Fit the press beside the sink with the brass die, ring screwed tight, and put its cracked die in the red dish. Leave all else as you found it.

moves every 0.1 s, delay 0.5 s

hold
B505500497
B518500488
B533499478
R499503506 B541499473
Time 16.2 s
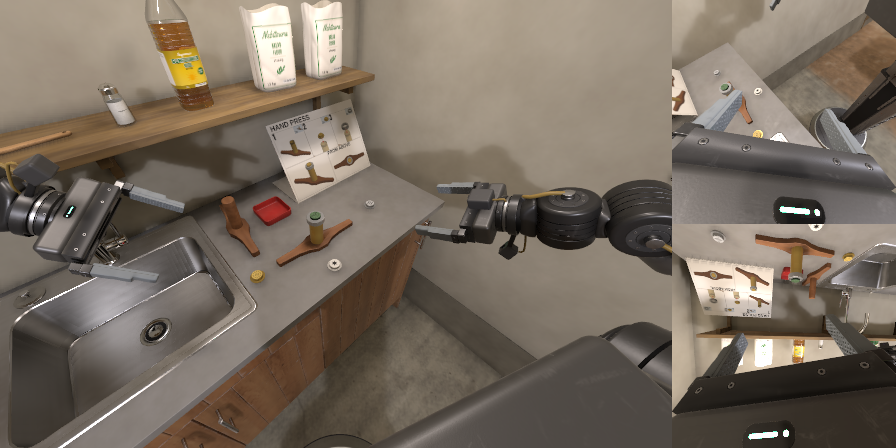C544 R549587353430541559447525419110e646581280 L434574319583554514495531405110e352558255

Re501497499 B539499476
L500501503 B528500484
R501497495
hold
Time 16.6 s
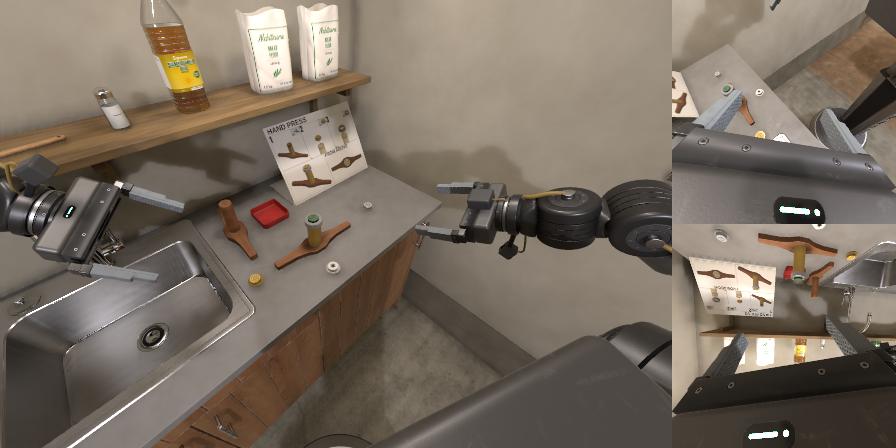C544 R549587354430540559447526420110e645582283 L434574319583554514495532405110e351558258

hold
hold
hold
hold
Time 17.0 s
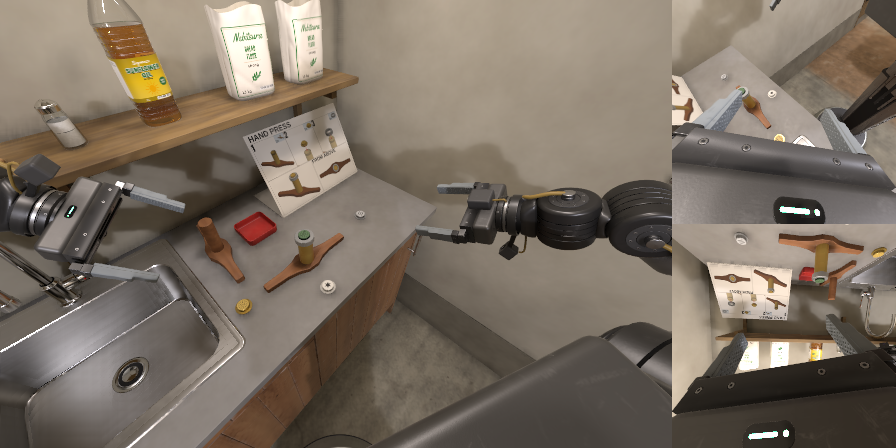C545 R549588352430541558447525419110e647580276 L435575318583554513495530405110e353558251

hold
hold
hold
hold
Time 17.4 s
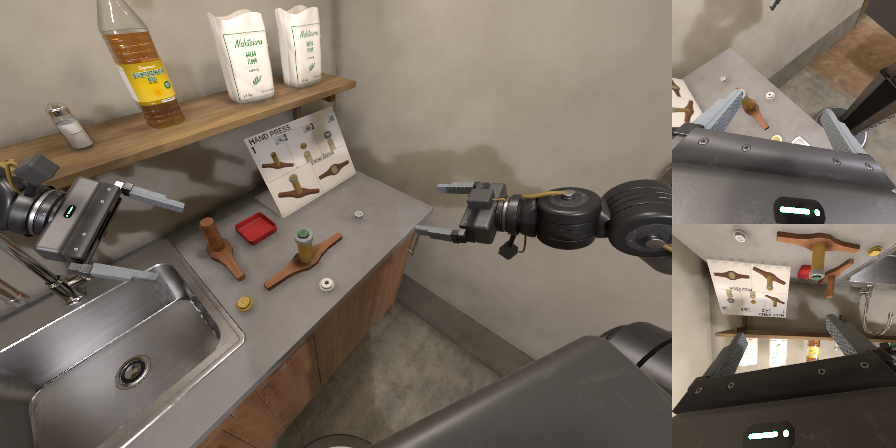C544 R549587353430540559447526419110e646581281 L434574319583554514495532405110e351558256

R485509504497497511463 L510517513500491497472
R470519508492496522500 L519534525499482494500
R460525510484500529500 L524541528499478492500
R457525510475506531500e472550512 L524539526499478491500
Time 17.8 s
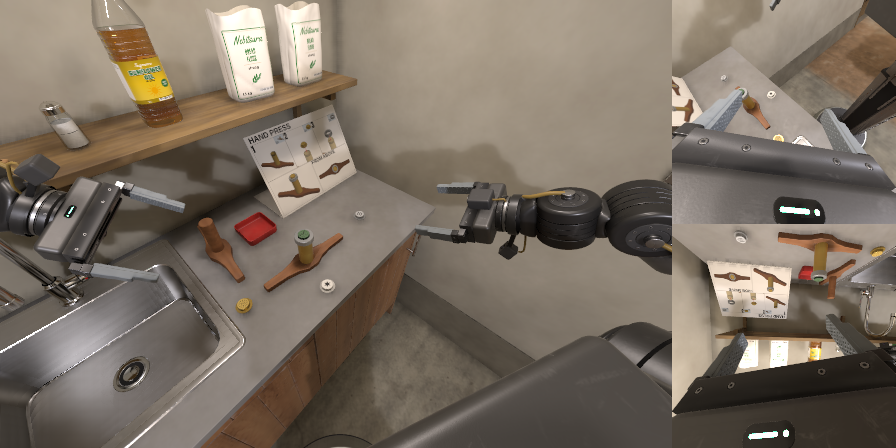C544 R549587353430541559447525419110e646581281 L434574319583554514495531405110e352558256

R458522509469512530500 L523540525500478490500
R463518509466516527500 L522539526500479489500
R468515509464519524500 L523540526500479488500
R473513509464520522500 L523540526500479488500
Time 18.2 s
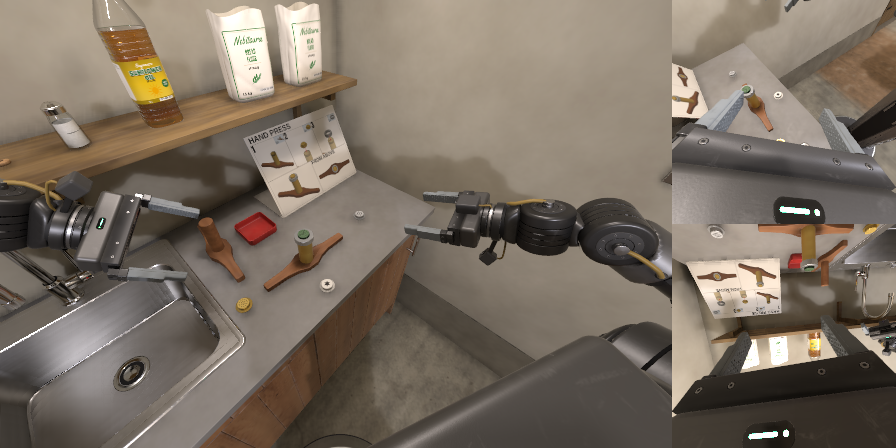C544 R539593355420528553445502417083e642591281 L441585326582549529515530406092e353569254

R477511508465522520500 L522540526501479487500
R480509507466522518500 L522539525502480487500
R482507506469522517500 L521538523502482487500
R484506506472521515500 L518536522502483487500
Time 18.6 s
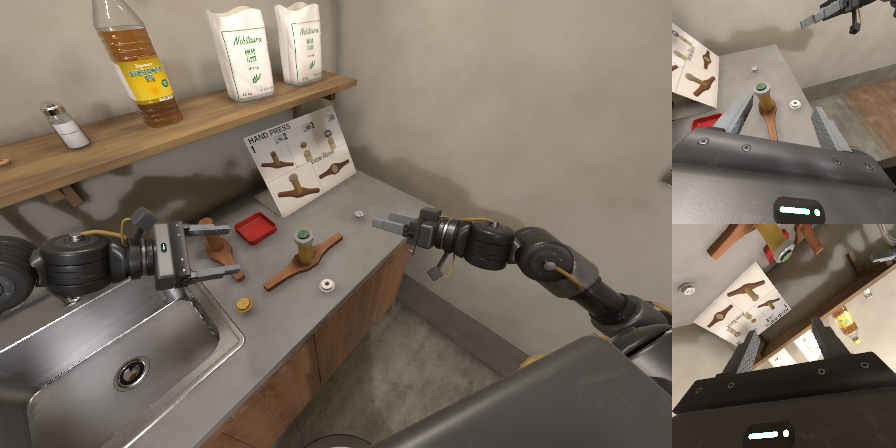C544 R525601359421522558440451437073e631606286 L450599336577539550543526413082e357584254

R487505504476518512500 L515531520501485488500
R491504504481515510500 L512526516501488490500
R493504503483514509500 L510522514502490492500
R493504502484514508500 L510521512502491492500
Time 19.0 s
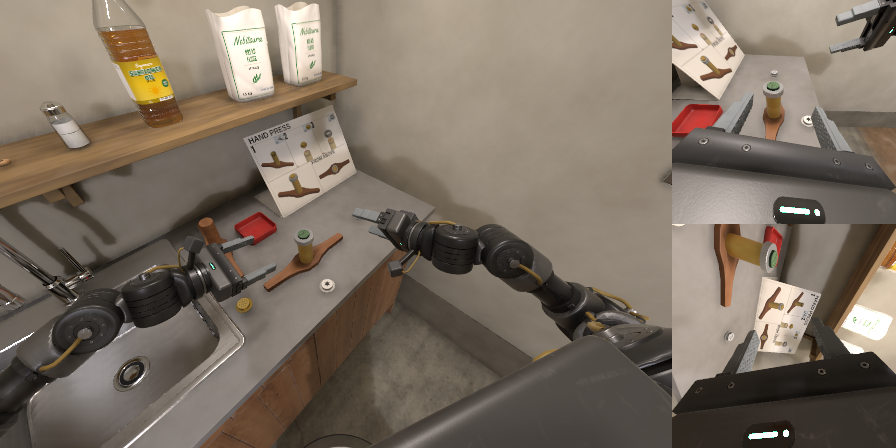C544 R516605363434532568449415490073e619613298 L459615346566525570569516429082e369607252

R493502503484514508500e466443552 L509521513501493494500
R492503503484514507500e461439548 L508523514501496497500
R493503504484514507500e461433538 L509524515501498499500
R492503504484515507500e462427532 L509521513
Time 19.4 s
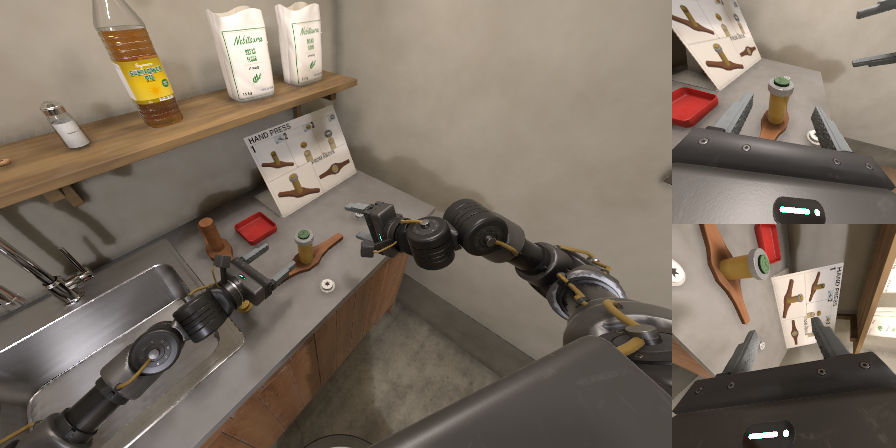C544 R510608365446544571469411532073e609599322 L466628355554513583583504445082e389627247

R492504503482518508500e458427526 L505512507
R492503503480521508500e456435518
R489504503476525509500e458439510
R486505503474529510500e460442504
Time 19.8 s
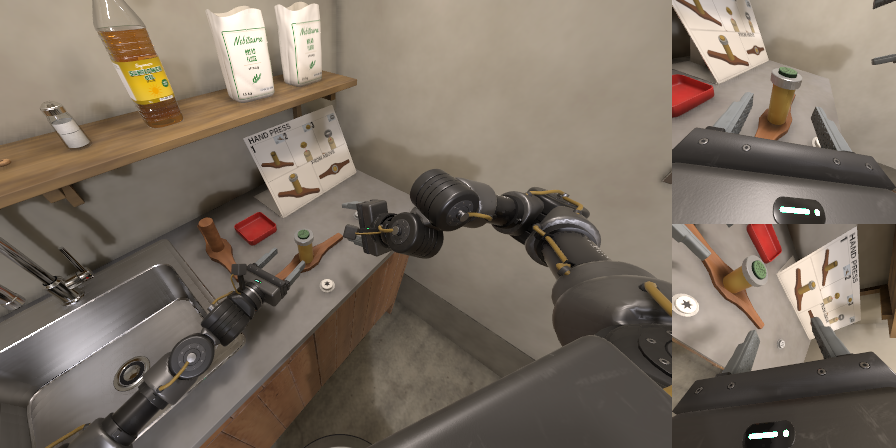C544 R507609365453552571486416552073e598582338 L469637360549509586587500450082e398632247

R485505503474530510500e462448499
R486504502476530509500e467455496
R485504502476530508500e468462494
R483505503476530506500e470478496
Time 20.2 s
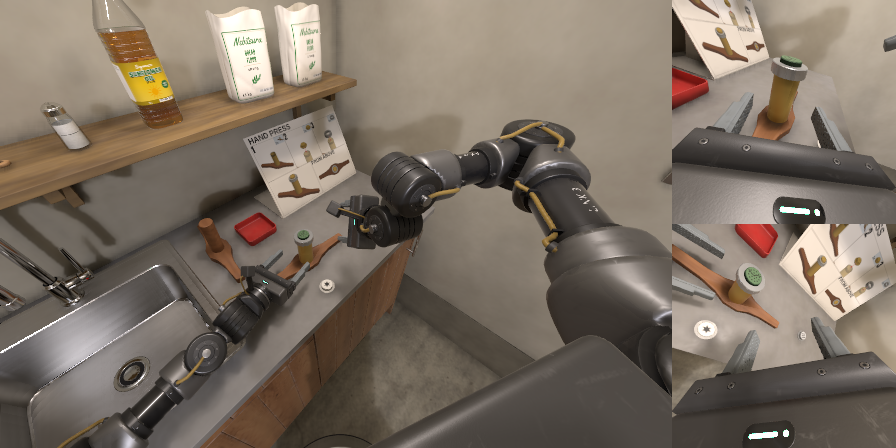C544 R504610367464565567512432572073e582554348 L471641363549509587587500451082e402633249

R481505503477529505500e474495499
R481506503479527503500e475506501
R480508505479527501500e468509500
R476510506479528500500e460512499
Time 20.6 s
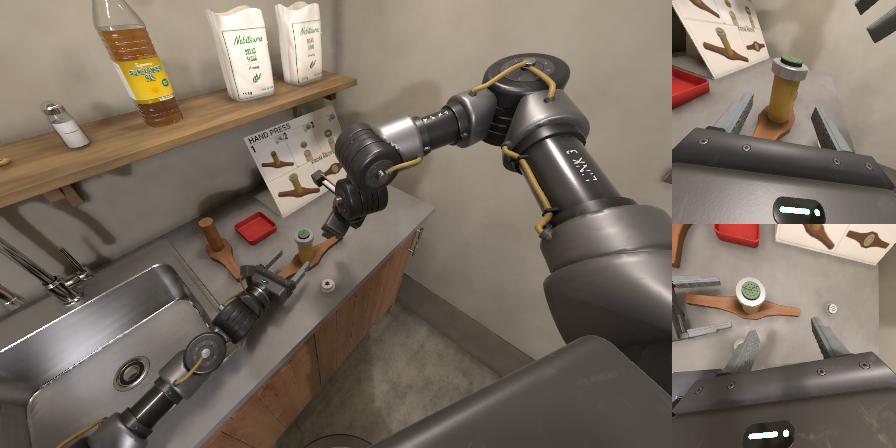C544 R498612369480583553553464577073e566532349 L471641363549509587587500451082e402633249

R471512506479528499500e447509494
R468513507480526497500e441511489
R476508506486517498500e454508489
hold
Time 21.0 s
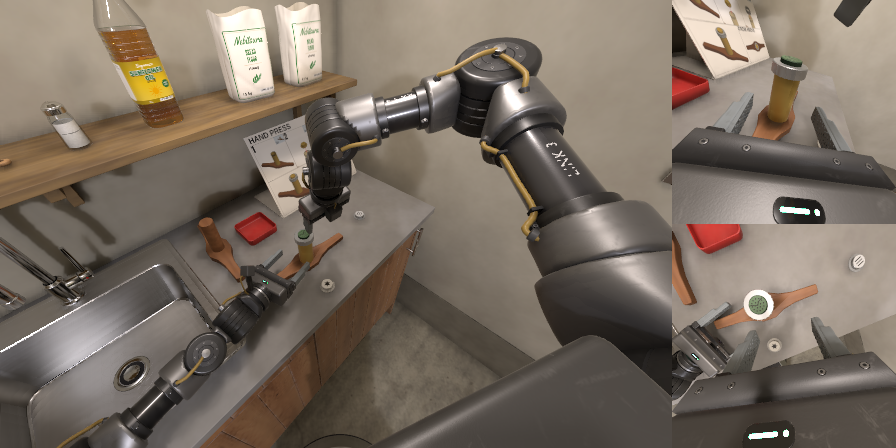C544 R489615371493596526586493551073e551529348 L471641363549509587587500451082e402633249

hold
R503499500 L503499499
hold
hold
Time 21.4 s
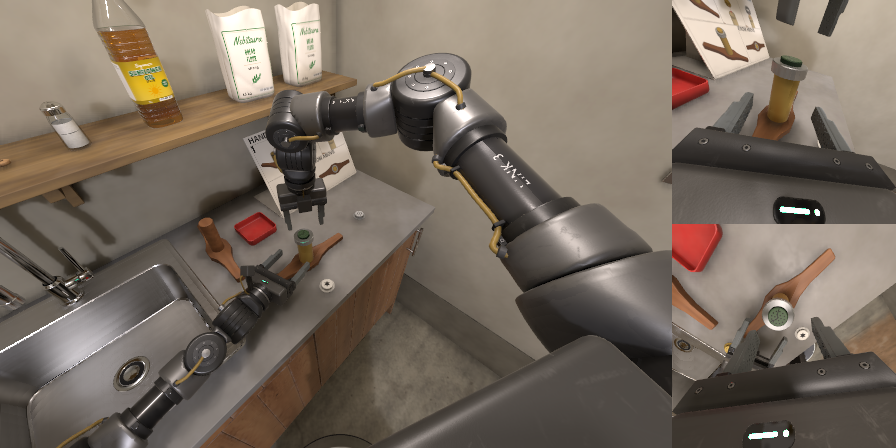C544 R478619373500600502598500521073e534532346 L471641363549509587587500451082e402633249

hold
R498500501 L498500500
hold
R500500500
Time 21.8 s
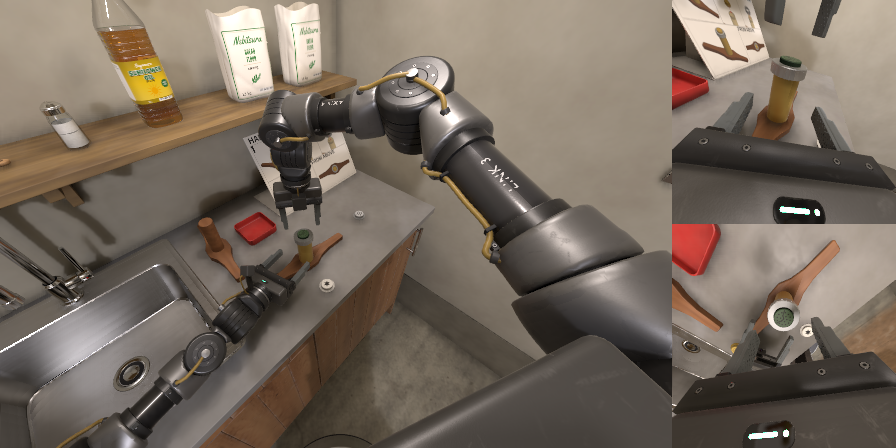C544 R477619374500600500598500518073e528533345 L471640362549509587587501451082e401633249

hold
hold
R501519500 L508503515500500500486
R502537500 L516506528
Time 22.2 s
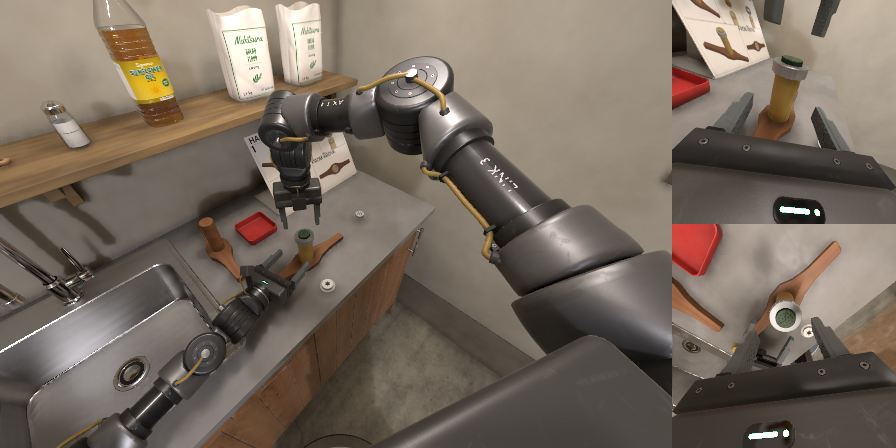C544 R477619374500600500598500518073e529533345 L471641362549509587587500451082e402633249

R503537501 L520507534
R502523502500500500495 L517508531499500500494
R500510500 L512504521
L506501510
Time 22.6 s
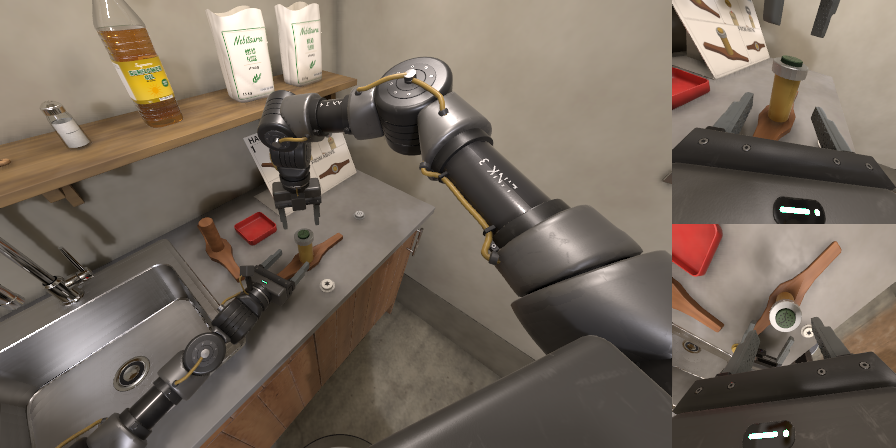C544 R477620374500600500598500519073e528533345 L471641363549509587587500451082e402633249

L502500503
hold
hold
R501500501500500500460 L501500501500499500460
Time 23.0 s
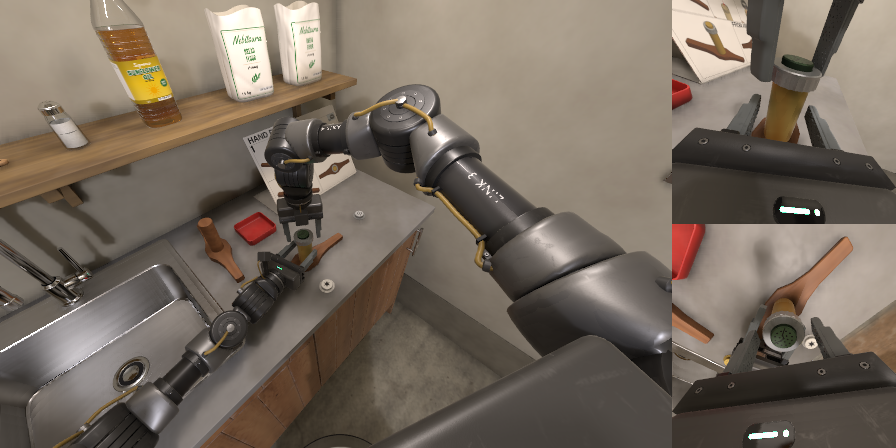C544 R477633374500600499598500519068e527542345 L478644376549509587587500451062e411631259

R501500500500500500460 L501500500500499500460
R500500499500500500460 L501500500500500500460
R500500499500500500460 L500500500500500500460
R500500499500500500490 L500500500500500500460
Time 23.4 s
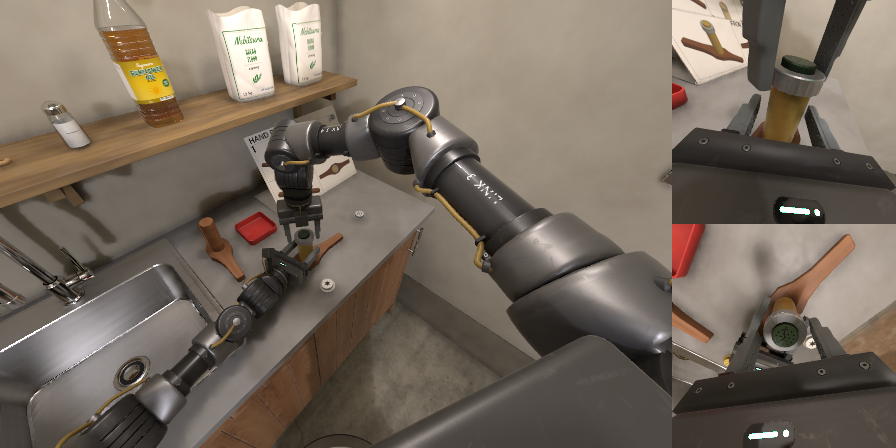C544 R477633374500600500598500519068e528542346 L479644378549509587587500451062e414630263

R500500499500500500490 L500500500500500500490
R500500499500500500490 L500500500500500500490
L500500500500500500490
hold
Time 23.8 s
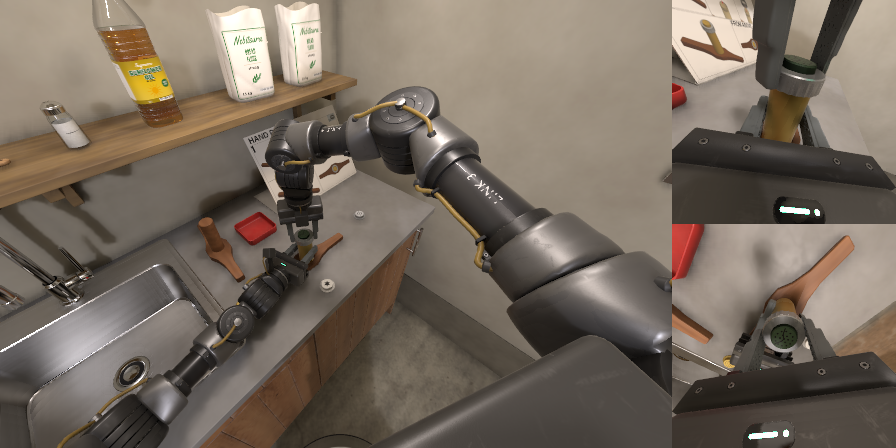C544 R478633374500600500598500518053e528542346 L480644378549509587587500451043e415630263

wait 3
R500500499500495500500
R500500499500490500500 L500501500
R500500500500482500500
R500500501500478500500
R500500501500484500500e500493499
hold
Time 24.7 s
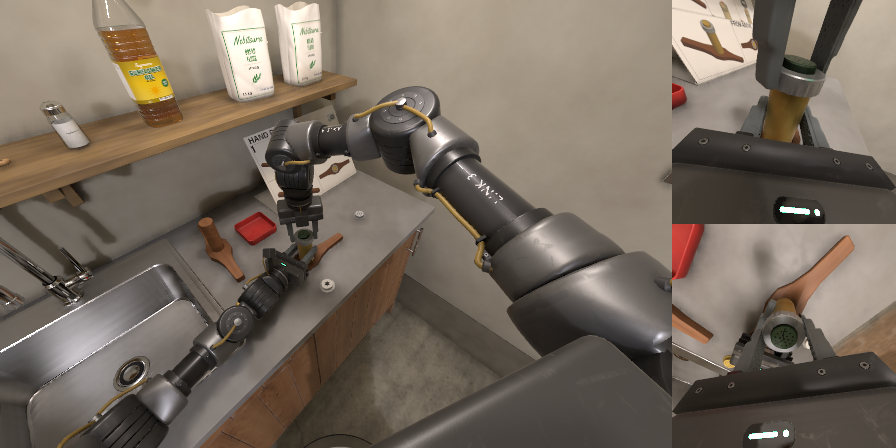C544 R478633374500600500598500518053e528542346 L480644378549509587587500451043e415630263

R500500500500498500500
hold
hold
hold
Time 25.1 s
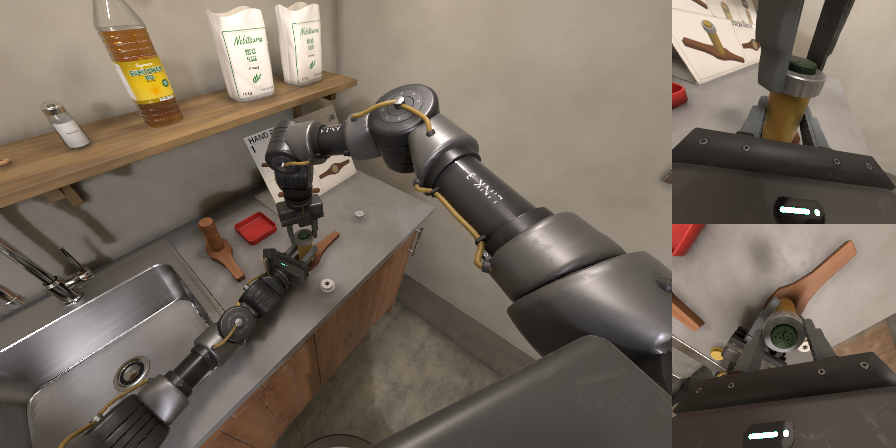C544 R477633374500600500592500539053e527541346 L480644378548509587588500452043e415630263

R501500500
R502500500
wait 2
R502500500500487500500
R502500500500474500500
R501500500500459500500
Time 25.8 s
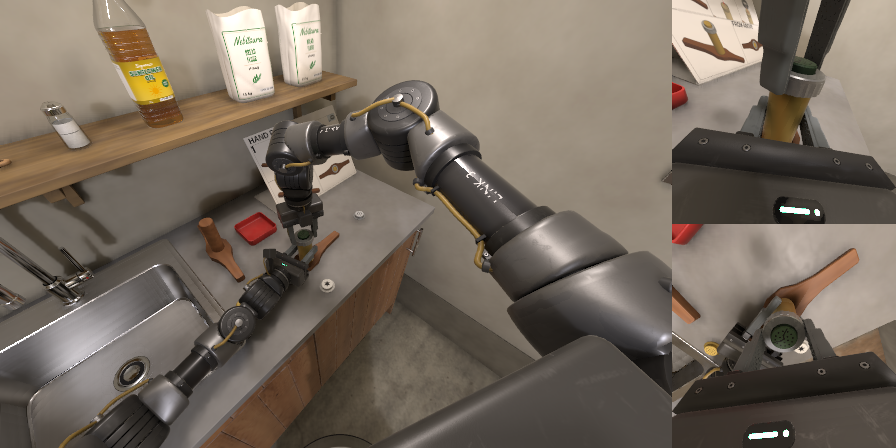C544 R478633374500600500590500544053e527540346 L480644378548509587588500452043e415630263

R501500500500448500500
R501500500500442500500 L499501500
R501500500500442500500e499496499
R502500500500442500500e501502501
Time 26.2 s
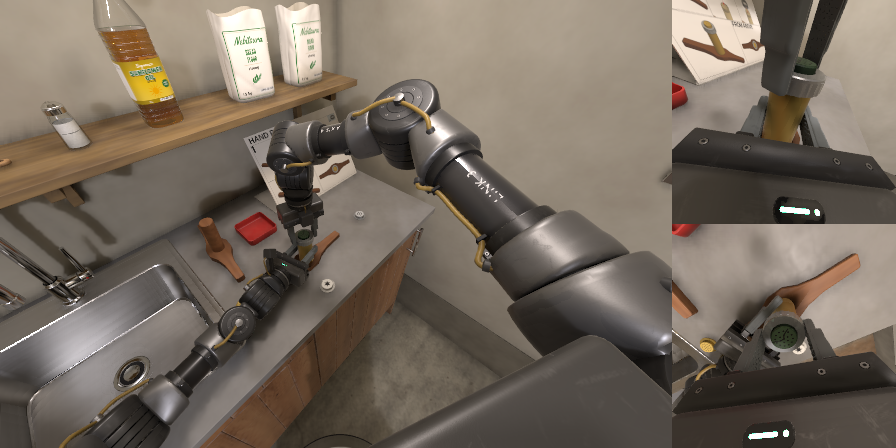C544 R478633374500600500584500554053e528540346 L480644378548509587588500452043e415630263

R502500500500442500500e503504502
R502500500500442500500e502502501
R501500500500441500500e500500500
R501500500500442500500e500499500
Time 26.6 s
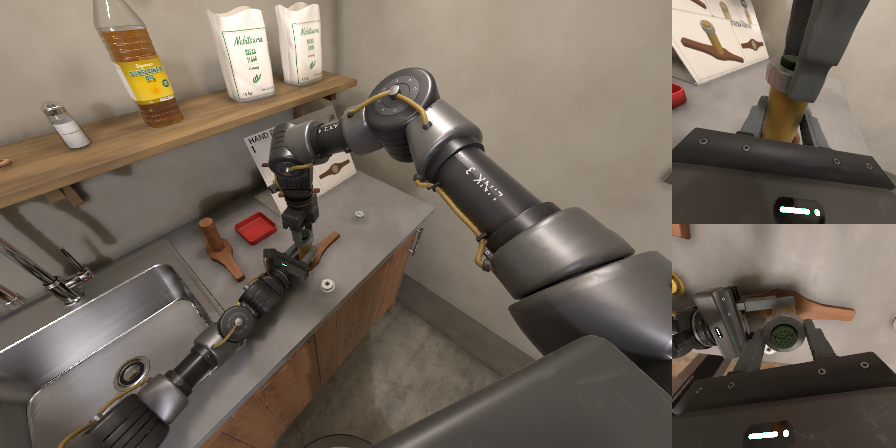C544 R478633374500600500526500596053e526536345 L480644378548509587587500451043e415630263

R501500500500442500500e500499500
R501500500500441500500e500500500
R501500500500441500500e501499500
R501500500500441500500e500499500
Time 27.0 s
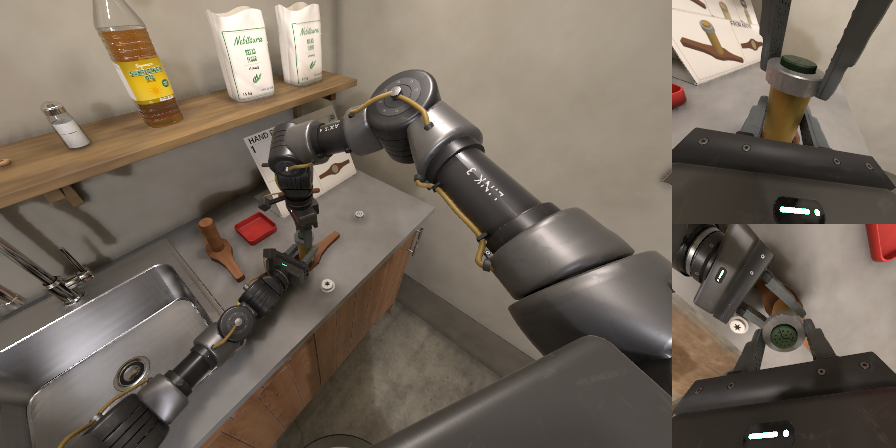C544 R478633374500600500446500584053e527537345 L480644378549509587587500451043e415630263

R501500500500442500500e502501501
R501500500500442500500e501502501
R501500500500442500500e500500500
R501500500500441500500e501499500
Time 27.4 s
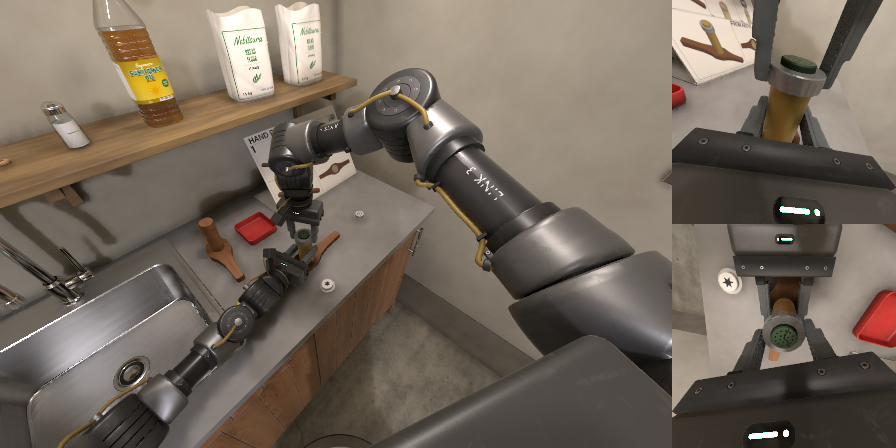C544 R478633374500600500401500516053e526536345 L480644378549509587587500451043e415630263

R501500500500442500500e500500500
R501500500500443500500e499500500
R501500500500442500500e500499500
R501500500500442500500e500499500
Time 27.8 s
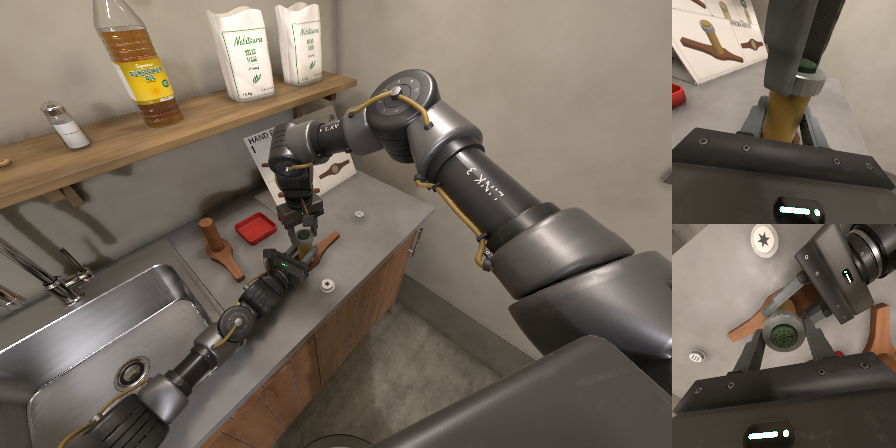C544 R478633374500600500429500430053e527537345 L480644378549509587587500451043e415630263

R501500500500441500500e500500500
R501500500500441500500
R501500500500445500500
R501500500500465500500
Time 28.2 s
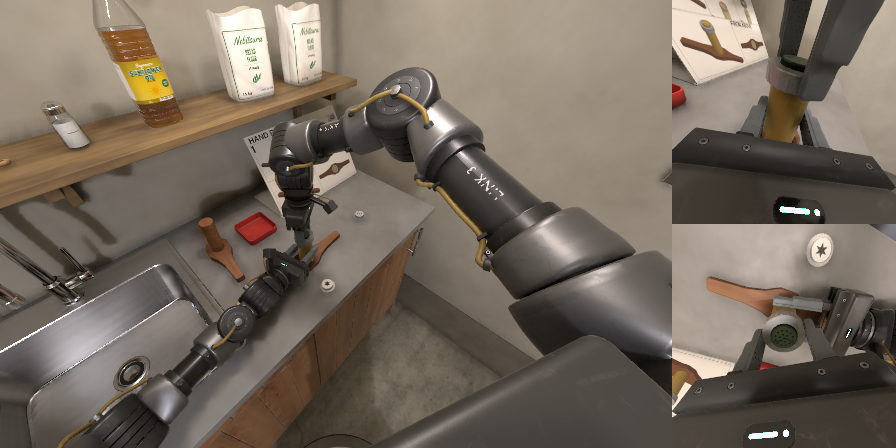C544 R478633374500600500494500400053e527536345 L480644378549509587587500451043e415630263

R501500500500487500514
R501499500500498500510
R501499500500505500500
R500500500500524500500
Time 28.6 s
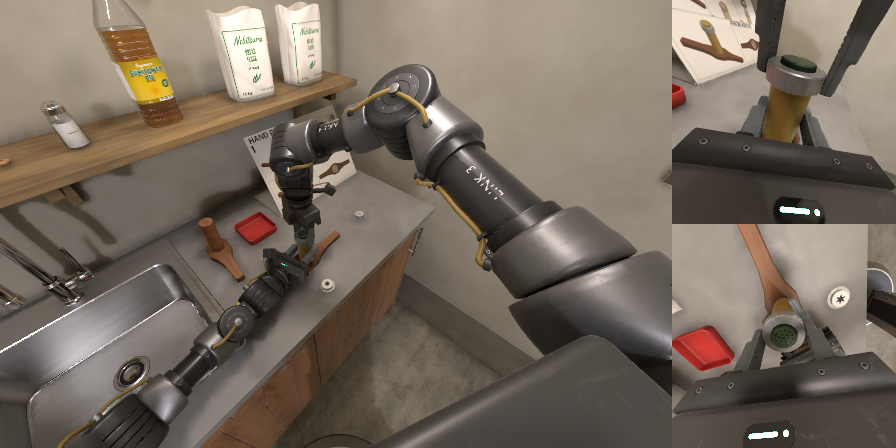C544 R478633374500600500570500429053e526535344 L480644378549509587587500451043e415630263

R499501500500544500500
R499501500500554500500
R500500501500556500500
R500500500500558500500
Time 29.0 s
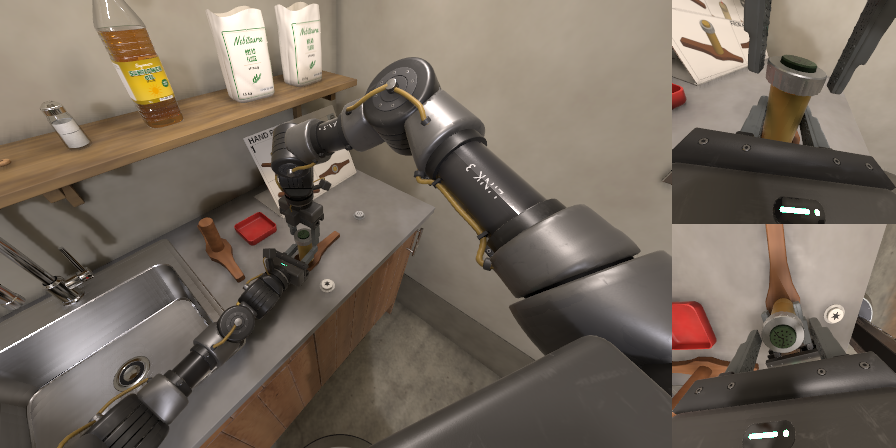C544 R478632374500600500583500444067e525533344 L480644378549509587587500451043e415630263

R500500500500558500500
R499500500500558500500
R500500500499558499500e500509501
R500500500499558499500e499504500
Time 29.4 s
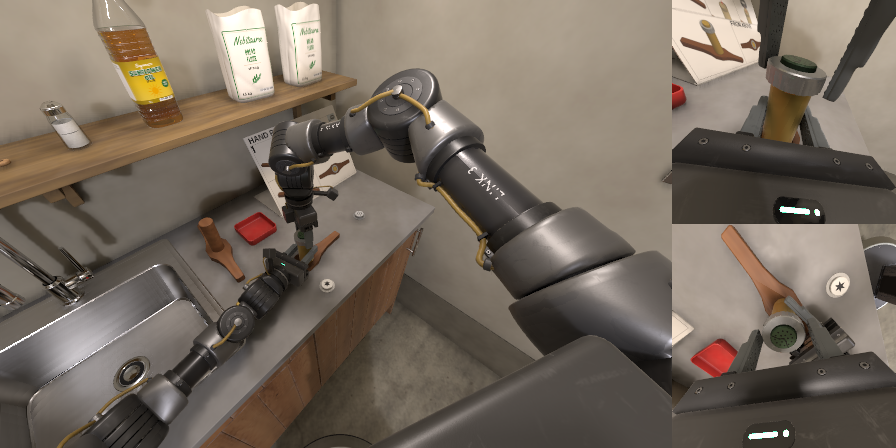C544 R478633374500600500535500406063e527537345 L480644378549509587587500451043e415630263

R499501500500558500500e500501500
R499500500501557500500e500500500
R500500500500557500500e500499500
R500500500500557500500e500500500
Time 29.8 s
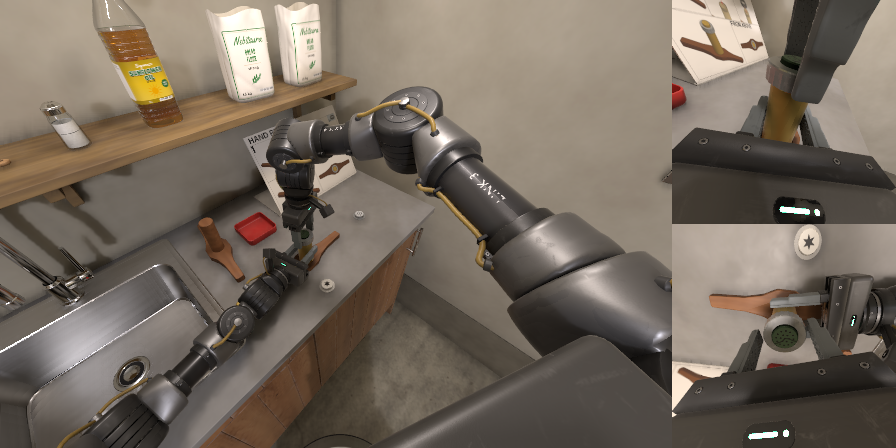C544 R478633374500600500453500412063e529542346 L480644378549509587587500451043e415630263

R500500500500558500500e500500500
R500500500500558500500e500500500
R500500500500558500500e500500500
R500500500500558500500e500500500
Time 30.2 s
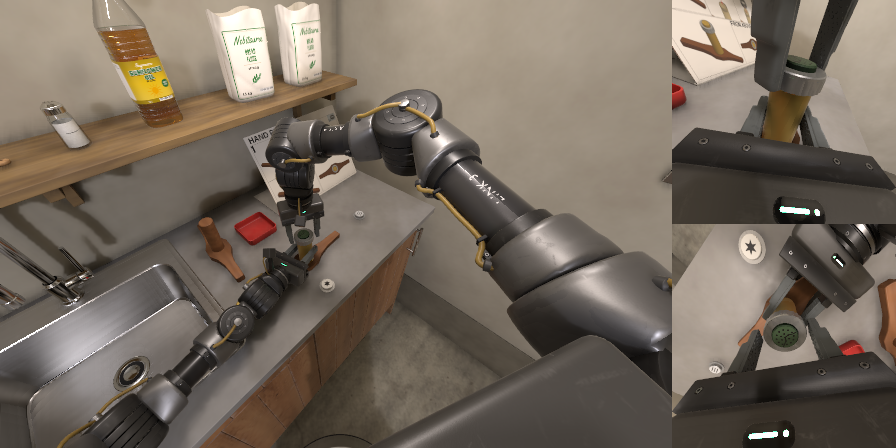C544 R478633374500600500401500486063e529543347 L480644378549509587587500451043e415630263

R500501500499558500500e500500500
R500500500499558500500e500500500
R500500500500558499500e499502500
R500500500500557499500e500499500
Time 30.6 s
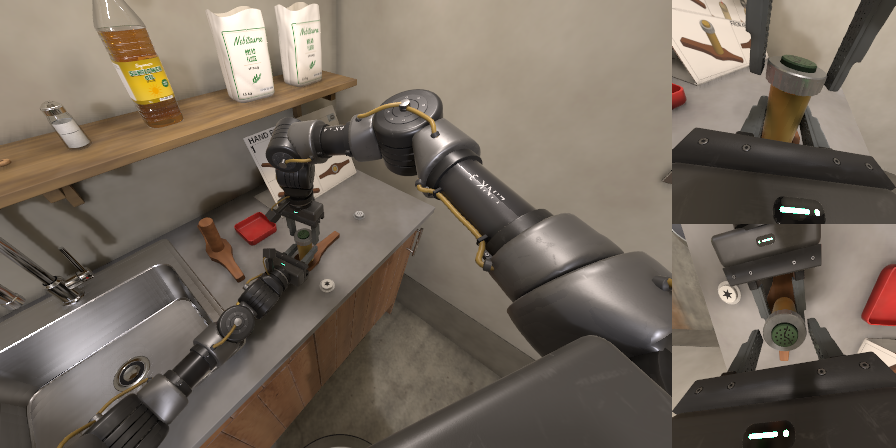C544 R478633374500600500417500555063e529543347 L480644378549509587587500451043e415630263

R499500500500558500500e500500500
R499500500500558500500e500500500
R500500500500554500460e500500500
R500500501500533500460
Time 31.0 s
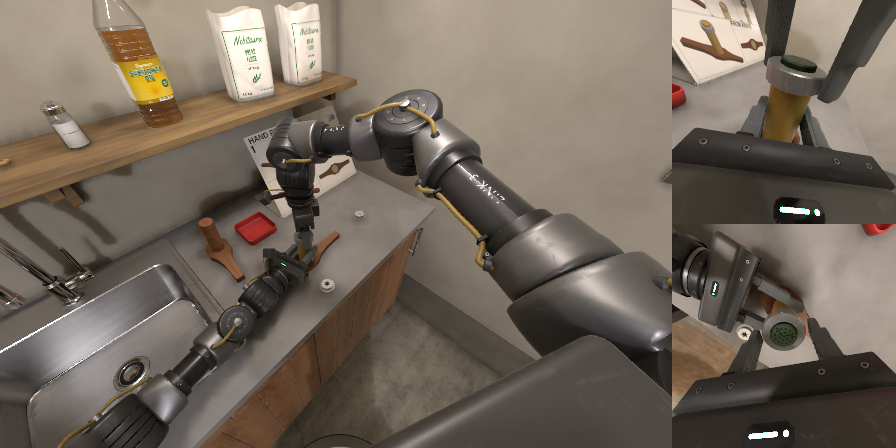C544 R478633374500600500496500600063e529544347 L480644378549509587587500451043e415630263

R500500501500508500460
R500500501500479500460
R501500501500456500490
R501500501500445500490e497486497
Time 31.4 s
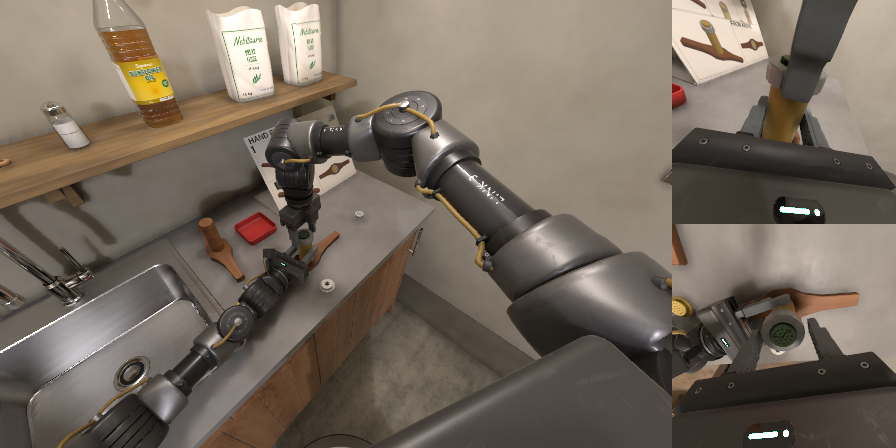C544 R478633374500600500570500571063e529544346 L480644378549509587587500451043e415630263

R500500501500443500490
R500500501500442500500
R500500500500441500500
R500500500500441500500e498493498
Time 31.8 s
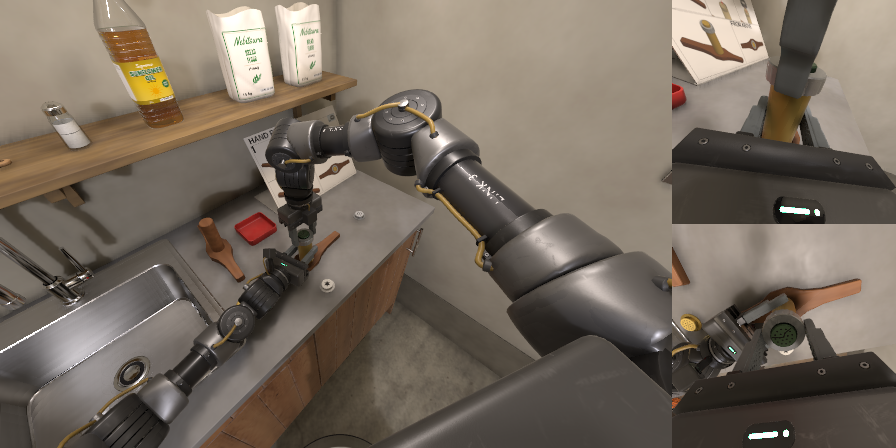C544 R478633374500600500554500584054e528542346 L480644378549509587587500451043e415630263

R500500500500442500500e499497499
R500500500500442500500e500500500
R501500500500442500500e501502501
R501500499500442500500e502501501
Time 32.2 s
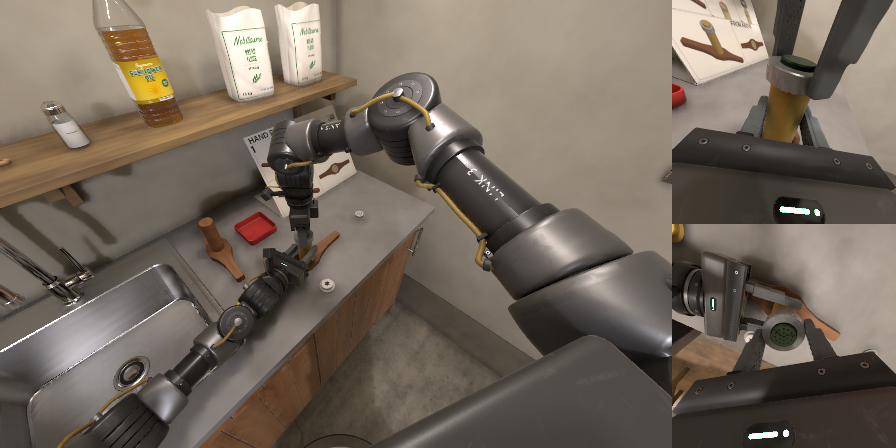C544 R478632374500600500475500597054e527537345 L480644378549509587587500451043e415630263

R501500499500442500500e500499500
R501500499500442500500e501499500
R501500499500442500500e502502501
R501500499500443500500e502501501
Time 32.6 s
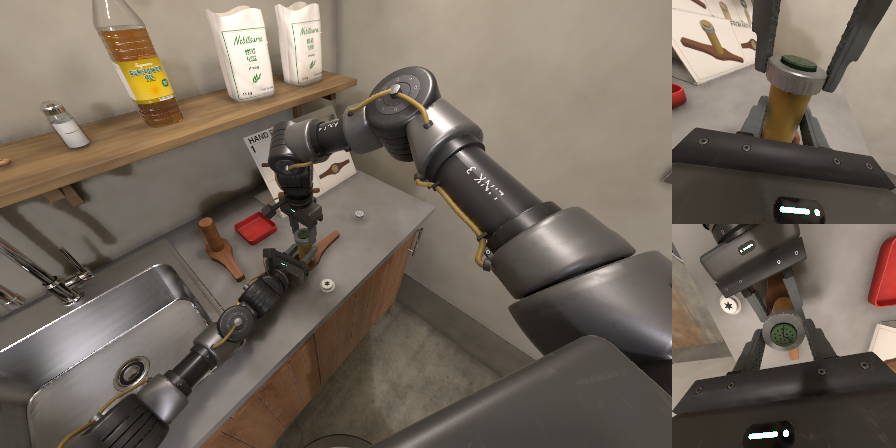C544 R478632374500600500416500555054e526536344 L480644378549509587587500451043e415630263

R501500500500442500500e500499500
R502500500500442500500e500499500
R502500500500442500500e500499500
R502500500499442500500e501502501
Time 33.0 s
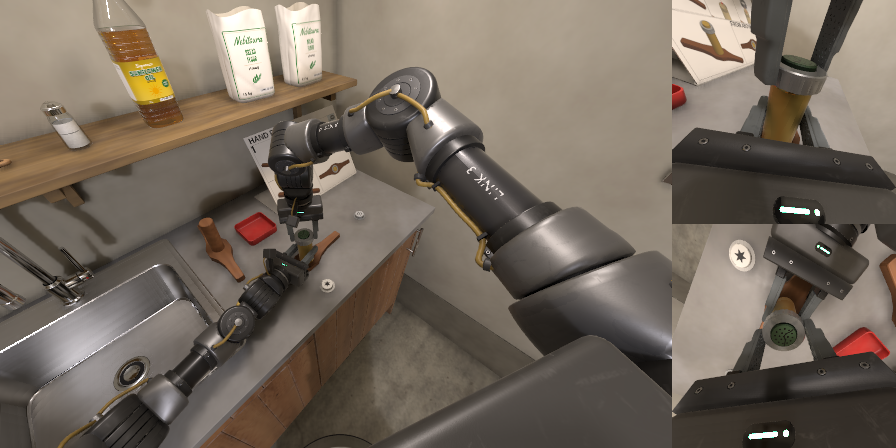C544 R478632374500600500407500464054e527536345 L480644378549509587587501451043e415630263

R502500500499442500500
R502500500500443500500e500499500
R502500500500442500500e502502501
R502500501500442499500
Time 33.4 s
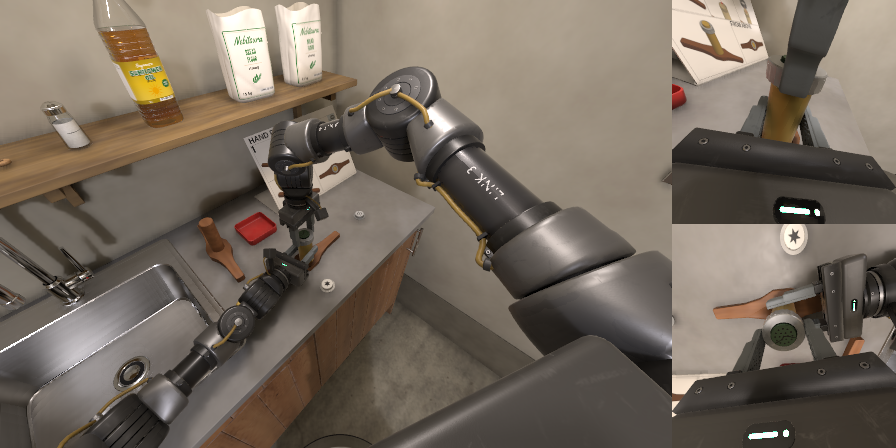C544 R477632374500600500454500411054e527536345 L480644378549509587587501451043e415630263

R502500501500446499500
R502500501500466500500
R502500501500487500500
hold
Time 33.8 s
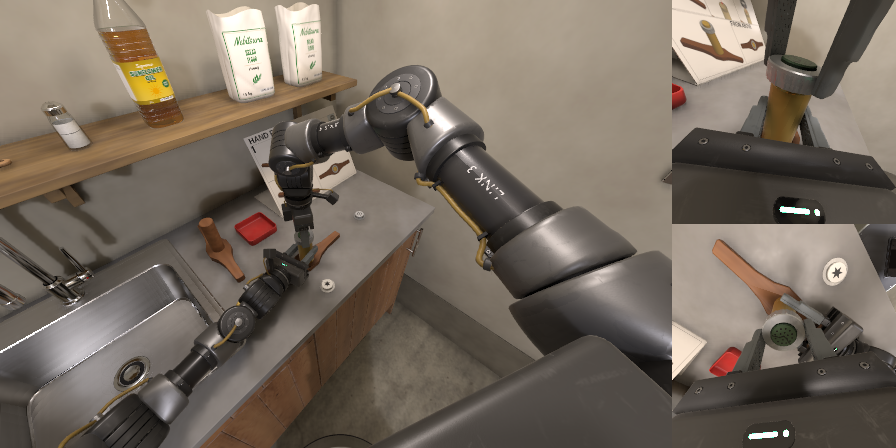C544 R477632374499600500545500411054e527536345 L480644378549509587587500451043e415630263

hold
R502500501500501499514
R502500501500505499509
R501500501500524500500
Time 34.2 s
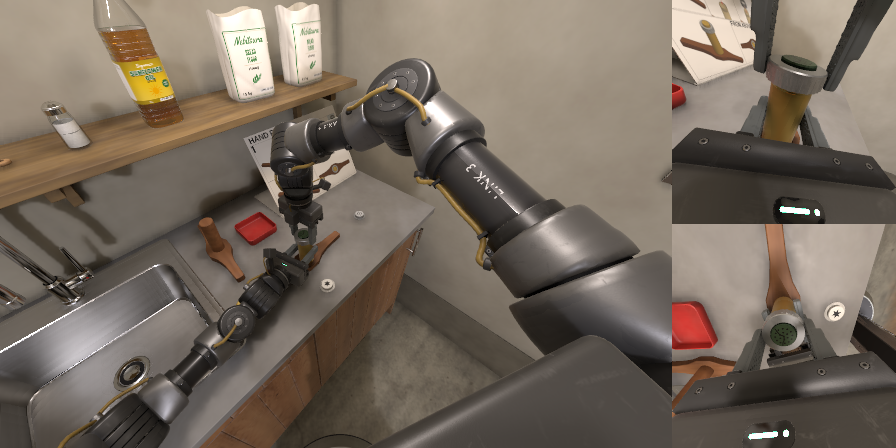C544 R478632374499600500583500445054e526534344 L480644378549509587587500451043e415630263

R500500501500544500500
R500501500500555500500
R499500500500558500500
R500500500500558499500
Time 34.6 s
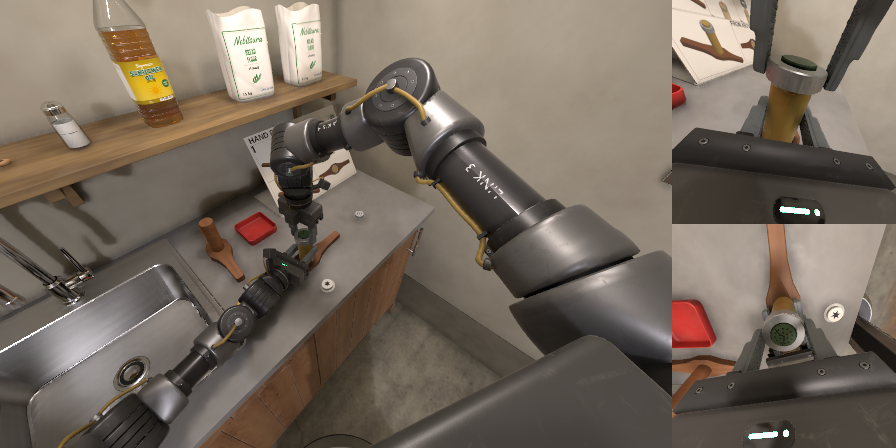C544 R478632374500600500582500443068e525533344 L480644378549509587587500451043e415630263

R500500501500558499500
R499501500500557500500
R499501500500557500500e503508502
R500500500500558500500e500500500
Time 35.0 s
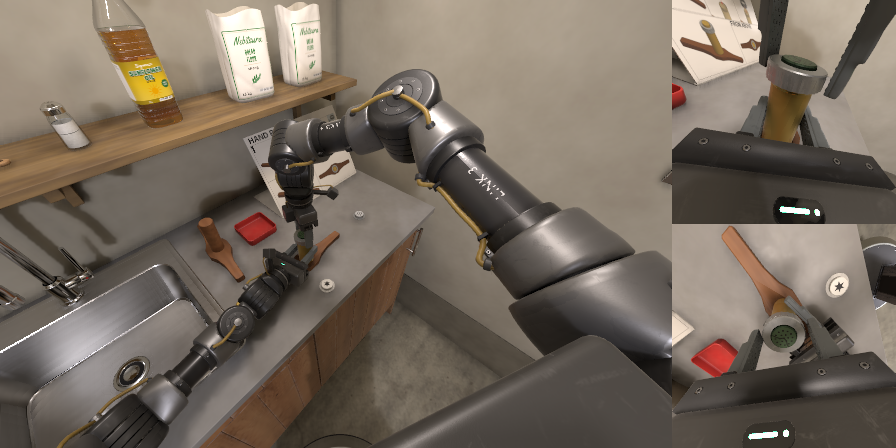C544 R478632374500600499525500403063e528538345 L480644378549509587587500451043e415630263

R500500500500558499500
R500500500500558499500e500501500
R500500500500558500500e501497500
R500499500500558500500
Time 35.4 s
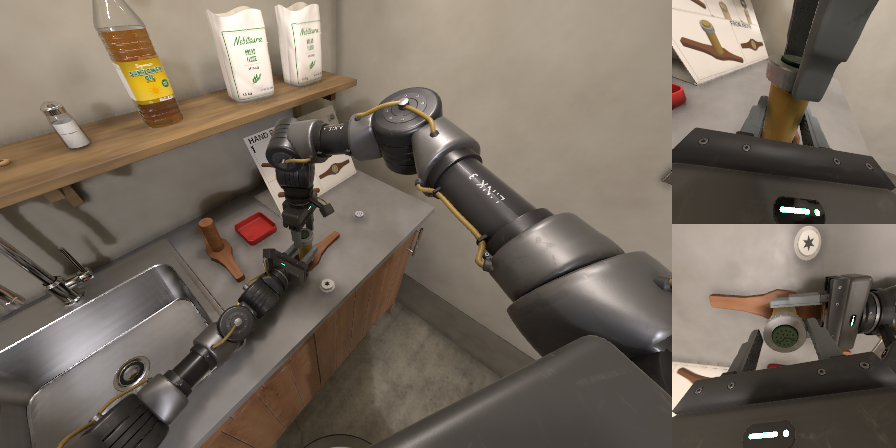C544 R478632374500600500454499411063e529543346 L480644378549509587587500451043e415630263

R500500500500558500500e500500500
R500501500500558499500e498498499
R499500500500558499500e498497499
R499500500500558500500e500500500
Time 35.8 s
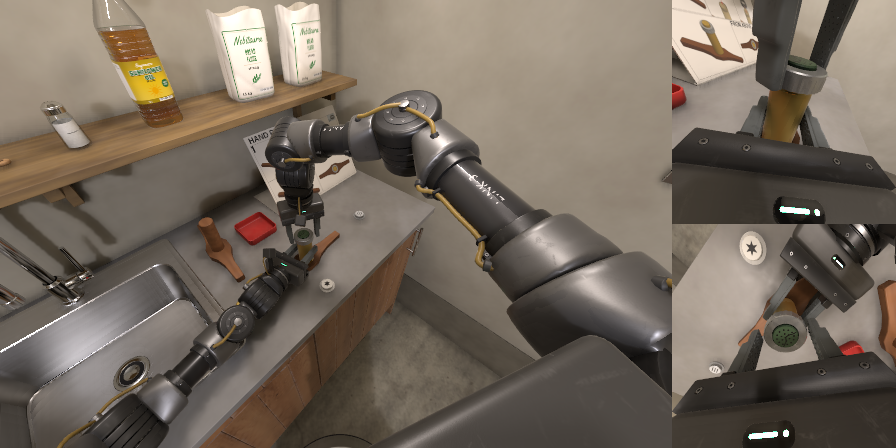C544 R478632374500600500401500485063e529543346 L480644378549509587587500451043e415630263

R500500500500557500500e500500500
R500500500500558500500e500500500
R500500500500558500500e500500500
R500500500500558500500e500500500
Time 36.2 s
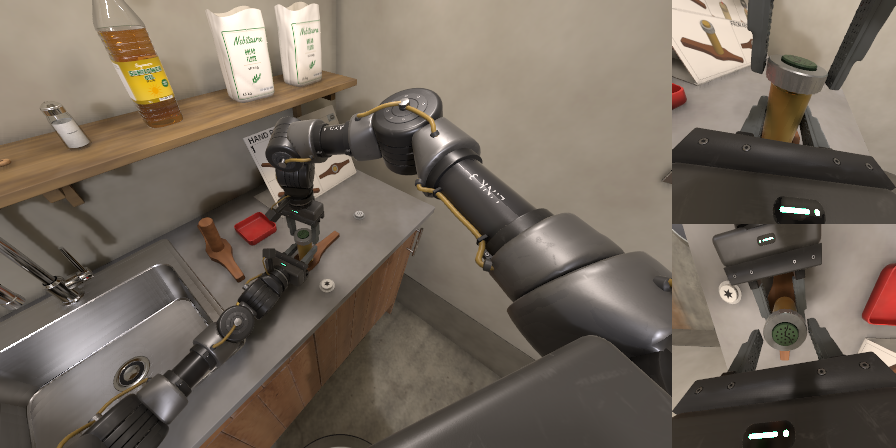C544 R478632374500600500417500556063e529543346 L479644378549509587587500451043e415630263

R500500500500554500460
R500500501500533500460
R500501501500508500460
R500500501500479500460e496493498
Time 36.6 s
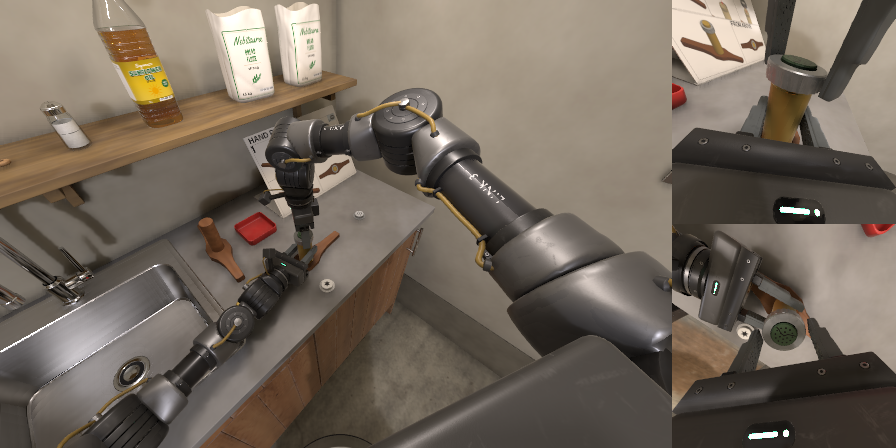C544 R478632374500600500486500599063e529543346 L479644378549509587587500451043e415630263

R500500501500457500490
R500500501500445500490
R500500501500442500490
R500500500500441500500e496484496
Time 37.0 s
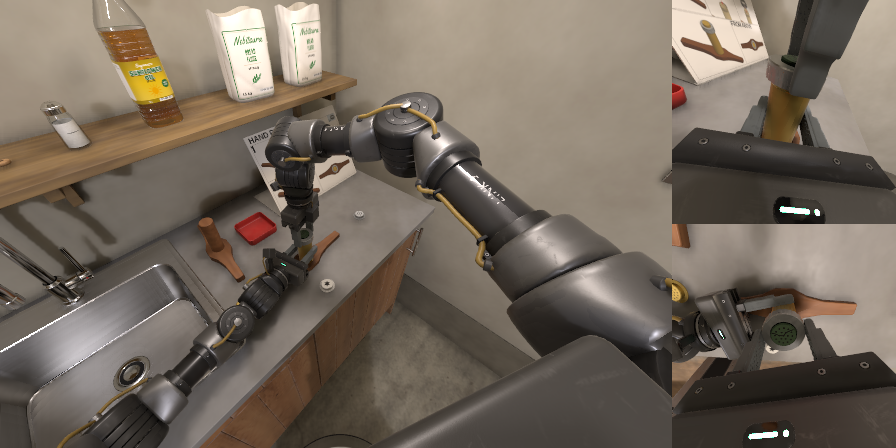C544 R478632374500600500544500590054e529544347 L479644378549509587587500451043e415630263

R500500500500442500500
R500500500500442500500e498493498
R500500499500442500500e500500500
R501500499500442500500e500500500
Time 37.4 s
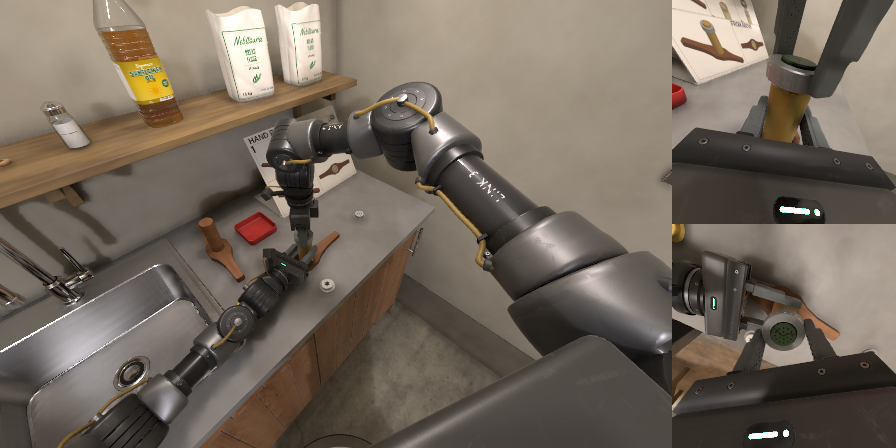C544 R478632374500600500475500597054e528540346 L480644378549509587587500451043e415630263

R501500499500442500500e501499500
R501500499500442500500e501499500
R501500499500442500500e500499500
R501500499500442500500e501502501
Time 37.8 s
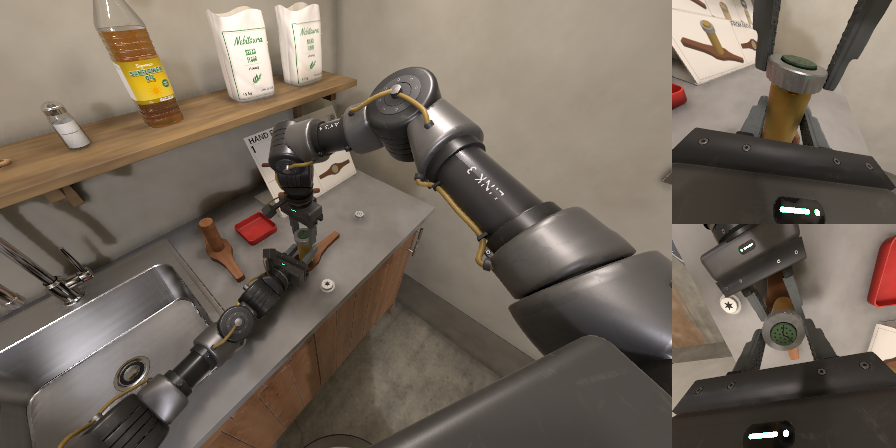C544 R478632374500600500416500555054e527536345 L480644378549509587587500451043e415630263

R502500499500442500500e502501501
R502500499500442500500e500499500
R502500500500442500500e500499500
R502500500499442500500e501502501
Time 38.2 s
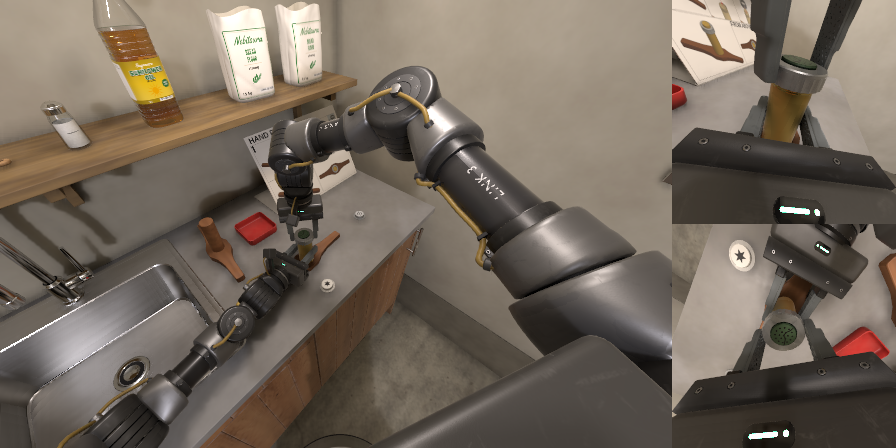C544 R478632374500600500403500474054e527536345 L480644378549509587587501451043e415630263

R503500500499443500500e501502501
R503500500500443500500e500498500
R503500501500443500500e500499500
R503500501500443499500e500501500
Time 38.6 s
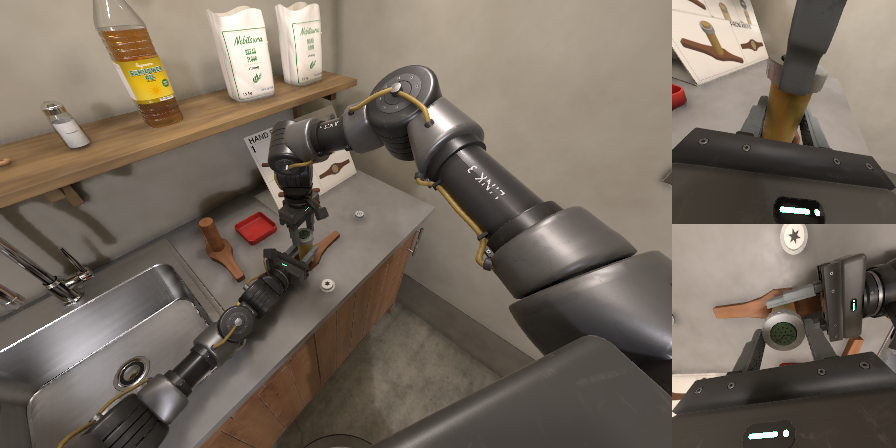C544 R477632374500600500465500406054e527536345 L480644378549509587587501451043e415630263

R502500501500446499500
R502500502500466499500
R502500502500488500514
R502500502500499500509
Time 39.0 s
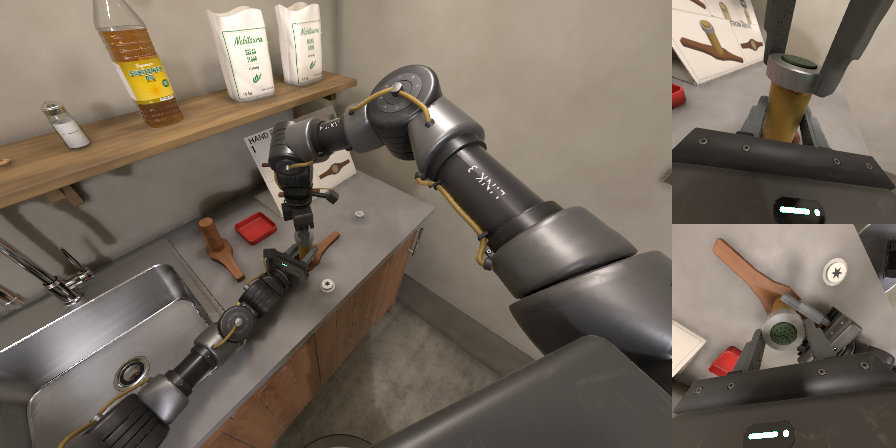C544 R477632374499600500545500411054e527535345 L480644378549509587587500451043e415630263

R502500502500505499500
R500500500500523499500
R499500499500544500500
R499500500500554500500
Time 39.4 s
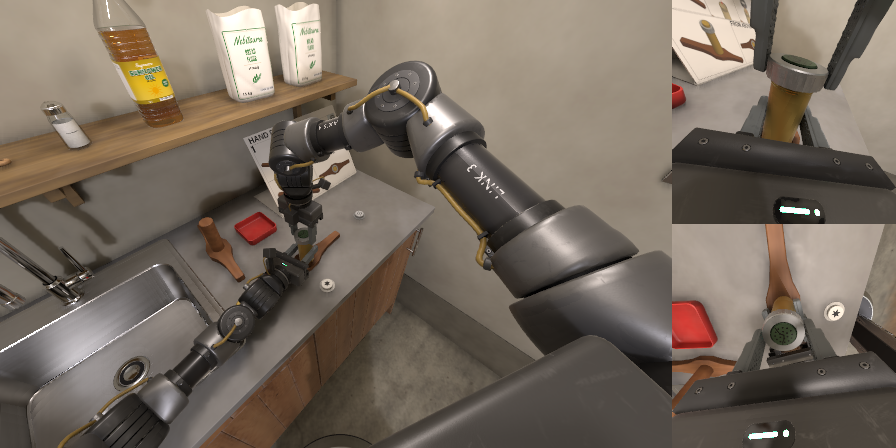C544 R477632374500600500583500445054e526534344 L480644378549509587587500451043e415630263

R500501501500557500500
R500501501500557499500
R500500500500557499500
R499500499500557500500e503507502
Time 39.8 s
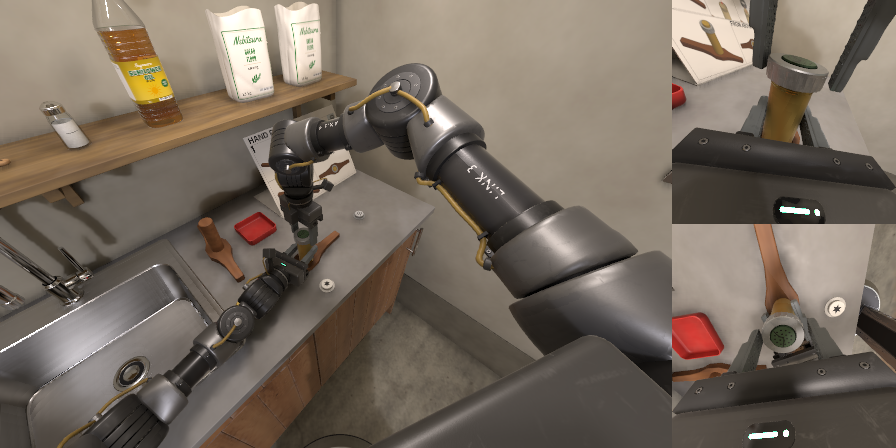C544 R478632374500600500569500428063e526535344 L480644378549509587587500451043e415630263

R500500500500557500500
R500500500500556500500e500500500
R500501500500557500500e498497499
R500500500500557499500
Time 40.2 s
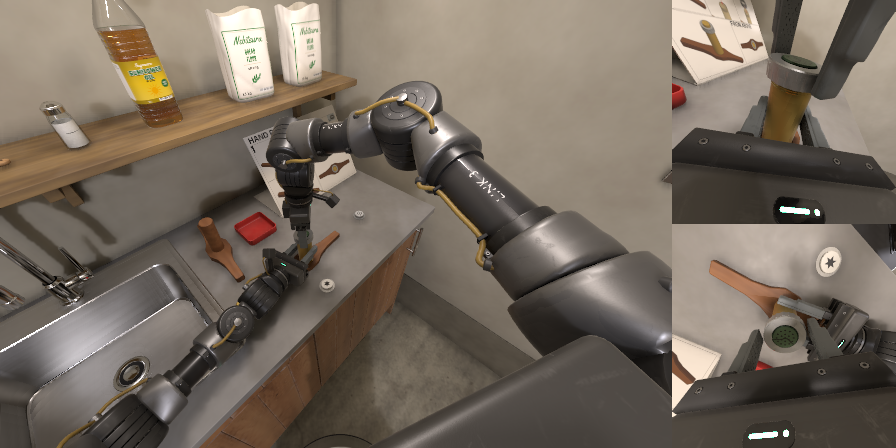C544 R478632374500600500495500400063e528541346 L479644378549509587587500451043e415630263

R500500500500557500500e499503500
R500500501500557500500e501497500
R500500501500557500500
R500500500500557500500e500500500
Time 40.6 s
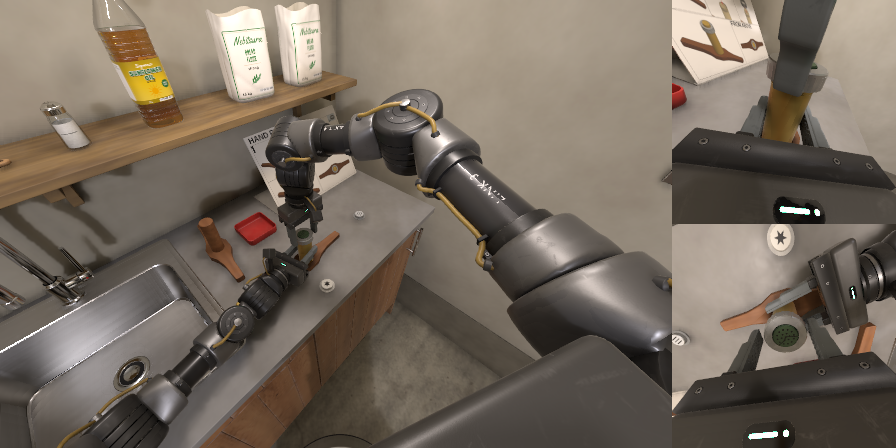C544 R478632374500600500417500445063e529543346 L479644378549509587587500451043e415630263

R500501500500557500500e498497499
R499500500500557499500
R499500500500557500500e499502500
R500500500500557500500e500499500
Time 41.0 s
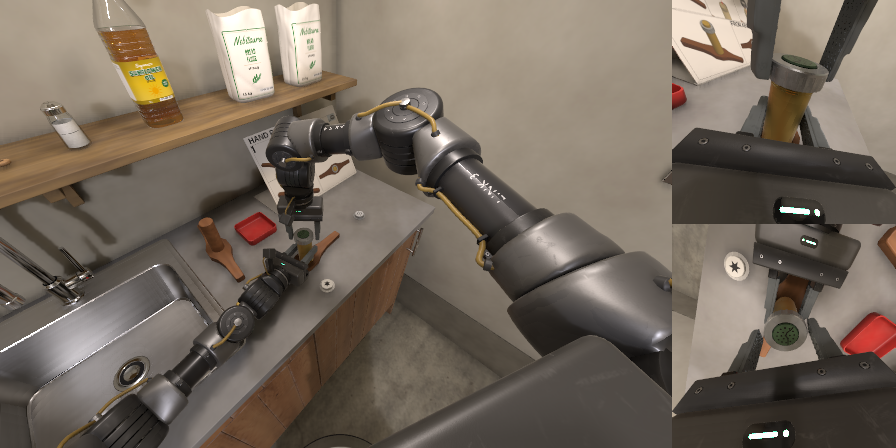C544 R478632374500600500403500524063e529543347 L479644378549509587587500451043e415630263

R501500500500558500500e500499500
R500500500500557500500e500501500
R500500500500553500500e501498500
R500500500500534500500
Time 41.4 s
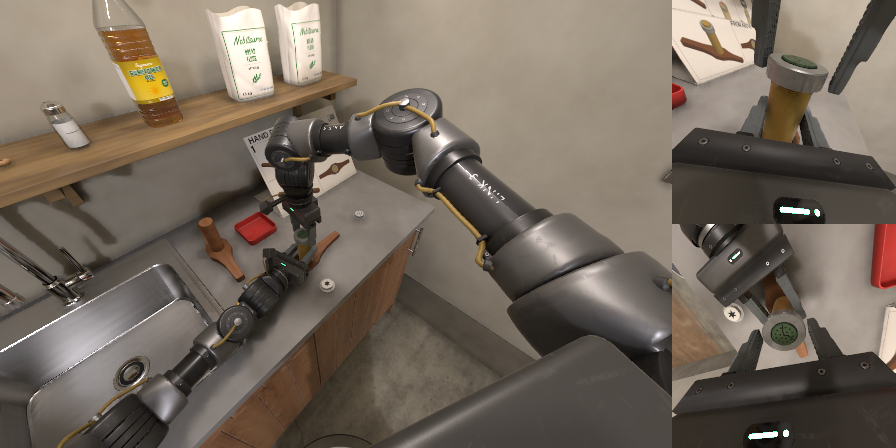C544 R478632374500600500443500582063e529543347 L480644378549509587587500451043e415630263

R499500500500513500500
hold
hold
R500500500500498500460
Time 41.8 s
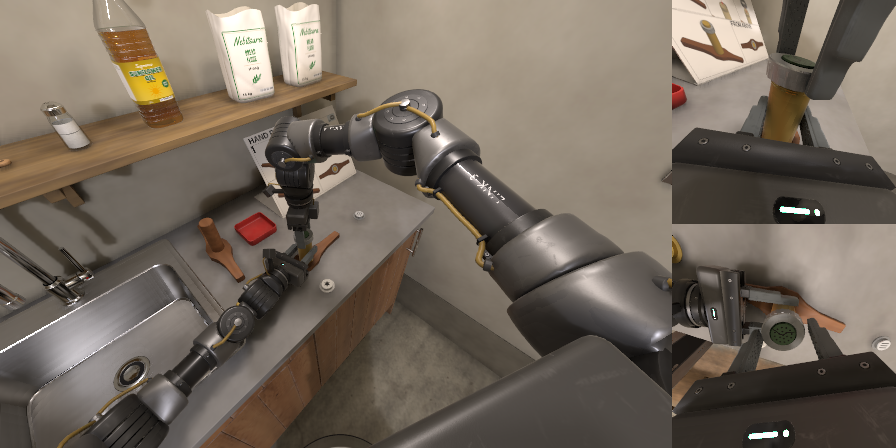C544 R478632374500600500530500595063e529543347 L480644378549509587587500451043e415630263

R500500500500494500460
R500500500500476500460
R500500500500457500500e496486497
R500499501500446500500
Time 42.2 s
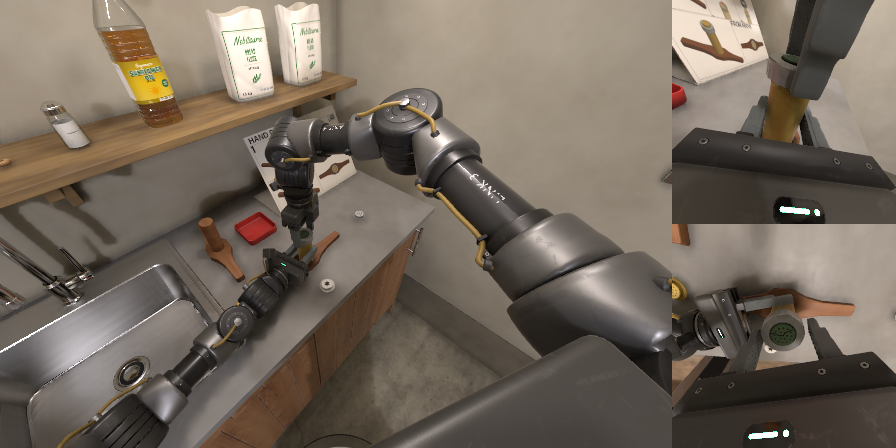C544 R478632374500600500541500591063e529543346 L479644378549509587587500451043e415630263

R500499500500443500500
R500500500500442500460
R500500500500443500490e497494498
R500500499500443500490e499500500
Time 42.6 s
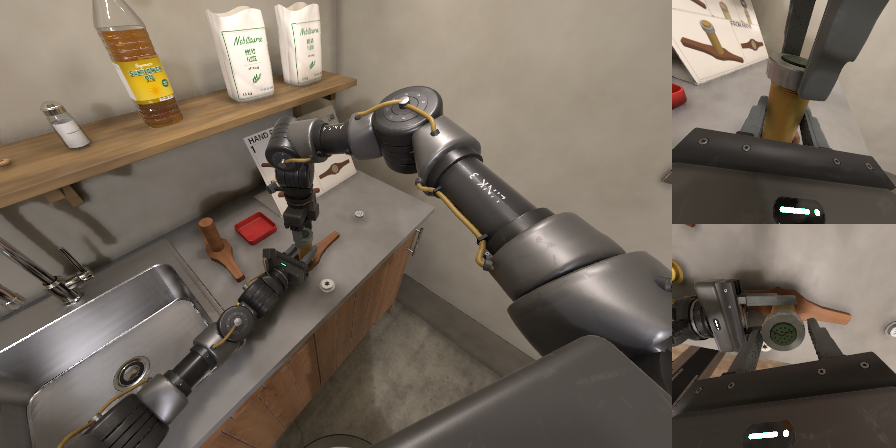C544 R478632374500600500519500598063e529542346 L479644378549509587587500451043e415630263

R500500499500442500490e500500500
R501500499500441500500e499500500
R501500499500442500500e500499500
R501500499500443500500e499500500
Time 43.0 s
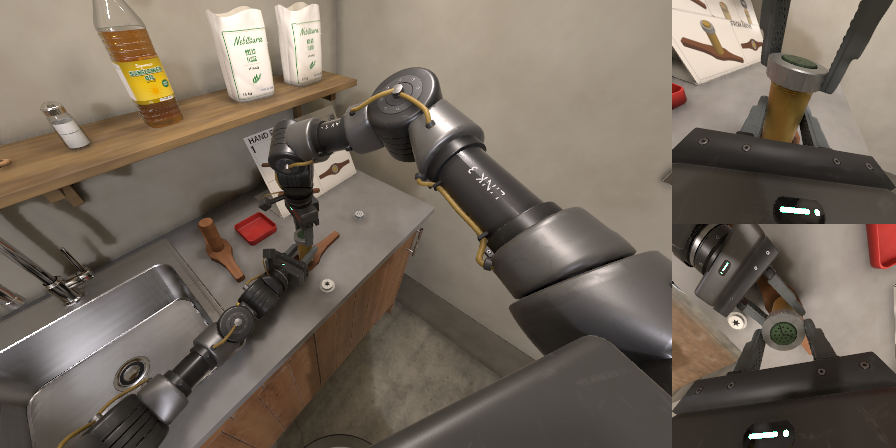C544 R478632374500600500433500574054e527536345 L480644378549509587587500451043e415630263

R501500499500442499500e500501500
R502500499500443499500
R502500499500443500500e500499500
R502500499500442500500e501502501
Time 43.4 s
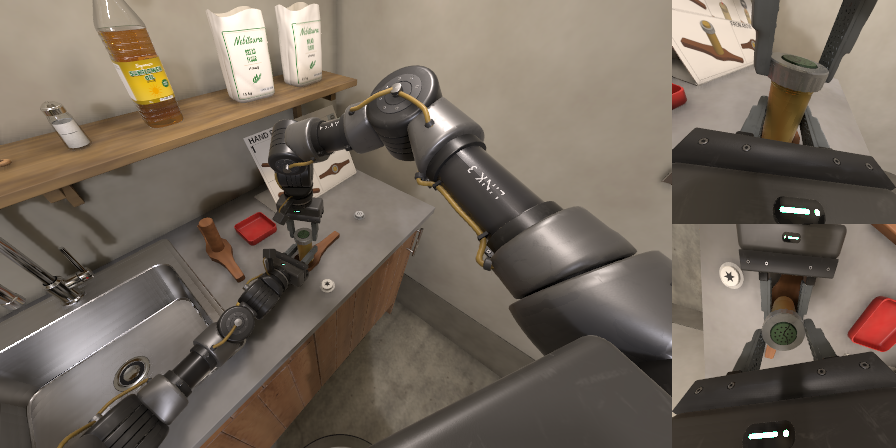C544 R478632374500600500400500510054e527536345 L480644378549509587587500451043e415630263

R503500500500442499500e501502501
R503500500500443499500e500499500
R503500500500442499500e500500500
R503500501500442499500e501500500
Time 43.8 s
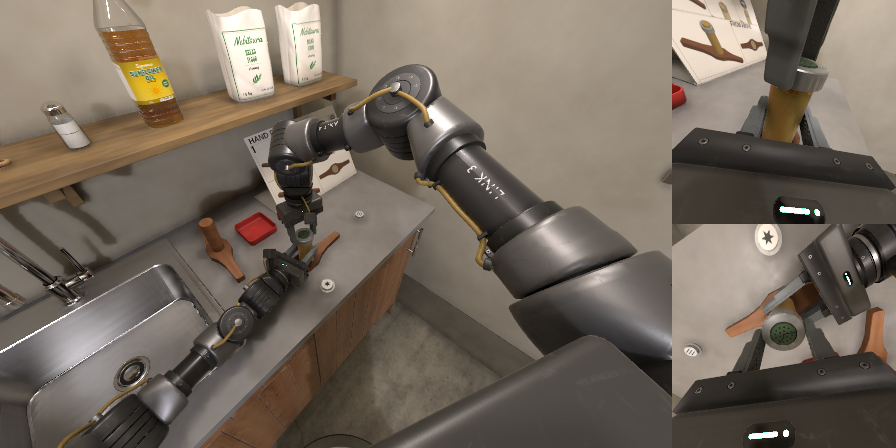C544 R477632374499600500433500426054e527535344 L480644378549509587587501451043e415630263

R503500501500443500500e500499500
R502500501500446500500e499497499
R502500502500452500500
R502498502500470499500
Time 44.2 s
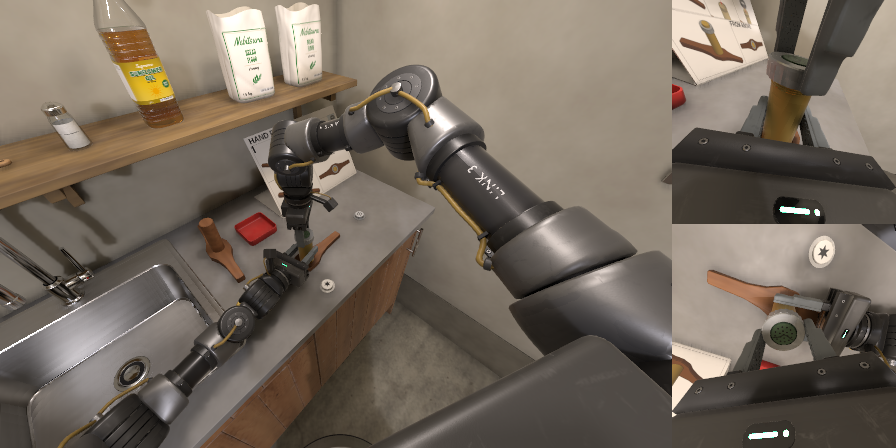C544 R477632374500600500511500401054e527535345 L480644378549509587587500451043e415630263

R502496502501489499500
hold
R501498501
hold
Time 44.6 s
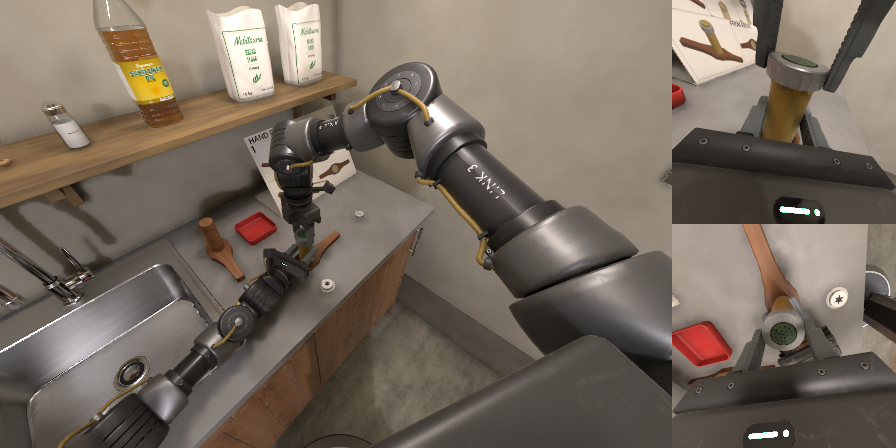C544 R477632374500600499572500431054e526535344 L480644378549509587587500451043e415630263

hold
R501486501 L499501500500500500539
R505474500500500500500
R519475499500498500500
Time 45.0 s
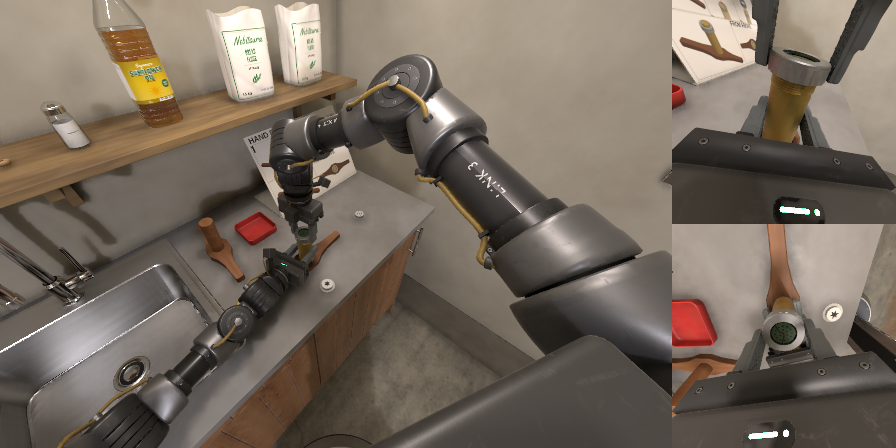C544 R478630374500600500584500445054e526532344 L480644378549509587587500451043e415630263

R535486496499496500500
R546495496499495500500
R549501496500495500500 L502496500
R548504496500495500500 L500481500497500501500
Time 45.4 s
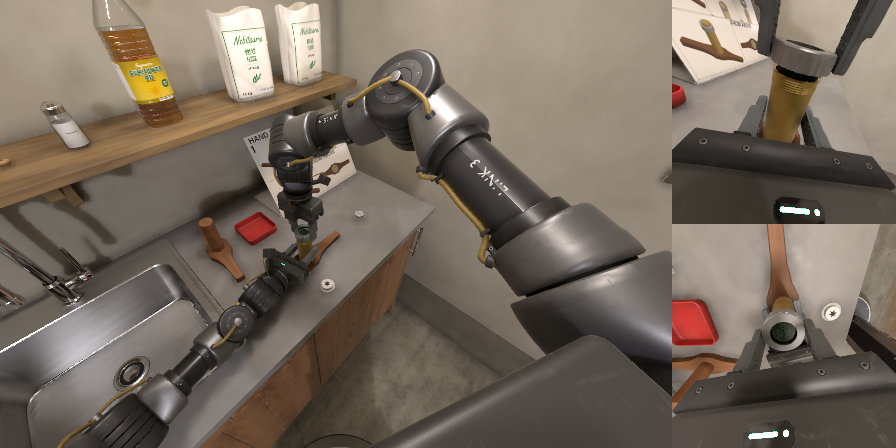C544 R478627374500600500584500445054e526531343 L479645378549509587587500451054e415630263

R544504496500495500500 L499464500493500503500
R528502497 L498455499489500506500
R511500498 L499457497487500508466
L498457496486500508500
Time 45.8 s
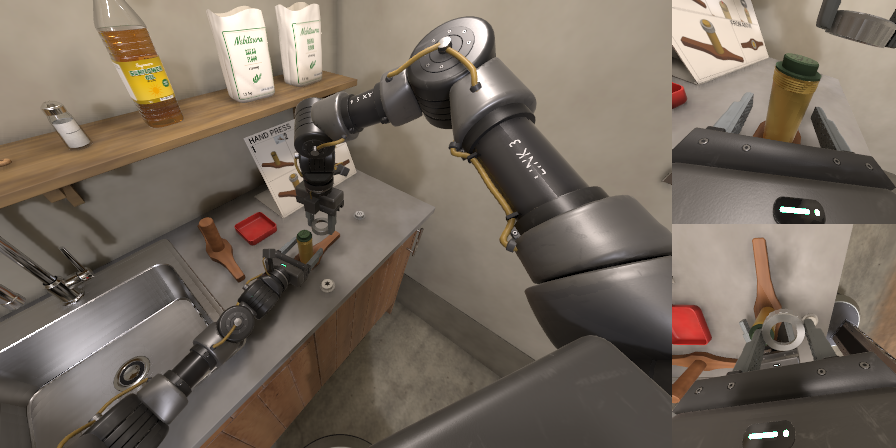C544 R493622373500600500587500450054e539523345 L479644378549509587587500451082e415630263

L496458494485501508500
L493461487484501508500
L491468482484500509500e494464529
L491498483485500509500
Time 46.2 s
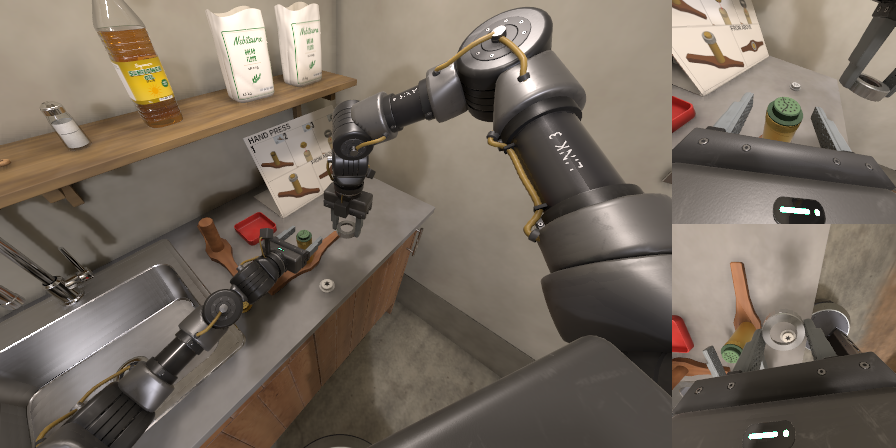C544 R507623371500600500589501455054e555521346 L479630378548521585587500451082e409625267

R500500500500499500500 L494525488485500508500
L496527494490500505500
hold
hold
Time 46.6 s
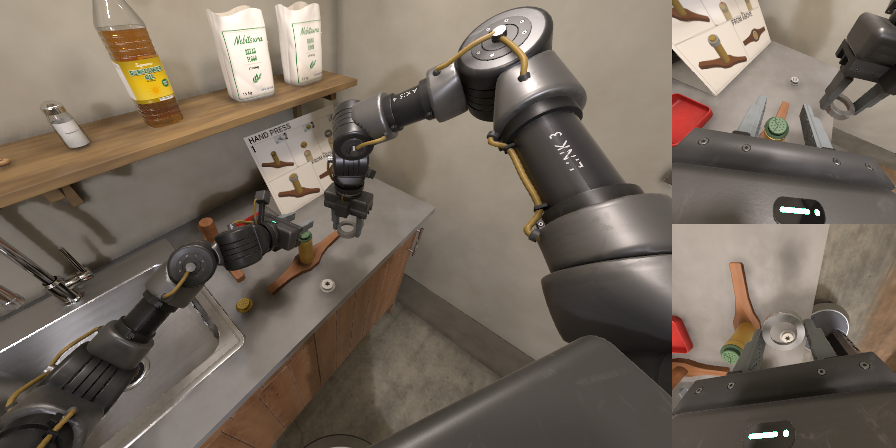C544 R508623371500600500589500455054e556521346 L477612372543547577587500451048e403609281

L501500499
hold
hold
L502500500
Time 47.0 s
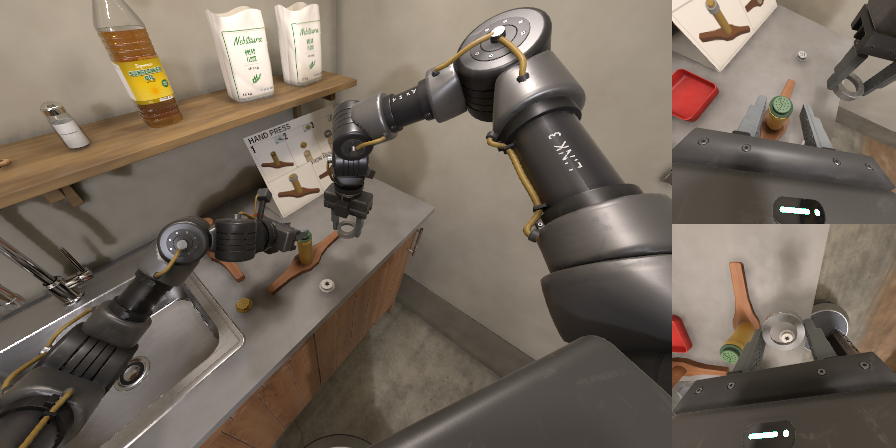C544 R508623371500600500589500455054e555521346 L475619369539560570587500452048e404606283

L502500500
hold
hold
L504509506
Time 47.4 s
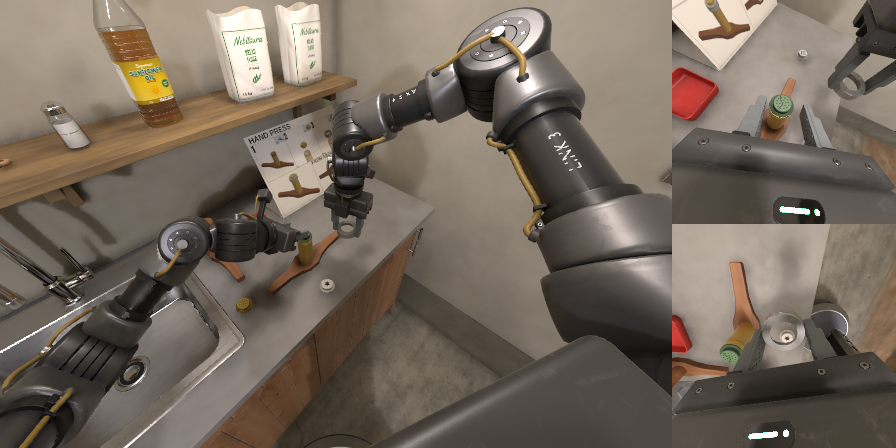C544 R508623371500600500589500455054e555521346 L475619370539560570587500451048e404606284

L507518512
L507519512
L504513510500500500500
L503509506
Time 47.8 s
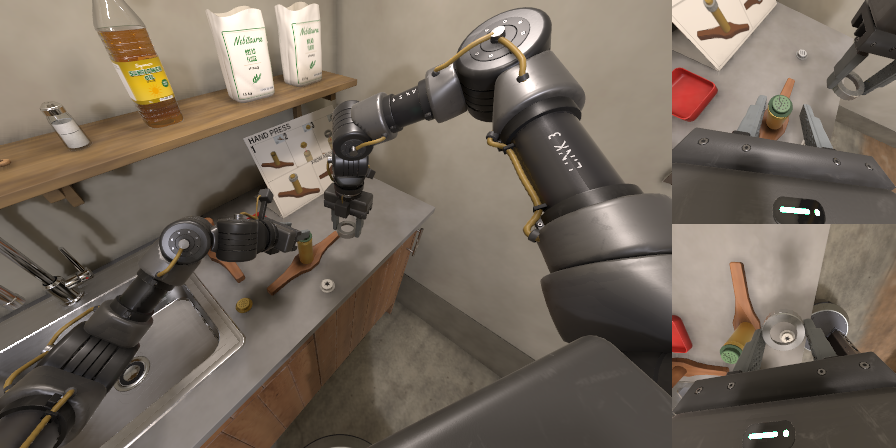C544 R508623371500600500589500455054e555521346 L475619369539560570587500451048e404606284

L503506504
hold
hold
hold
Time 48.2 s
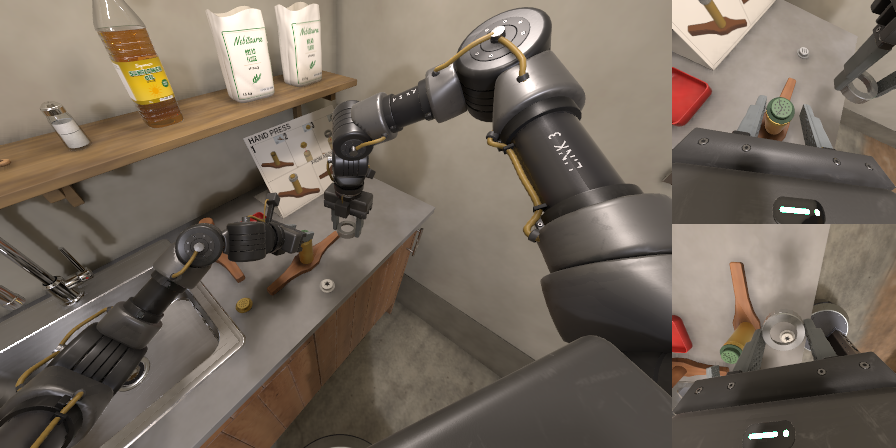C544 R508623371500600500589500455054e555521346 L478626373539560570587500451048e406607284

L500501500500500500479
hold
hold
hold
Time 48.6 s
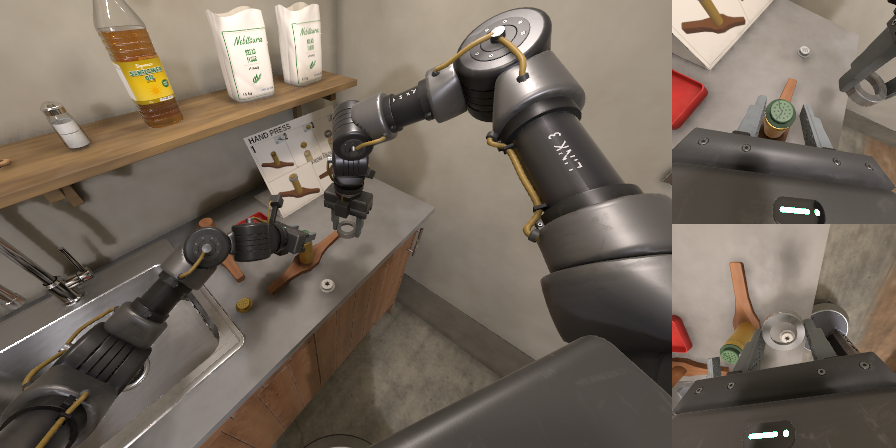C544 R508623371500600500589500455054e555521346 L479628375539560570587500451048e408608284

hold
L500500500500500500494
hold
hold
hold
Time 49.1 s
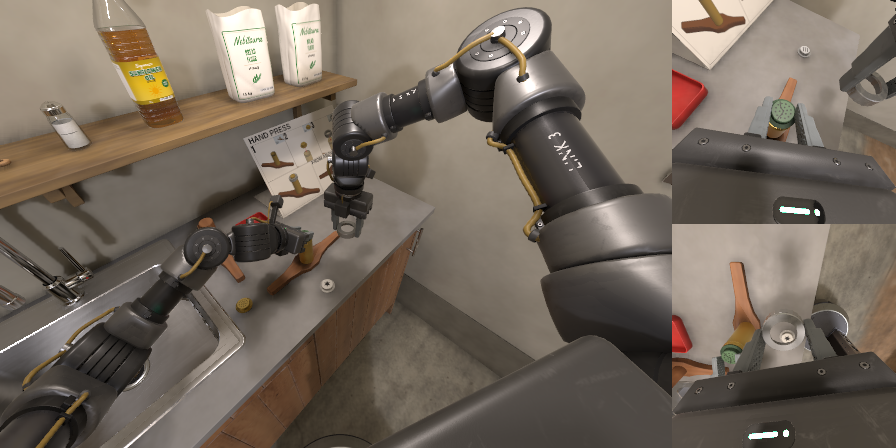C544 R508623371500600500589500455054e555521346 L479628375539560570587500451032e408608284

L499484500
L496471502500498500500
L485474510498492501500e503486511
L473489517497486501500
L466505520497483501500
L464516521499482501500
L463522521499481500500
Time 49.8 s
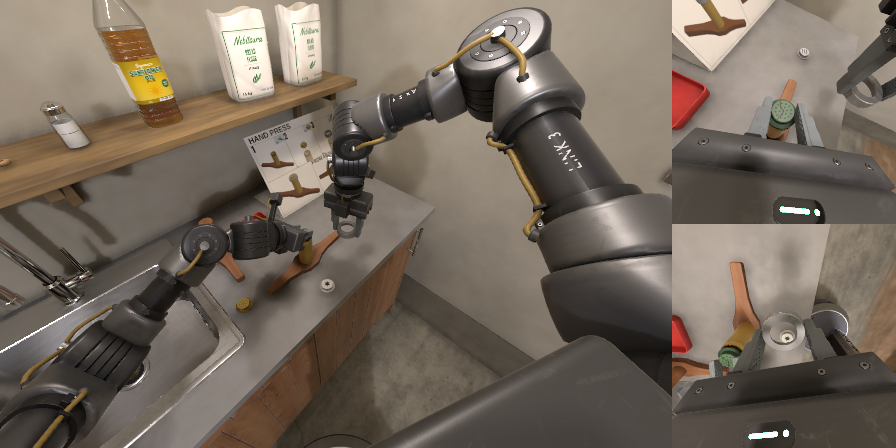C544 R508623371500600500589500455054e555521346 L478622376538560570588500452032e408605286

L463523521500481500500
L463522521501481501500
L463521521501481501500
L463522521501481500500
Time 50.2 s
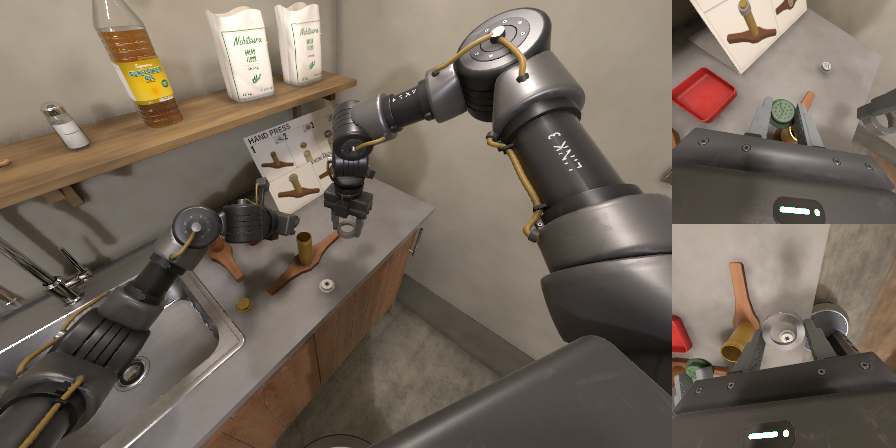C544 R508623371500600500589500455054e555521346 L467622382524563574595500469032e408602288

L464522520502482500500
L463522519503482501500
L465519518503483501500
L478511512502489501500
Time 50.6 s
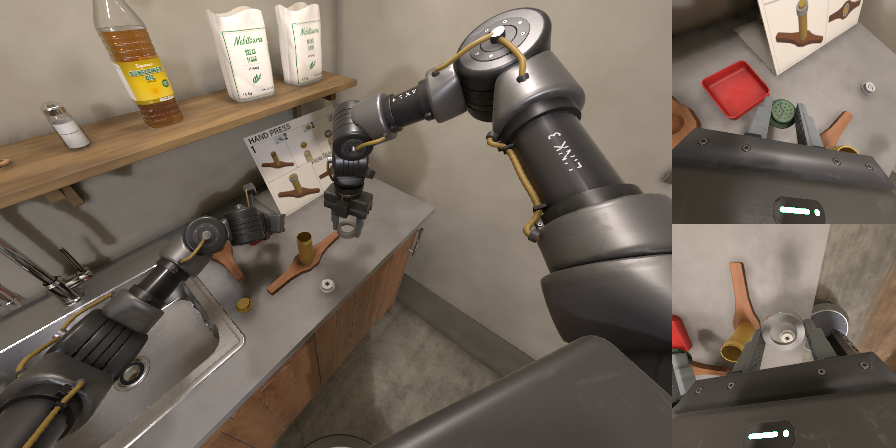C544 R508623371500600500589500455054e555521346 L450632393500563577600500500032e407602288

L492504504
hold
L500499499501500500500
hold
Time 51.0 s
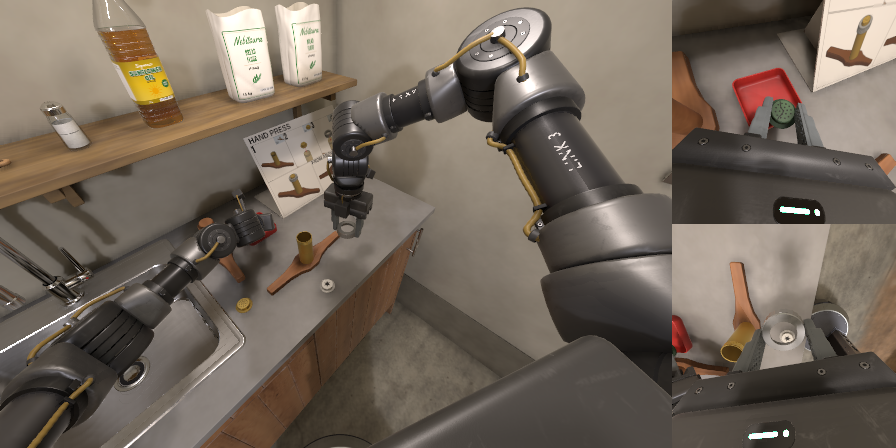C544 R508623371500600500589500455054e555521346 L437640400483562577598500522032e410601289

hold
L497509514
L493517527
L493521525
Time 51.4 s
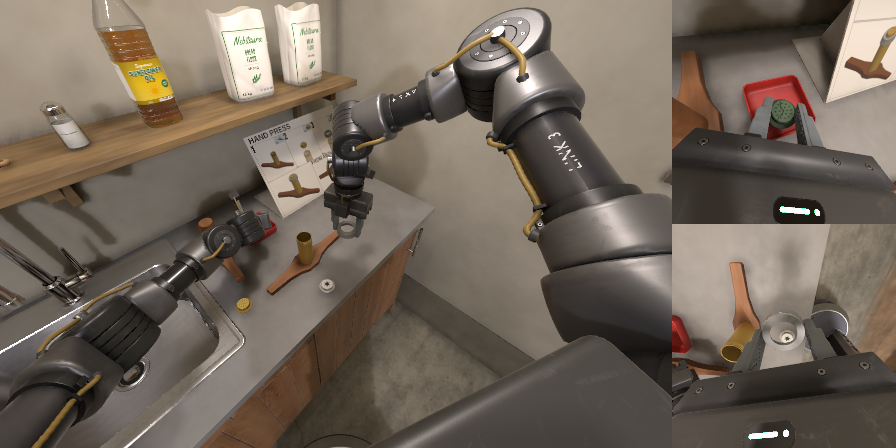C544 R508623371500600500589500455054e555521346 L433642402477560576596500528032e412599291

R501500500 L497522513
L499519504
L499514499
L499508498
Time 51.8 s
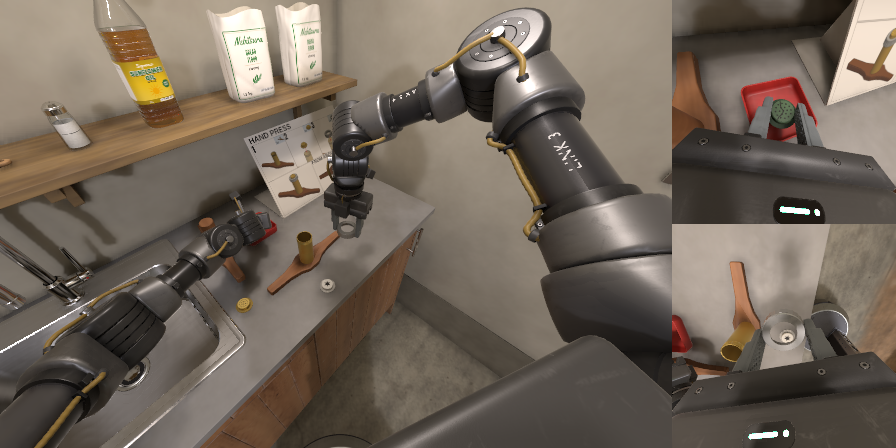C544 R508623371500600500589500455054e555521346 L432645406478560577596500528032e414599292

hold
hold
hold
L500500500500500500516
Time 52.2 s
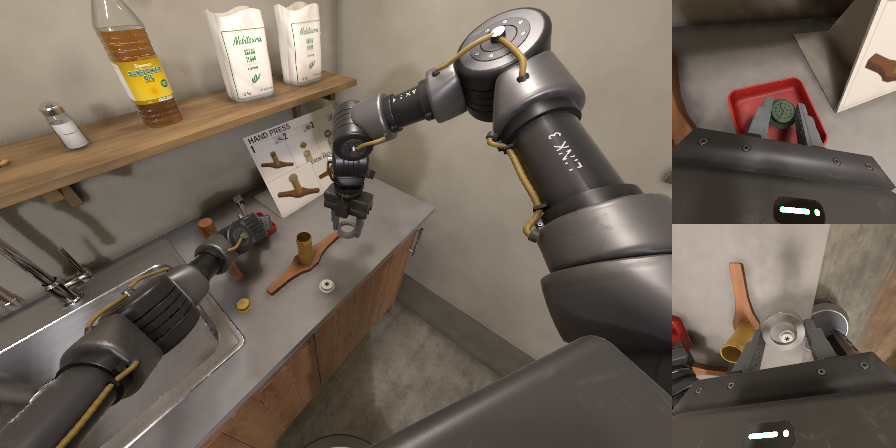C544 R508623371500600500589500455054e555521346 L430653411477560577596500528032e428594297

hold
hold
hold
hold
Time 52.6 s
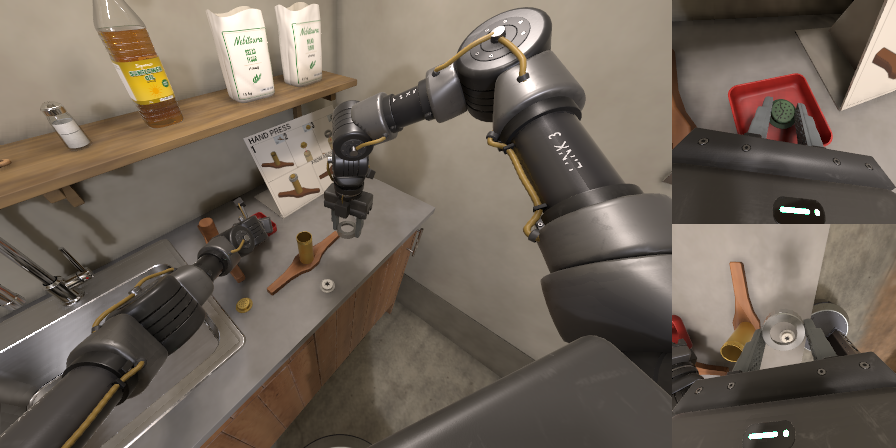C544 R508623371500600500589500455054e555521346 L430655411477560577596500528032e431594297

L501489498
L501474495499501500500
L499466490499502500500
L500474477499505500500e453515481
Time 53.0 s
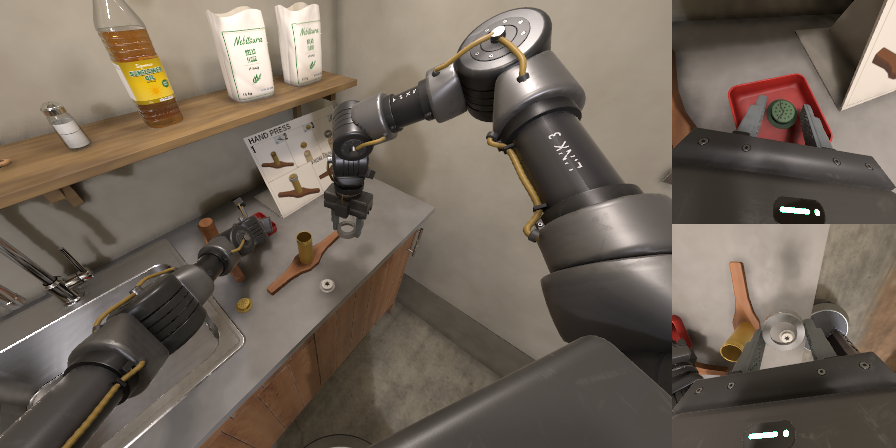C544 R508623371500600500589500455054e555521346 L430655411477560577596500528048e431594297

L503487462499508499500e449524471
L504496451498510500500e450527465
L504500448498511500500
L504504446498511500500
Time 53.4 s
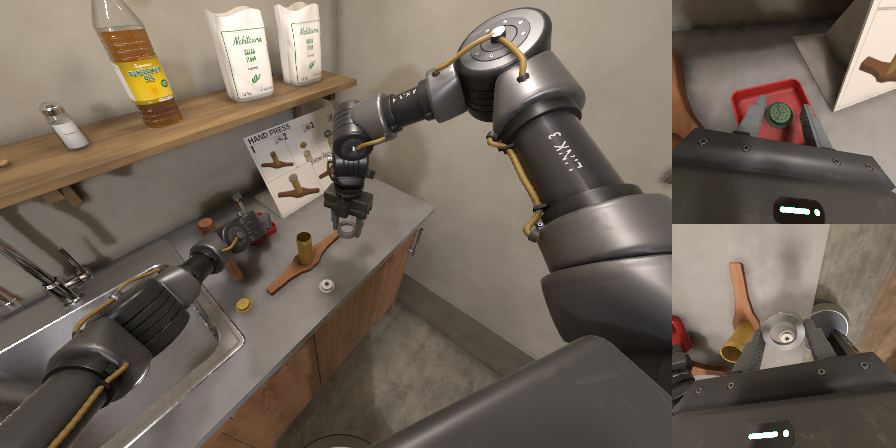C544 R508623371500600500589500455054e555521346 L430648410478561576596500528048e424595296

L504504446498511500500
L505504446499511500500
L505504446499511500500
L505505445499512499500
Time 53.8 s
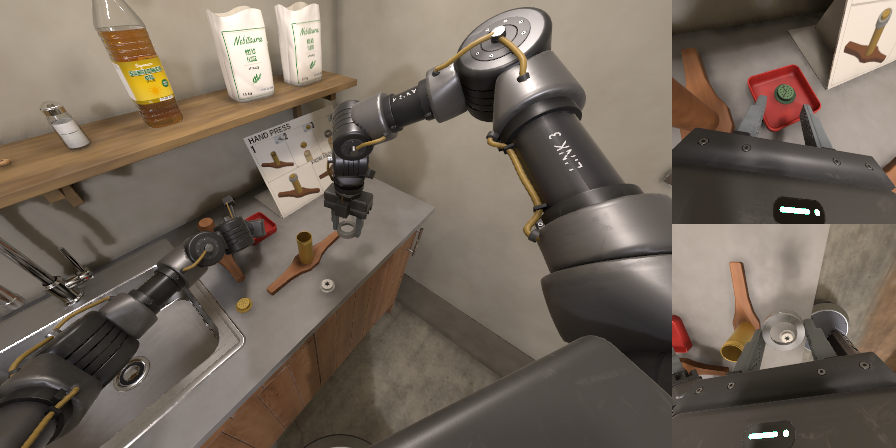C544 R508623371500600500589500455054e555521346 L432643394487562577599501516048e404602286

L505504445499512499500e477509462
L505504445499511500500
L506504446499511500500
L506505446499511500500
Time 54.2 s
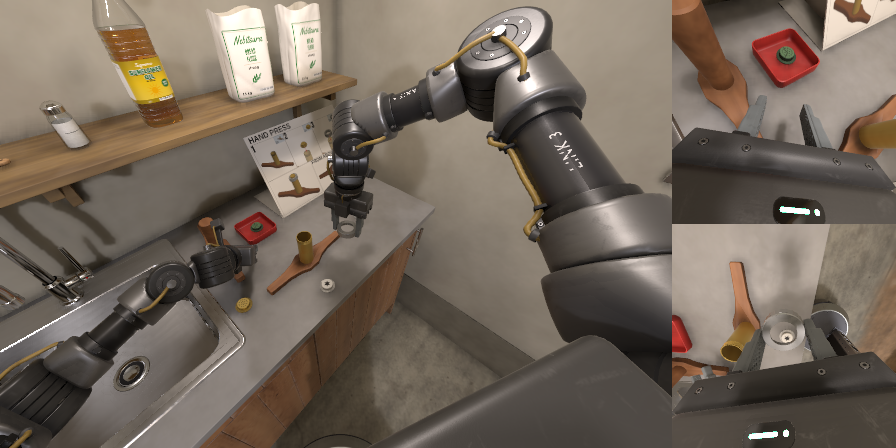C544 R508623371500600500589500455054e555521346 L434644372499563577600501501048e389610271

L505504448500511499500
L504503463500508499500
L502502483
hold
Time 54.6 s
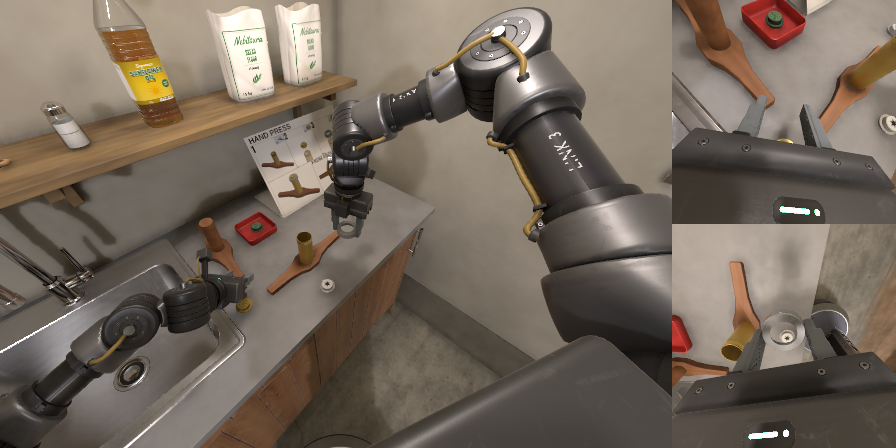C544 R508623371500600500589500455054e555521346 L436646349511564576599501485048e378614255

hold
hold
hold
L499499499
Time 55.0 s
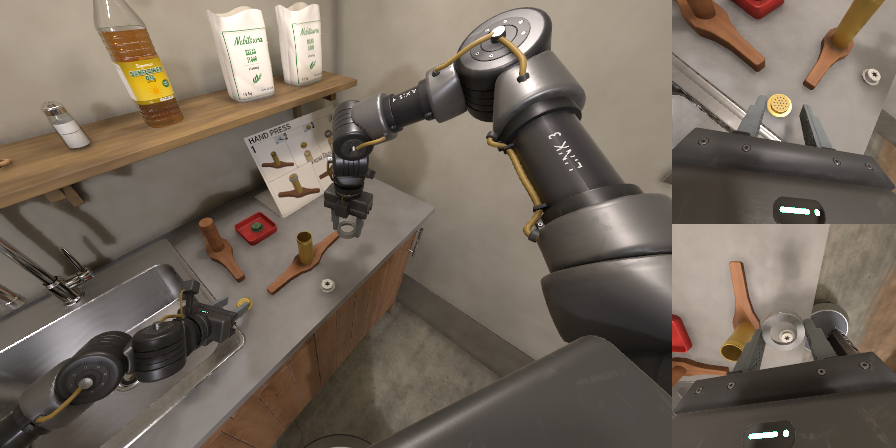C544 R508623371500600500589500455054e555521347 L437647331521564574596500473048e370614241

hold
hold
hold
L501509508
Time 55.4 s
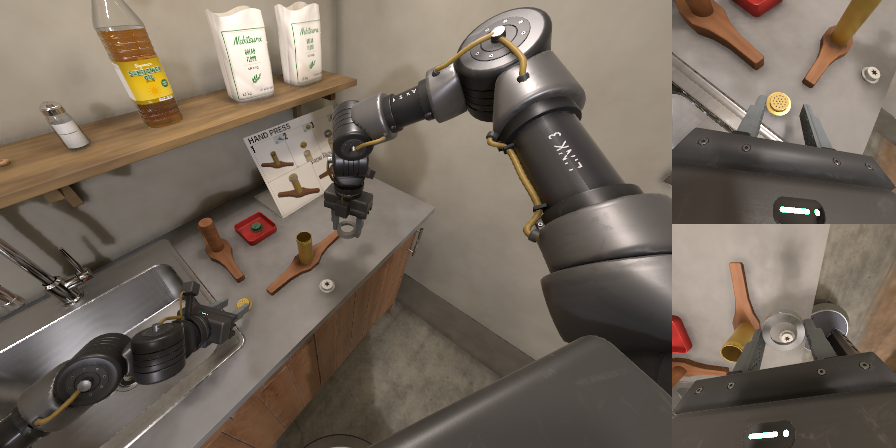C544 R508623371500600500589500455054e555521346 L437647331521564574596500473048e370614240

L502518515
L502520515
L501514511
L501509508
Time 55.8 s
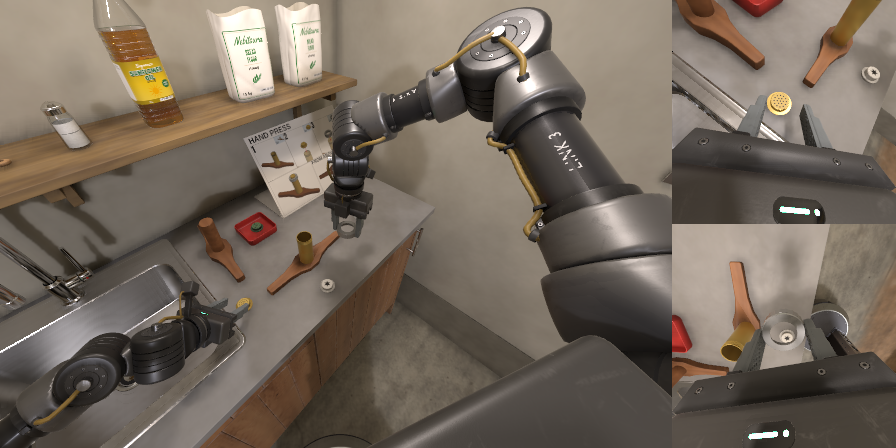C544 R508623371500600500589500455054e555521346 L437647331521564574596500473048e370614240

L501506505
L501504502
hold
L500500500
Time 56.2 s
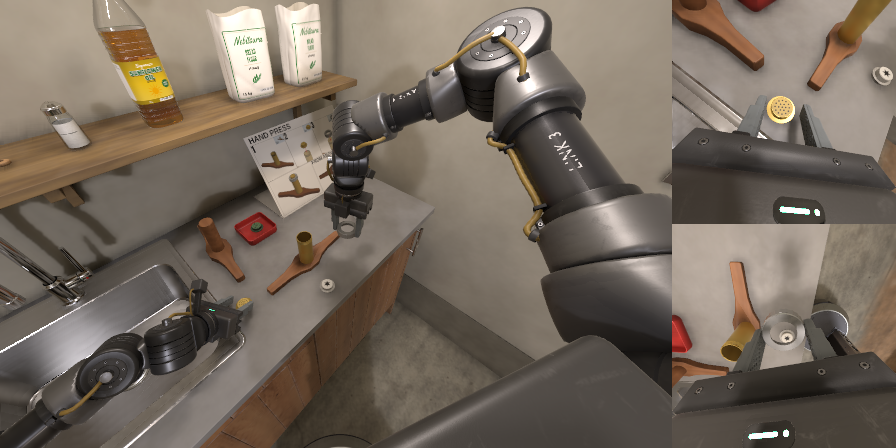C544 R508623371500600500589500455054e555521346 L438653336521564574596499472048e373617241

L500499500500500500479
hold
L500500500
hold
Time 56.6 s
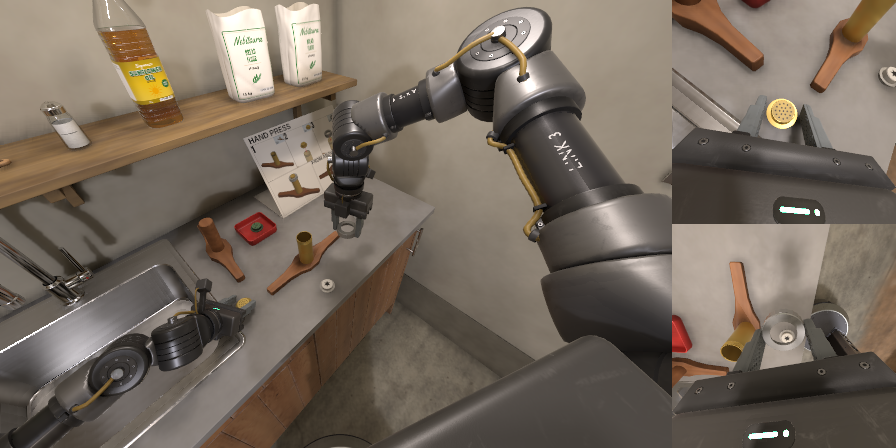C544 R508623371500600500589500455054e555521346 L438656338521564574596500472048e375619241

hold
hold
L500500500500500500494
hold
hold
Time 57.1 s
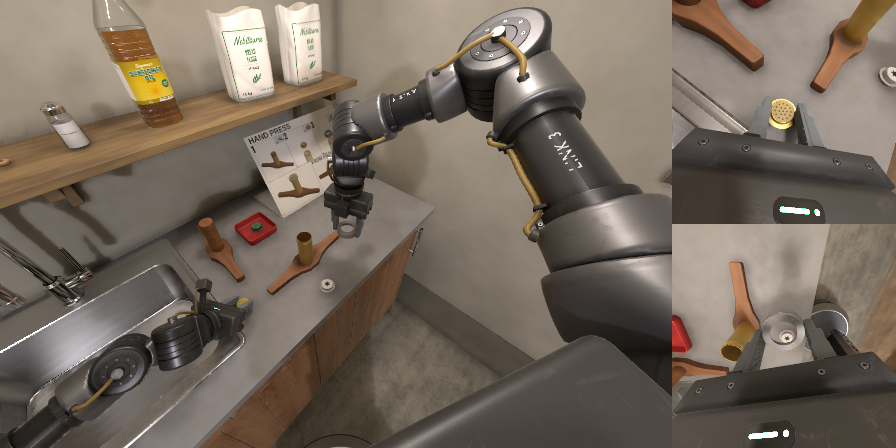C544 R508623371500600500589500455054e555521346 L438656338521564574596500472032e375619241

L501486500
L503471502
L512465511500502500500
L524467521500505500500
L532470527499506501500
L534474529499507501500
L535476529499507500500
L535476529500507500500
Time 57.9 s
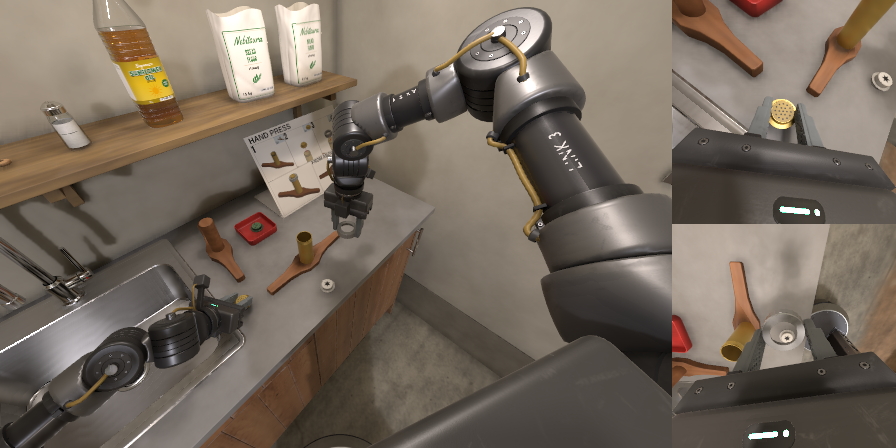C544 R508623371500600500589500455054e555521346 L439648339521564574596500472032e374615247

L535475529500506500500
L534476528500506500500
L535476528500507500500
L533478526501506500500
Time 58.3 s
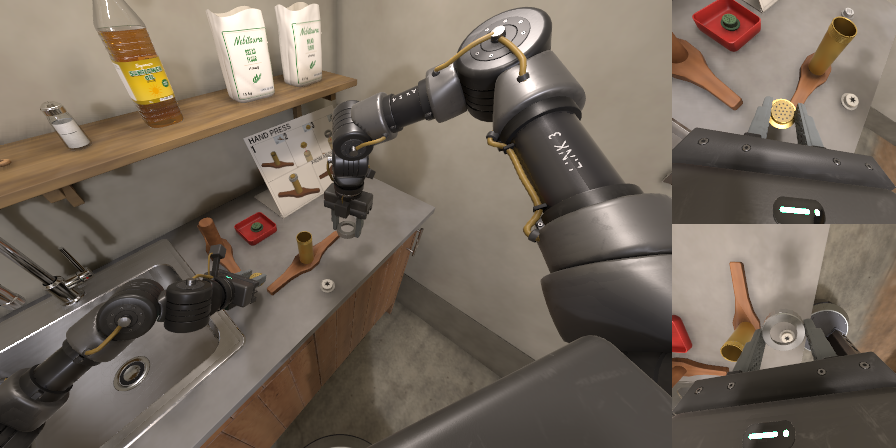C544 R508623371500600500589500455054e555521346 L452637350528565571593500464032e382608267

L521485517501504500500
hold
hold
hold
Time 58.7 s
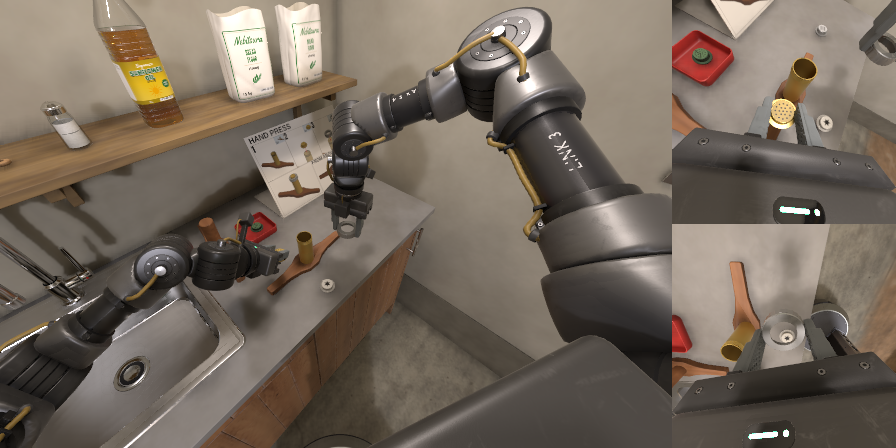C544 R508623371500600500589500455054e555521346 L465628361533565568590500456032e391602279

hold
L501500500
L502500501
hold
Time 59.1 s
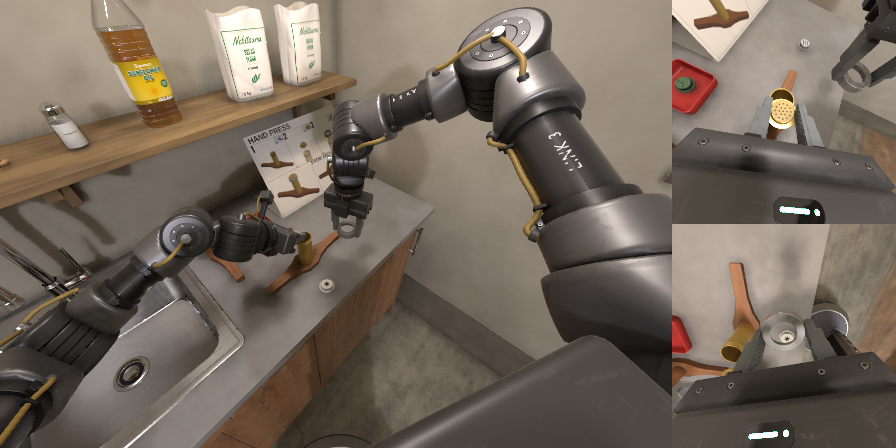C544 R508623371500600500589500455054e555521346 L474622368537565567587500451032e398597287

hold
hold
L505501509
L510504519
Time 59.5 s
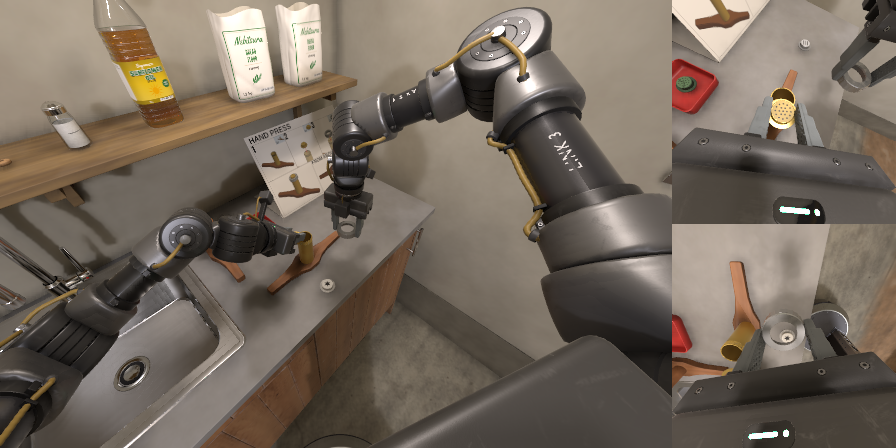C544 R508623371500600500589500455054e555521346 L474622368538564567587500451032e399597287

L511505519
L507506513
L504506506
L500505501
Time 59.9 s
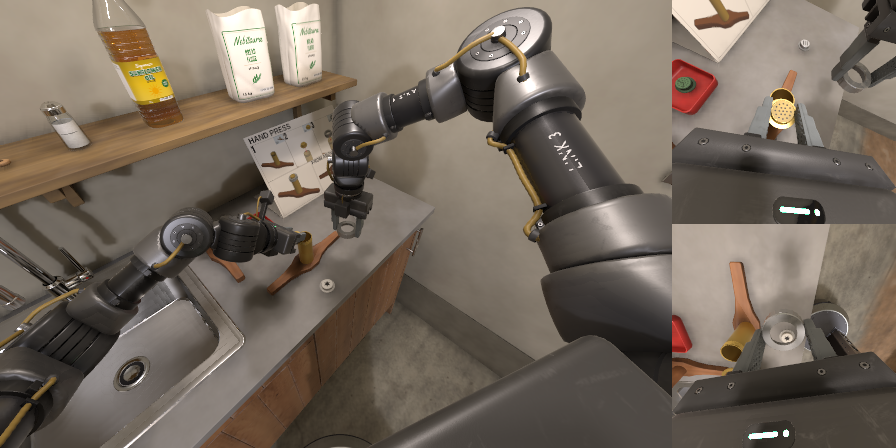C544 R508623371500600500589500455054e555521346 L474622368537564567587500451032e399597287

L499505499
L500504500
L501505500
L501505500
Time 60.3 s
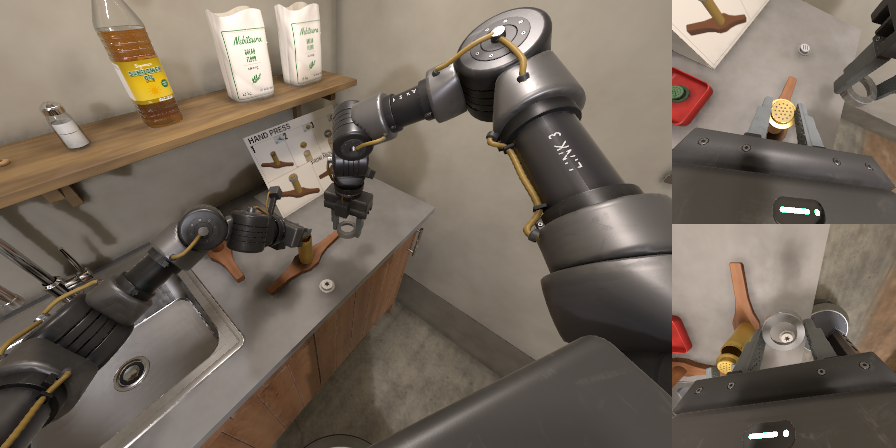C544 R508623371500600500589500455054e555521346 L478624375537564567587500451032e404596290

L500504499
L499503499
hold
hold
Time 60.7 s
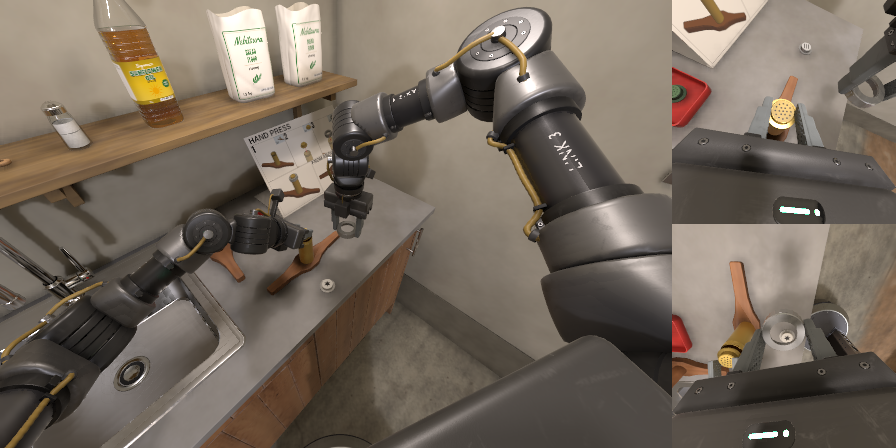C544 R508623371500600500589500455054e555521346 L478626375537564567587500451032e404597290

hold
hold
hold
L499500499
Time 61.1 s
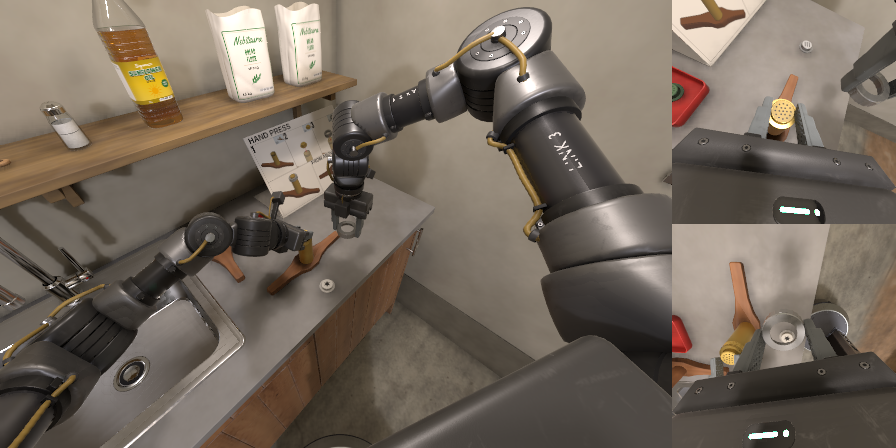C544 R508623371500600500589500455054e555521346 L478628375537564567587500451032e404598289

hold
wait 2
L499500500500500500532
hold
hold
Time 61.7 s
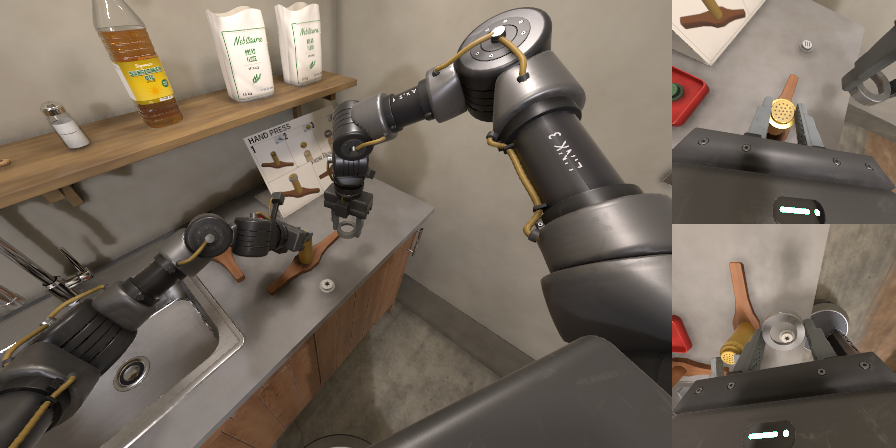C544 R508623371500600500589500455054e555521346 L478628375538564567587500451032e404598289

hold
hold
hold
L501504499504500497518
L500513498512500493500
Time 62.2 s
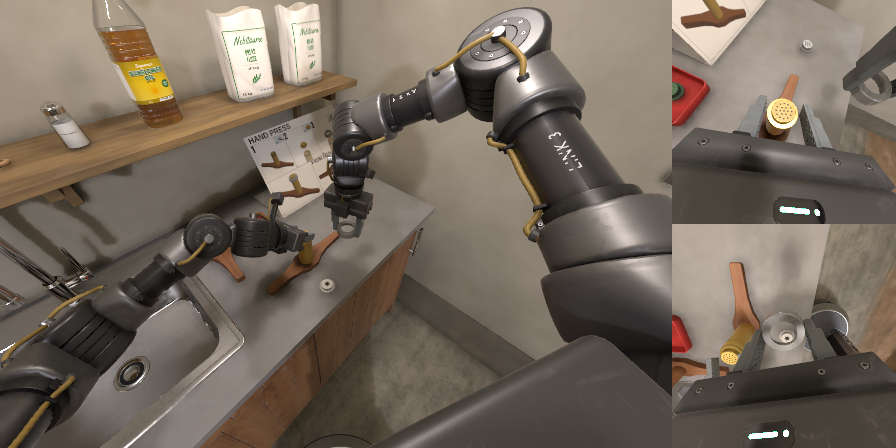C544 R508623371500600500589500455054e555521346 L478628375538564567587500451054e404598289

R491500503500501500500 L499520498518500490500
R475500509500503500500 L499522499521500488500e494545459
R462501514500504500500 L499520502522500488500
R459502516500504500500 L500521504522499488500
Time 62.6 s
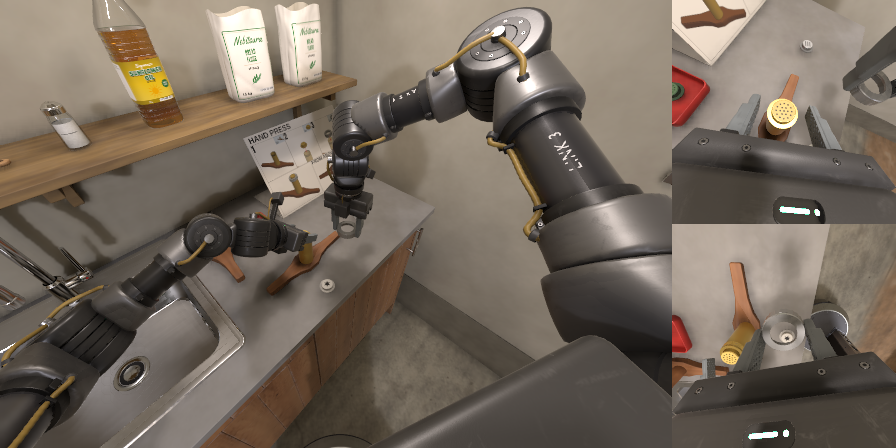C544 R508623371500600500589500455054e555521346 L478628375538564567587500451064e404598289

R459502516500504500500 L501519505520499489480
R460501516501504500500 L503516504517499491500
R469501512501503500500 L502509503512499494460
R485500505 L501504501506500497460
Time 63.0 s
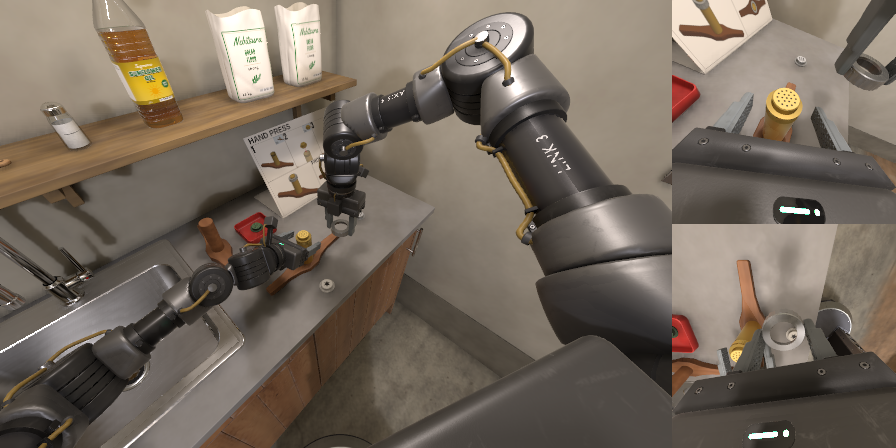C544 R501623374500600500588500453054e551522346 L478636375546540579587499450082e400612277

L501500501502500499460
R501499500 L501500501500500500490
L501500500500500500490
L500500500500500500490
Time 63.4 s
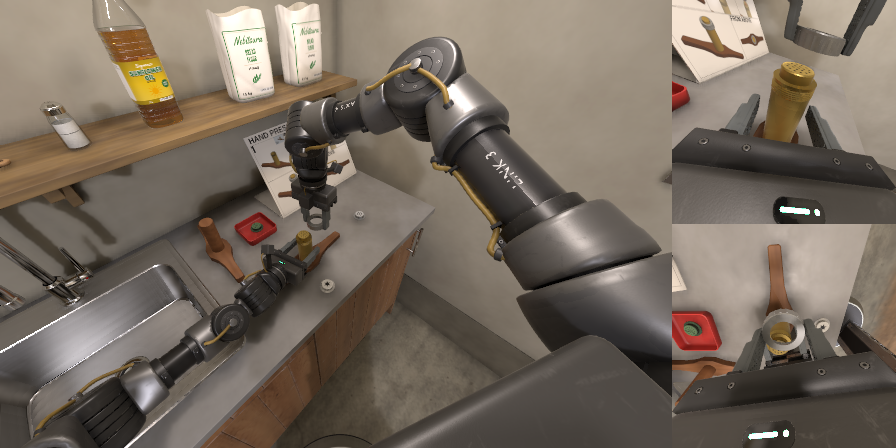C544 R484624380500600500585499448054e532528344 L479643377549512586587500451058e406624267

hold
hold
hold
hold
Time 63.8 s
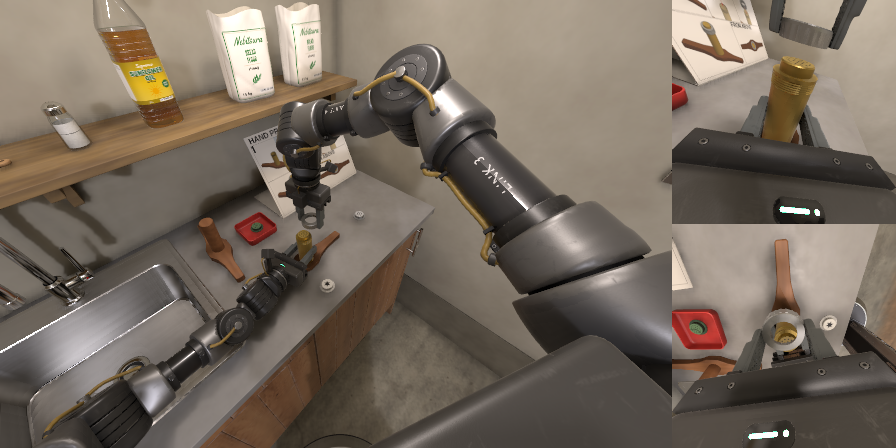C544 R482624381500600500585500447054e527530344 L479644377549508587587500451043e409625267

hold
R493501489
R487502480
R486503480
R490504486
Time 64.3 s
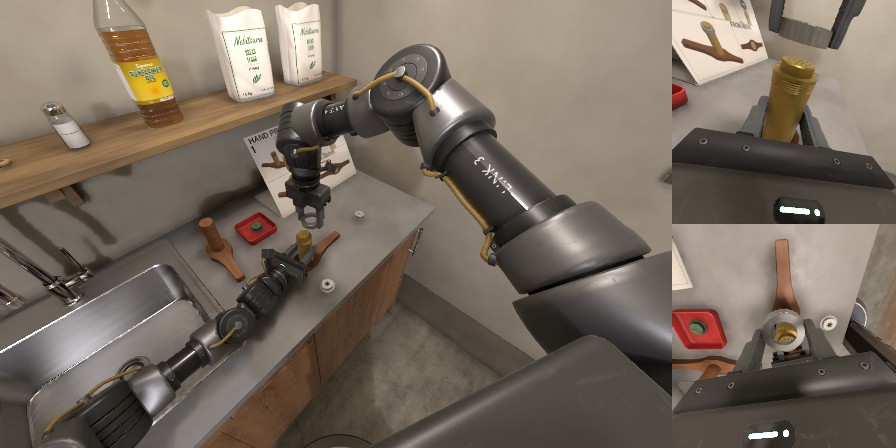C544 R482624381500600500585500447054e528530343 L479644377549508587587500451043e409625267

R495505493 L500501500
R499505498
R500504500
R500504500
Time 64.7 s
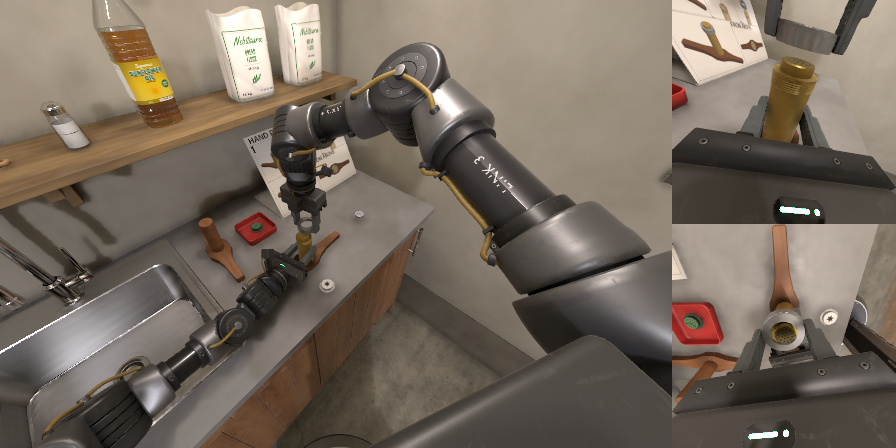C544 R478625375500600500585500447054e526529343 L479644377549508587587500451043e409625267

R500505500
R500507500
R500507500
R500507500
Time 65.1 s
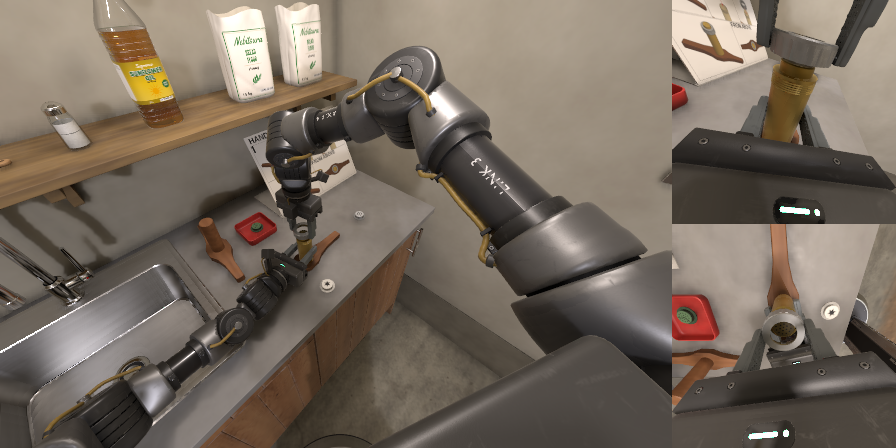C544 R477627374500600500585500447054e526530343 L479644377549508587587500451043e409625267

R500506501
R500506500
hold
hold
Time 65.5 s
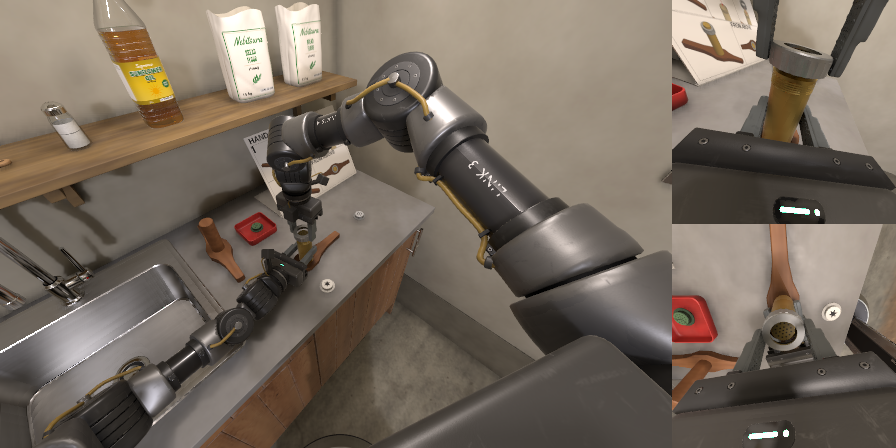C544 R477629374500600500585500447054e525532343 L479644377549508587587500451043e409625267

R500501500500524500500
R500501500500547500500
R501501500500557500500
R501501500500558500500
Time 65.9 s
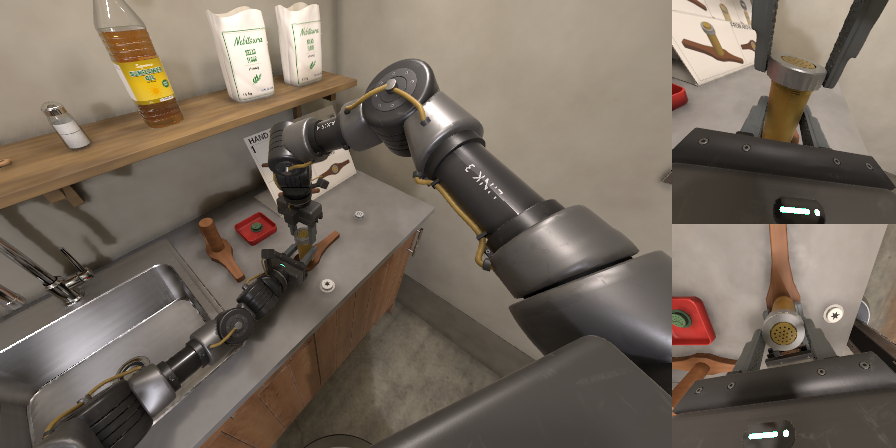C544 R477632374500600500585500447054e525534344 L479644377549508587587500451043e409625267

R501501499500558500500
R501501499500558500500
R501501499500558500500
R500501499500558500500e501506501
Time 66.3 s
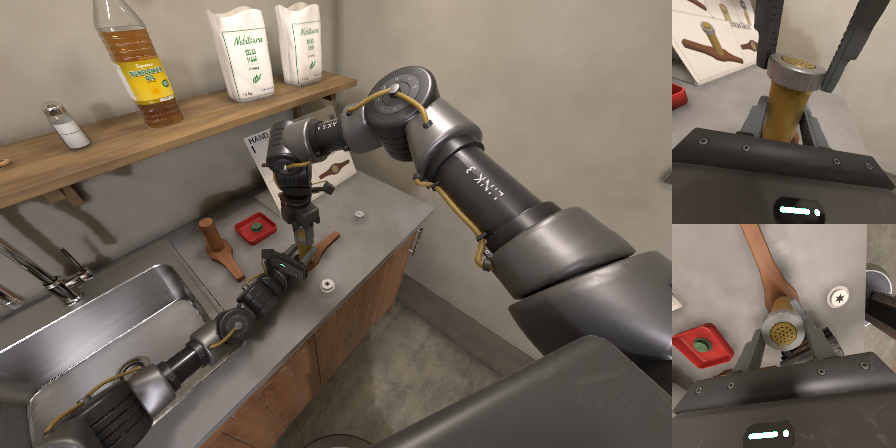C544 R477632374500600500556500417054e526536344 L479644377549508587587500451043e409625267

R500501499500558500500e500501500
R500501498500558500500e500500500
R500501498500558500500e500501500
R500501498499558500500e500500500
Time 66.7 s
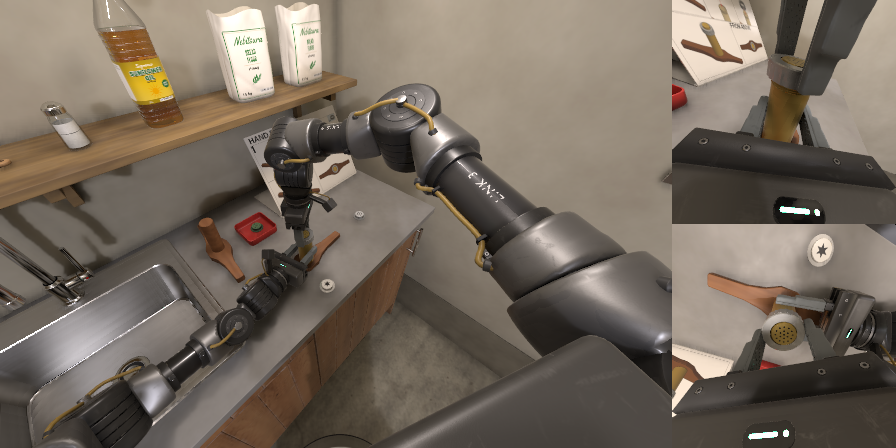C544 R477632374500600500466500406054e528543346 L479644377549508587587501451043e409625267

R499501497499558500500e497500499
R499501497499558500500e497500499
R499501497499558500500e500500500
R499501497499557500500e500500500
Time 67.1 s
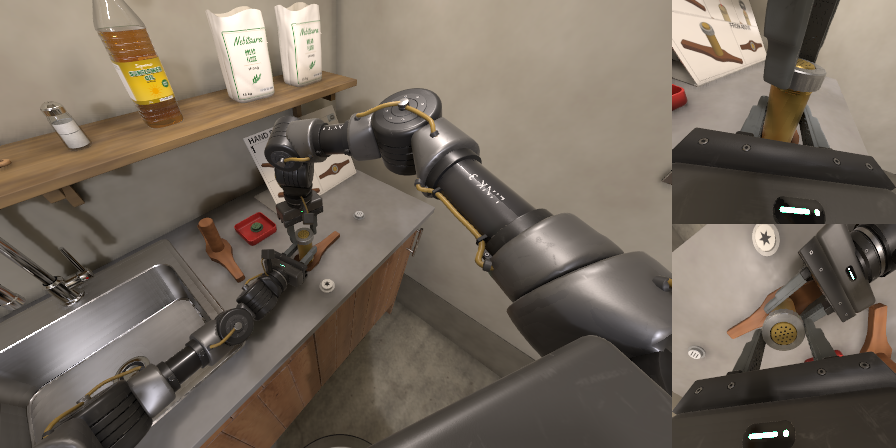C544 R477632374500600500411500454054e528543346 L479644377549508587587500451043e409625267

R498501498499558500500e499502500
R498501498499558500500e499503500
R498501498500559500500e500501500
R498501498500558500500e500501500
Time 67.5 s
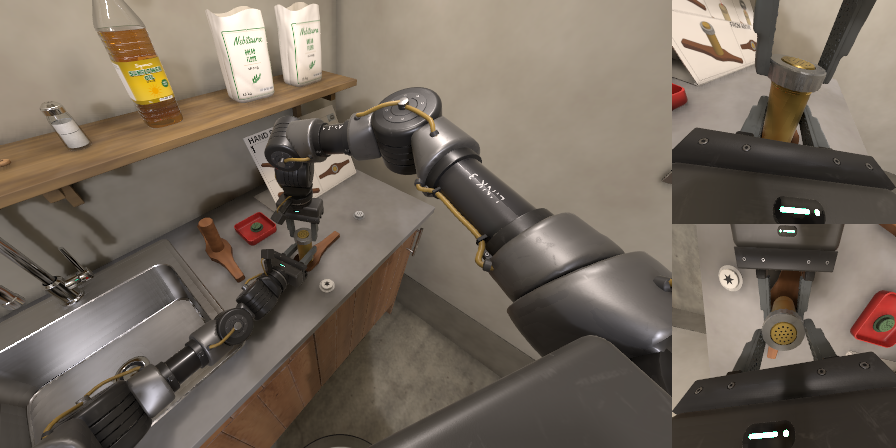C544 R477632374500600500406500534054e528543346 L479643377549508587587500451043e408625267

R498501499500558500500e500500500
R498501499500558501500e500499500
R498501500500558501500e500500500
R498501500500557500500e499503500
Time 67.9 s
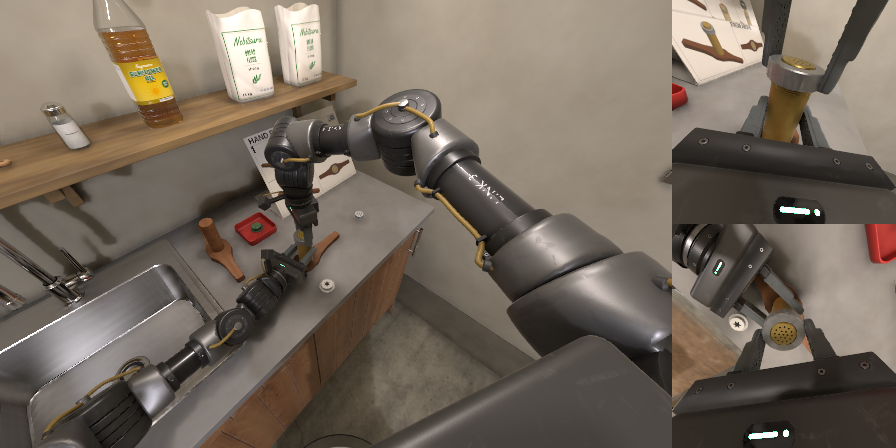C544 R478632374500600500462500593054e528543346 L479644377549508587587500451043e408625267

R498501500500558500500e501506501
R498501500500555501500e500502500
R499501501500535501500
R499501501500513500514
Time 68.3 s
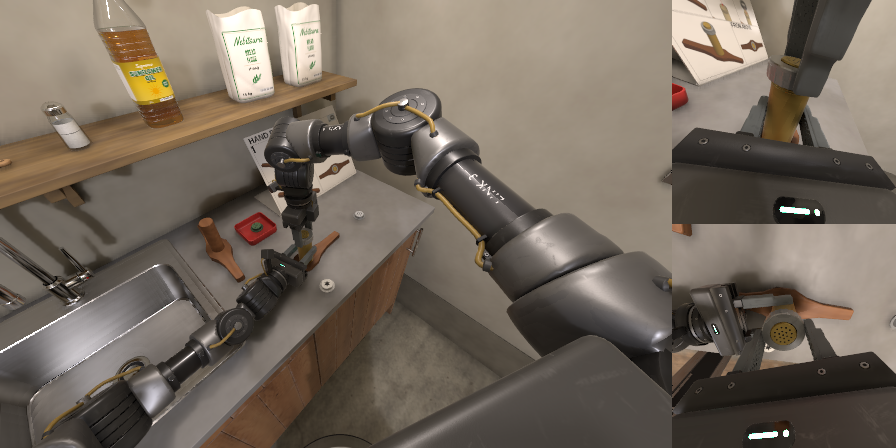C544 R478632374500600500544500590054e528543347 L479644377549508587587500451043e409625267

R499501501500502500509
R499501501500496500500
R500500501500477500500
R500499500500456501500
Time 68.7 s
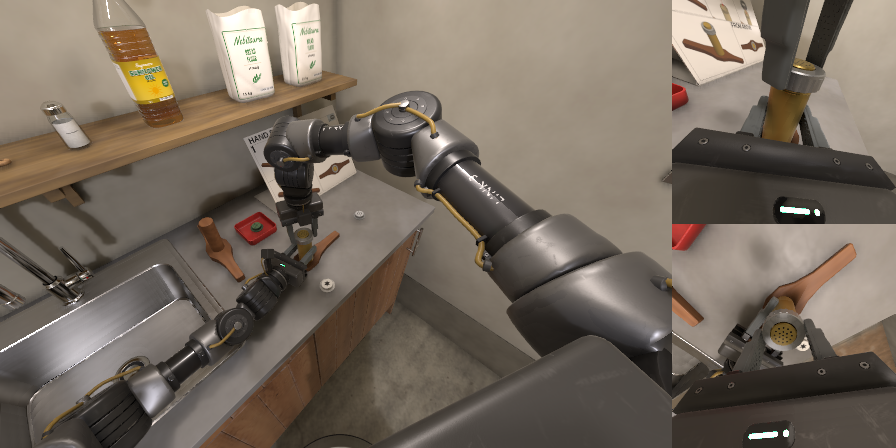C544 R477632374500600500595500530054e528543347 L479643378549508587587500451043e408625267

R500500500500445501500e499485498
R501500500500442500500
R500500500500442500500
R500500500500443500500
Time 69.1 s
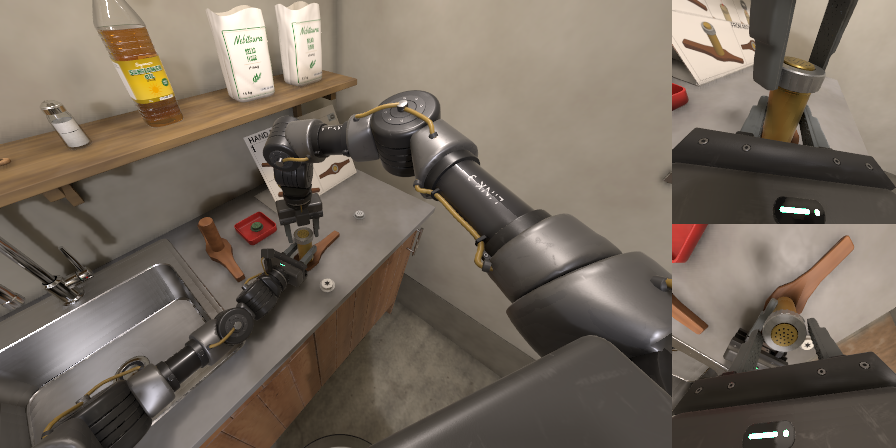C544 R477632374500600500594500533063e528544346 L479643377549508587587500451043e409625267

R500500501500443500500
R500500501500442500500e499497499
R500500500500442500500e501503501
R501500501500442500500e502503501
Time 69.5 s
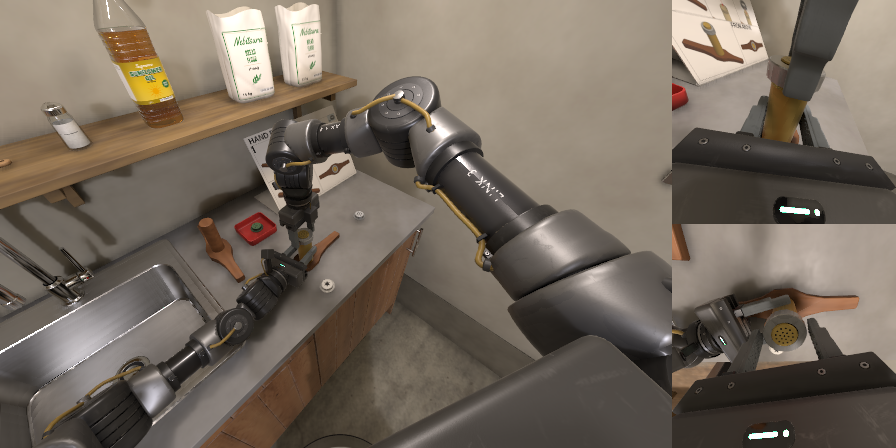C544 R477632374500600500533500594063e527538345 L479644377549508587587500451043e409625267

R500500500500442500500e500500500
R500500500500442500500e501499500
R500500500500442500500e500500500
R500501500500443500500e500501500
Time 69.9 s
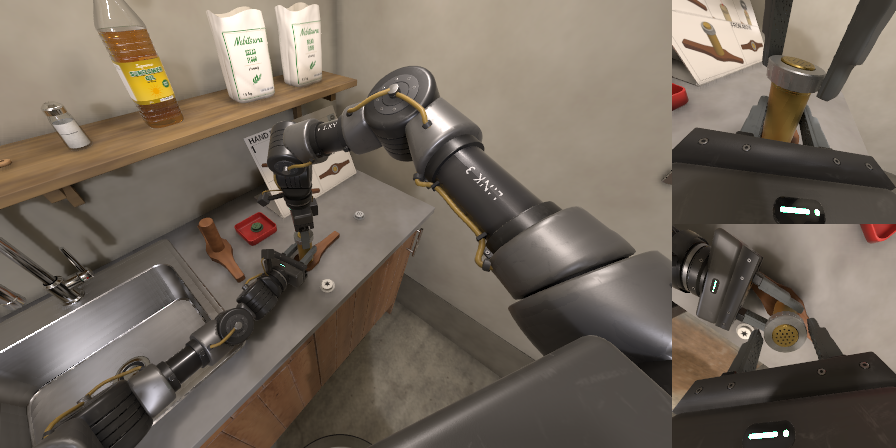C544 R477632374500600500462500593063e526536344 L479644378549508587587500451043e409625267

R500500501500442500500e500500500
R500500500500442500500e500499500
R500500500500443500500e500499500
R500501500500443500500e500500500
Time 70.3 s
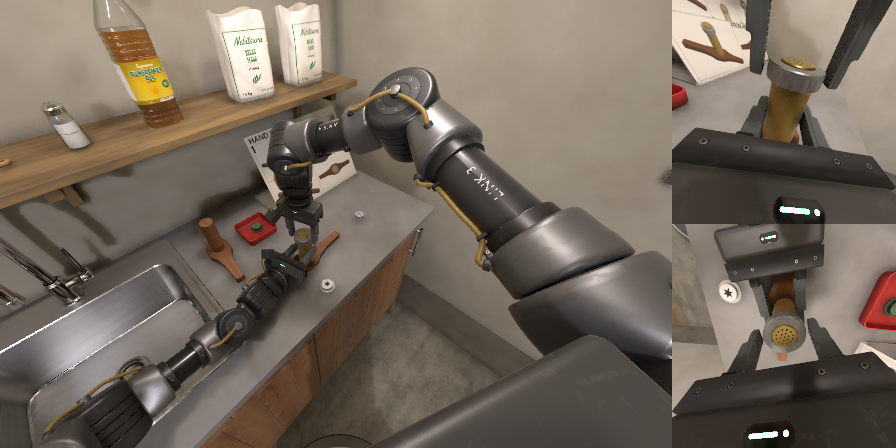C544 R477632374500600500406500533063e526536345 L479644377549508587587500451043e409625267

R500500501500442500500e500500500
R500500500500442500500e501499500
R500500500499443500500e501500500
R500500500499442500500e501500500
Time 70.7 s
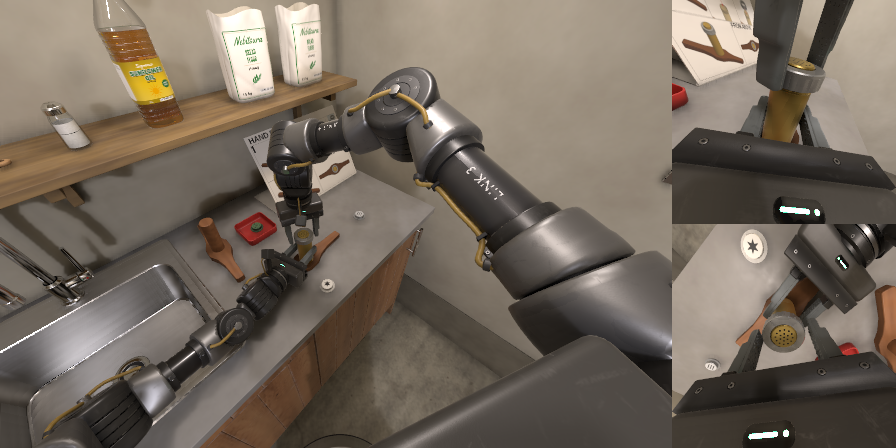C544 R477632374500600500412500452063e526536345 L479644377549508587587500451043e409625267

R500500501500442500500e501499500
R500500500500446500500e501499500
R500500500500466500500
R500500500500487500500
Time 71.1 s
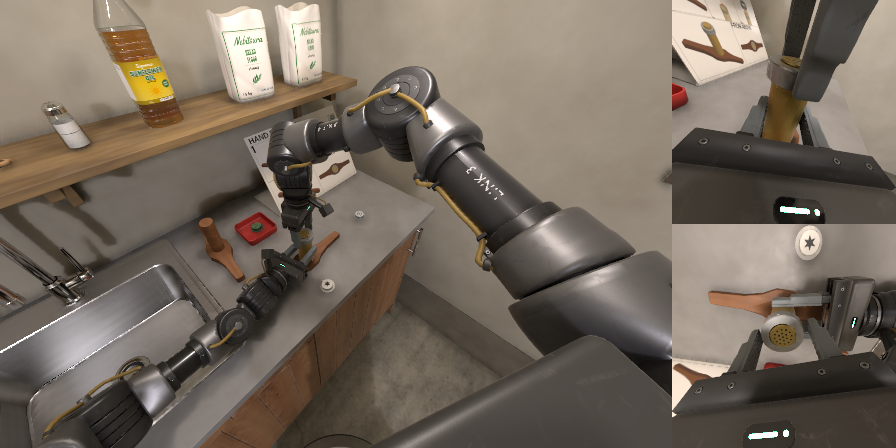C544 R477632374500600500476500403063e526536344 L479644377549508587587500451043e409625267

hold
hold
R500500501500501500460
R500500501500506500460
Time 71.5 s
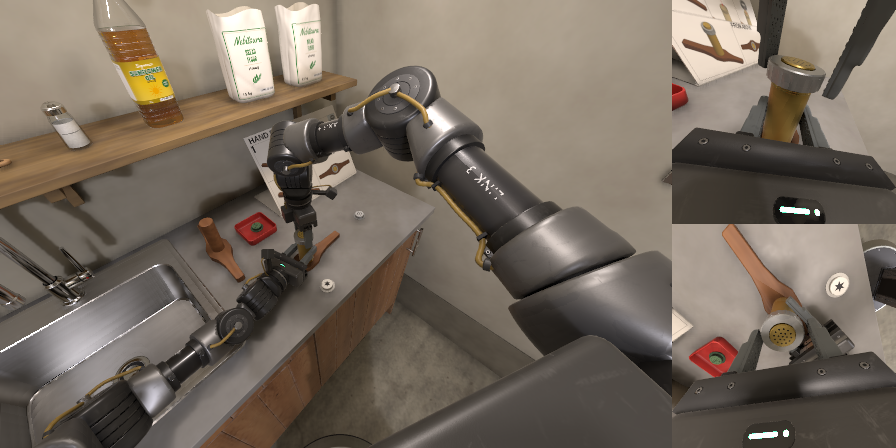C544 R477632374500600500552500415063e526536344 L479644377549508587587500451043e409625267

R500501500500524500460
R500501500500543500460
R500501500499554500490
R500501499500558500490
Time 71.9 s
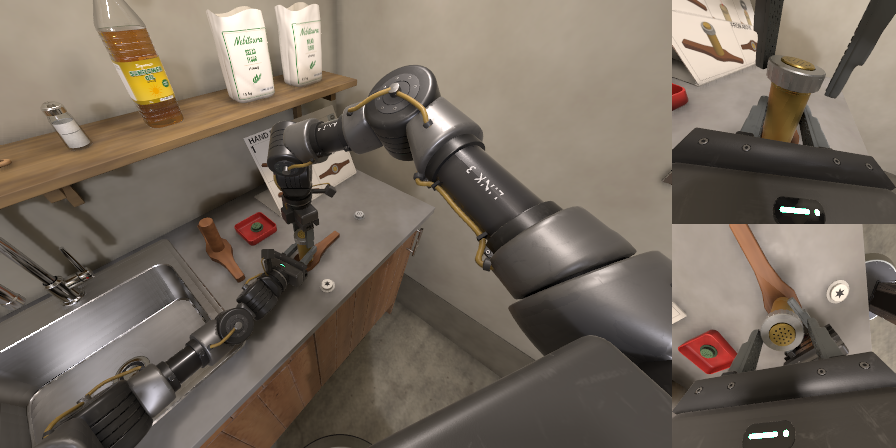C544 R477632374500600500556500417063e526536344 L479644377549508587587500451043e409625267

R501501499500559500490
R500501499500559501500e505510503
R500501499500559500500e501506501
R500501498500559500500e500501500
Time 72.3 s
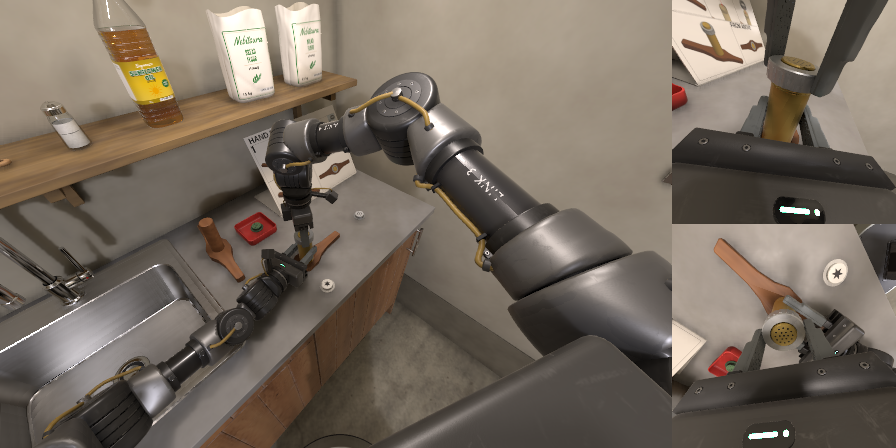C544 R477632374500600500518500402053e527538345 L479644377549508587587500451043e409625267

R500501498500558500500e500500500
R500501498500558500500e500500500
R499501498499558500500e500500500
R499501498499558500500e500500500
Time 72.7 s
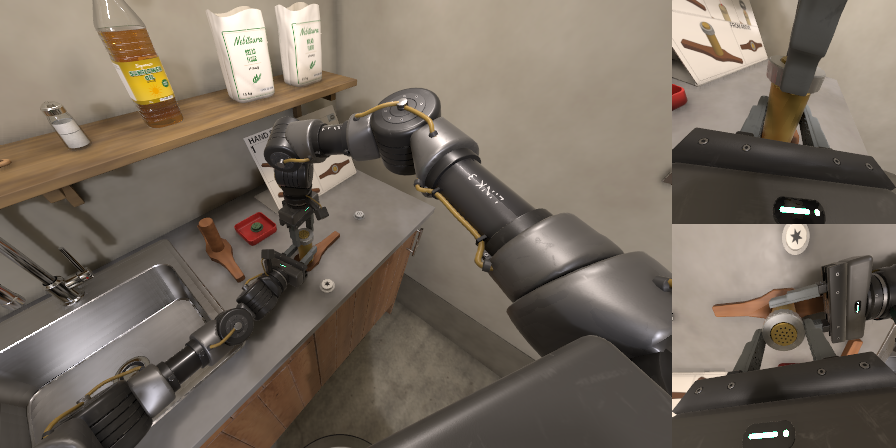C544 R477632374500600500430500429053e528543346 L479644377549508587587500451043e409625267

R499501498500558500500e500501500
R499501498500558500500e500501500
R498501498500558500500e500500500
R498501498500559500500e500500500
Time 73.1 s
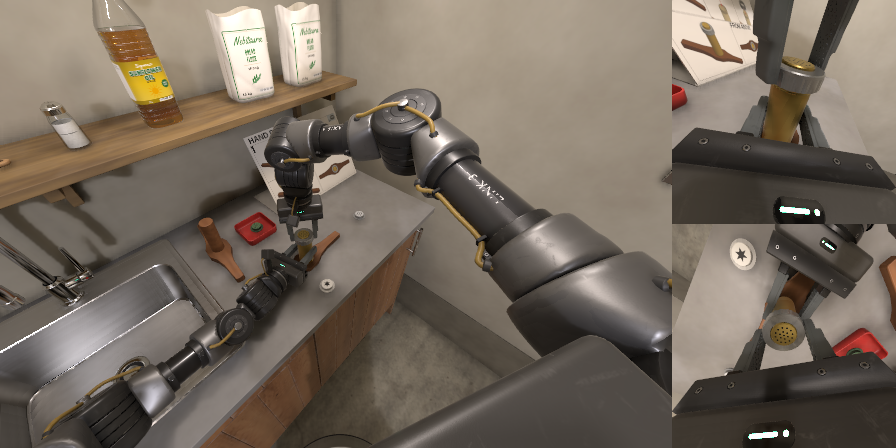C544 R477632374500600500400500493053e528543346 L479644377549508587587500451043e409625267

R498501498500558500500e500500500
R498501498500558500500e500500500
R498501499500558500500e499503500
R498501499500558500500e499503500
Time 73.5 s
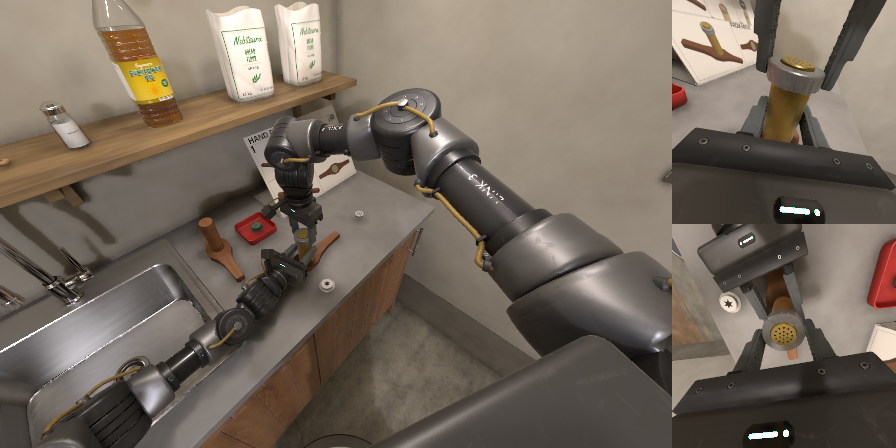C544 R478632374500600500436500577053e528543346 L479644377549508587587500451043e408625267

R498501499500558500500e500499500
R498501500500558500500e500500500
R498501500500558500500e500501500
R498501500500555500500
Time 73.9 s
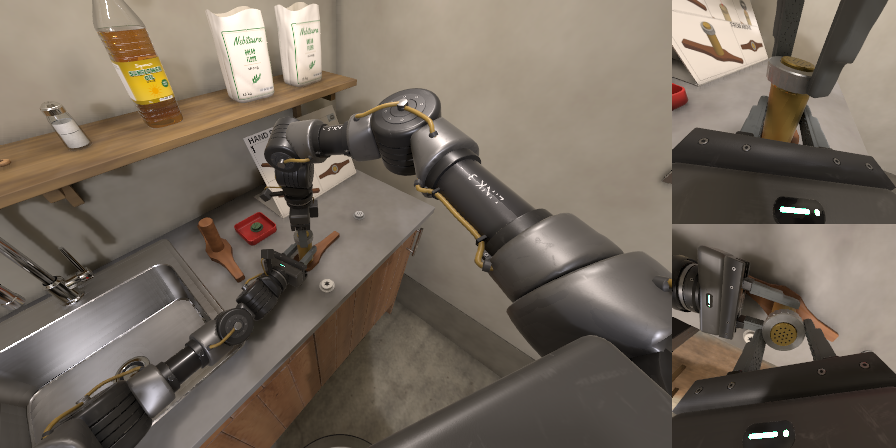C544 R478632374500600500514500599053e528543346 L479644377549508587587500451043e408625267

R499501500500535500500
R499501500500514500514
R499500500500503500510
R499500501500496500500
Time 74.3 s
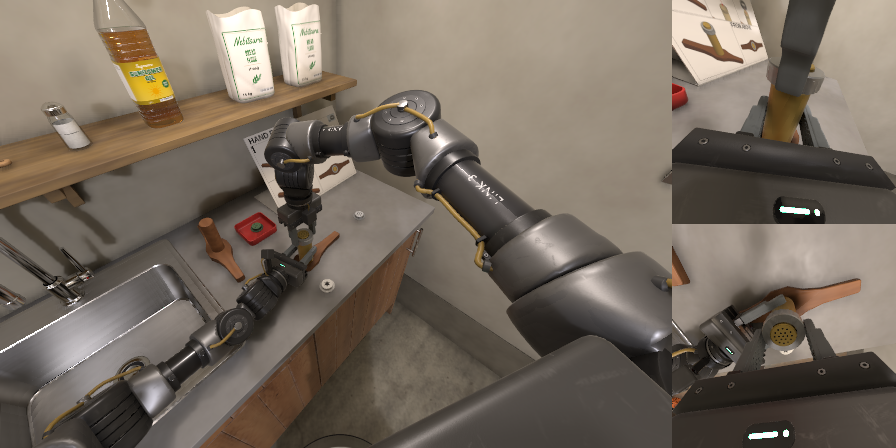C544 R477632374500600500576500564053e528543347 L479644377549508587587500451043e409625267

R499500501500476500500
R500501501500456500500e498487498
R500501500500446500500
R500500500500443500500
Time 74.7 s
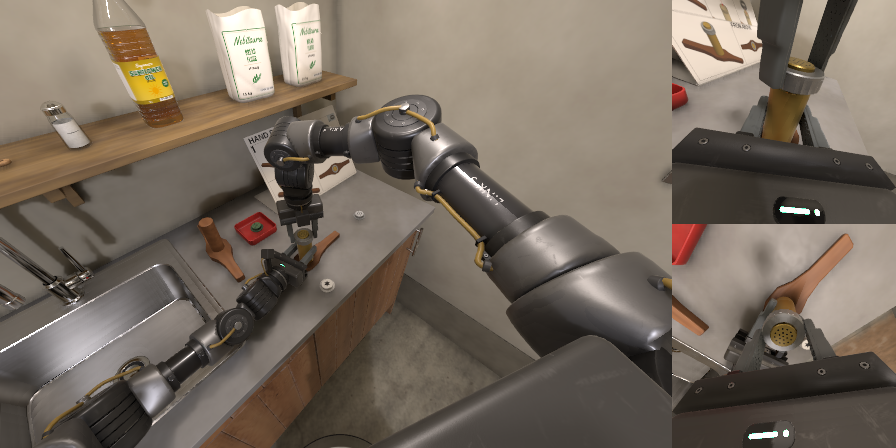C544 R477632374500600500596500528054e529545347 L479643377549508587587500451043e409625267

R500500500500442500500
R500500501500443500500
R500500500500443500500
R500500500500442500500e500495499
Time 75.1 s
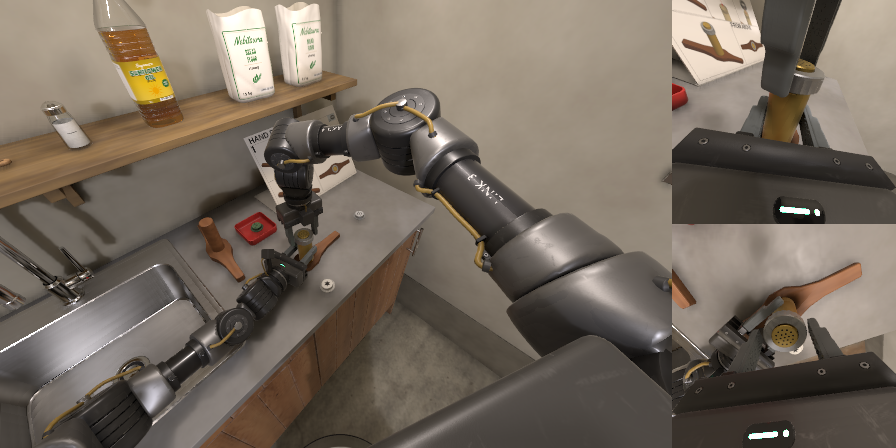C544 R477633374500600500569500572063e527541346 L479644377549508587587500451043e409625267

R500500501500442501500
R500501501500442500500e501500500
R500500500500442500500e500501500
R500500500500443500500e501503501
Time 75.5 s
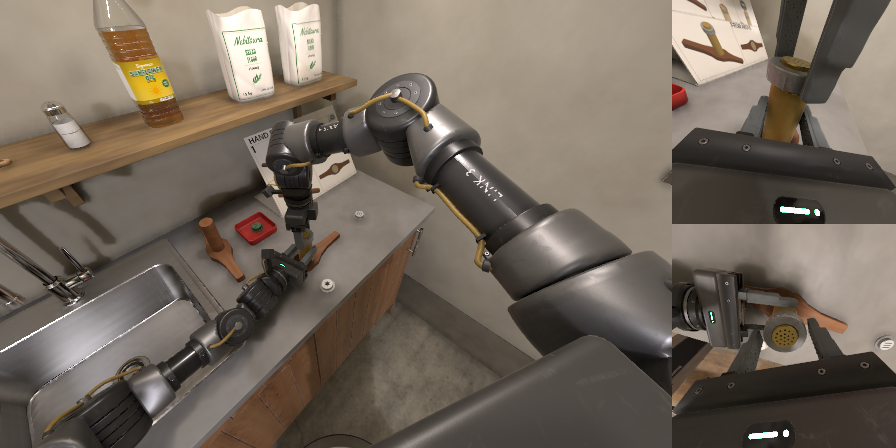C544 R477633374500600500503500600063e526538345 L479644377549508587587500451043e409625267

R500500500500443500500
R501501500500442500500e500499500
R500500500500442500500e500500500
R500500501500442500500e501503501
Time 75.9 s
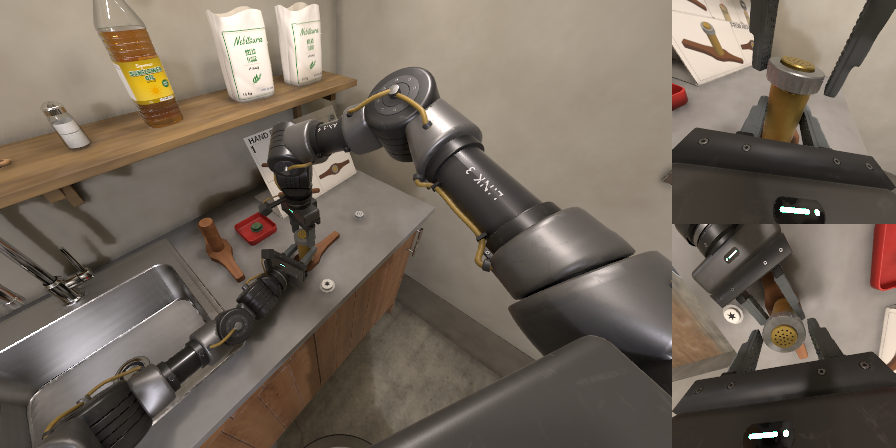C544 R477632374500600500427500569063e526536345 L479643377549508587587500451043e409625267

R500500501500442500500
R500500500500442500500e500499500
R500500500500442500500e500500500
R500501500500442500500e501503501
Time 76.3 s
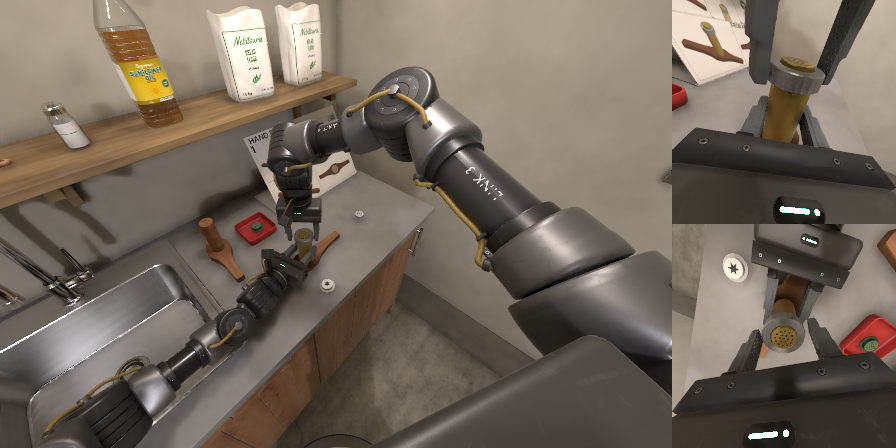C544 R477633374500600500400500493063e526536345 L479644377549508587587500451043e409625267

R500500501500442500500
R500500501499446500500e501500500
R500500500499465500500
R500501500500487500460
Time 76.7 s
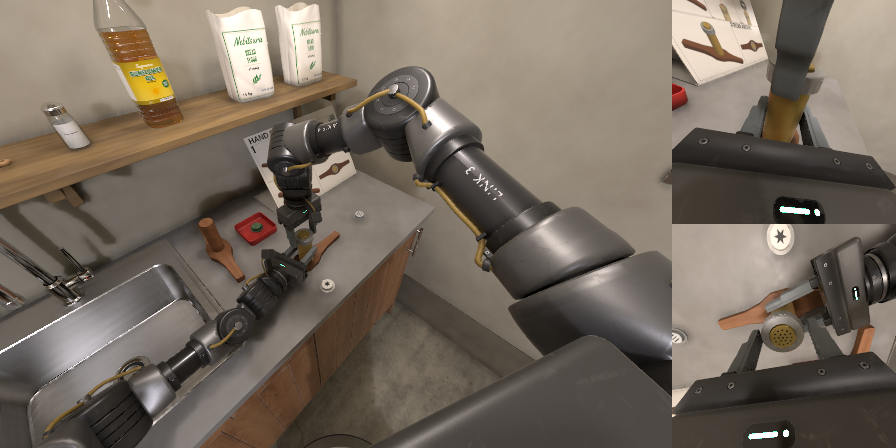C544 R477633374500600500439500421063e526536344 L479644377549508587587500451043e409625267

R500500500500499500460
R500500500500506500460
R500500499500524500460
R500500499500543500490
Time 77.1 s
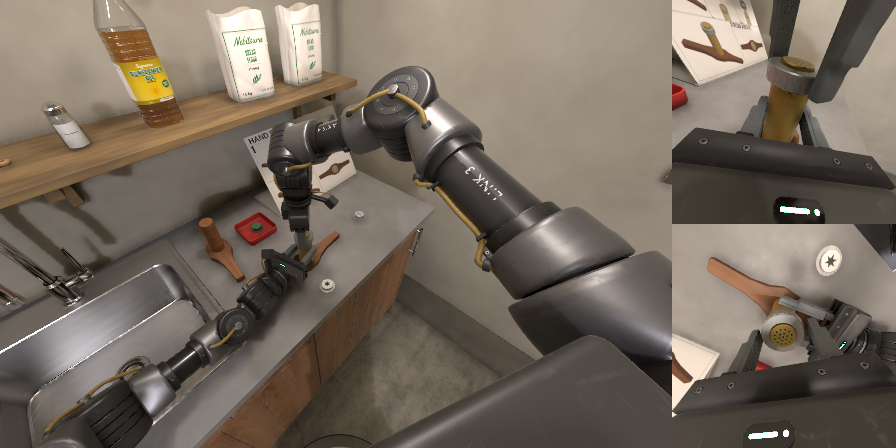C544 R477633374500600500513500401063e526536344 L479644378549508587587500451043e409625267

R500500499500555500490
R500500499500558500490
R500500499500559500500
R500500499500559500500e503508502
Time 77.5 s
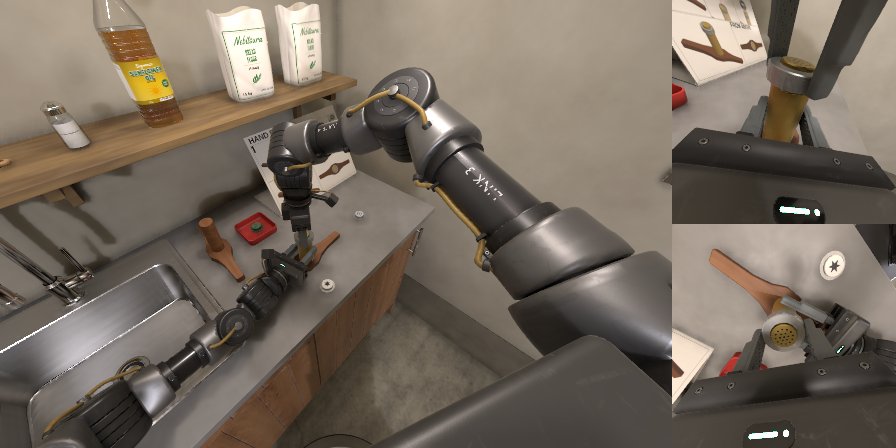C544 R477633374500600500504500400054e526537345 L479644377549508587587500451043e409625267

R500500498500559500500
R500500498500559500500e500501500
R499500498499558500500e498497499
R499500498499559500500
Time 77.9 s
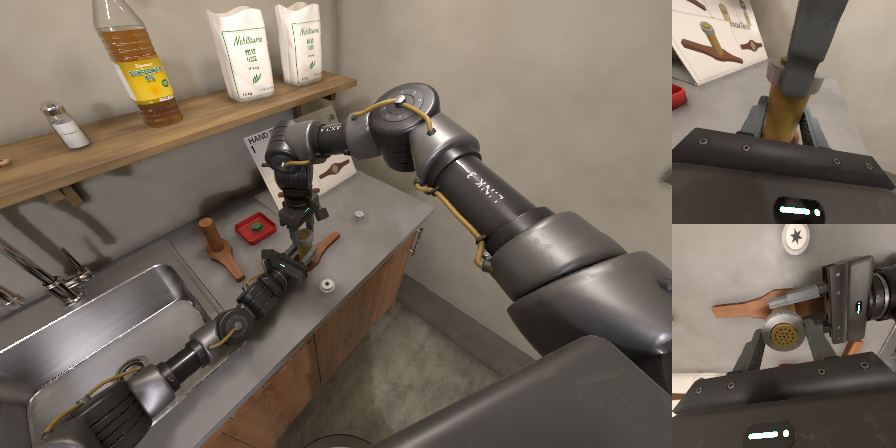C544 R477633374500600500439500421054e528541346 L479644377549508587587500451043e409625267

R499500498499559500500e500500500
R499500498500558500500e498498499
R499500498500558500500e500500500
R499500499500559500500e500500500
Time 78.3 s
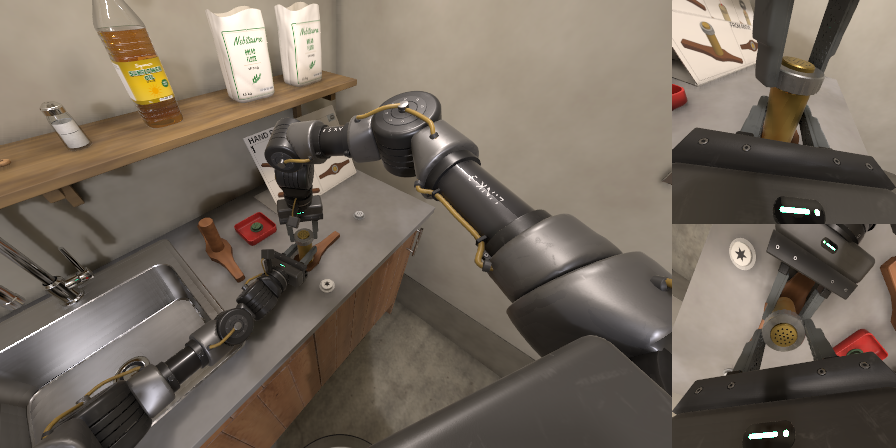C544 R477633374500600500400500503054e528543346 L479644377549508587587500451043e408625267

R498500499499559501500e500499500
R498500499500558501500e500500500
R498500499500559500500e500500500
R499500499500559500500e500501500
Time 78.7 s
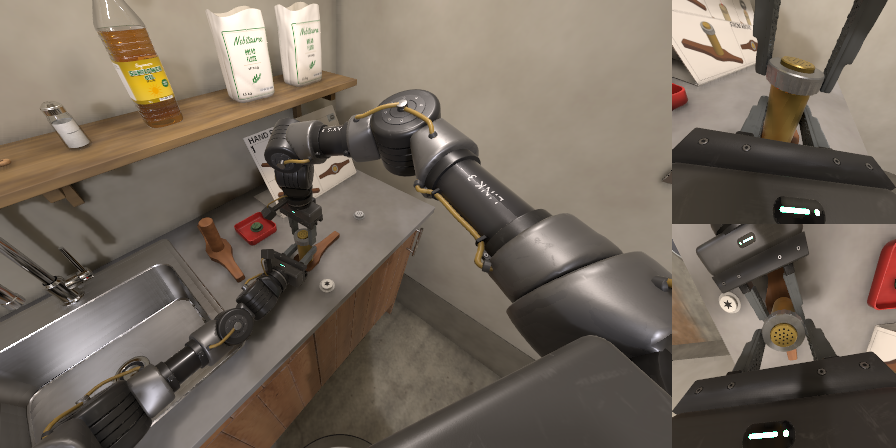C544 R477633374500600500428500569054e528543346 L479643377549508587587500451043e408625267

R499500500500559500500e500501500
R499500500500559500500e500500500
R499500500500559500500
R499500500500554500500e501505501
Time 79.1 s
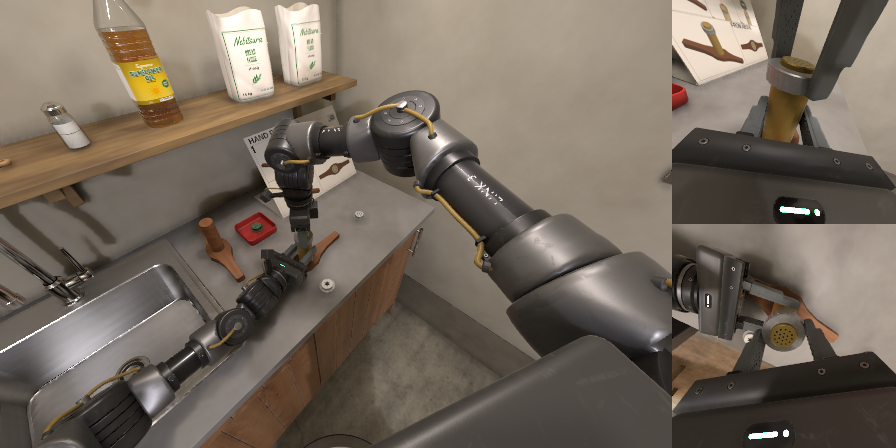C544 R477633374500600500503500600054e528544346 L479644377549508587587500451043e408625267

R499500500500535500500
R499500500500514500500
hold
hold
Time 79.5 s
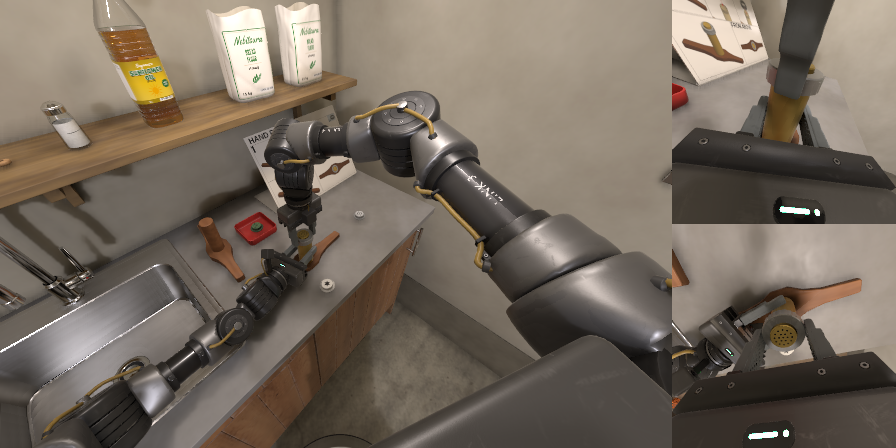C544 R477633374500600500577500564054e528544346 L479643377549508587587500451043e409625267

R500499500500499500514
R500499500500495500509
R500499500500476500500
R500500500500456500500
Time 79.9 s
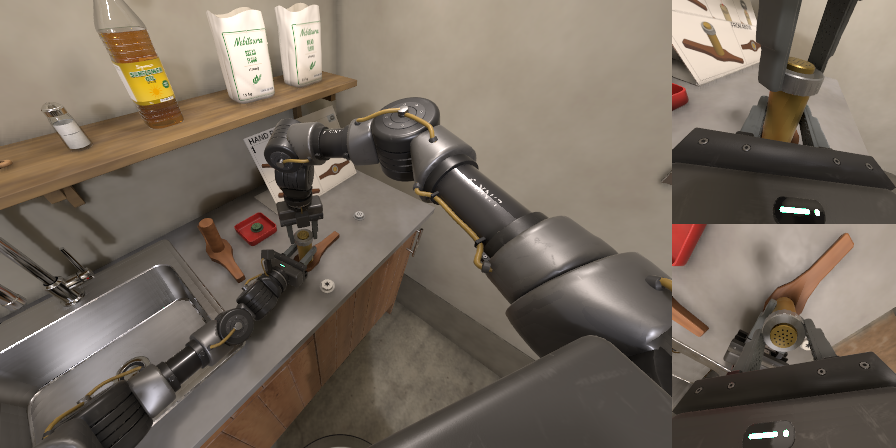C544 R477633374500600500596500527054e528546347 L479644377549508587587500451043e409625267

R500501500500445500500e496486497
R500500501500442500500
R500500500500442500500
R500500500500442500500
R501500500500442500500
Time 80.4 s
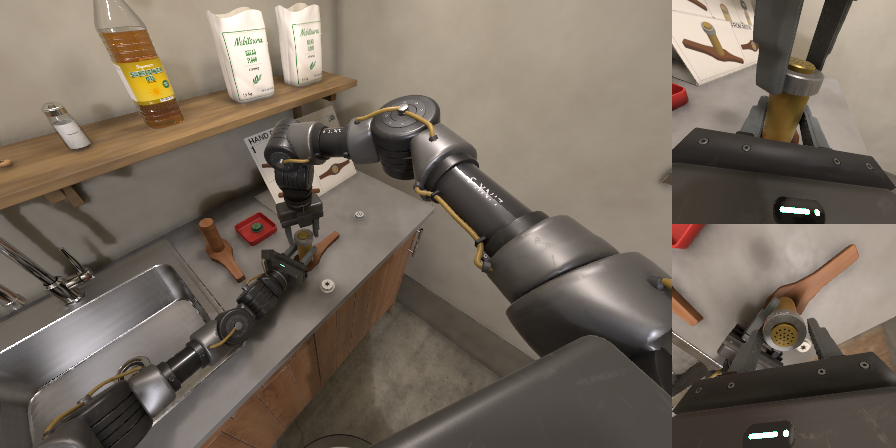C544 R477633374500600500588500548063e528545347 L479644377549508587587500451043e409625267

R501500501500442500500e498493498
R500500501500443501500e499496499
R499500500500443501500e500499500
R500500500500442500500e502502501
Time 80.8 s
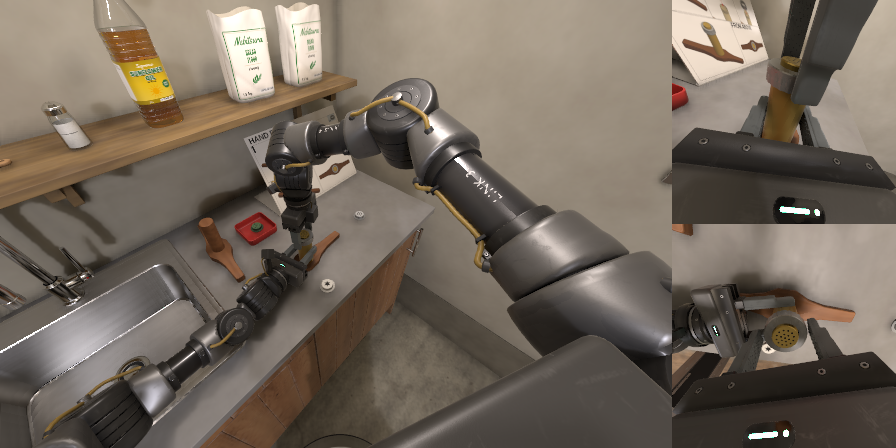C544 R477633374500600500513500599063e526539345 L479644377549508587587500451043e409625267

R501500500500442500500
R500500501500443500500e500501500
R500500500500443500500e499501500
R500501500500442500500e501503501
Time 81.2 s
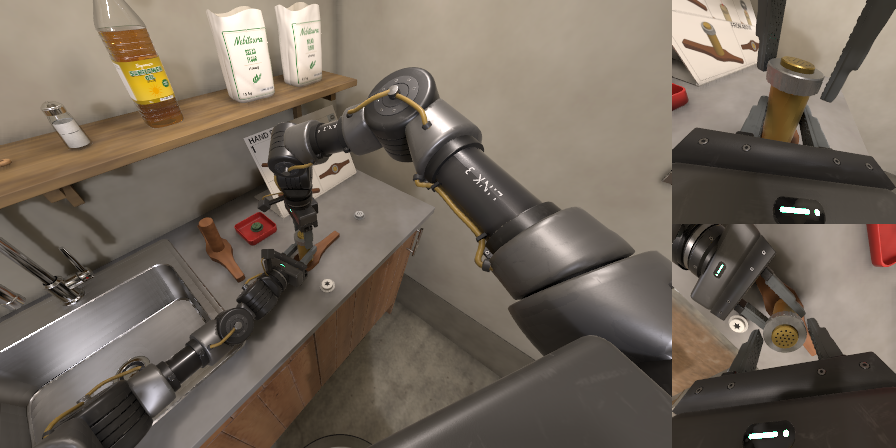C544 R477633374500600500443500582063e526536345 L479644377549508587587500451043e409625267

R500500500500442500500e499501500
R500500500500442500500e500501500
R500500501500442500500e501500500
R500500501500442500500e500500500
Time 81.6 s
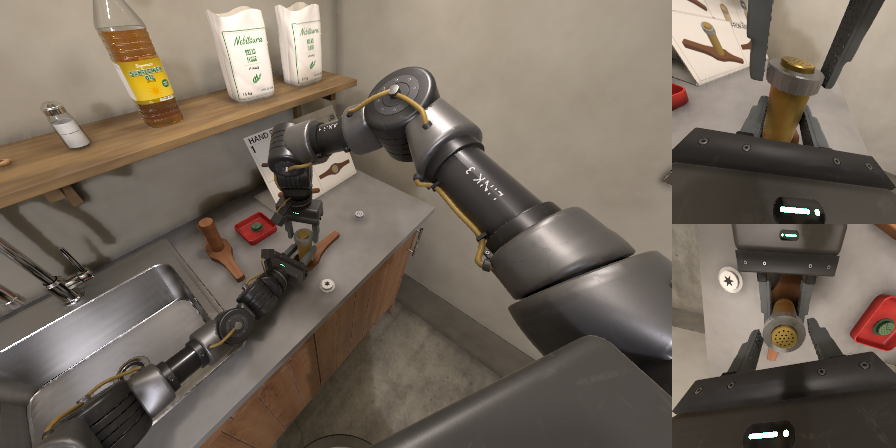C544 R477633374500600500401500513063e526536345 L479643378549508587587500451043e409625267

R500500500500442500500e500499500
R500500500500442500500e500499500
R500500500500442500500e500499500
R500500501500442500500e501500500
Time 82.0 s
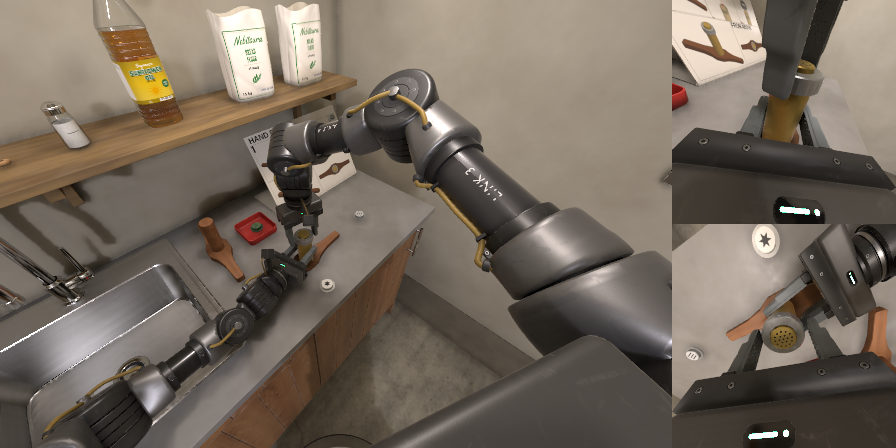C544 R477633374500600500424500435063e526537345 L479643377549508587587500451043e409625267

R500500500499446500500
R500501500499466500500e501500500
R500500500500487500460
R501500501500499500460
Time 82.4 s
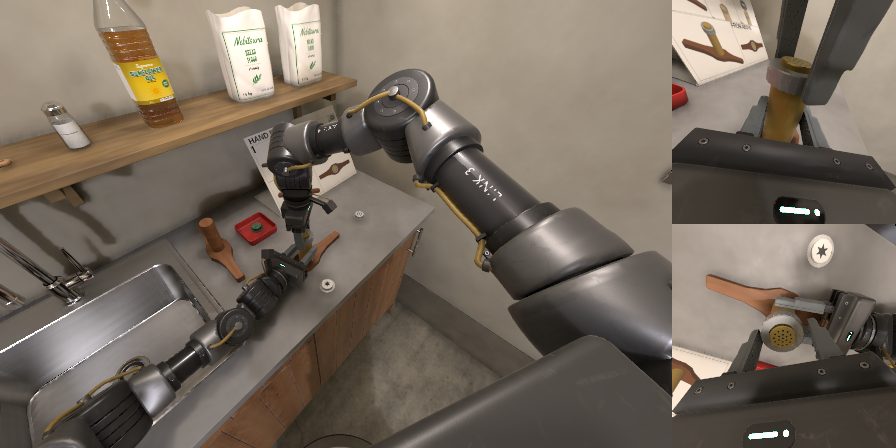C544 R477633374500600500497500400063e526537345 L479644377549508587587500451043e409625267

R501500500500505500460
R500501500500523500460
R500501500500541500490
R500501500500552500490
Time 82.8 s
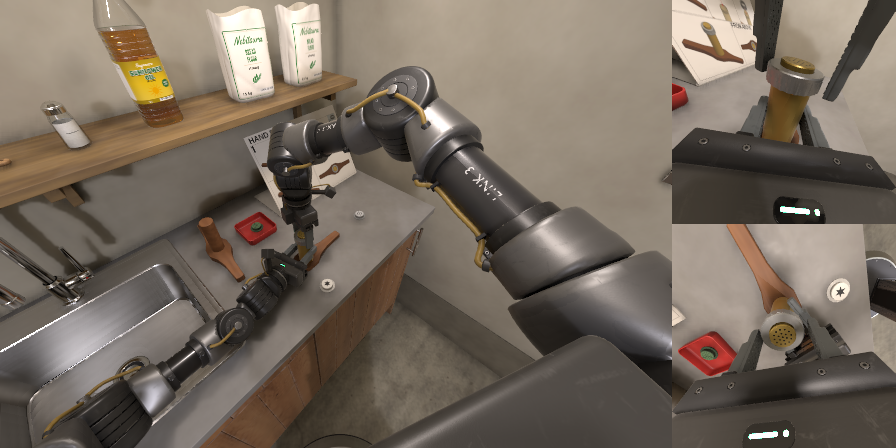C544 R477633374500600500556500417063e526536345 L479644378549508587587500451043e409625267

R500501499500556500490
R500501499500556500500
R500501499500556500500
R500501499500556500500e501506501
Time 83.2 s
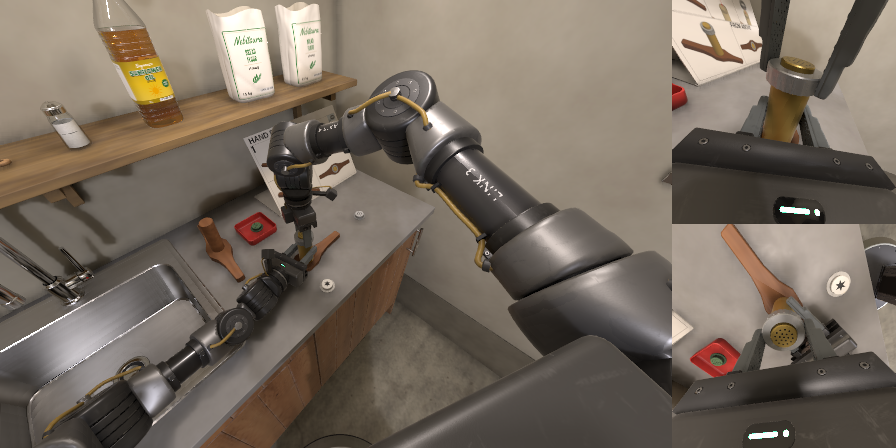C544 R477633374500600500537500407054e526537345 L479644377549508587587500451043e409625267

R500501498500556500500e500500500
R500501498500555500500e500500500
R500501498500555500500e500500500
R499501498500555500500e500501500
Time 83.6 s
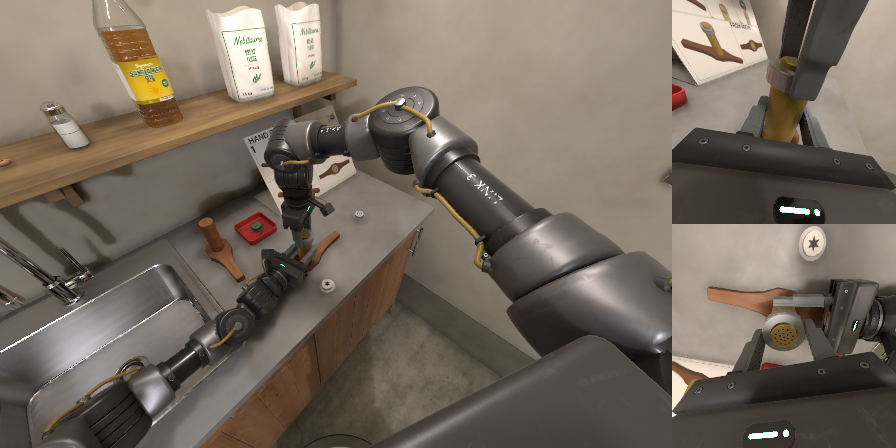C544 R477633374500600500461500408054e528542346 L479644377549508587587500451043e409625267

R499501498500556500500e500502500
R499501498499556500500e500500500
R499501498499556500500e498498499
R499501498499556500500
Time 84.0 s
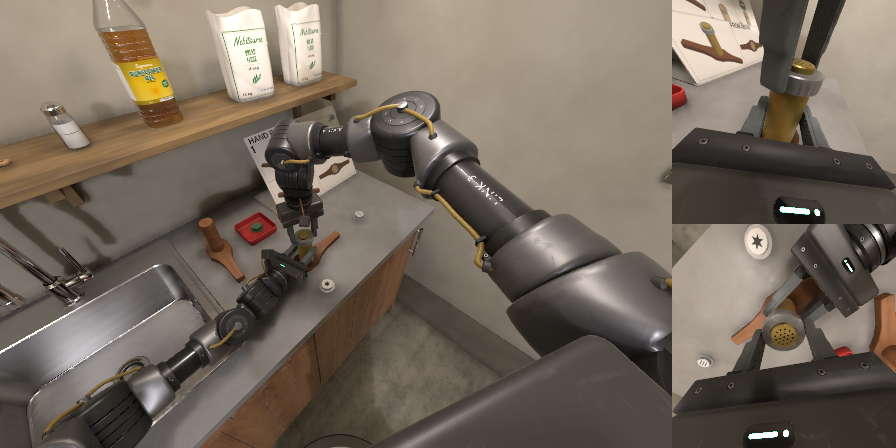C544 R477633374500600500407500463054e528544346 L479644377549508587587500451043e409625267

R498501498499556500500e500500500
R498501498499556500500
R498501498500555500500e500499500
R498501499500555500500e500499500
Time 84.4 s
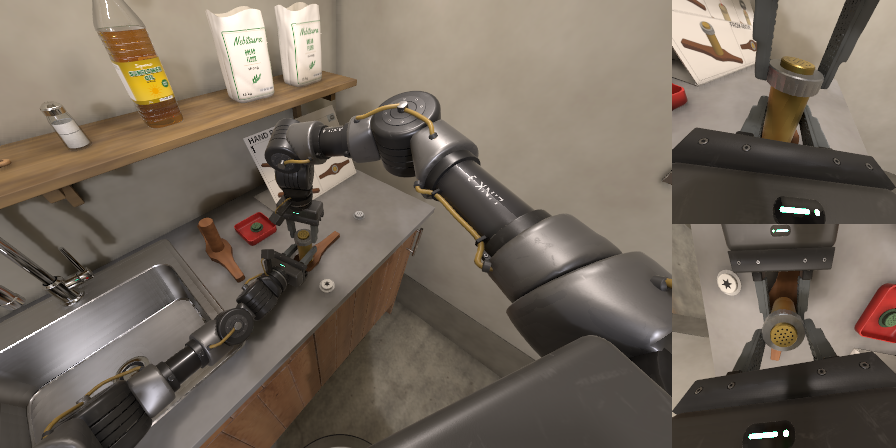C544 R477633374500600500409500540054e528544346 L479644377549508587587500451043e408625267

R498501499500554500500e500500500
R498501499500547501500e500500500
R498501500500539501500
R498501500500530500500
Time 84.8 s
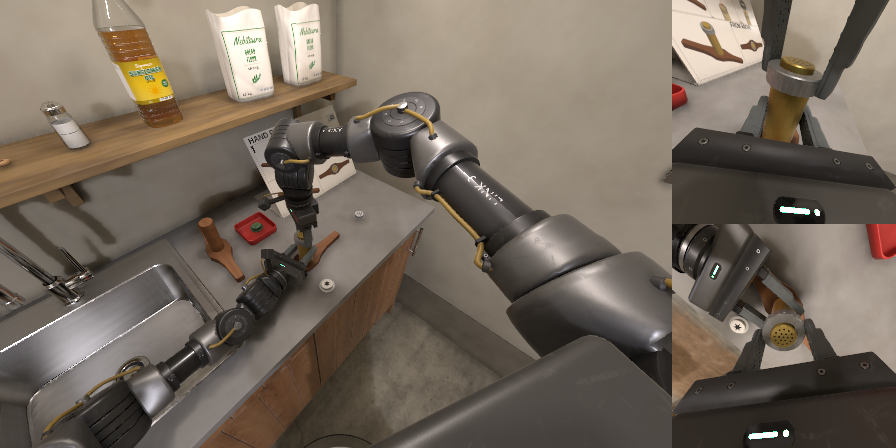C544 R478633374500600500466500594054e528544347 L479644377549508587587500451043e408625267

R499501500500523500500e500501500
R499500499500513500500
hold
hold
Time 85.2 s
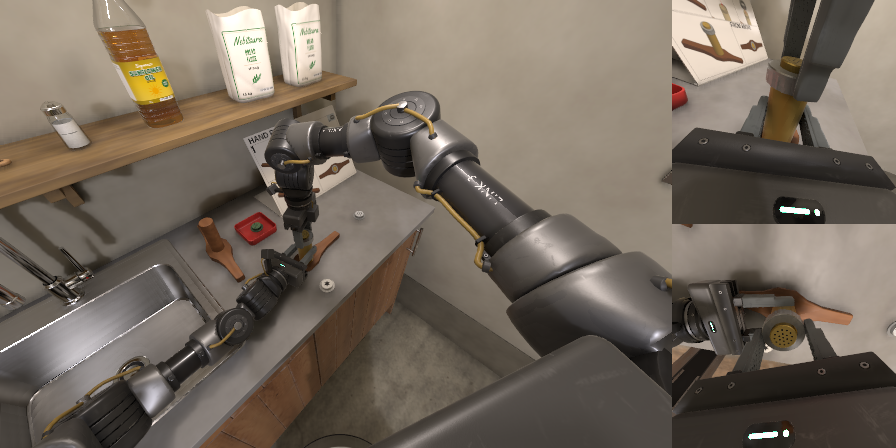C544 R477633374500600500535500594054e528544346 L479644377549508587587500451043e408625267

R499500500500503500521 L499501501499498500532
hold
hold
R500500500
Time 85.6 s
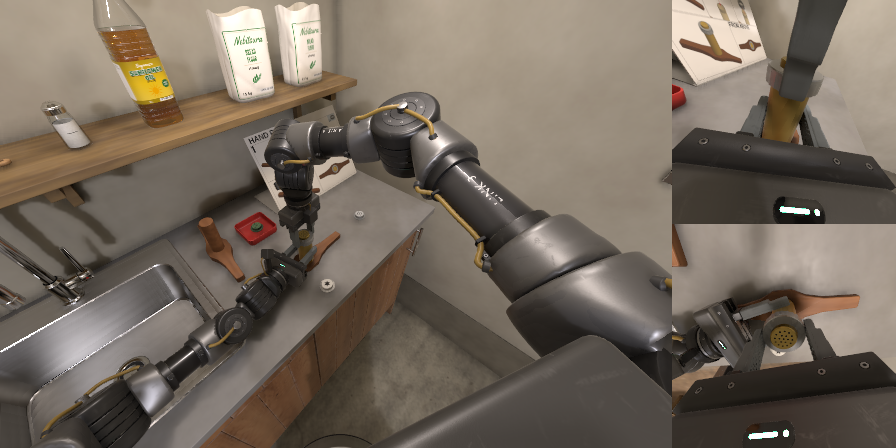C544 R477633374500600500557500582053e528544346 L479644377550508586586500449043e408625267

hold
L501499500
R500497500 L499499498
R500481500e500482498 L491498485
R501462501e503466496 L483496470
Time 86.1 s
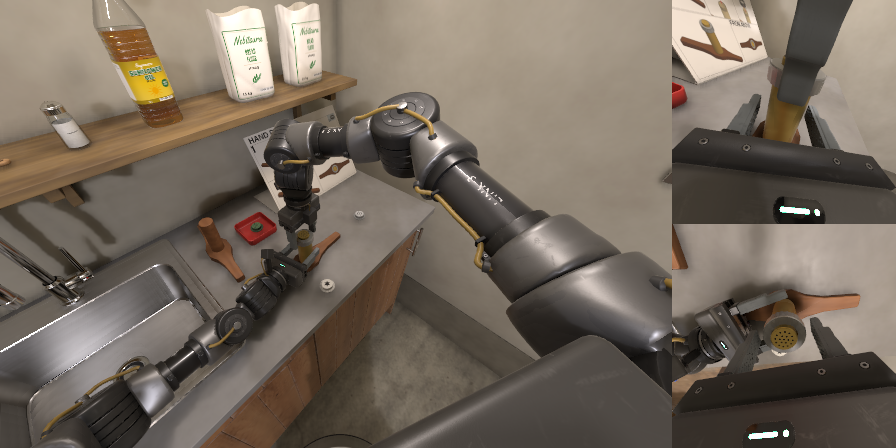C544 R477633374500600500558500581075e528544346 L479644377549509586587500450070e408625267

R505453503e507464496 L479490462
R511454506e509462494 L480484462
R518457512 L482479466
R522463516499500500500 L485477472
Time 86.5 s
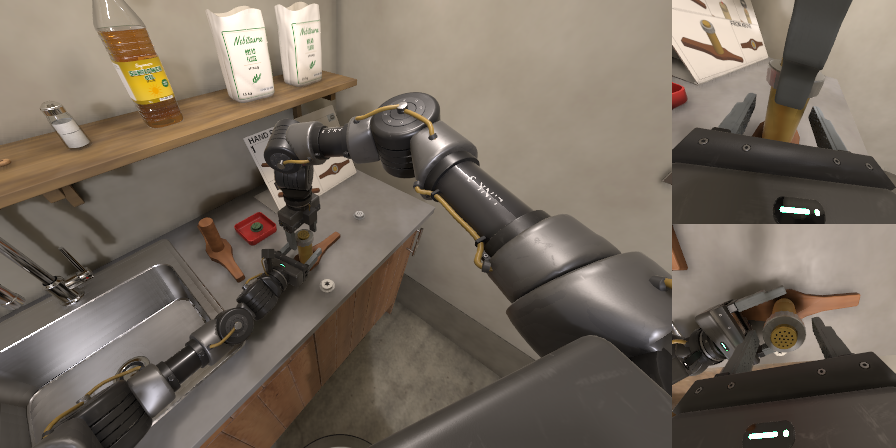C544 R477633374500600500559500581074e528544346 L479644377549509587587500451075e408625267

R516479511 L491484484
R506493505
hold
R499500500
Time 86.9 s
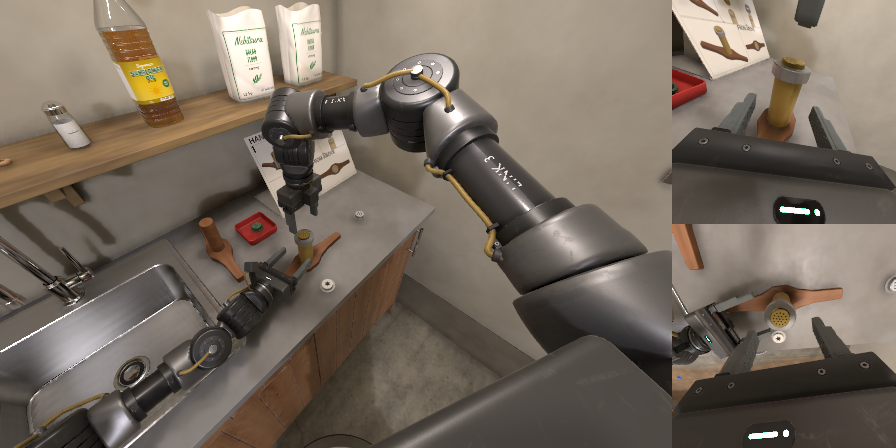C544 R480616375500600501559500581074e531530345 L471640364549509587587500451075e396627256

hold
hold
hold
hold
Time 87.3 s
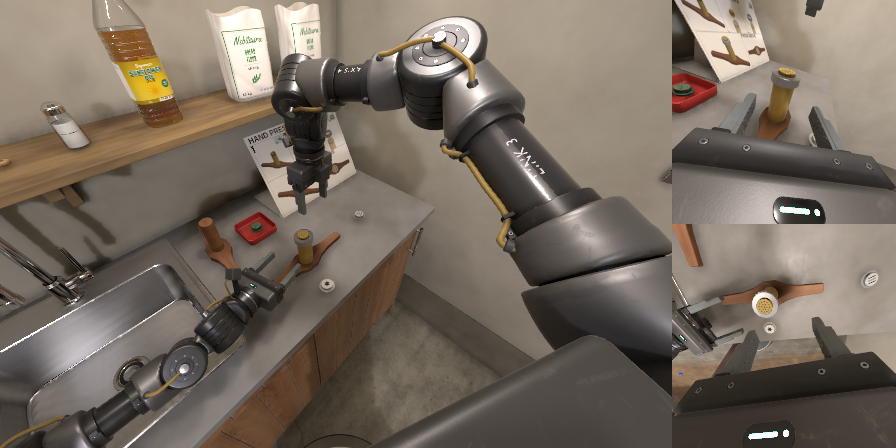C544 R485606379500600500559501581074e534523344 L467634355549509587587500451075e388625250

hold
hold
L500500499
hold
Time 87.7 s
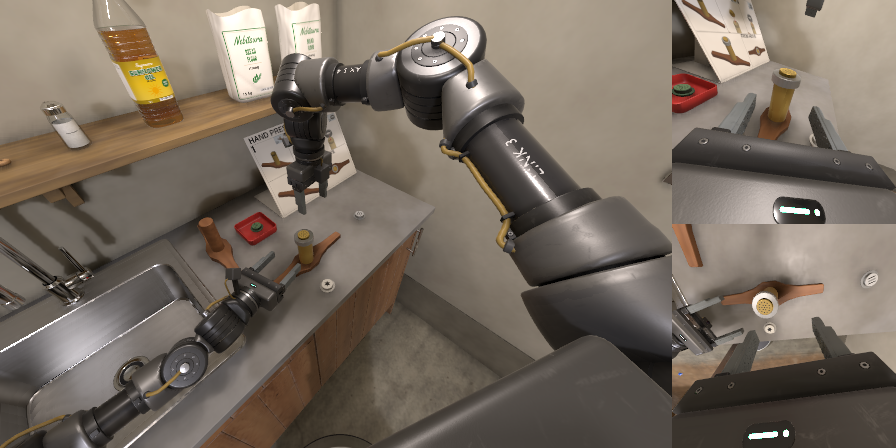C544 R485606379500600500559500581074e534523344 L467634356549509587587500451075e388625250

hold
hold
hold
hold
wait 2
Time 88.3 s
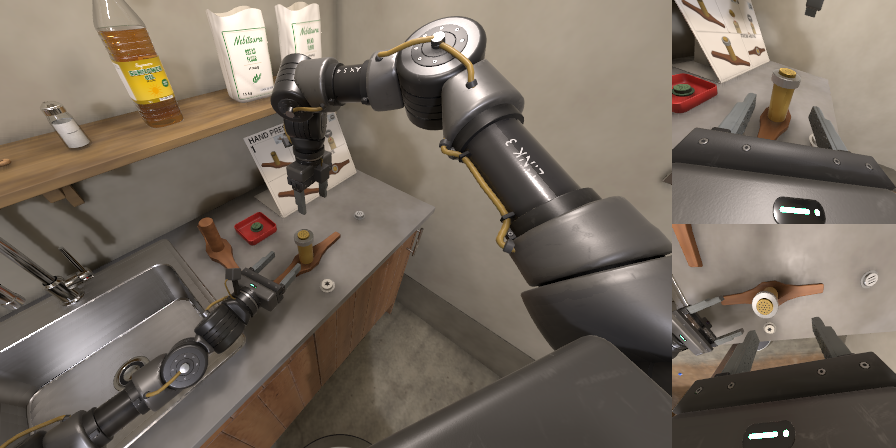C544 R485606379500600500559500581074e534523343 L467634355549509587587500451075e388625250

hold
hold
hold
hold
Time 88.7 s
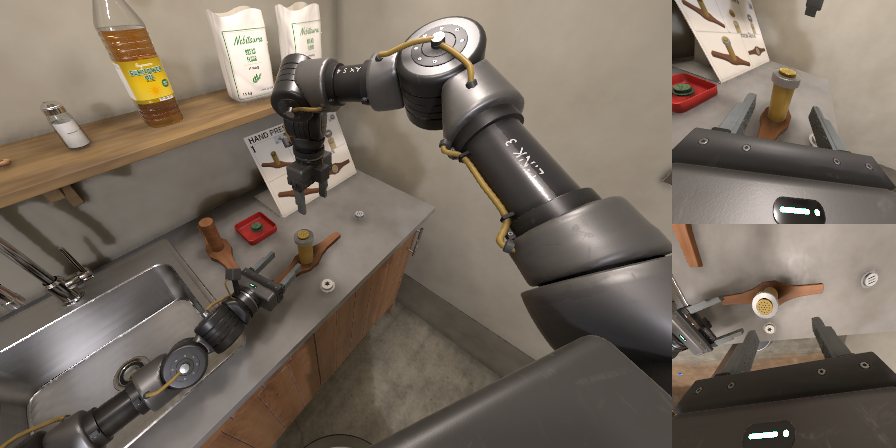C544 R485606379500600500559500581074e534523343 L467634355549509587587500451075e388625250

done
